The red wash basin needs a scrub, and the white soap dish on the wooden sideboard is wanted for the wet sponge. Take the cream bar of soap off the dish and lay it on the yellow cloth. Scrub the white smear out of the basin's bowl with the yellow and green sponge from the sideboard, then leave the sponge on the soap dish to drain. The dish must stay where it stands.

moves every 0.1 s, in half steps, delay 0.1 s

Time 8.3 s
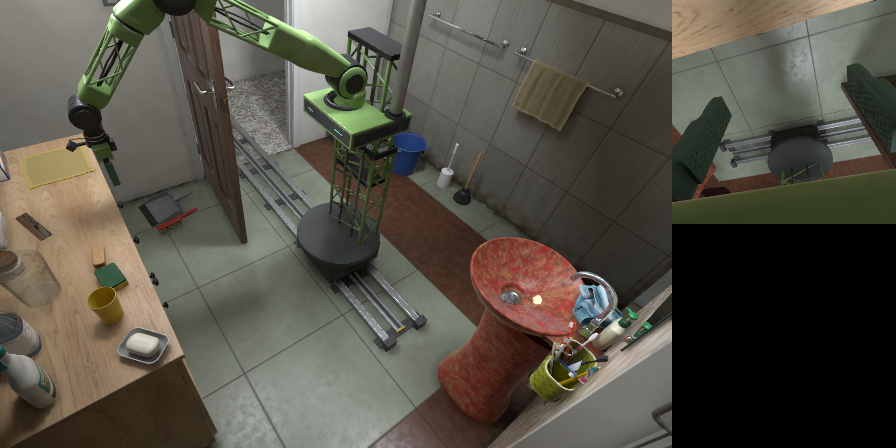C546 R315723516500600500442500582104e388578554

hold
B500504500
B500514500
B500527500
B500540500
B500550500
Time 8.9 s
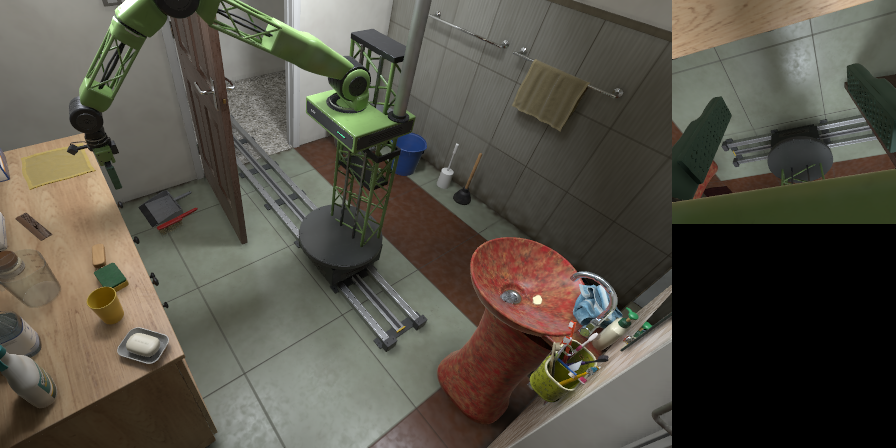C546 R320723510500600500442500582104e392578549

B500556500
B499559501
B499557501
B500552500
B501544500
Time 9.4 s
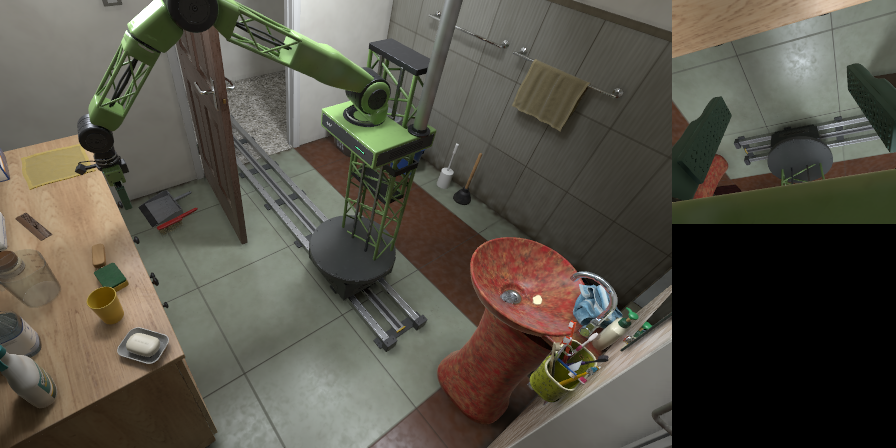C546 R338722485500600500442500582104e409578525

B500533500
B499520500
hold
hold
hold
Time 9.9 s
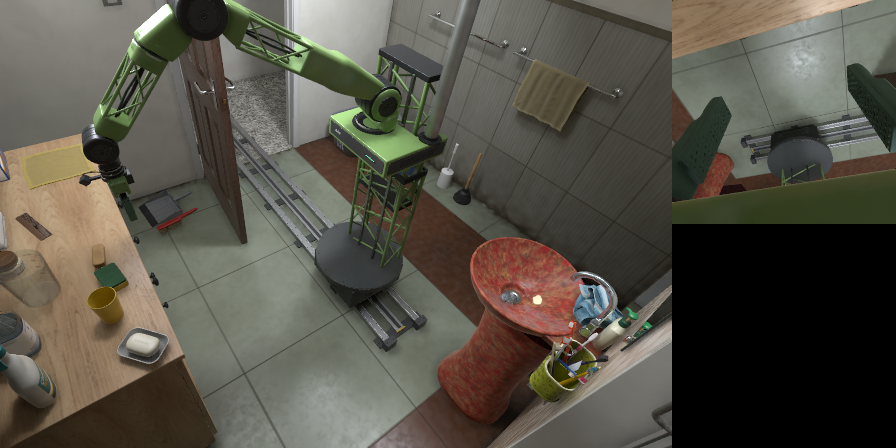C546 R344723475500600500442500582104e417578513

hold
hold
hold
hold
R509502476500506500476
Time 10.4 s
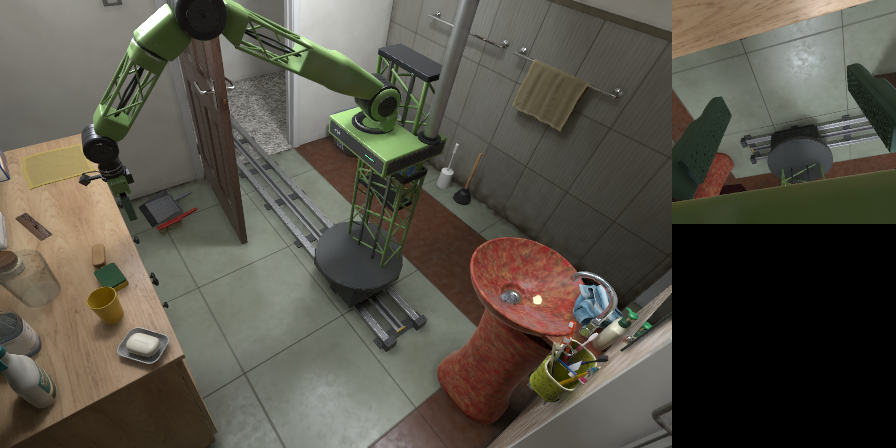C546 R344723475500600500442500582104e417578513

R520504452500512500500
R531506422500516500500
R537506407500520500500
R542508398500524500500
R543508395500524500500
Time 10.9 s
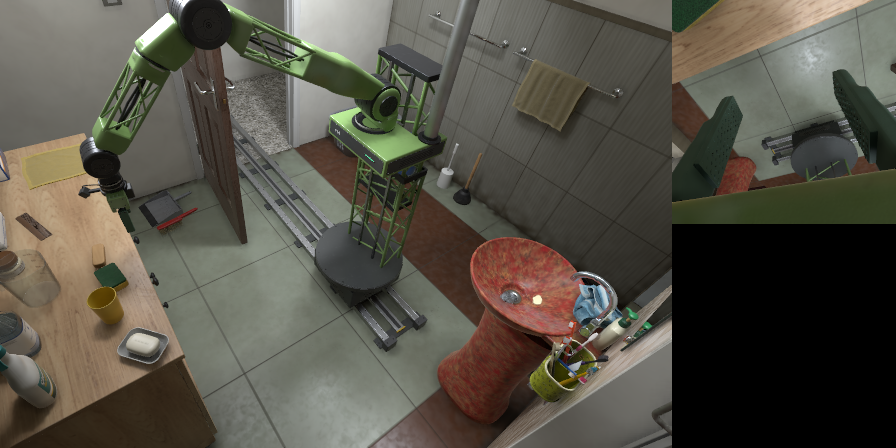C546 R351724458500600500454500589080e421580504

R543508395500524500500
R543508395500524500500
R543508395500524500500
R543508395498524501500
R543508395498524501500
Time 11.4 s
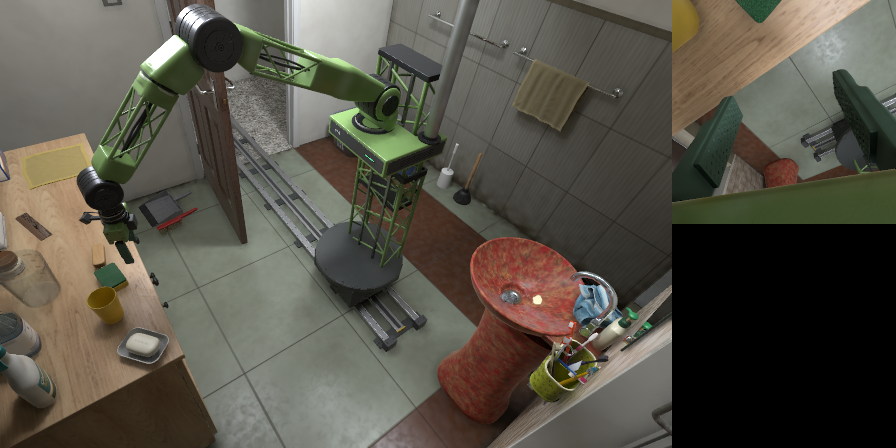C546 R363726430500600501475499597080e430586486

R541508396500524500500
R543510395500524500500
R543508395500524500500
R543508395498524501500
R541512396498524501500
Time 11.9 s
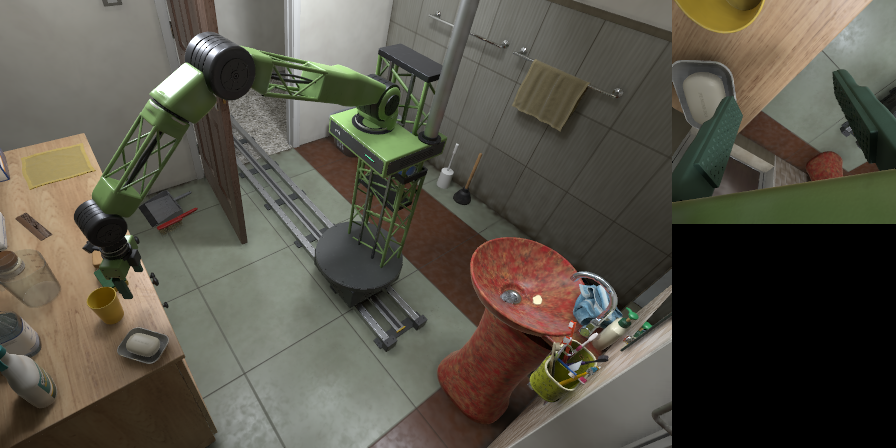C546 R375728399500600500500500600080e440597467

R542520398500524500500
R539532401500522500500
R536546409498514501500
R532552424
R522544446
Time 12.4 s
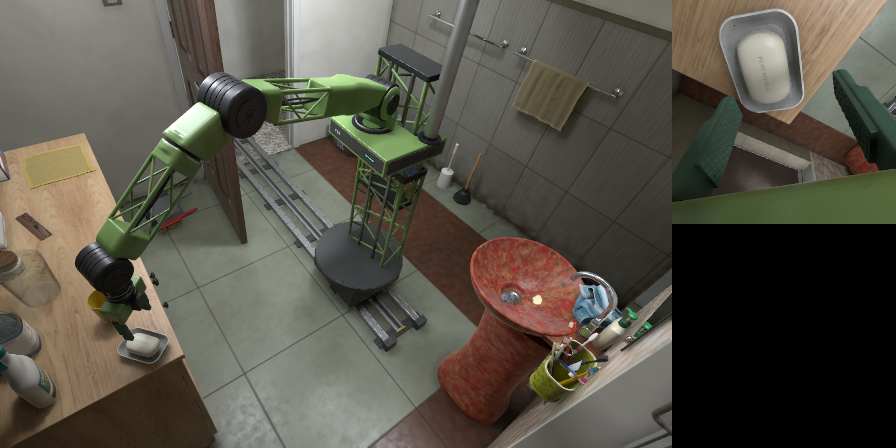C546 R385736376500600500515500599080e446611454

R512532468
R505516487
R501506497
hold
hold
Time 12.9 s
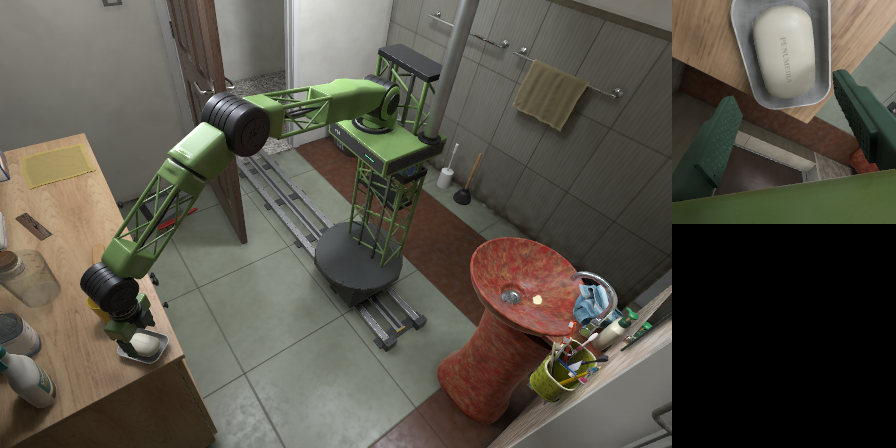C546 R387742370500600500515500599080e448620449

hold
R491516504501508497486
R484530509501514497481
R481546511500514500500
R486548508500512500488
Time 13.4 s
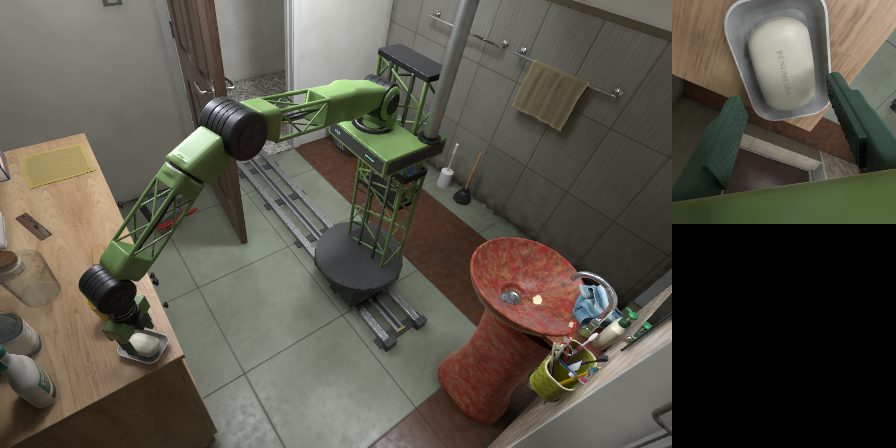C546 R385746372501600500522499598063e447624450

R494544505
R496534502500502500500
R500522500
R500518500
R500514500
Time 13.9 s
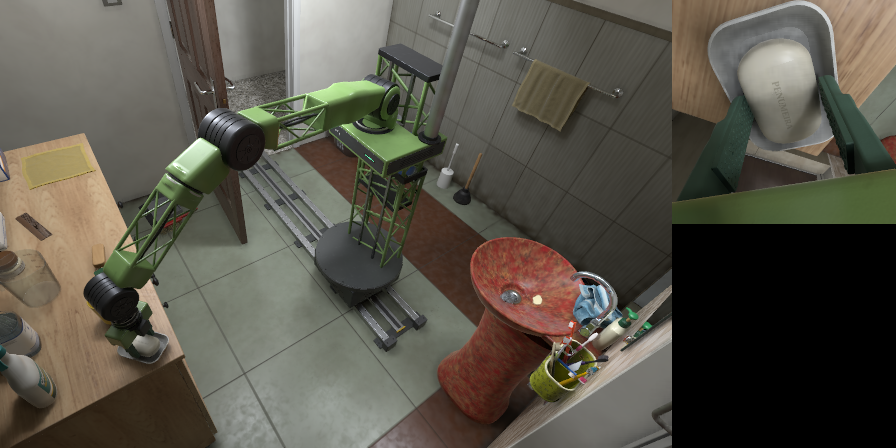C546 R383756373501600500526499597057e445631449

hold
R500500500500500500492
hold
hold
hold
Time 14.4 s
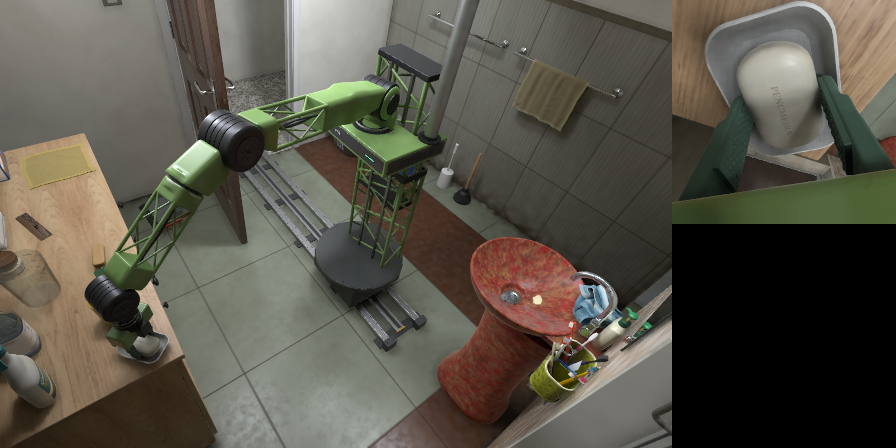C546 R383757373501600500526499597055e444632449

R500496500
R500478500
R500456500
R500428500
R499410503
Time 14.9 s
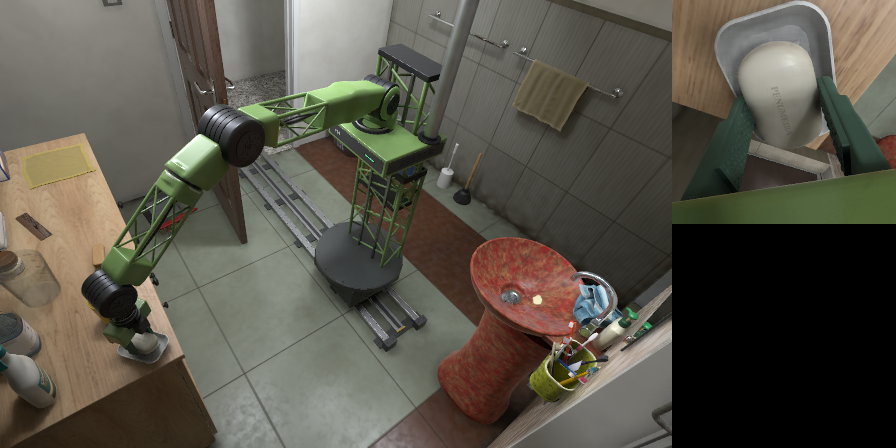C546 R383750373500600500526500597054e445629450

R492402510
R485408520
R482428523
R485448520
R491474513
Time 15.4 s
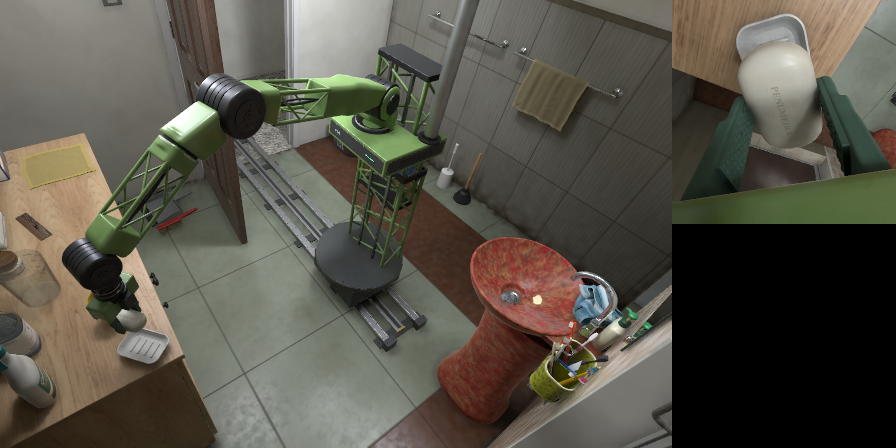C546 R380728376501600500526500597054e446612455

hold
hold
hold
B500497500
B500490500
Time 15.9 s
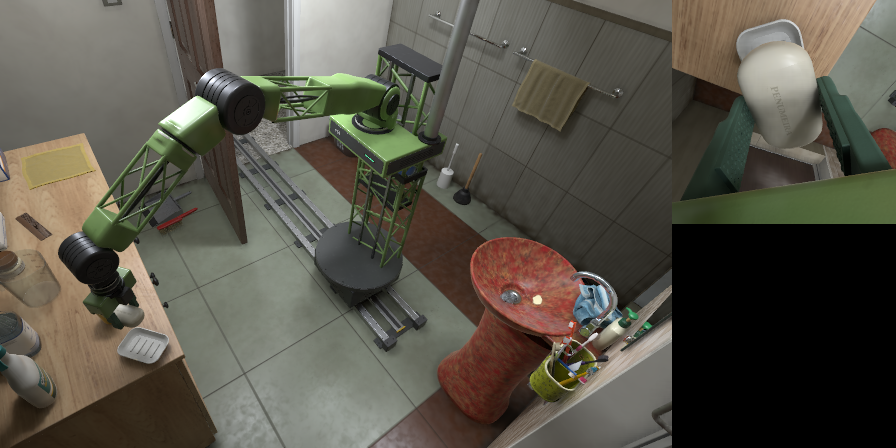C546 R380726378501600500526499597054e445610456

B500480500
B500469500
B501459500
B501451500
B500445500
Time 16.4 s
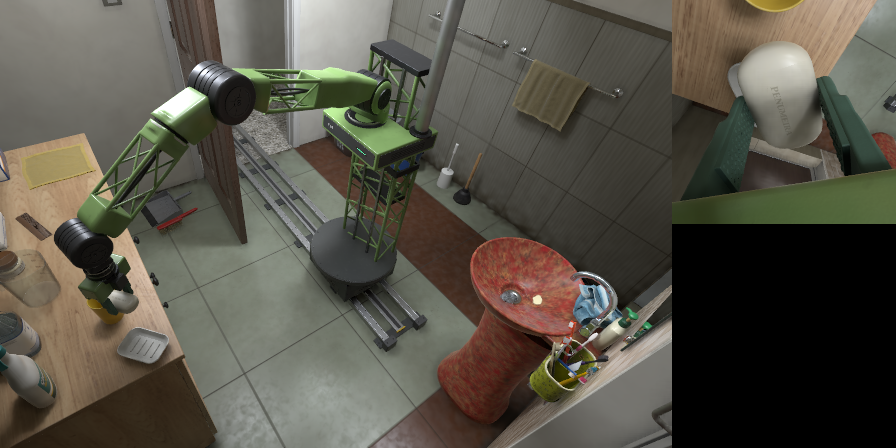C546 R371726389501600500526499597054e438610466

B500440500
B500437500
B500436500
B500437500
B500439500
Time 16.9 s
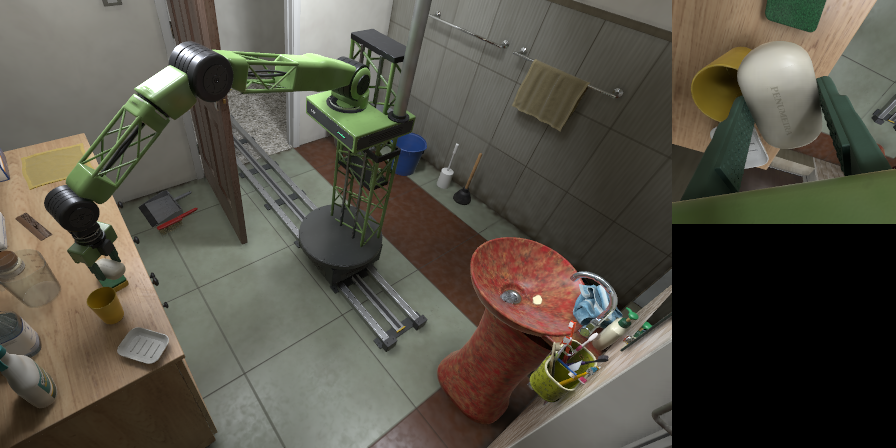C546 R352726416501600500526500597054e419610492

B500444500
B500450500
B500458500
B500466500
B500476500
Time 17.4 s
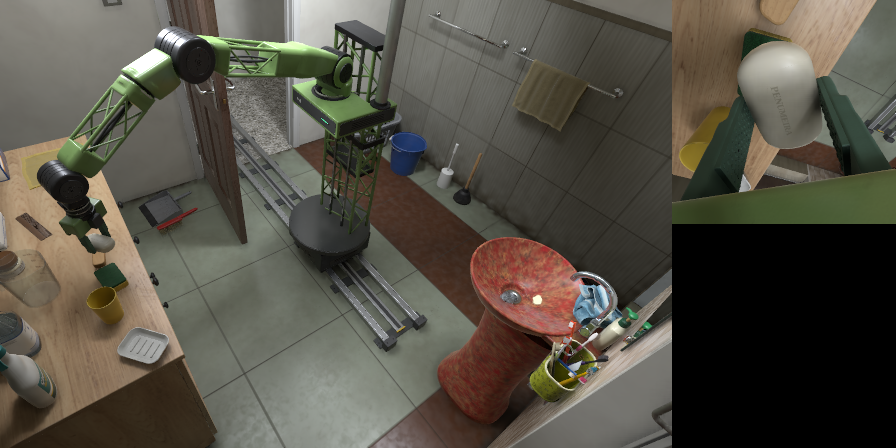C546 R336726439501600500526500597054e403610515

B500487500
hold
hold
hold
hold
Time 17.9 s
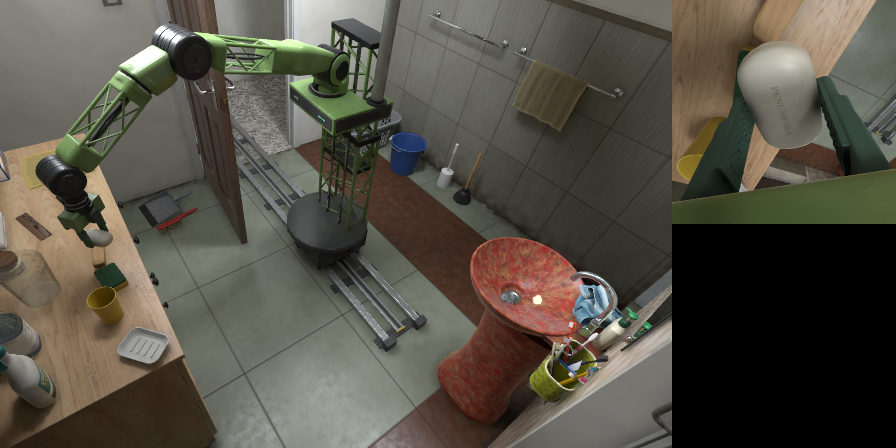C546 R334726442501600500526499597054e399610521

hold
hold
hold
R485500520
R469502543
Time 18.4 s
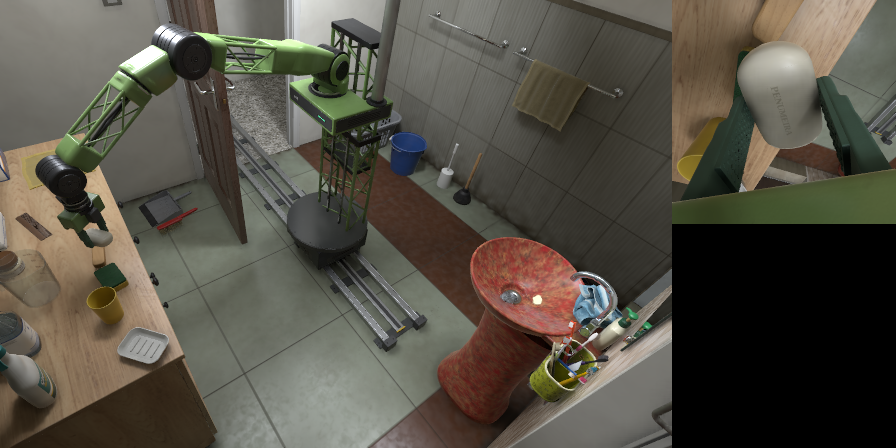C546 R333726443501600500526499597054e399610521

R451504566
R440508582
R433508589
R432506592
R434506591
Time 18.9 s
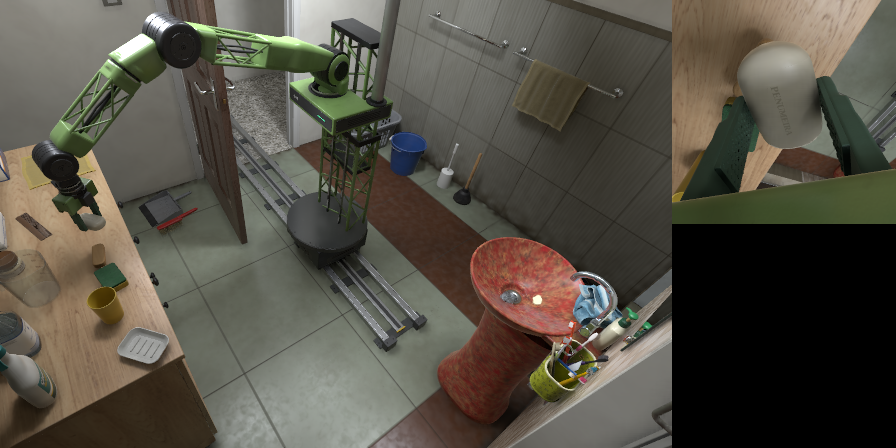C546 R318728462501600500526500597054e390606531

R434506591
R432506592
R434508591
R434508591
R433506589
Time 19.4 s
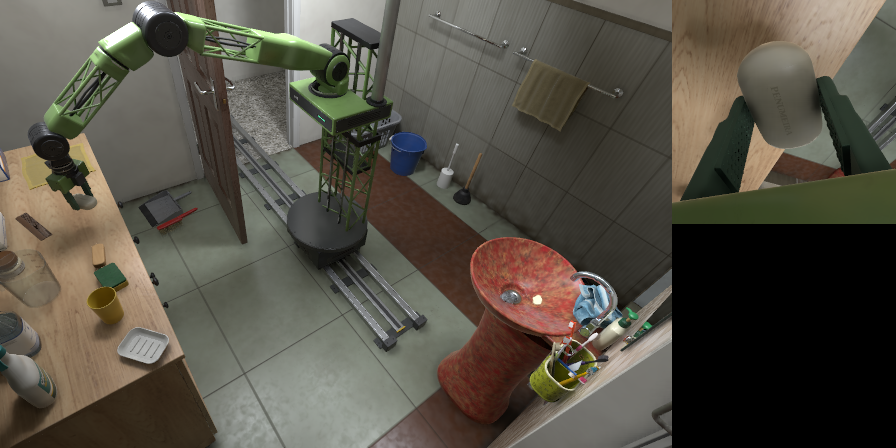C546 R301730487501600500526500597054e378604545

R432506592
R434506591
R433506589
R433506589
R432508592
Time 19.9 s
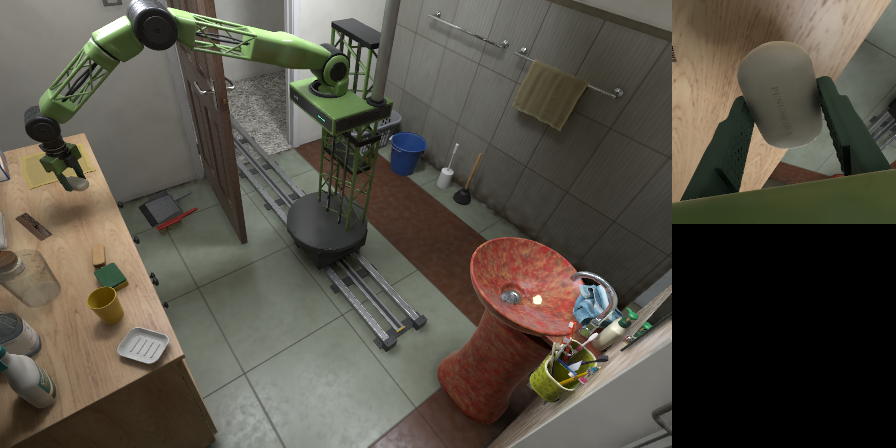C546 R282732511501600500526500597054e366606560

R434508591
R433508589
R434508591
R432506592
R434506591
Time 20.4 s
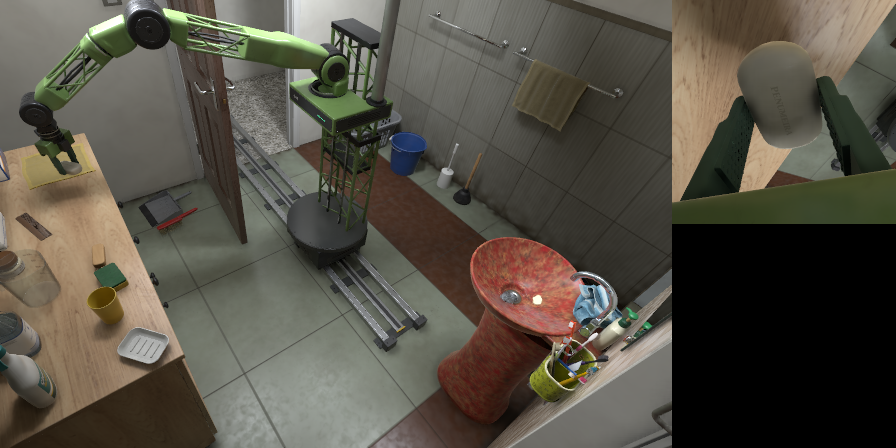C546 R265734535501600500526499597054e356612576

R433508589
R433510589
R433510589
R435518589
R443532578
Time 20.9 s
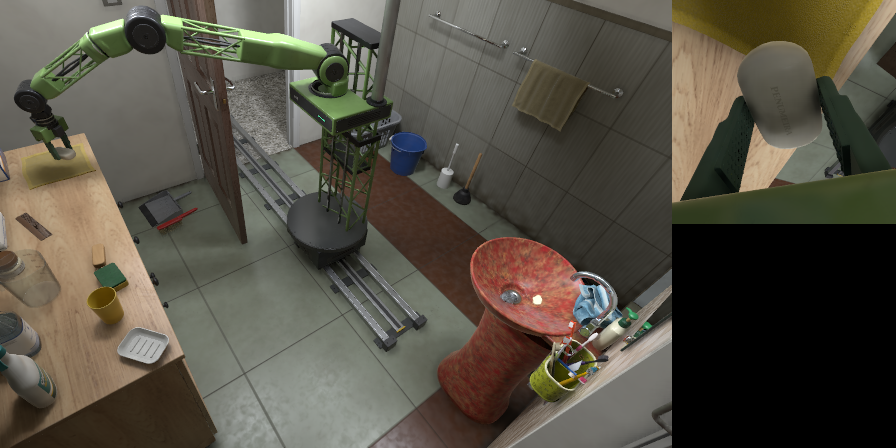C546 R247736559501600500526499597054e346623591

R454550563
R467562543
R476566530
R487560519
R493550510
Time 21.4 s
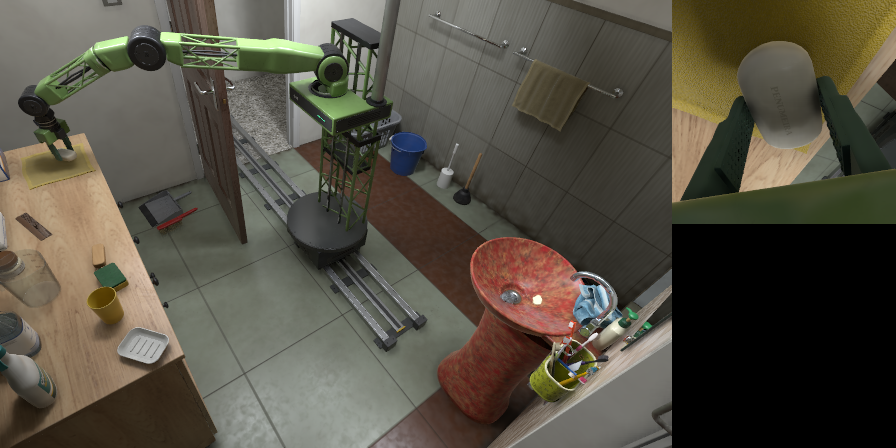C546 R237751573501600500526499597054e339642601

R496536502
R500526500
hold
R500502500500500500522
hold
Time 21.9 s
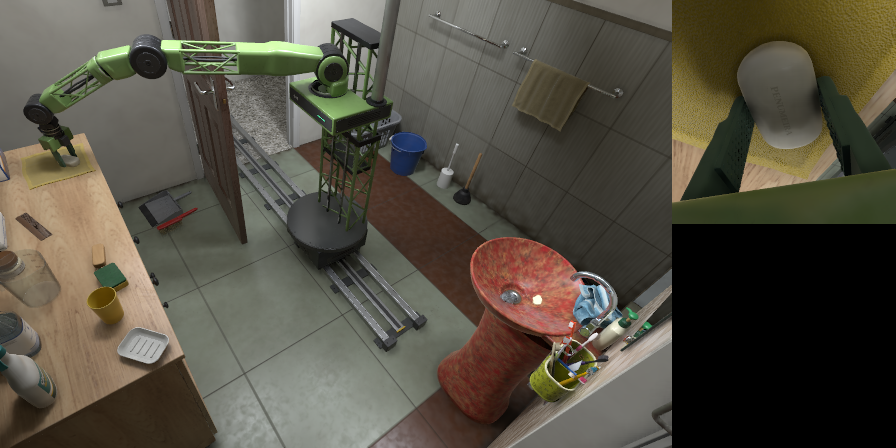C546 R236758574501600500526499597054e338650601

hold
hold
hold
hold
hold
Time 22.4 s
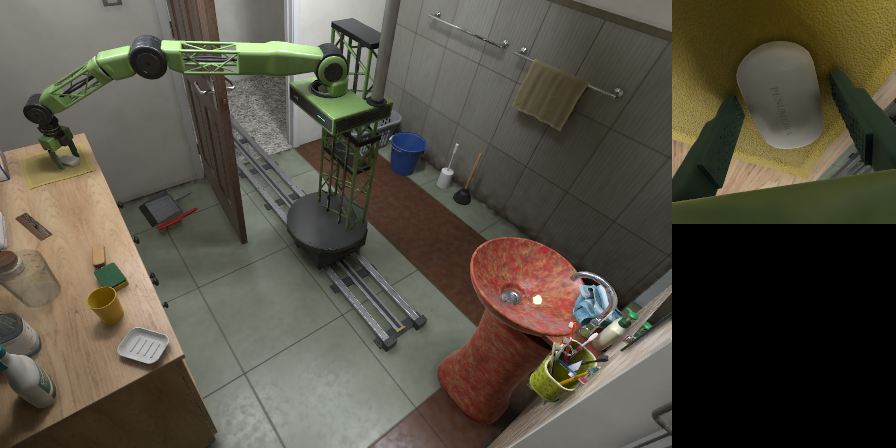C546 R236758574501600500526499597076e338650601

R500476500
R503450497500500500512
R510422484500496500500
R521416469500490500500
R537434446500470500500
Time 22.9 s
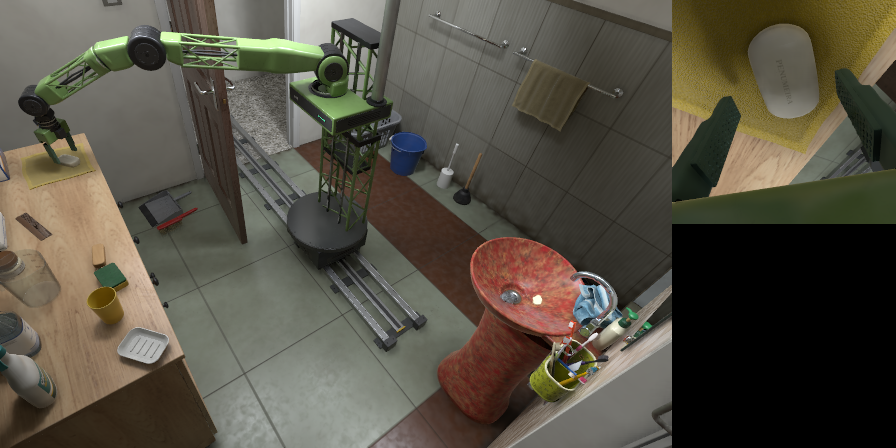C546 R237746571501600500524500597088e339641601

R552460426500450500500
R562484413500442500500
R564494408500444500500
R563494410500446500500
R563498410499448498500
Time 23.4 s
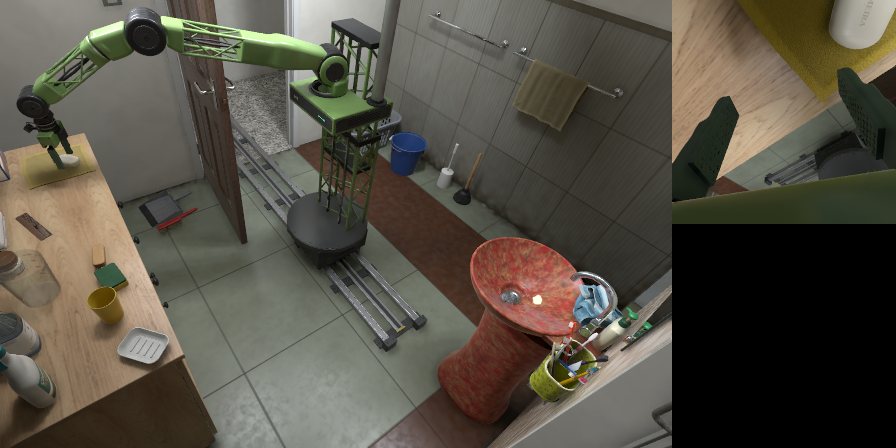C546 R252738551500600500479500598088e347623588

R562496409499448498500
R564496408500446500500
R564500408500446500500
R562498409500448500500
R563496410500448500500
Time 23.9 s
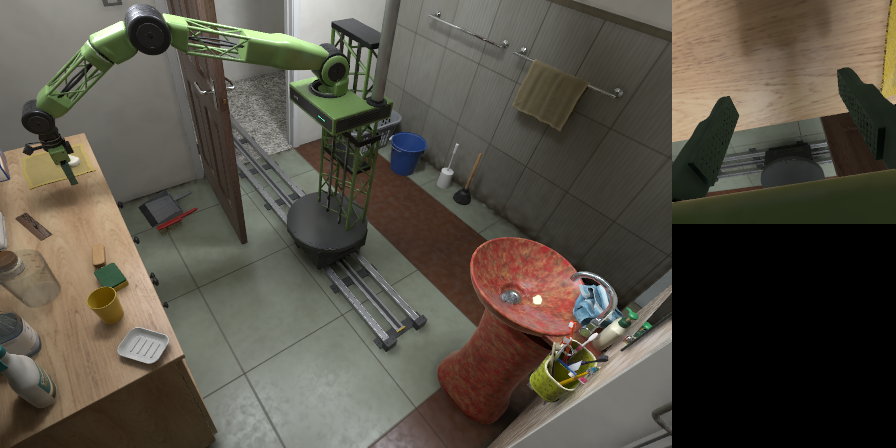C546 R269738526500600500435500576088e356615573

R563496410500448500500
R563498410499446498500
R562498409499446498500
R564498408500448500500
R564496408500448500500
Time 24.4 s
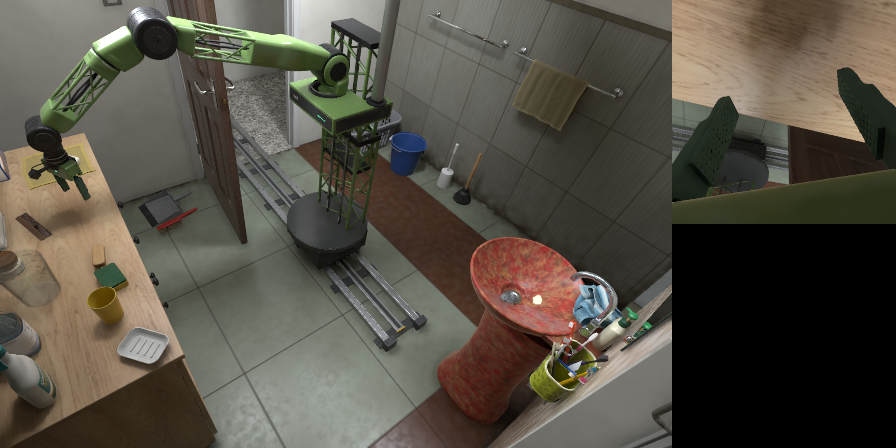C546 R286737502500600500406500535088e366612557

R562498409500446500500
R563498410500446500500
R565496410500448500500
R562496409500448500500
R562498409499448498500
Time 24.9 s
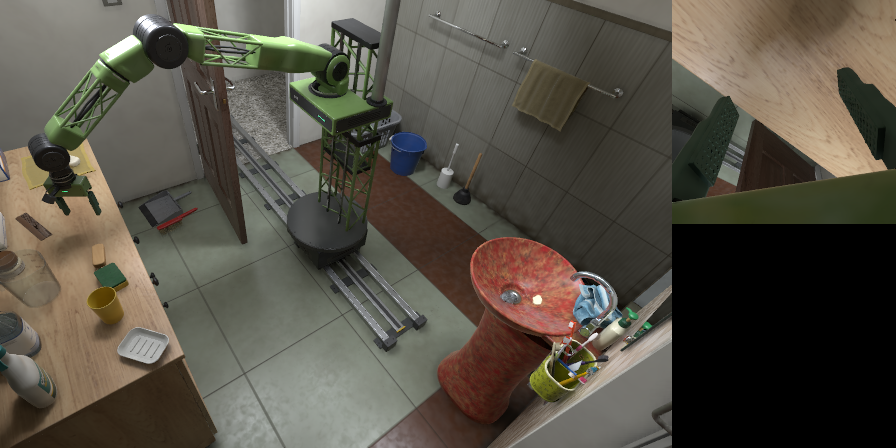C546 R303736478500600500401500487088e377612542

R562498409499446498500
R563500410500446500500
R564500408500448500500
R565504410498450501500
R561510411498456501500
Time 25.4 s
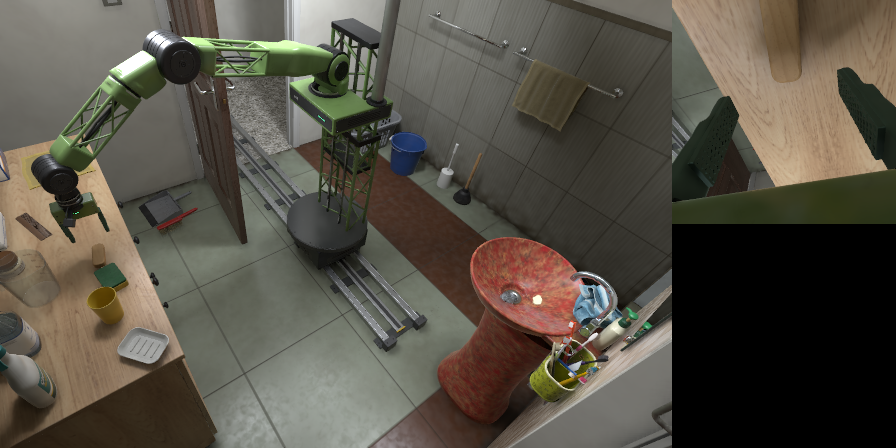C546 R320736453500600500419500441088e388617527

R558518415500474500500
R552524422
R538520443
R525512467
R510504484
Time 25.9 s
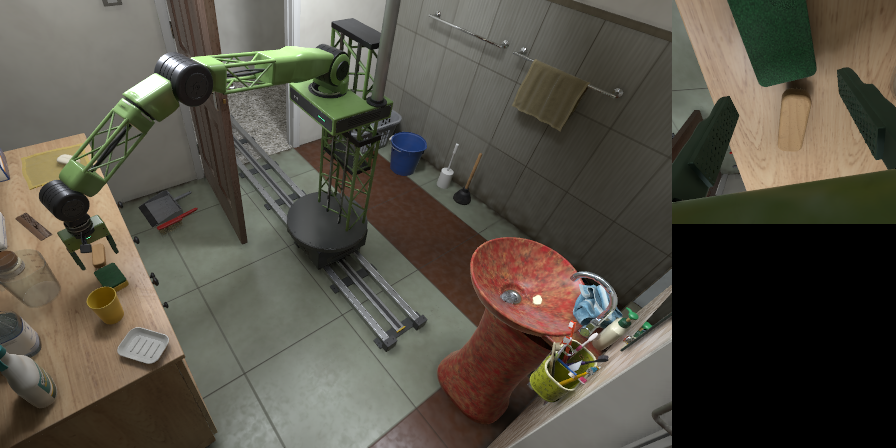C546 R333741434500600501430500429088e398627515

hold
hold
hold
R509516491500498500496
R519532483
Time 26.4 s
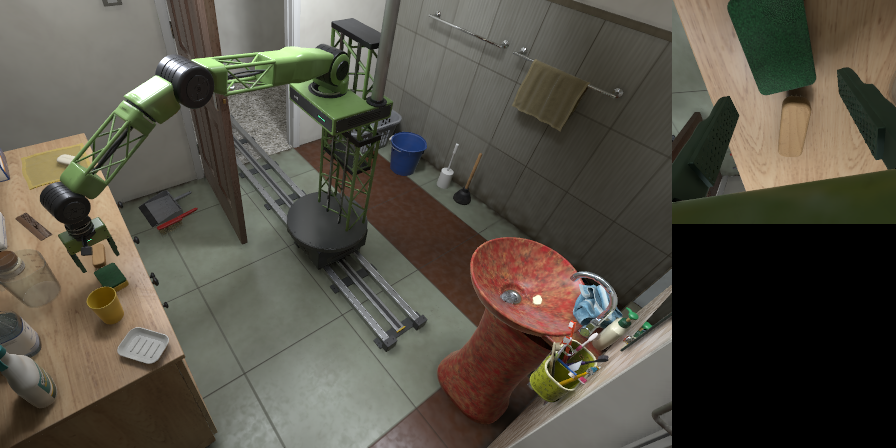C546 R334741433500600500430500429088e399628514

R522548477
R521550478
R514548487
R506544495
R499530498497500499500
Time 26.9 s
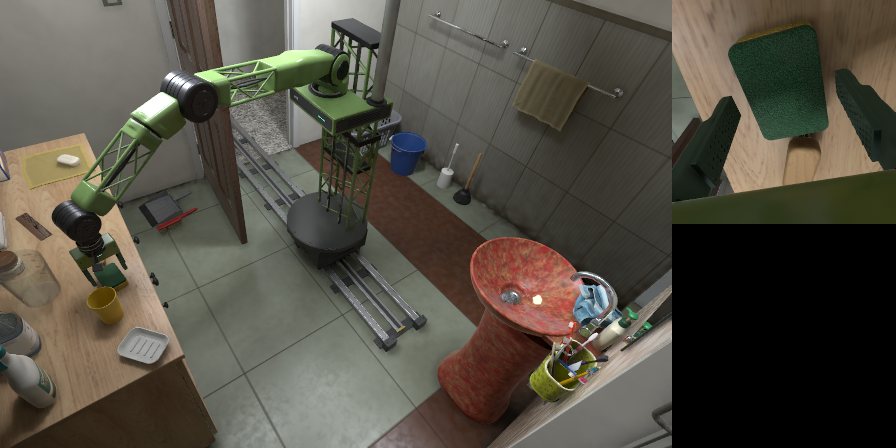C546 R339753428500600501430500428084e401638510

R500522500
R501512502500500500500
hold
R499500498
R500500500500500500460
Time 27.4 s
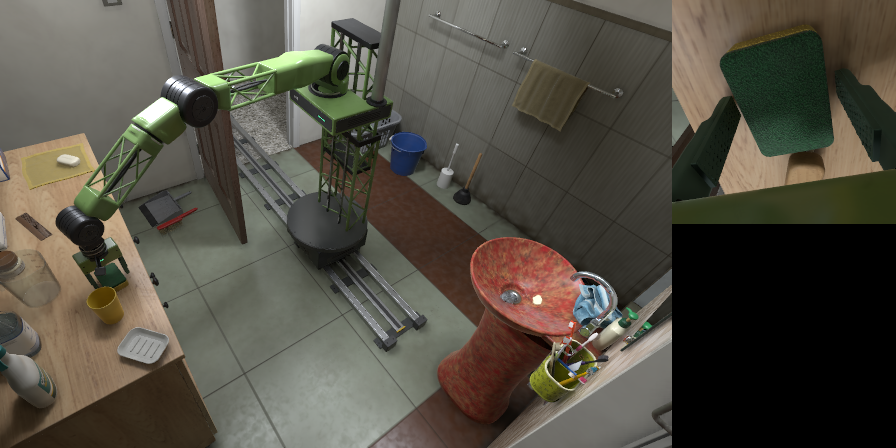C546 R339757428500600500430500428084e401641510

R500500500500500500460
R500498500500500500460
R500500500500500500468
hold
R500500500
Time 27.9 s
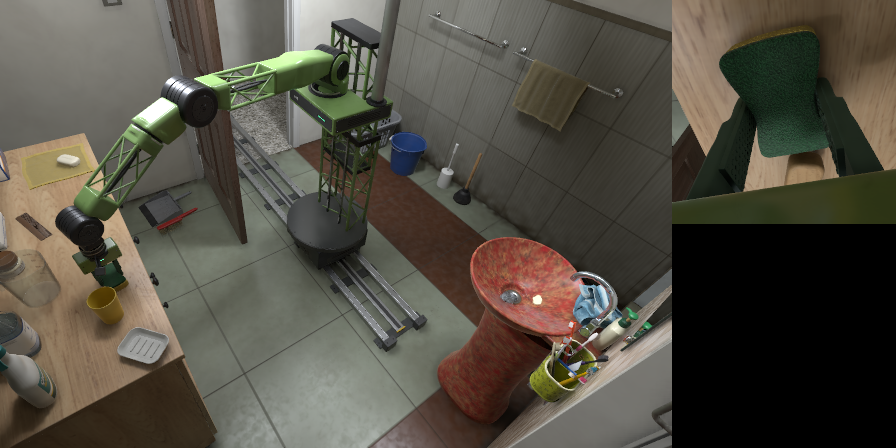C546 R339757428500600500430500428043e401641510

hold
hold
R500496500
R500478500
R500454500
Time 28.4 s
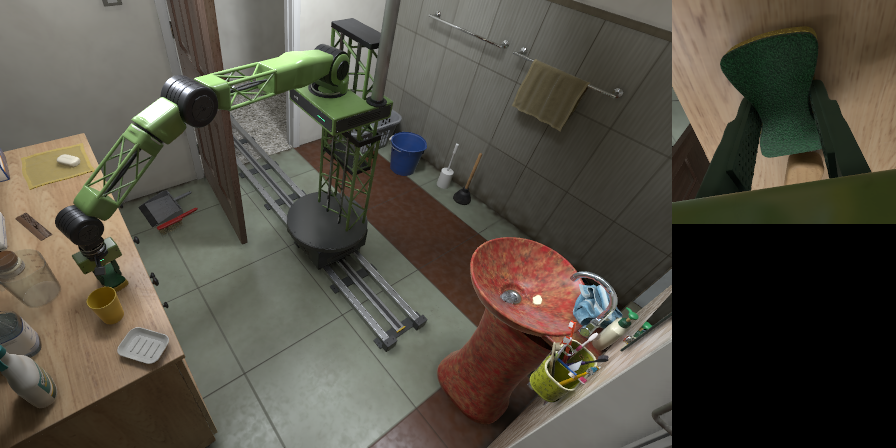C546 R339757428500600500430500428040e401641510

R501426502500502500500
R507410506500504500500
R527416525500508500500
R547434545500512500500
R565466561500512500500
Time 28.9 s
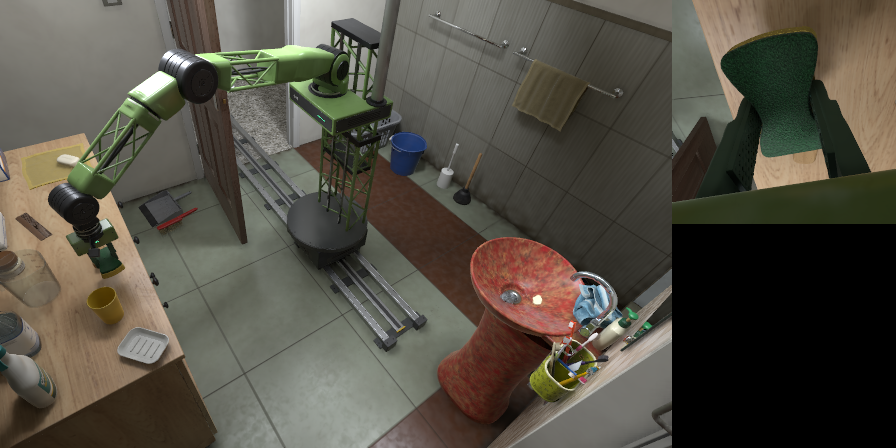C546 R342738432500600500427500432040e403623513

R573494570500510500500
R578508575502510499500
R577508573502510499500
R577506573501510497500
R575508574501510497500
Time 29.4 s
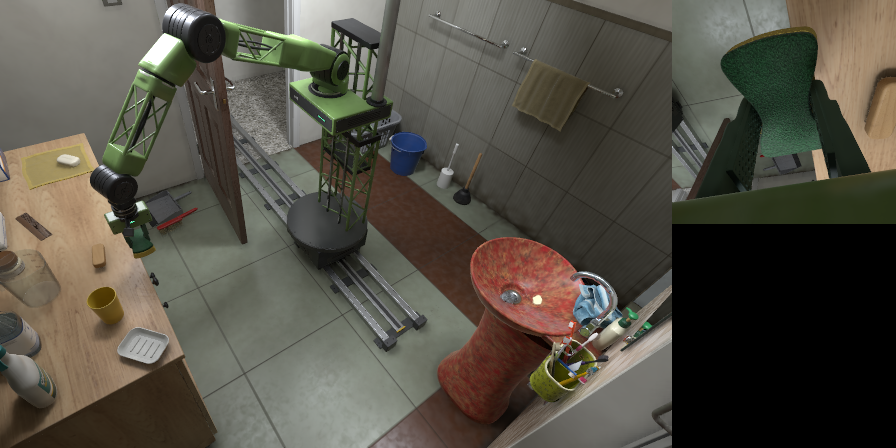C546 R362736450499600499421499439040e411596518

R575508574502510499500
R572508568502510499500
R560506556502508499500
R543504542
R523502522500502500500
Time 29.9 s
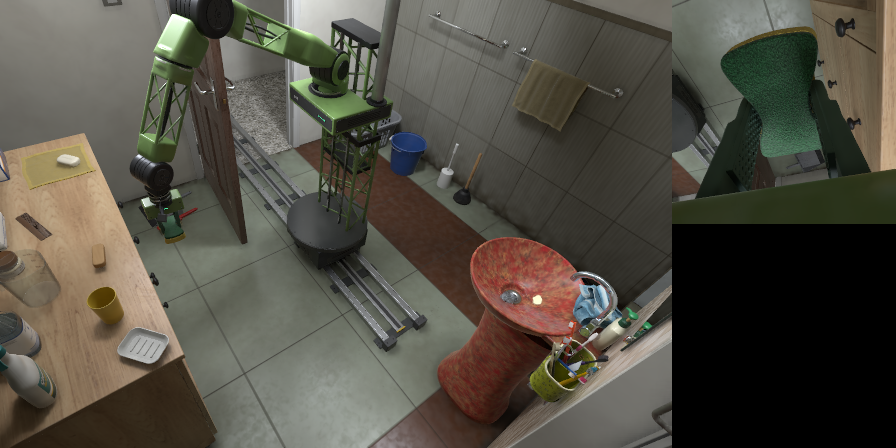C546 R380738468500600500416500446040e418581522

hold
R500502500
hold
hold
hold
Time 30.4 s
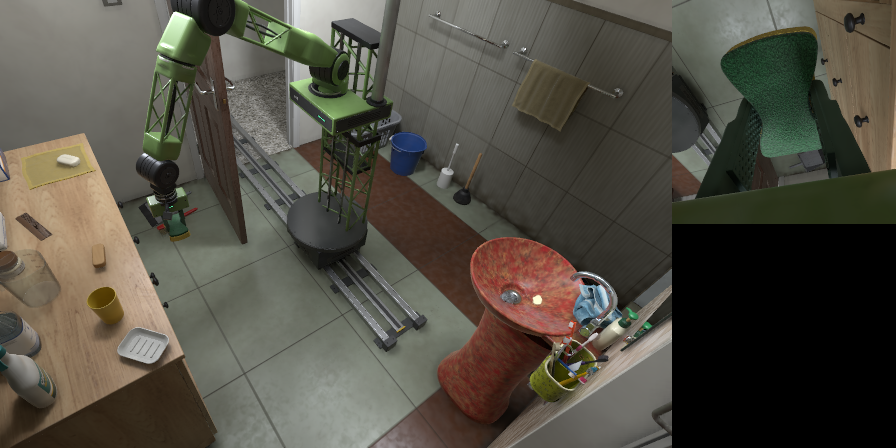C546 R382738469500600499416499446040e419579523

B500500502
B500500507
B500500514
B500500522
B500500529
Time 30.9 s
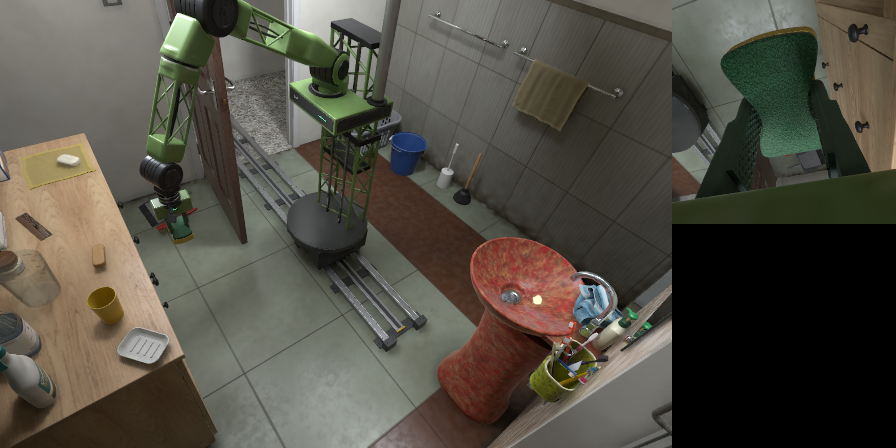C546 R387738466500600499417499444040e421579521

B500500536
B500500543
B500500550
B500500556
B500500562
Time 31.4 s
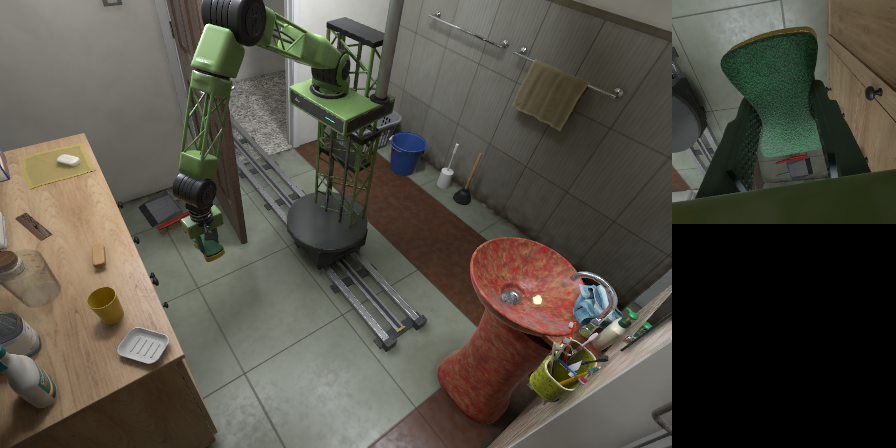C546 R418738448500600500427500432040e441579509

B500500567
B500500571
B500500575
B500500579
B500500581
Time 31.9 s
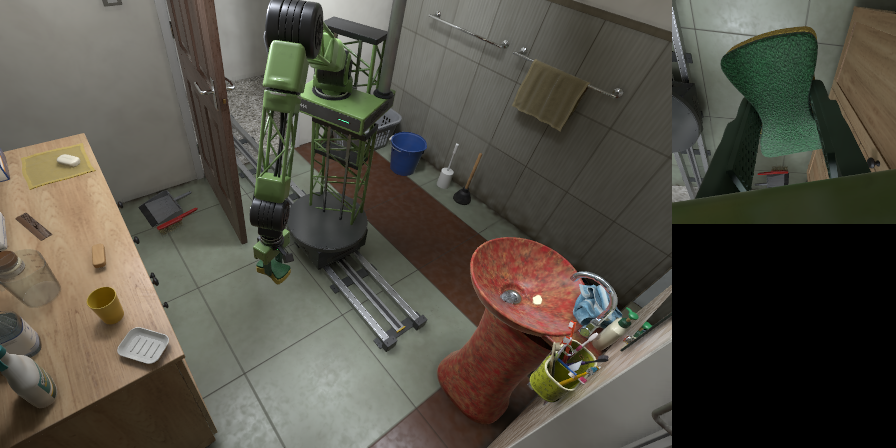C546 R475738429500600500447500415040e480579494

B500500583
B500500585
B500500586
B500500585
B500500584
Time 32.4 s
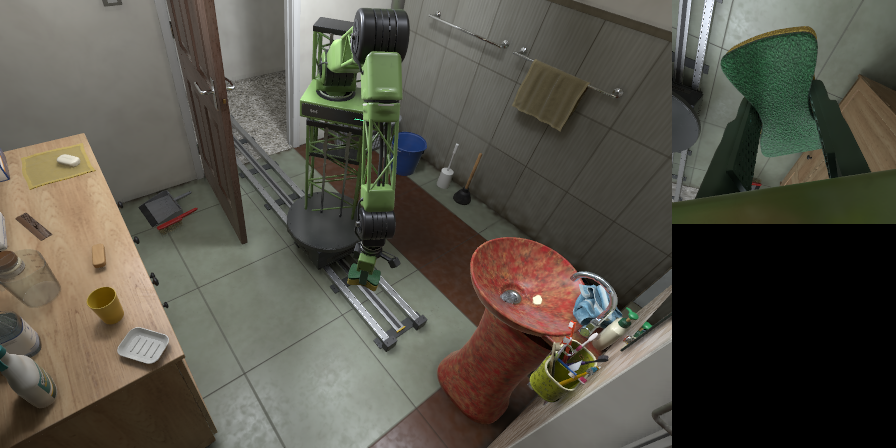C546 R547738427500600500476500403040e532579491

B500500583
B500500581
B500500579
B500500575
B500500571
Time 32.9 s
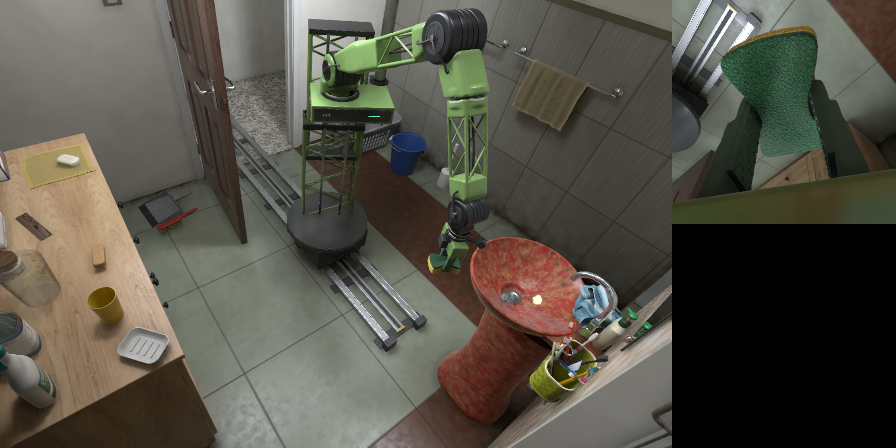C546 R613738446500600500506500400040e581579503

B500500566
B500500561
B500500556
B500500550
B500500543
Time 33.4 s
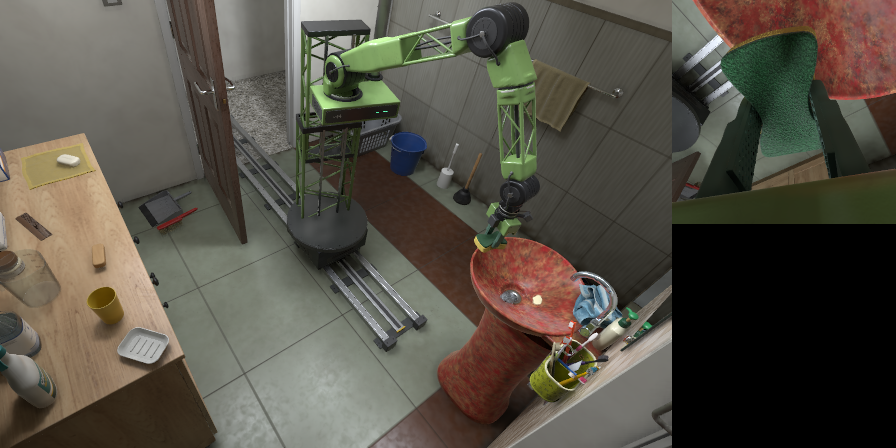C546 R659738474500600499529499404040e615579522

B500500536
R499500498502500499500 B500500529
B500500521
B500500514
hold
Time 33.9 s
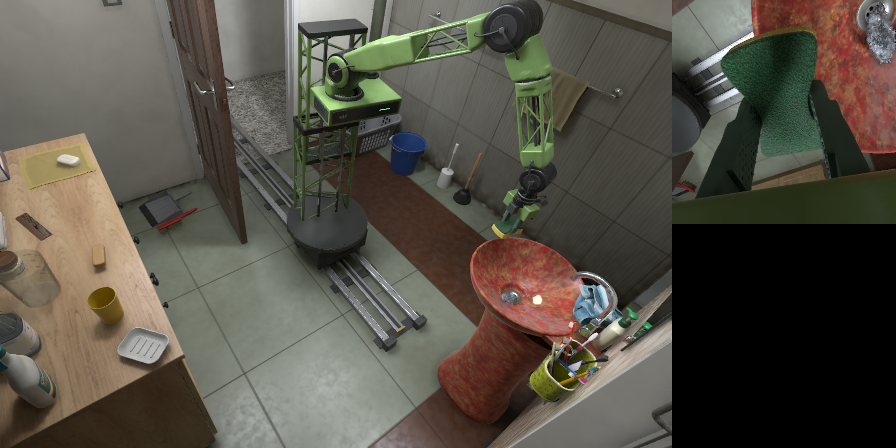C546 R678738491500600500539500408040e631579536

hold
hold
hold
R502502499
R508508488500506496500
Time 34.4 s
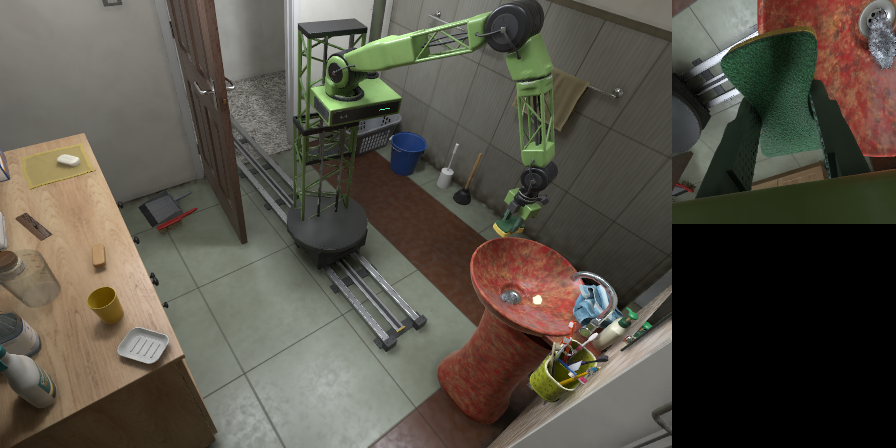C546 R679738492500600500540500408040e632579537

R514518474500514491500
R524530456501522487500
R531538447499528483500
R534542439500532480500
R535542436499532478500
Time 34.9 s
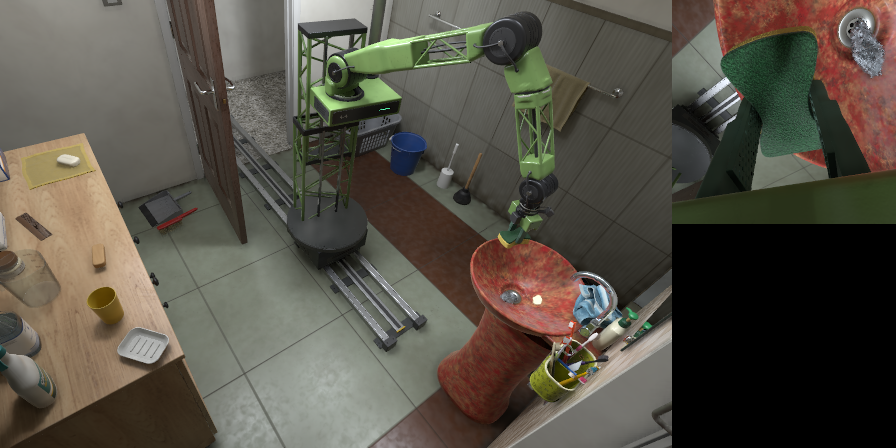C546 R685745482511599499522497403040e632586531

R535542436499532478500
R536542438500532480500
R535542436500532480500
R535542436499532478500
R535542436499534478500
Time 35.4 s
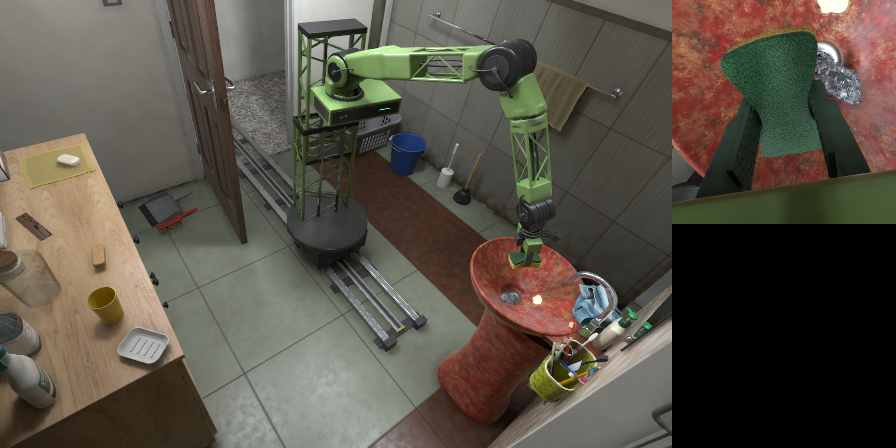C546 R694757465528596494492496400040e631601521

R534542439499532478500
R535544442499532478500
R534546449500530480500
R533550461499520487500
R534554467
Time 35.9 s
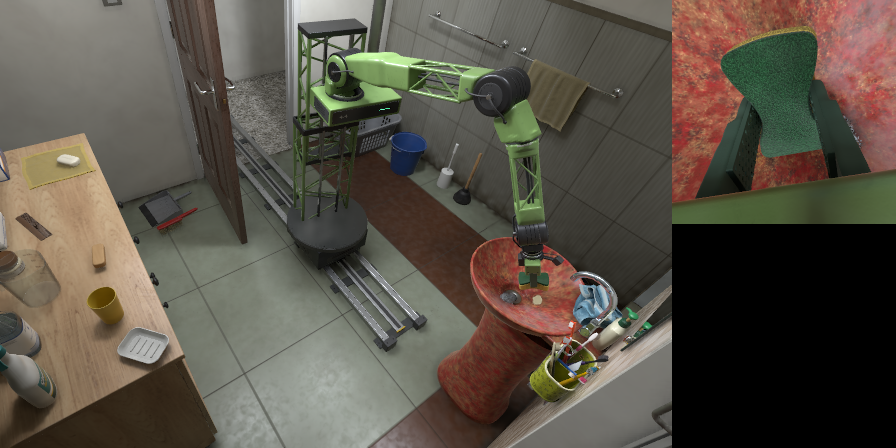C546 R703768450541590484464500407040e631618514

R534558474499502498500
R532558479
R527548486
R520536491
R514526496
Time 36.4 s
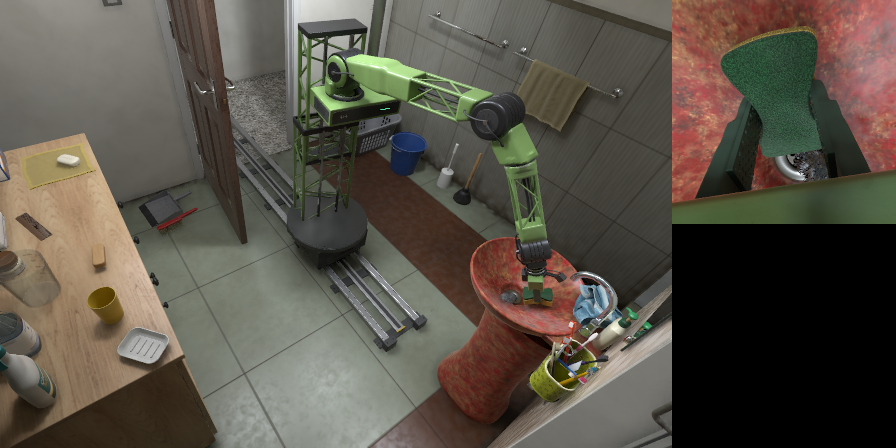C546 R711782445542589483463500407040e635637512

R511520495
hold
hold
hold
hold
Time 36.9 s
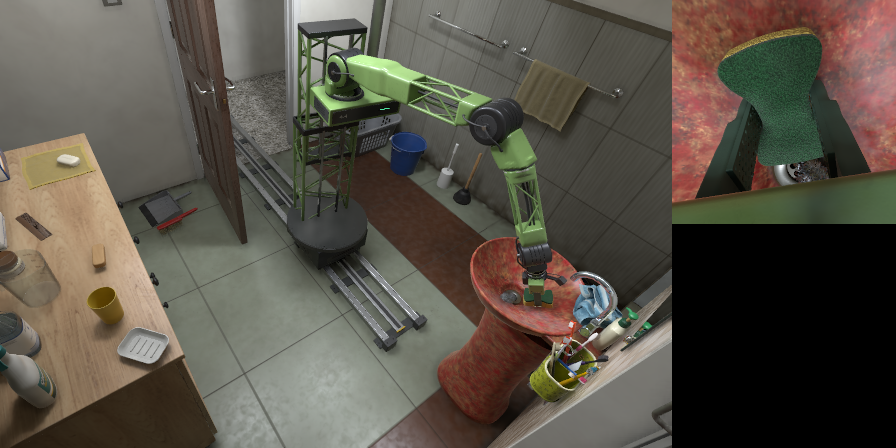C546 R712785444542589483463500407040e636641512

hold
hold
hold
R505504498
R523494492
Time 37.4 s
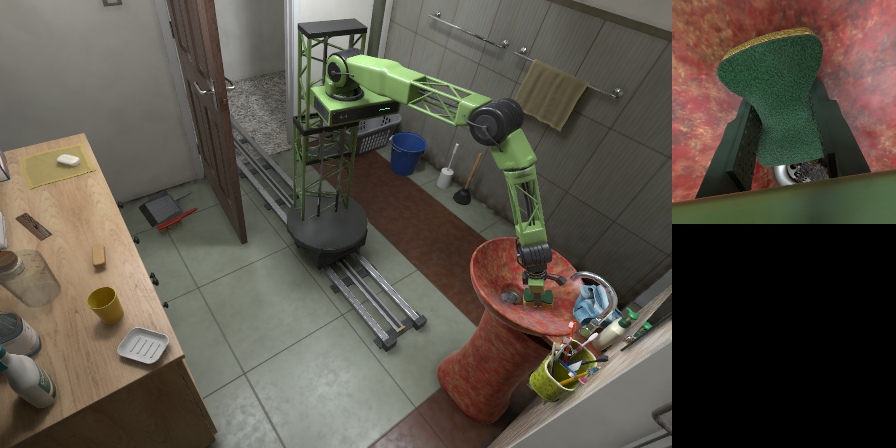C546 R712785444542589483463500407040e636642512

R535486486
R521494493
R493510503
R466526513499500498500
R450536520
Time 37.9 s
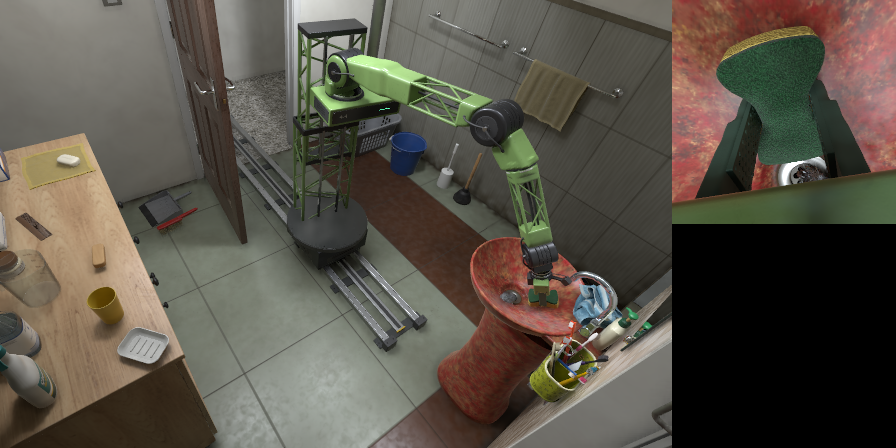C546 R715784443542589483463500407040e637643513

R459530516
hold
R515502495
R540488486
R551482481
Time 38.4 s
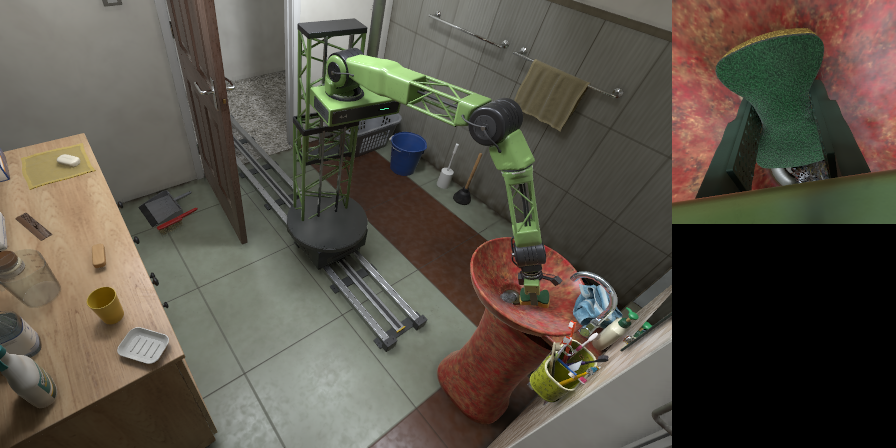C546 R711787444543589483463500407040e635641511

R544482485
R511500495
R480518509
R457532517
R450536520
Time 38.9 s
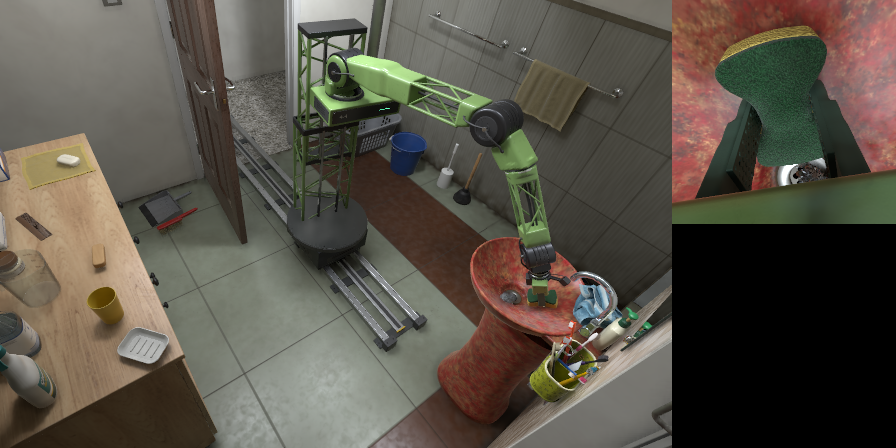C546 R713786444543589483463500407040e636642512

R468526512
R495512502
R527496492
R547482483
R549482482
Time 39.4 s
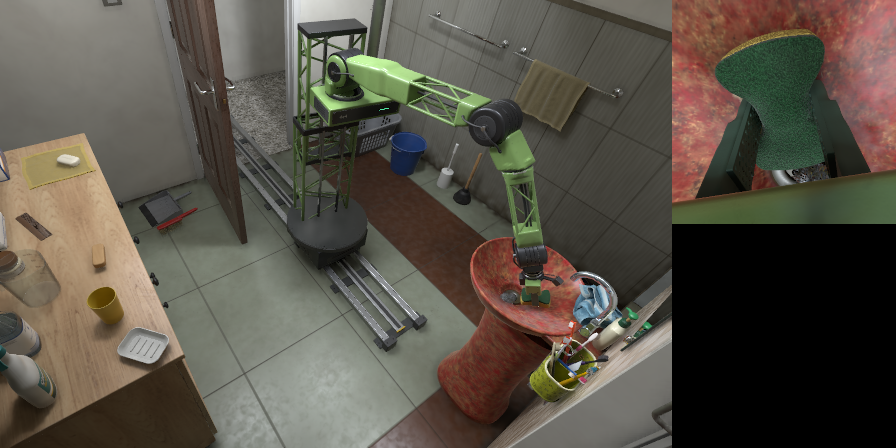C546 R712786444543589483463500407040e635642512

R532490488
R498508501
R474522512
R474522510
hold
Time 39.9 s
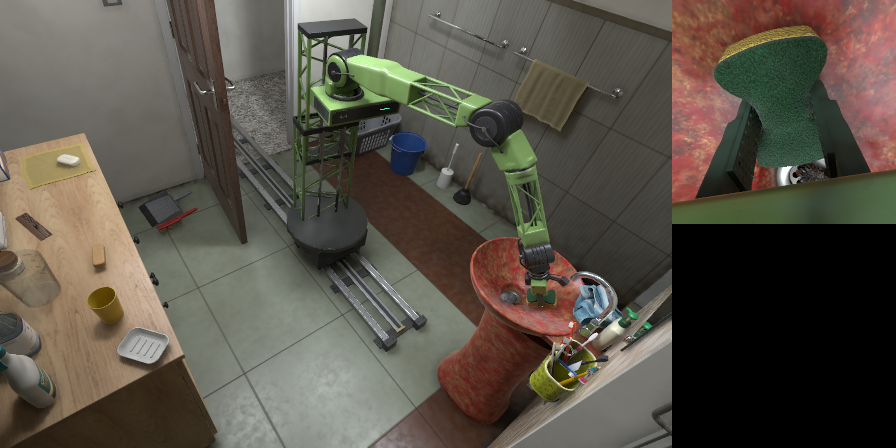C546 R714786444543589483463500407040e637643512

hold
hold
hold
hold
hold
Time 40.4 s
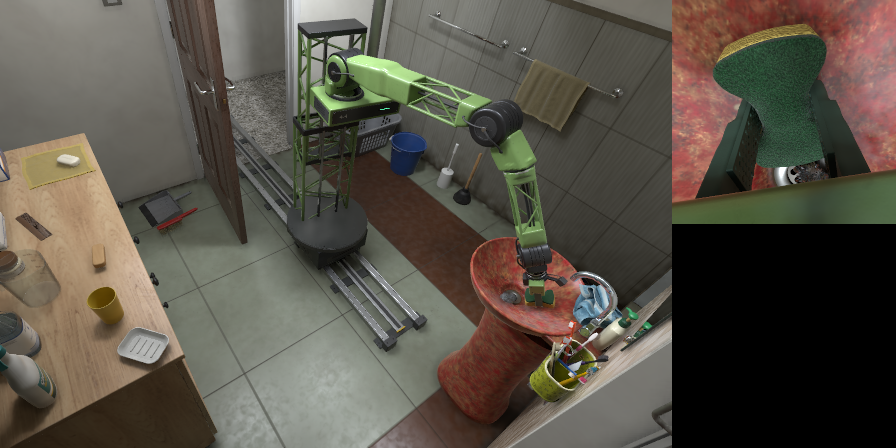C546 R713786444543589483463500407040e636643512

R489488500499500503500
R483468497497502503500
R491466484494504505500
R503482472492506506500
R513510470493504503500
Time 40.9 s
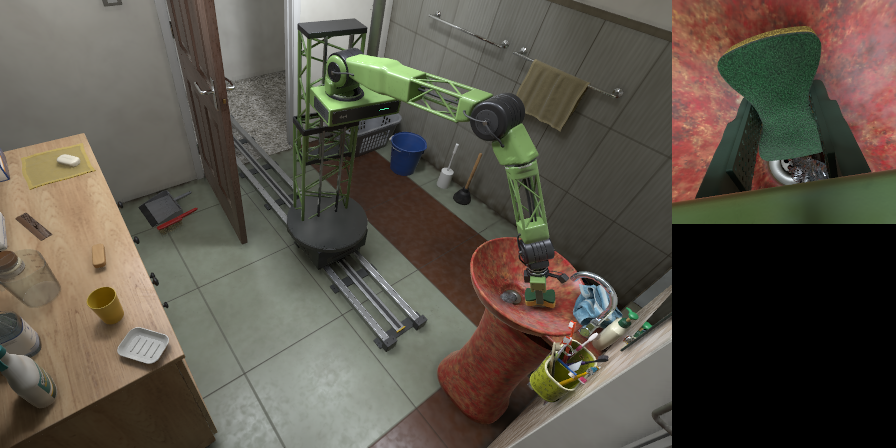C546 R712781441540589478461495408040e636638513

R511532475495504502500
R482544495
R457540513
R456534515
R478524510
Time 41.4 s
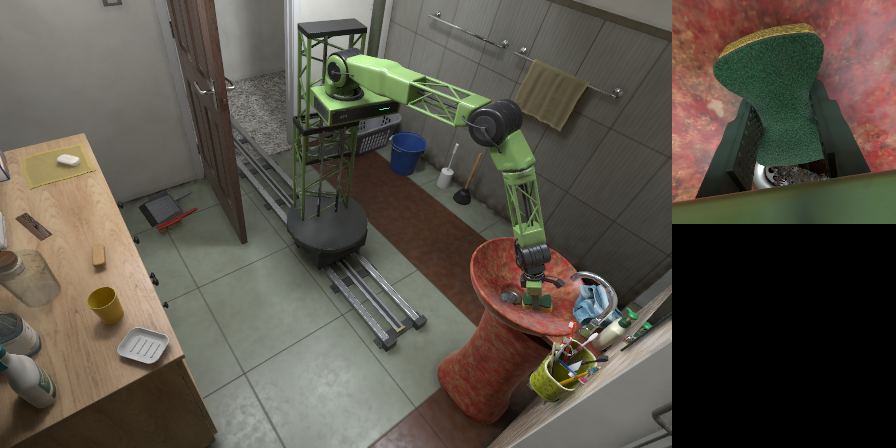C546 R708787439539589475459492409040e636643512

R510506498
R537492485
R549484482
R545482484
R515498493
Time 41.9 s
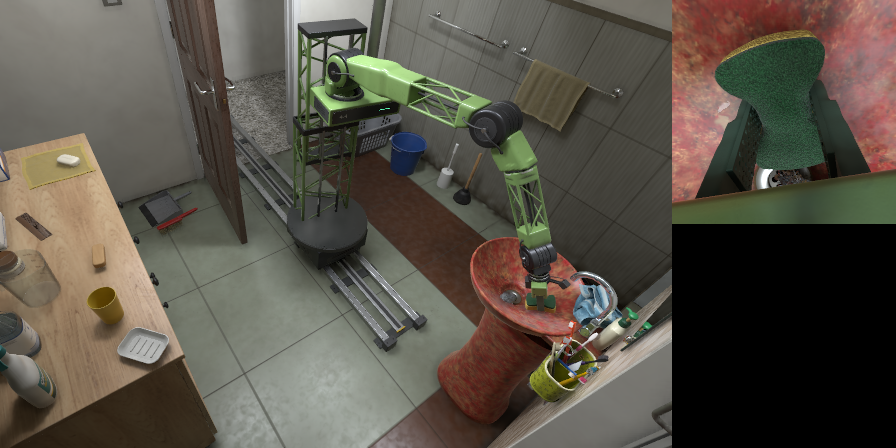C546 R713784437538589475459492409040e636644512

R484516507
R459530516
R450536520
R465526514
R493514503
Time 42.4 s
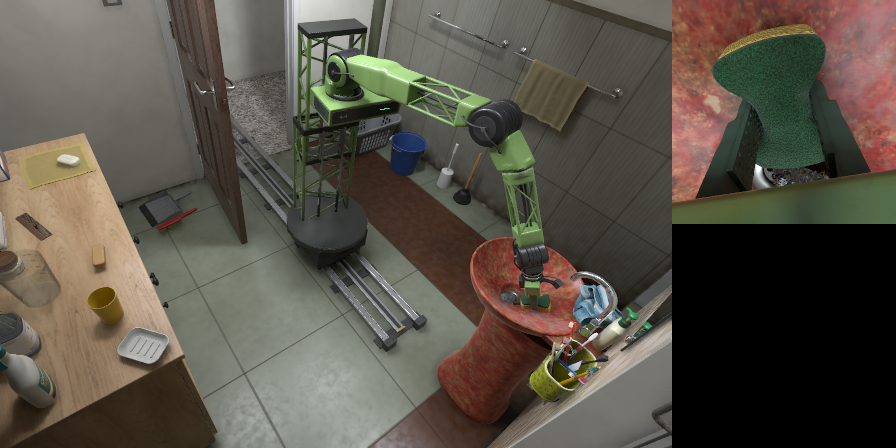C546 R707788440539589475459492409040e635642511

R525498491
R545484484
R549480482
R534486487
R502504499
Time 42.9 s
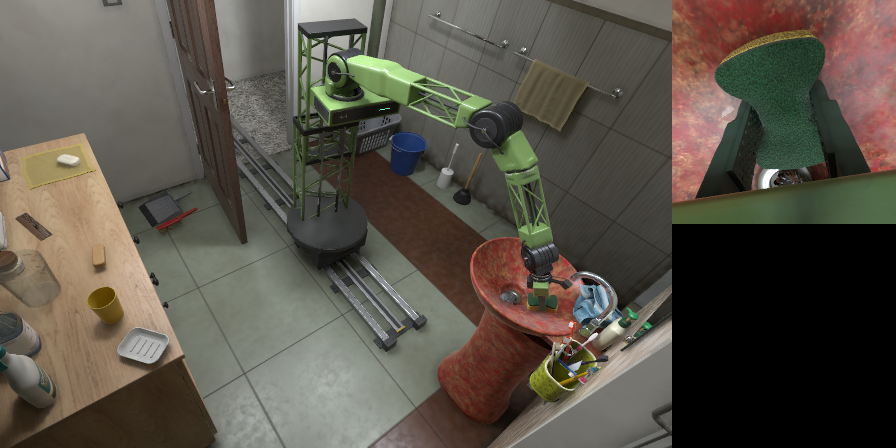C546 R714784437538589475459492409040e637644512

R474522512
R472522511
R485514505
hold
hold
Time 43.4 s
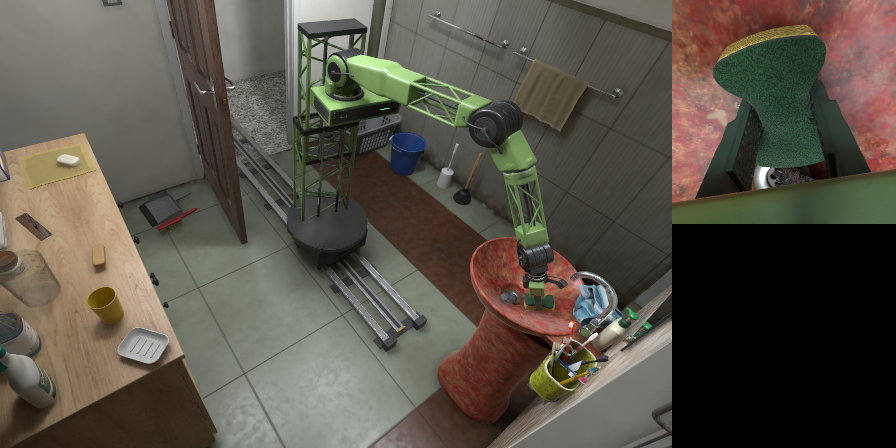C546 R711786438538589475459492409040e636643512

hold
hold
hold
hold
hold
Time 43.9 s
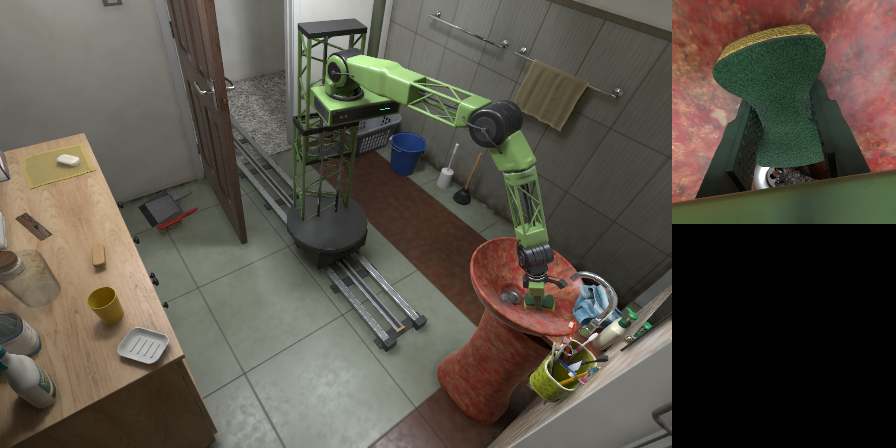C546 R711786438538589475459492409040e636643512

R498488514504498498500
R499472527507494497500
R517468538513490494500
R535482543519488494500
R540512535517490494500
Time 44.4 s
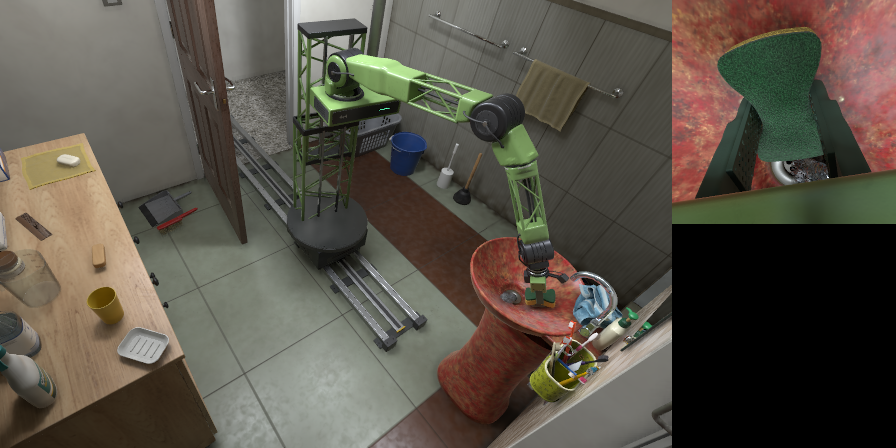C546 R713781444542589483464500407040e636638512

R528532523511494495500
R494544520
R462540524
R461538520
R478526510
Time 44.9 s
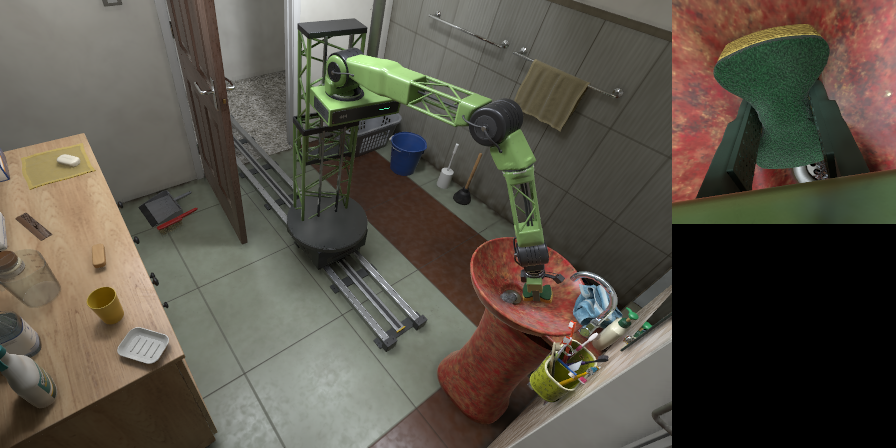C546 R712787450546588491467507406040e636642512

R513512499
R538496487
R553486481
R547486483
R517500494
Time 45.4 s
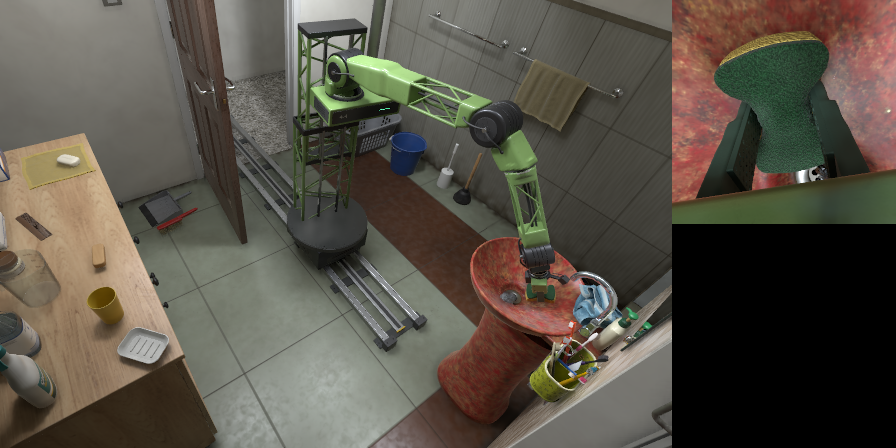C546 R718784448545589492468508406040e637644513

R487518506
R464532516
R451540522
R464534516501500502500
R491522504
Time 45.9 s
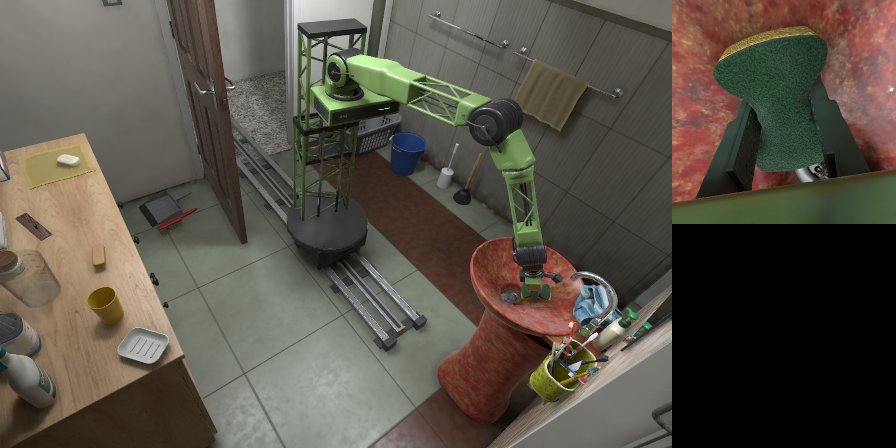C546 R712787451546588491467508406040e636642512

R525504491
R549490482
R553486481
R536490488
R502510499
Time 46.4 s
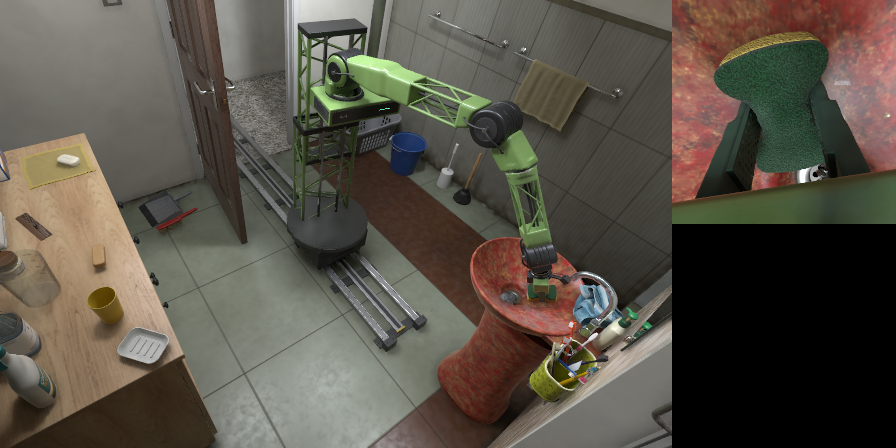C546 R718784448545589492468508406040e637644513

R474520512
R461496515
R461460515
R456428509501502502500
R447422504502506505500
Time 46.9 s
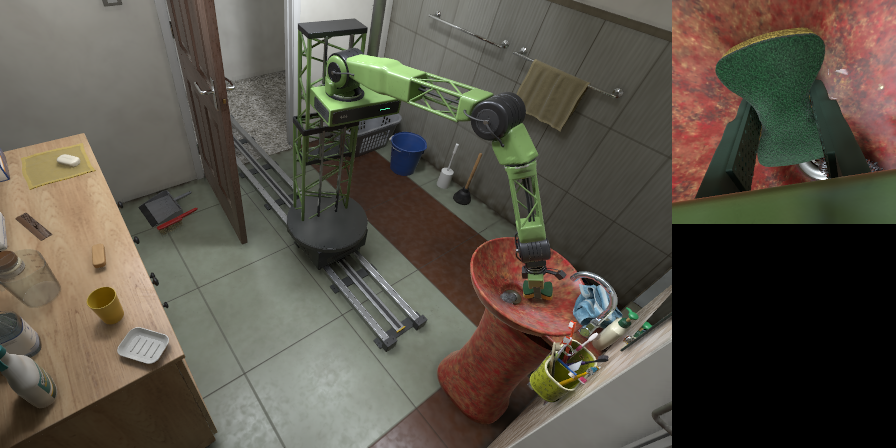C546 R712780451545589491467508406040e635637512

R445432499505514511500
R448444497508520514500
R447452493510522517500
R443454486511524519500
R441454485509526520500
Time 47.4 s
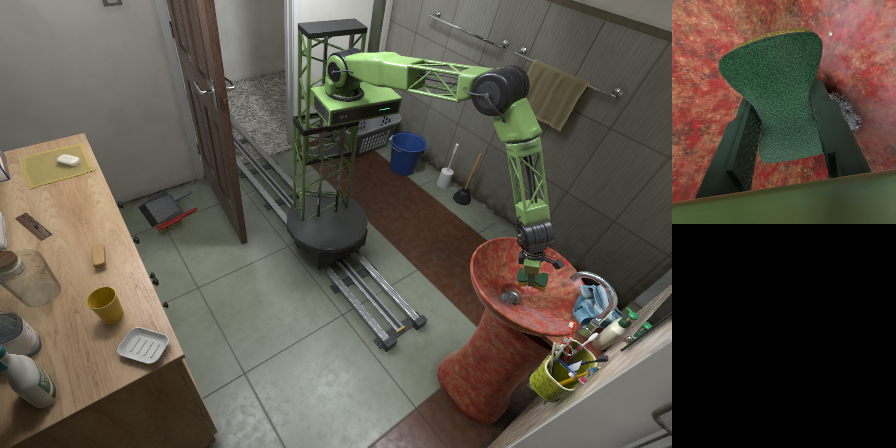C546 R697763450534594491452509413040e629617513

R436450485509526520500
R434446486512528521500
R434444486512528521500
R436448485512528521500
R436446485512528521500
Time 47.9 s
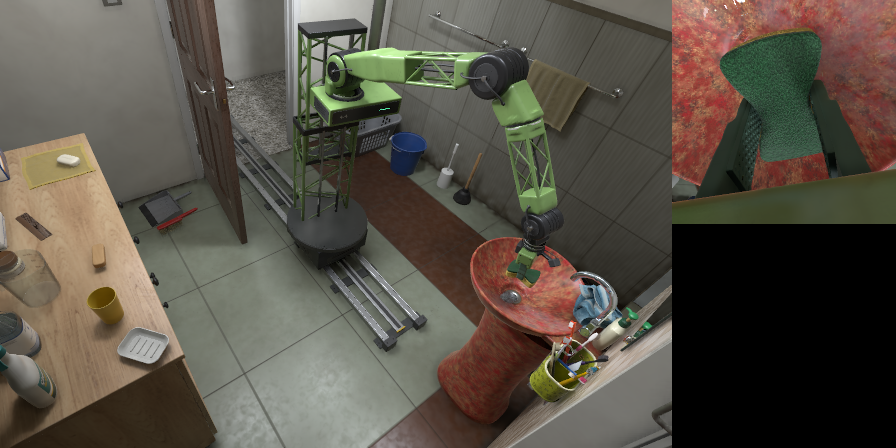C546 R680750446515599494431506428040e623604513

R441452487511526519500
R454460490509520516500
R469472494505512511500
R486488498502506505500
hold
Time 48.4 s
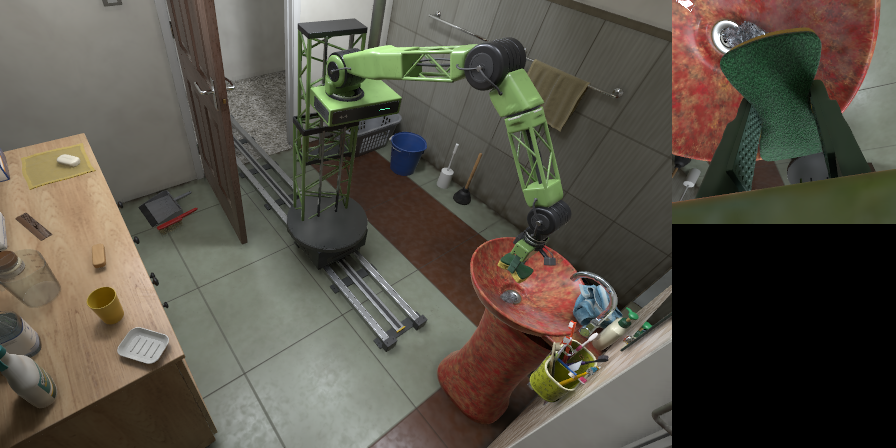C546 R668739443501600500418501442040e618598512

R500502500
hold
hold
hold
R503502501
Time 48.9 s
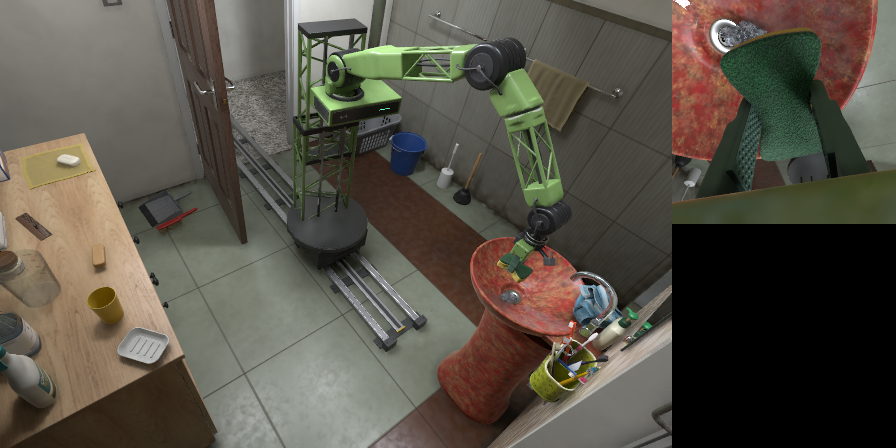C546 R668739443500600500418500442040e617598512

hold
hold
hold
R510510498497494497500
R524522496491488495500
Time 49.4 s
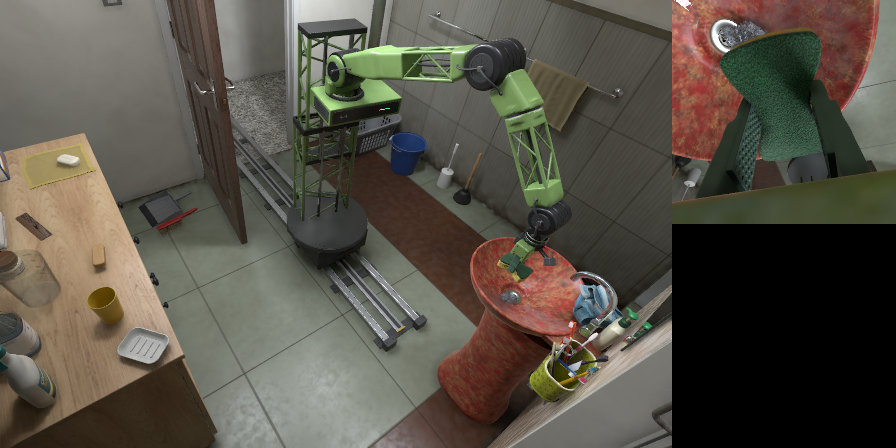C546 R668739443501600500419501442040e618598512

R538534492485482491500
R548542489481478487500
R554546489480476485500
R556548488478474486500
R554548489478472486500
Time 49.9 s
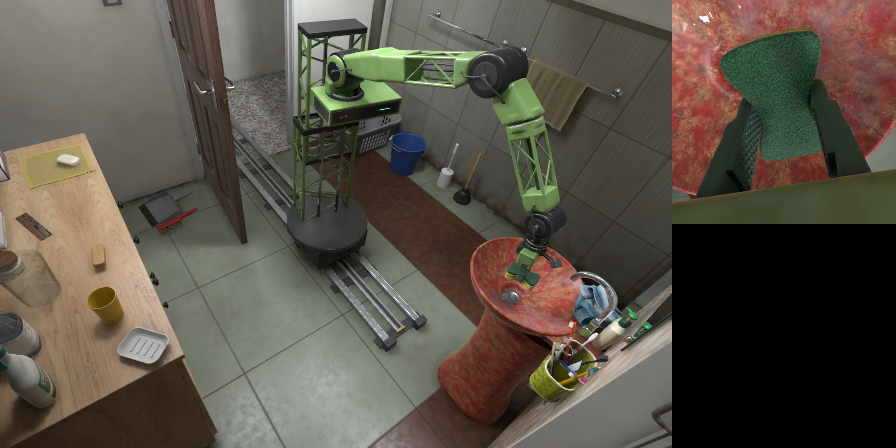C546 R680750441512598487431498428040e622604513

R554546489478472486500
R552544490480474485500
R551544490480476485500
R540536491483480488500
R528528494488486492500
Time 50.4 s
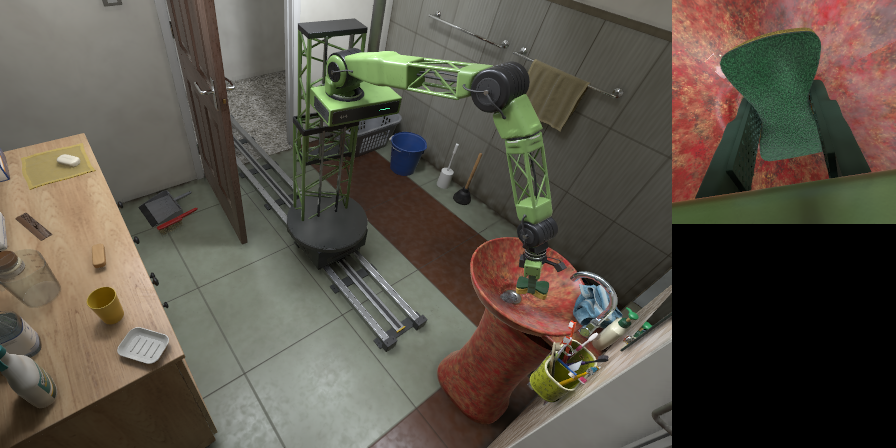C546 R694762438529592474449491414040e628614513

R522522495490490493500
R520520495490490493500
R524528494493492494500
R532542492
R537554490
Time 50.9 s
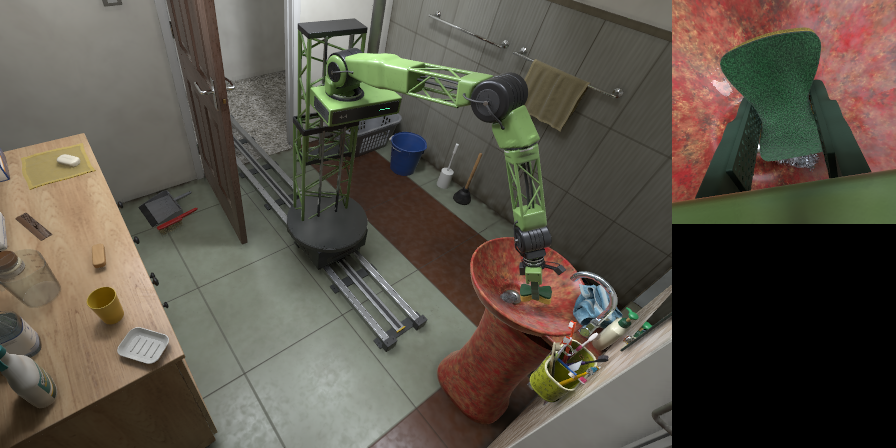C546 R700769437536588470456487411040e630622512

R537560490
R533552490
R525542491
R516530493
R510522493
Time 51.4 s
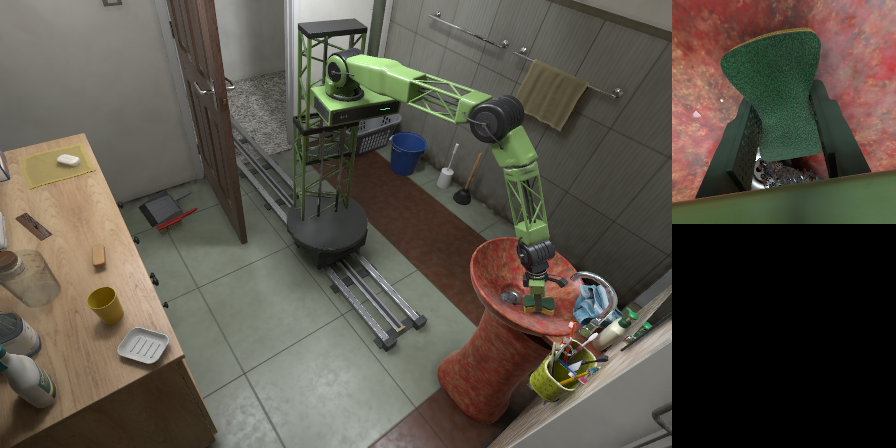C546 R708782434536588470456487411040e635639512

R506516495
hold
hold
R502504499
hold
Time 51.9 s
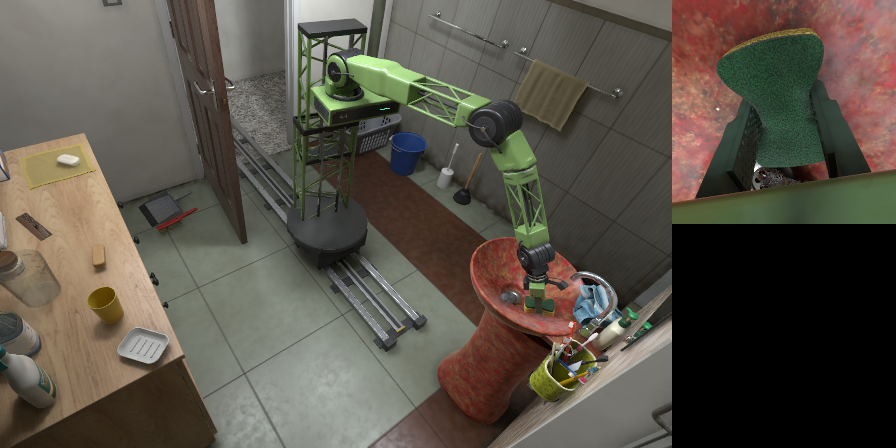C546 R709784434536588470456487411040e636643512

hold
hold
hold
R505500498
R522492490500498500500
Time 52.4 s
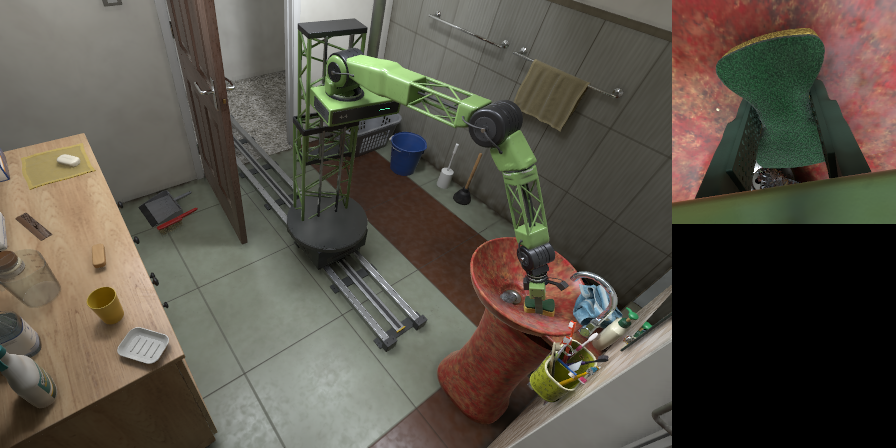C546 R709785434536588470456487411040e636643512

R537484485
R521494493
R488512503
R460528514
R447534519
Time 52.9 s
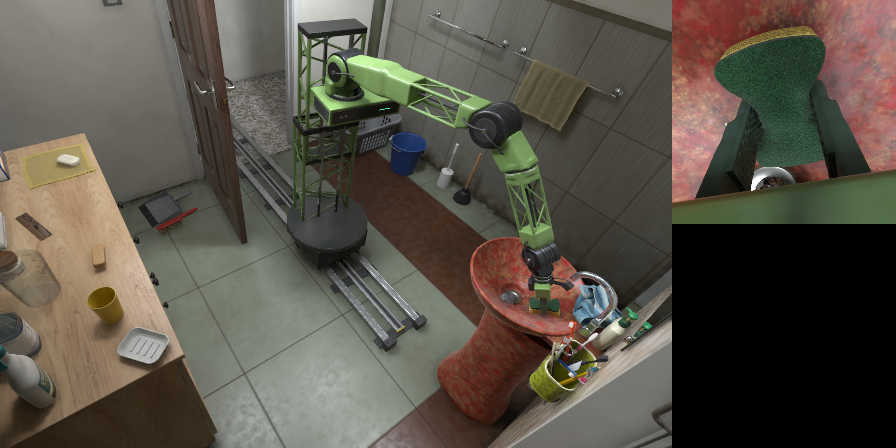C546 R711784433536588470457487411040e637644512

R461528515
R486516504
R522498490
R546484481
R550480480
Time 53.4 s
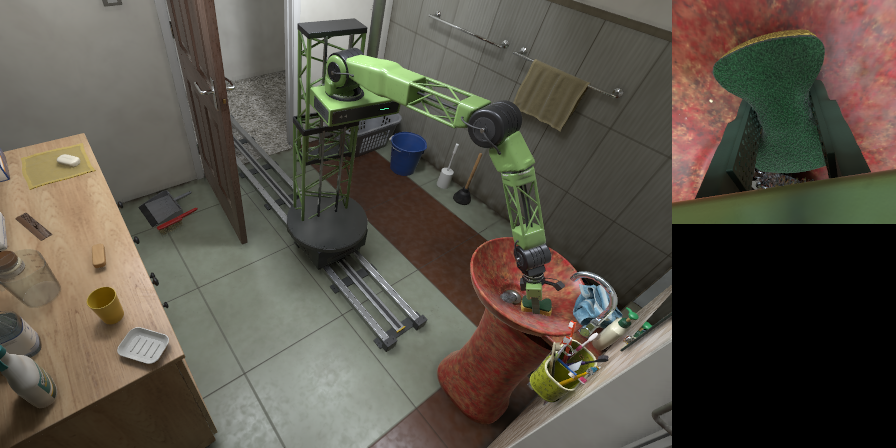C546 R708786434536588470457487411040e635643511

R534486487
R497506499
R472522511
R473522508
R486514504
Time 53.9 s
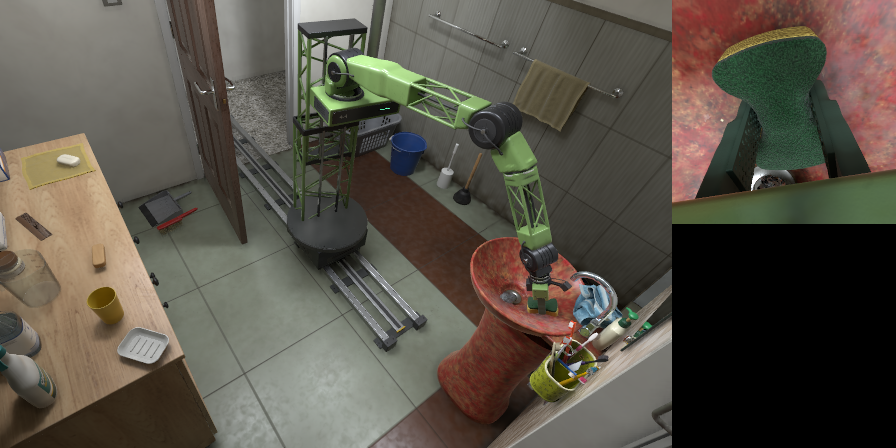C546 R710785433536588470457487411040e636645512

hold
hold
hold
hold
hold
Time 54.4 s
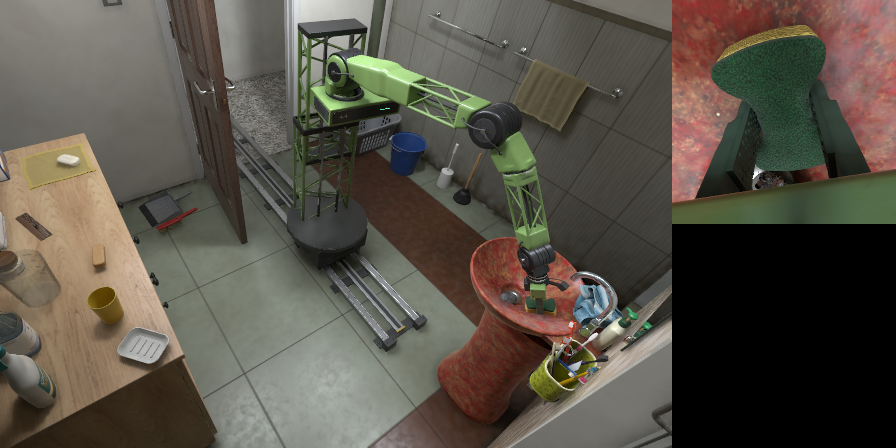C546 R710785433537588470457487411040e636644512

R498488514504498498500
R501472530508496499500
R519472542515492495500
R539488548521490493500
R543516538517490494500
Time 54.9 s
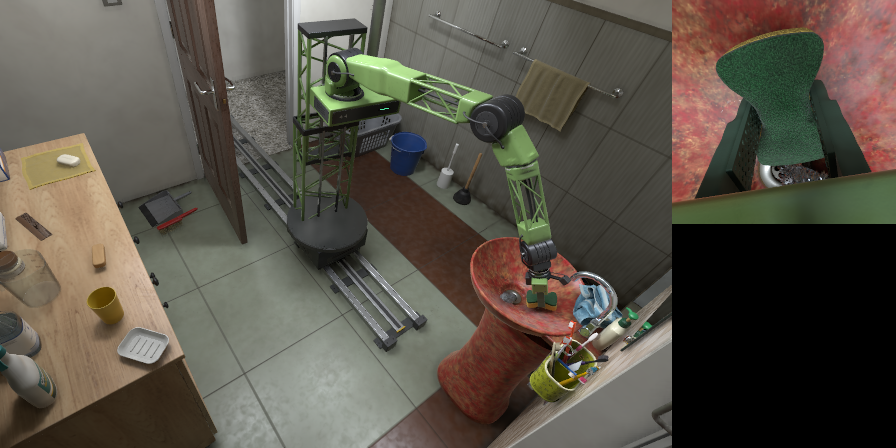C546 R712781440540589478460495408040e636639512

R530534524511492495500
R496544520
R462542522
R461540520
R476532511
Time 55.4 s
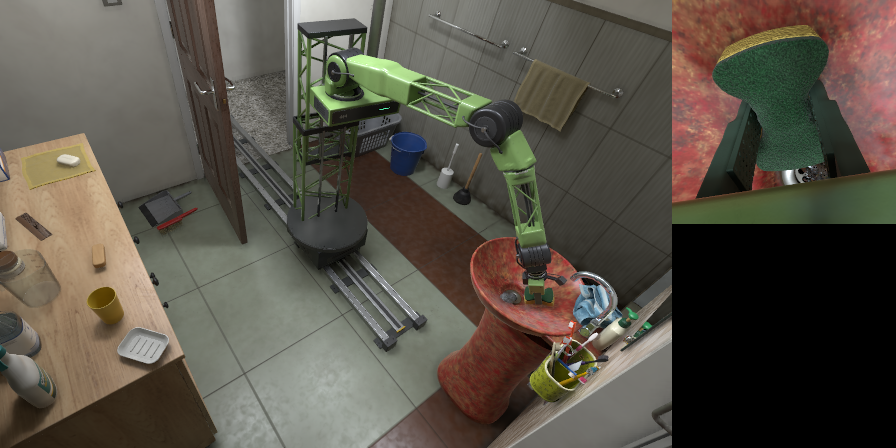C546 R713787447544589486464503407040e636643512

R510516498
R535500486
R552488479499500503500
R548488480
R519502494
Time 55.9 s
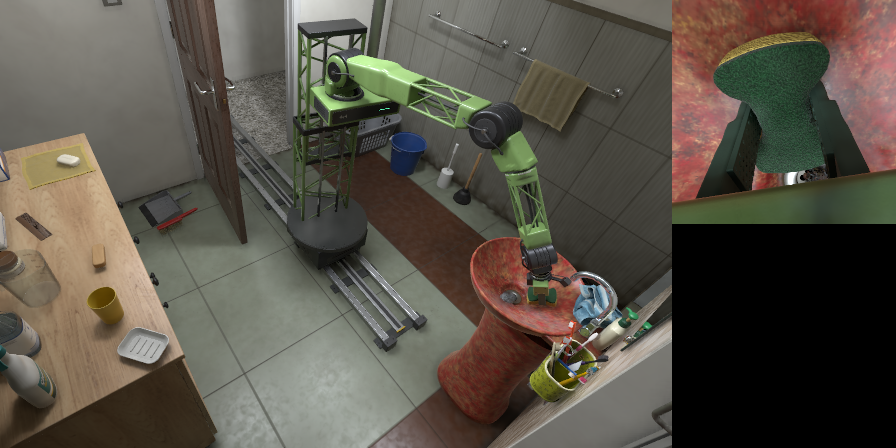C546 R717785444543589487465504406040e637645512

R489520505
R464536516
R450544520
R463538515
R491526504
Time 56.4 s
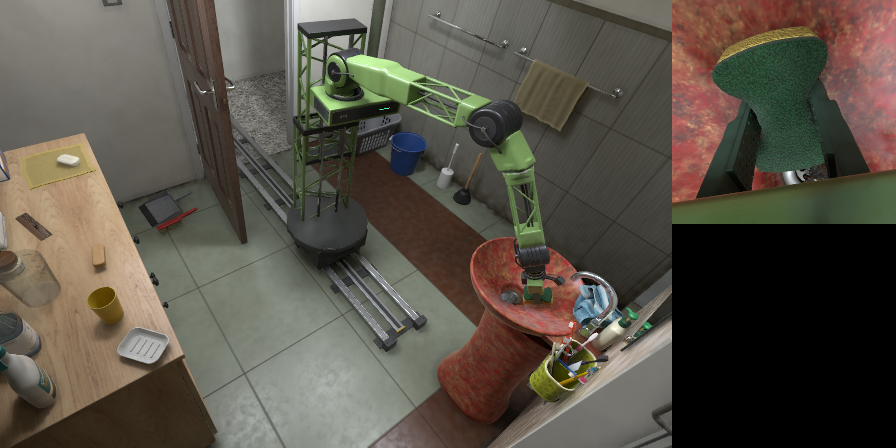C546 R712787447544589487465504407040e636643512

R525506491
R549492482
R554488478
R535494486
R504512498
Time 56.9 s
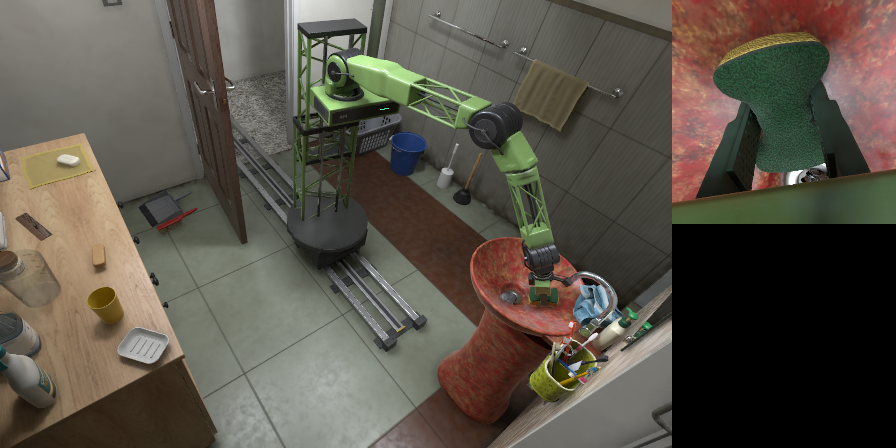C546 R718784444543589488465504406040e637645513

R476522511
R461498515
R456460515
R452426511501506502500
R445418509502510505500
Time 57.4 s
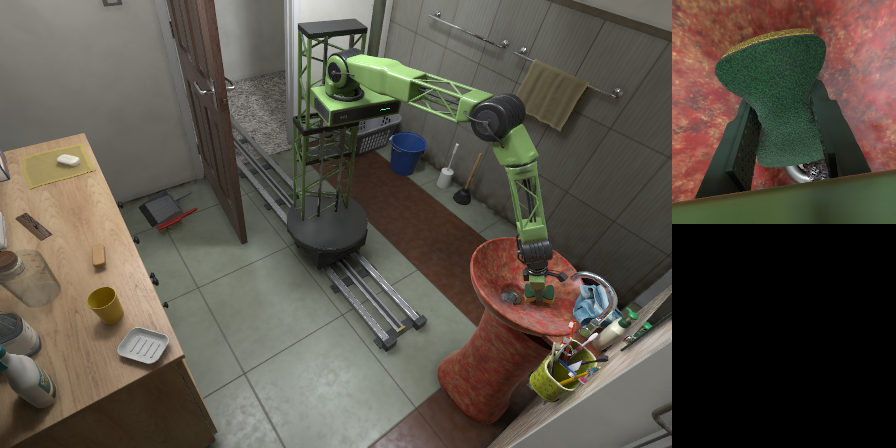C546 R711780447543589486464503407040e636638512

R448434506507516510500
R455450503510520513500
R458460499511524515500
R454458496511526515500
R451454498512526517500
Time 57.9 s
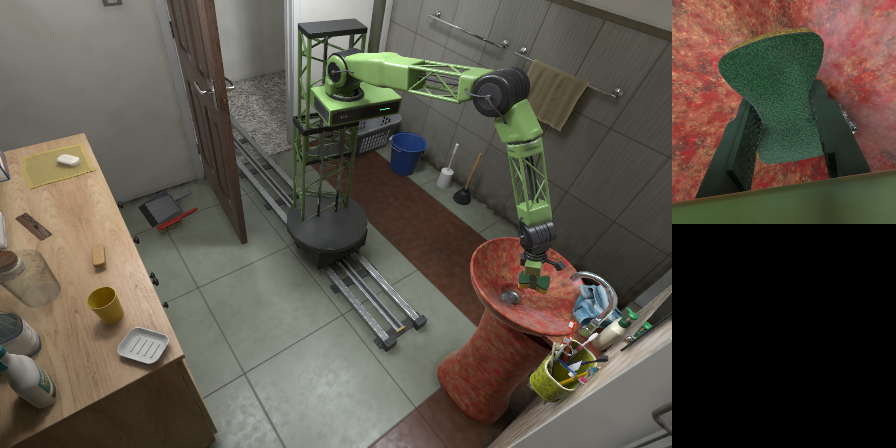C546 R699764448532594486448505415040e630618514

R446452496515528518500
R441450496515530518500
R441446496515532518500
R442446498515532518500
R443446499513532518500
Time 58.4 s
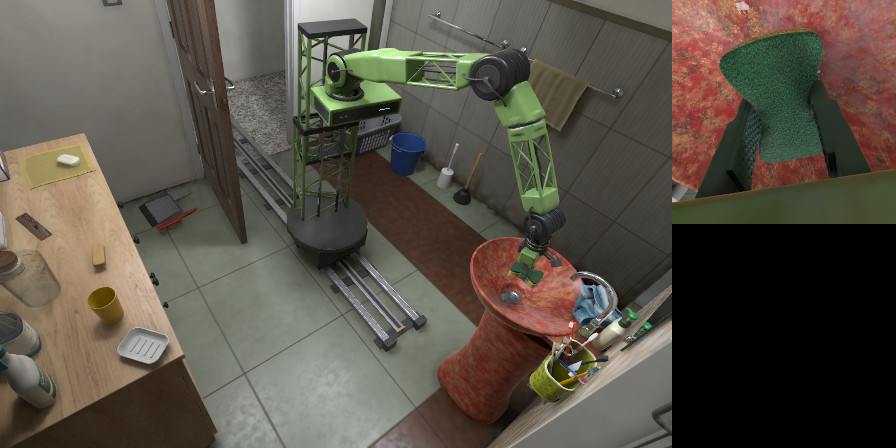C546 R684751447515599492426506432040e625606514

R445448499513530518500
R453456499512524517500
R466468498509518511500
R482484499507512506500
R494494501
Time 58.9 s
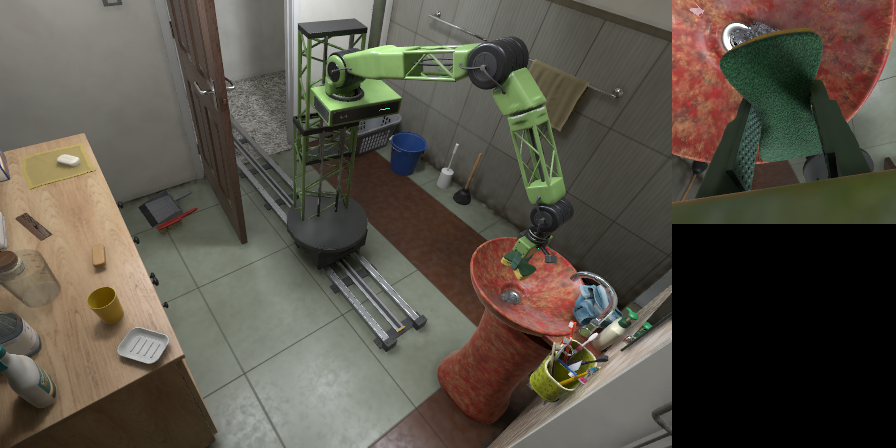C546 R672739446501600500413501452040e620597514

R500502500501500502500
hold
hold
hold
B501500497
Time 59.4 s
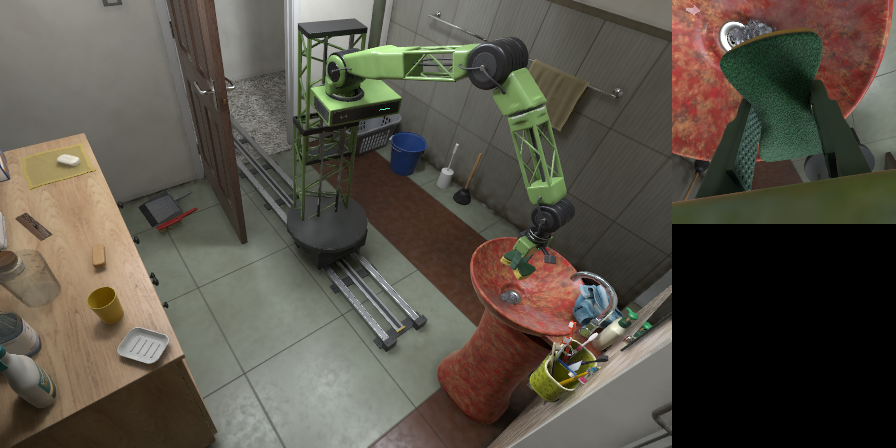C546 R671739446500600500412500452040e620598514

B503500490
B505501481
B508502472
B511502464
B513503456
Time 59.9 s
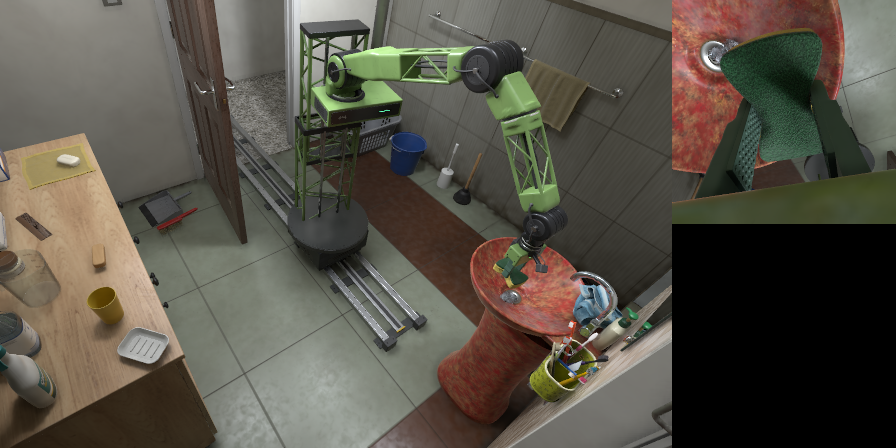C546 R660739435500600500410500457040e614598507

B515504449
B517504442
B519506436
B520508431
B522509427
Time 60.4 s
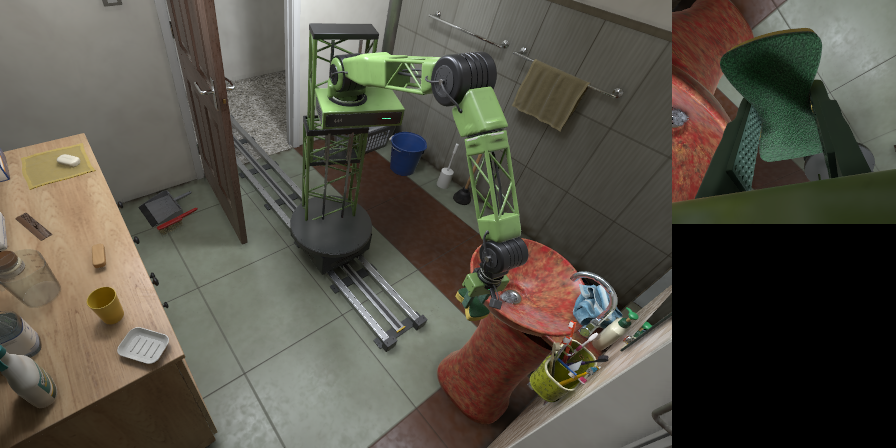C546 R616739403500600500403500477040e588598484

B523511423
B523514419
B523515417
B523516416
R498500501 B522518415
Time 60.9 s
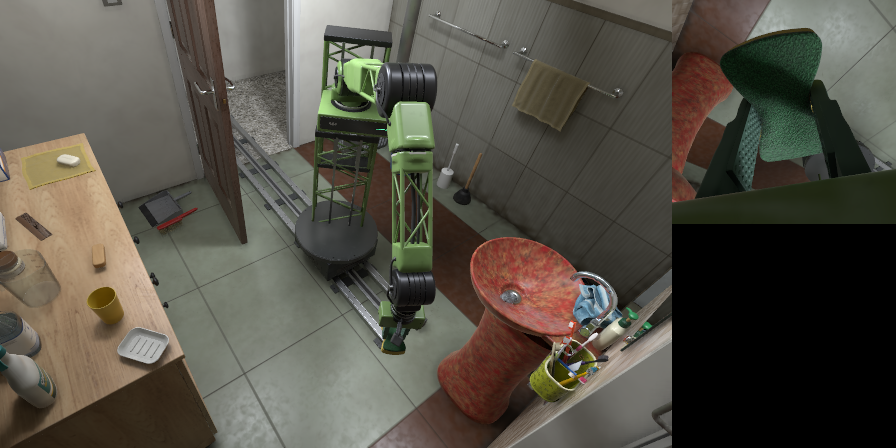C546 R550739375501600500400500506040e547598461

B520520416
B518521418
B517520420
B515520422
B512520426
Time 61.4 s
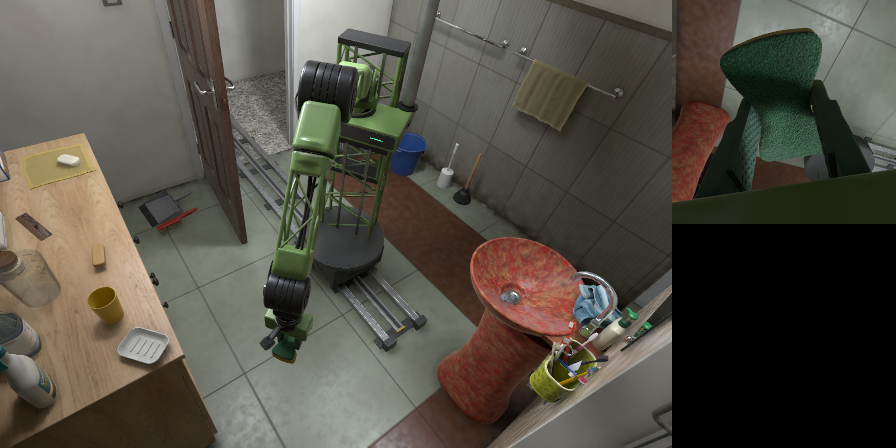C546 R479739370501600500407501536040e502598453

B510519431
B509517437
B507516443
B505514450
B504512457
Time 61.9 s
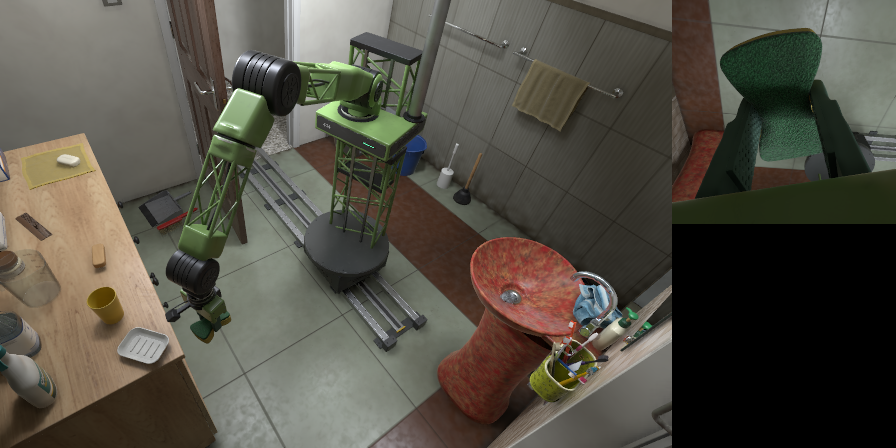C546 R427739383501600500418501557040e467598458

B503510464
B502508472
B501505481
B500502490
hold
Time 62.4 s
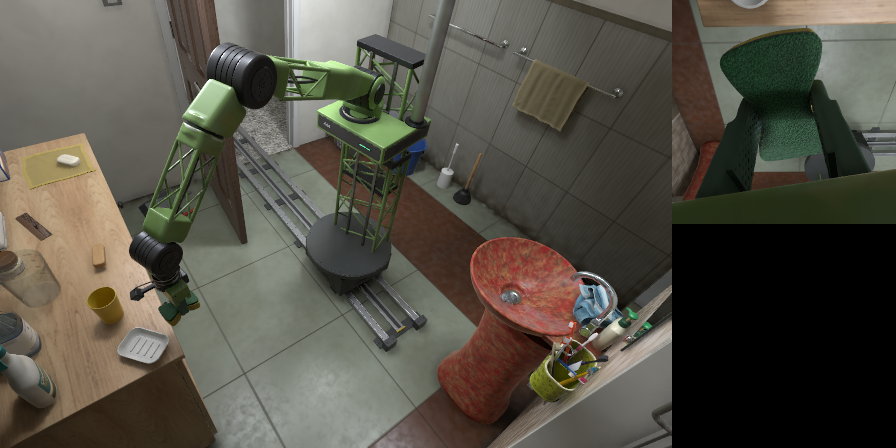C546 R405739394501600500425501566040e452598465

hold
hold
hold
hold
R492500493500512500500
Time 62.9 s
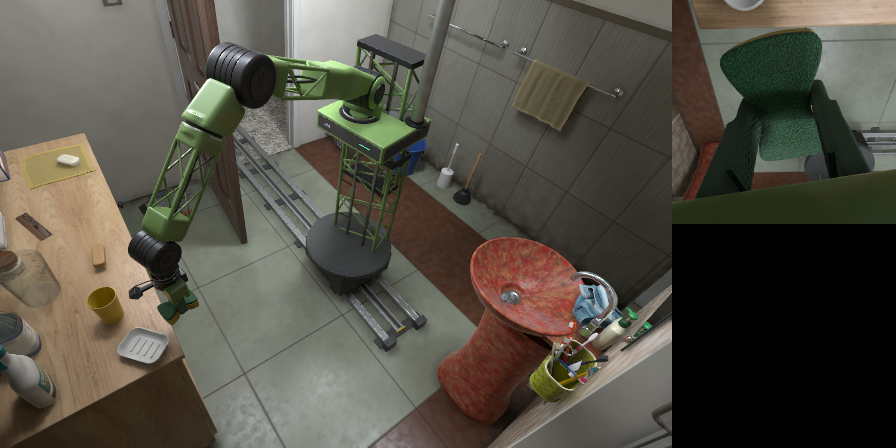C546 R405739394501600500425500566040e451598465

R481498482500526500500
R470496472500542500500
R464494464500554500500
R460494459500560500500
R457496458500562500500
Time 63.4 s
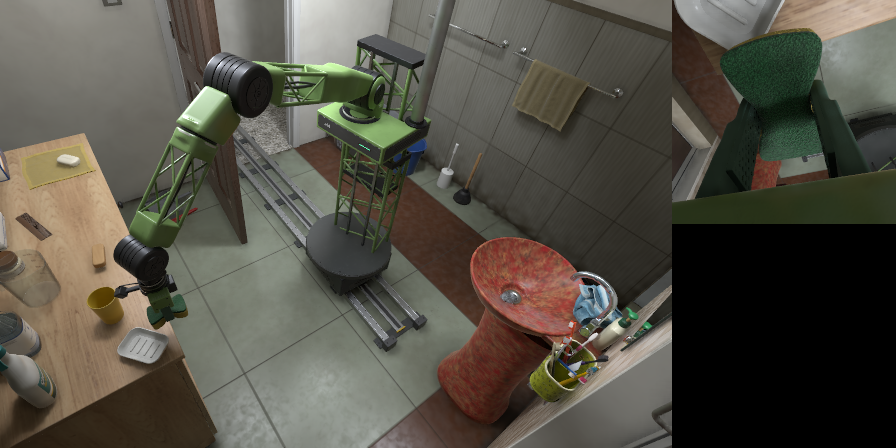C546 R398738387501600500451500587040e449603464

R457498458501562502500
R459500462501562502500
R464506464498562501500
R469514470498560501500
R472526473498544501500
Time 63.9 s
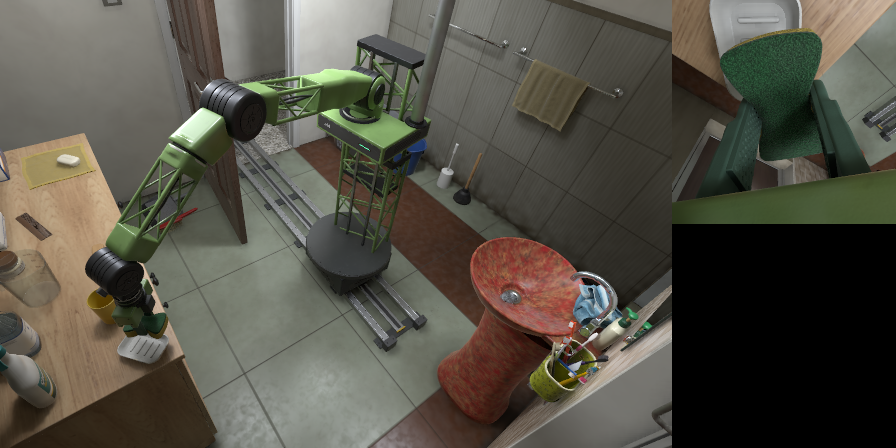C546 R388738377500600500507500600040e445618461

R477540478500526500500
R482550484500512500500
R489554490
R496546495
R500534500
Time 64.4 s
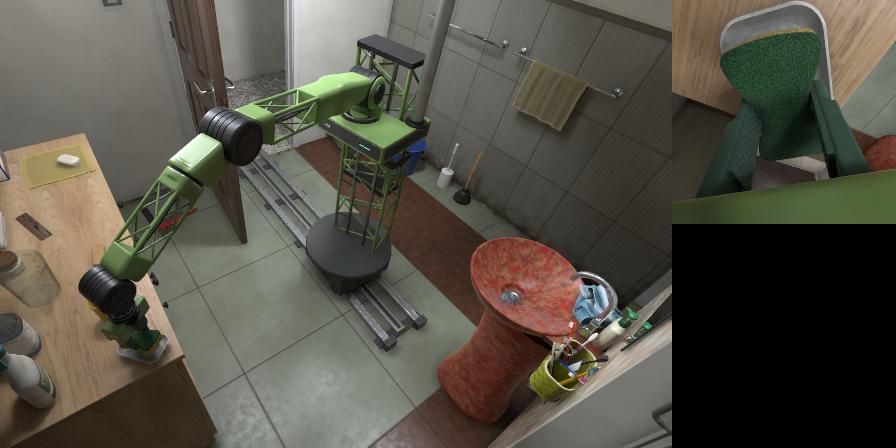C546 R383750373500600500524500597040e442635459

R500522500
R500518500
hold
R500504500
hold
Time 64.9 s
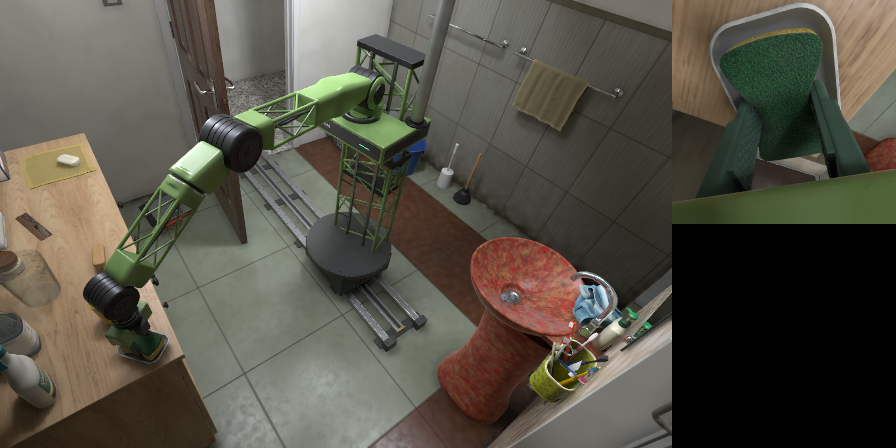C546 R383755373500600500524500597040e442640458

hold
hold
hold
R499500503
R499498503
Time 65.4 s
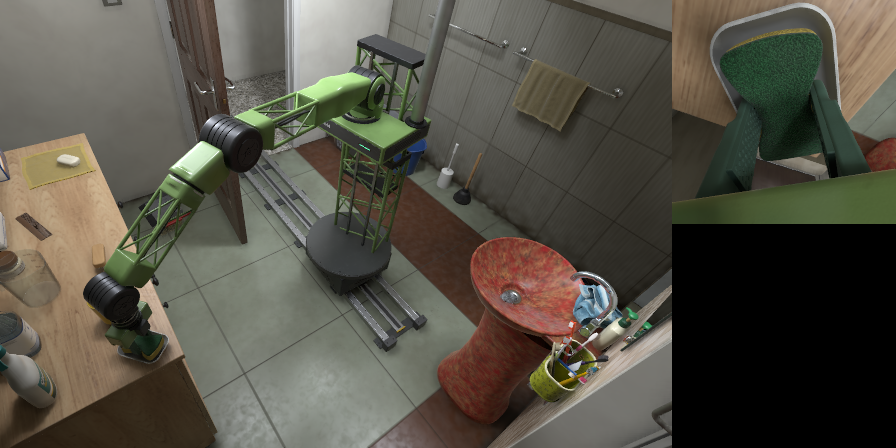C546 R383755373500600500524500597040e442640458

hold
hold
hold
R499500498500502500516
R501498497500502500536
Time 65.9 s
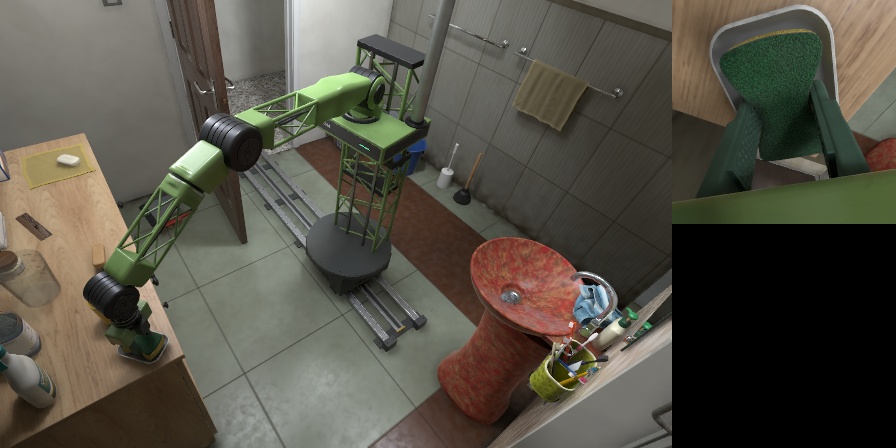C546 R383755373500600500524500597041e442640458

R501496497
R500492500
R498492501
R500488500
R500470500
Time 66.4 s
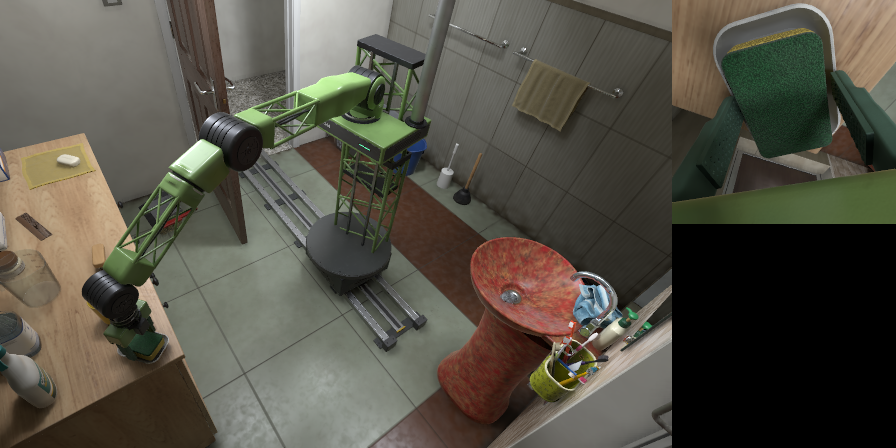C546 R383753373500600500525500597076e442639458

R503448501
R506418504
R513402509
R530400524
R550412537
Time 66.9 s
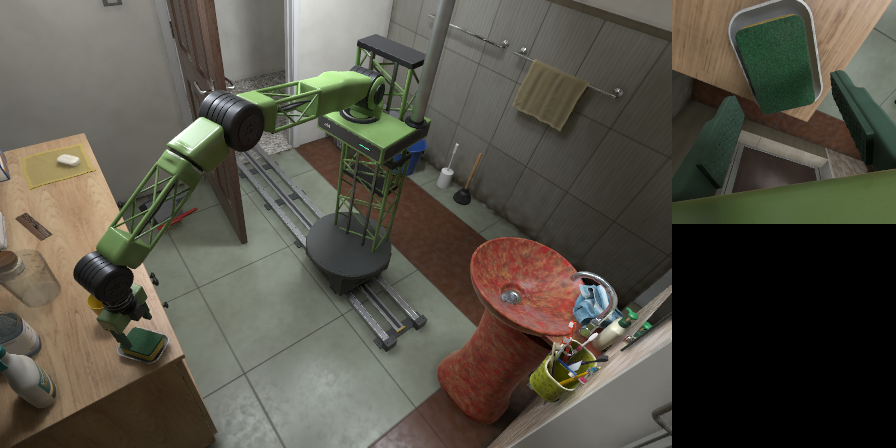C546 R385735374500600500525500597076e443625460

R564426544
R564438546
R549456535
R531474521
R515492509
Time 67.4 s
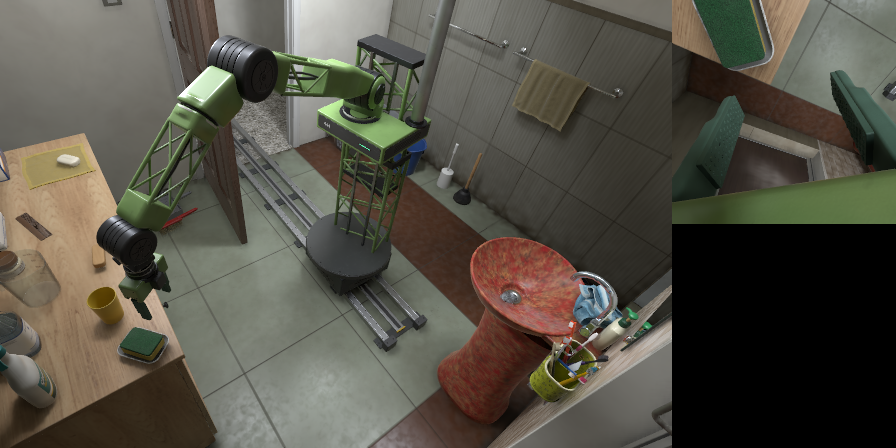C546 R399718384500600499525501597076e452595466

hold
hold
R498500501
hold
hold
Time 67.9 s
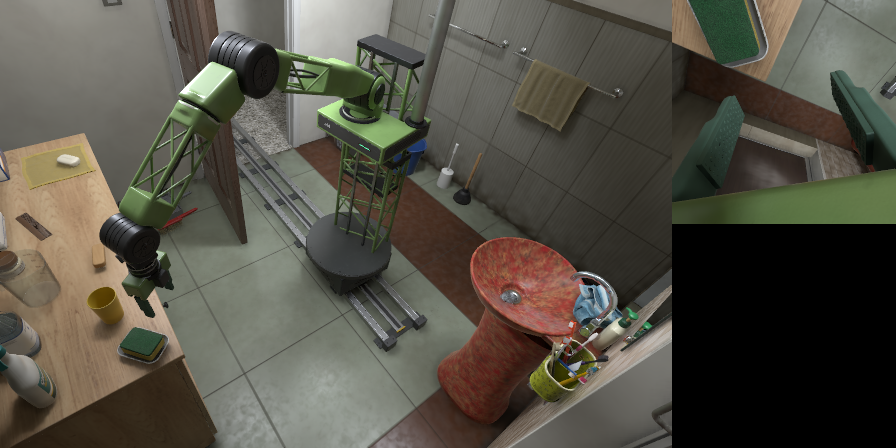C546 R400717385500600500525500597076e453592467

hold
hold
hold
hold
hold
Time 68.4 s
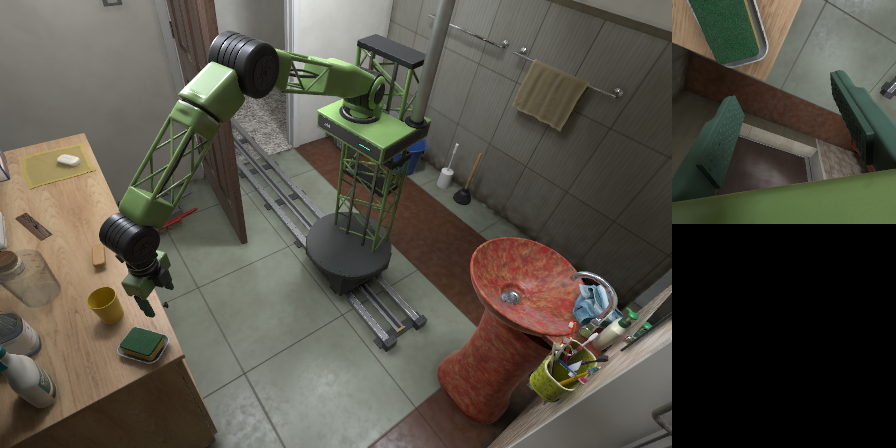C546 R400717385500600500525500597076e453592467

hold
hold
hold
hold
hold
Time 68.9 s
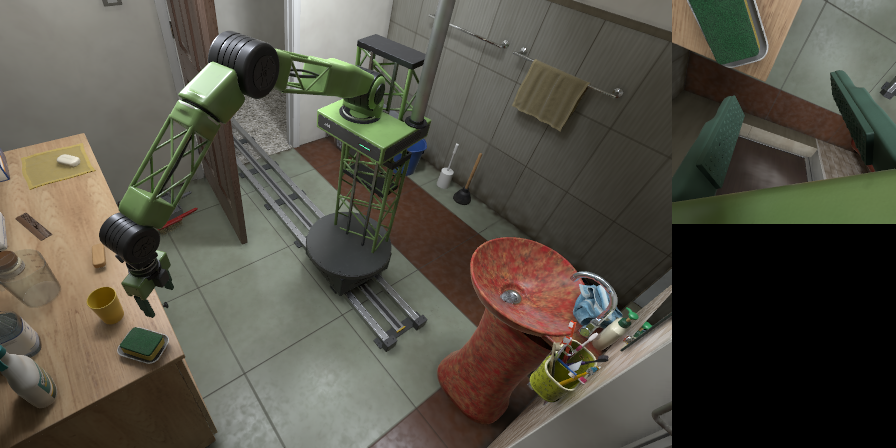C546 R400717385500600500525500597076e453592467

hold
hold
hold
hold
hold
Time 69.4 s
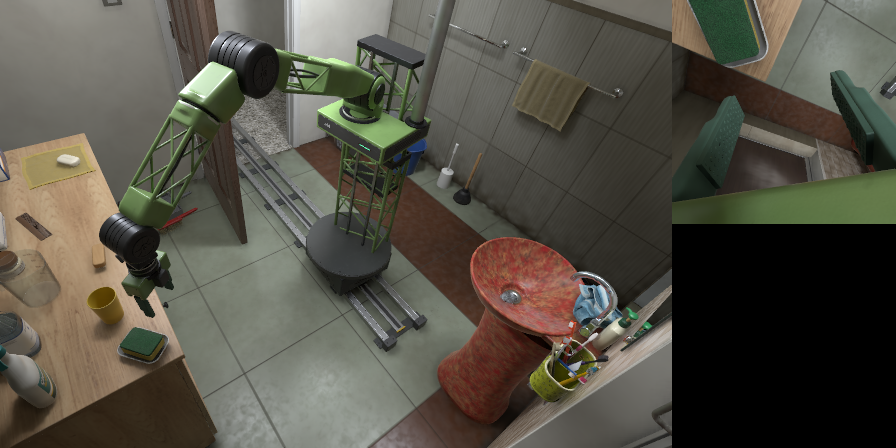C546 R400717385500600500525500597076e453592467

done
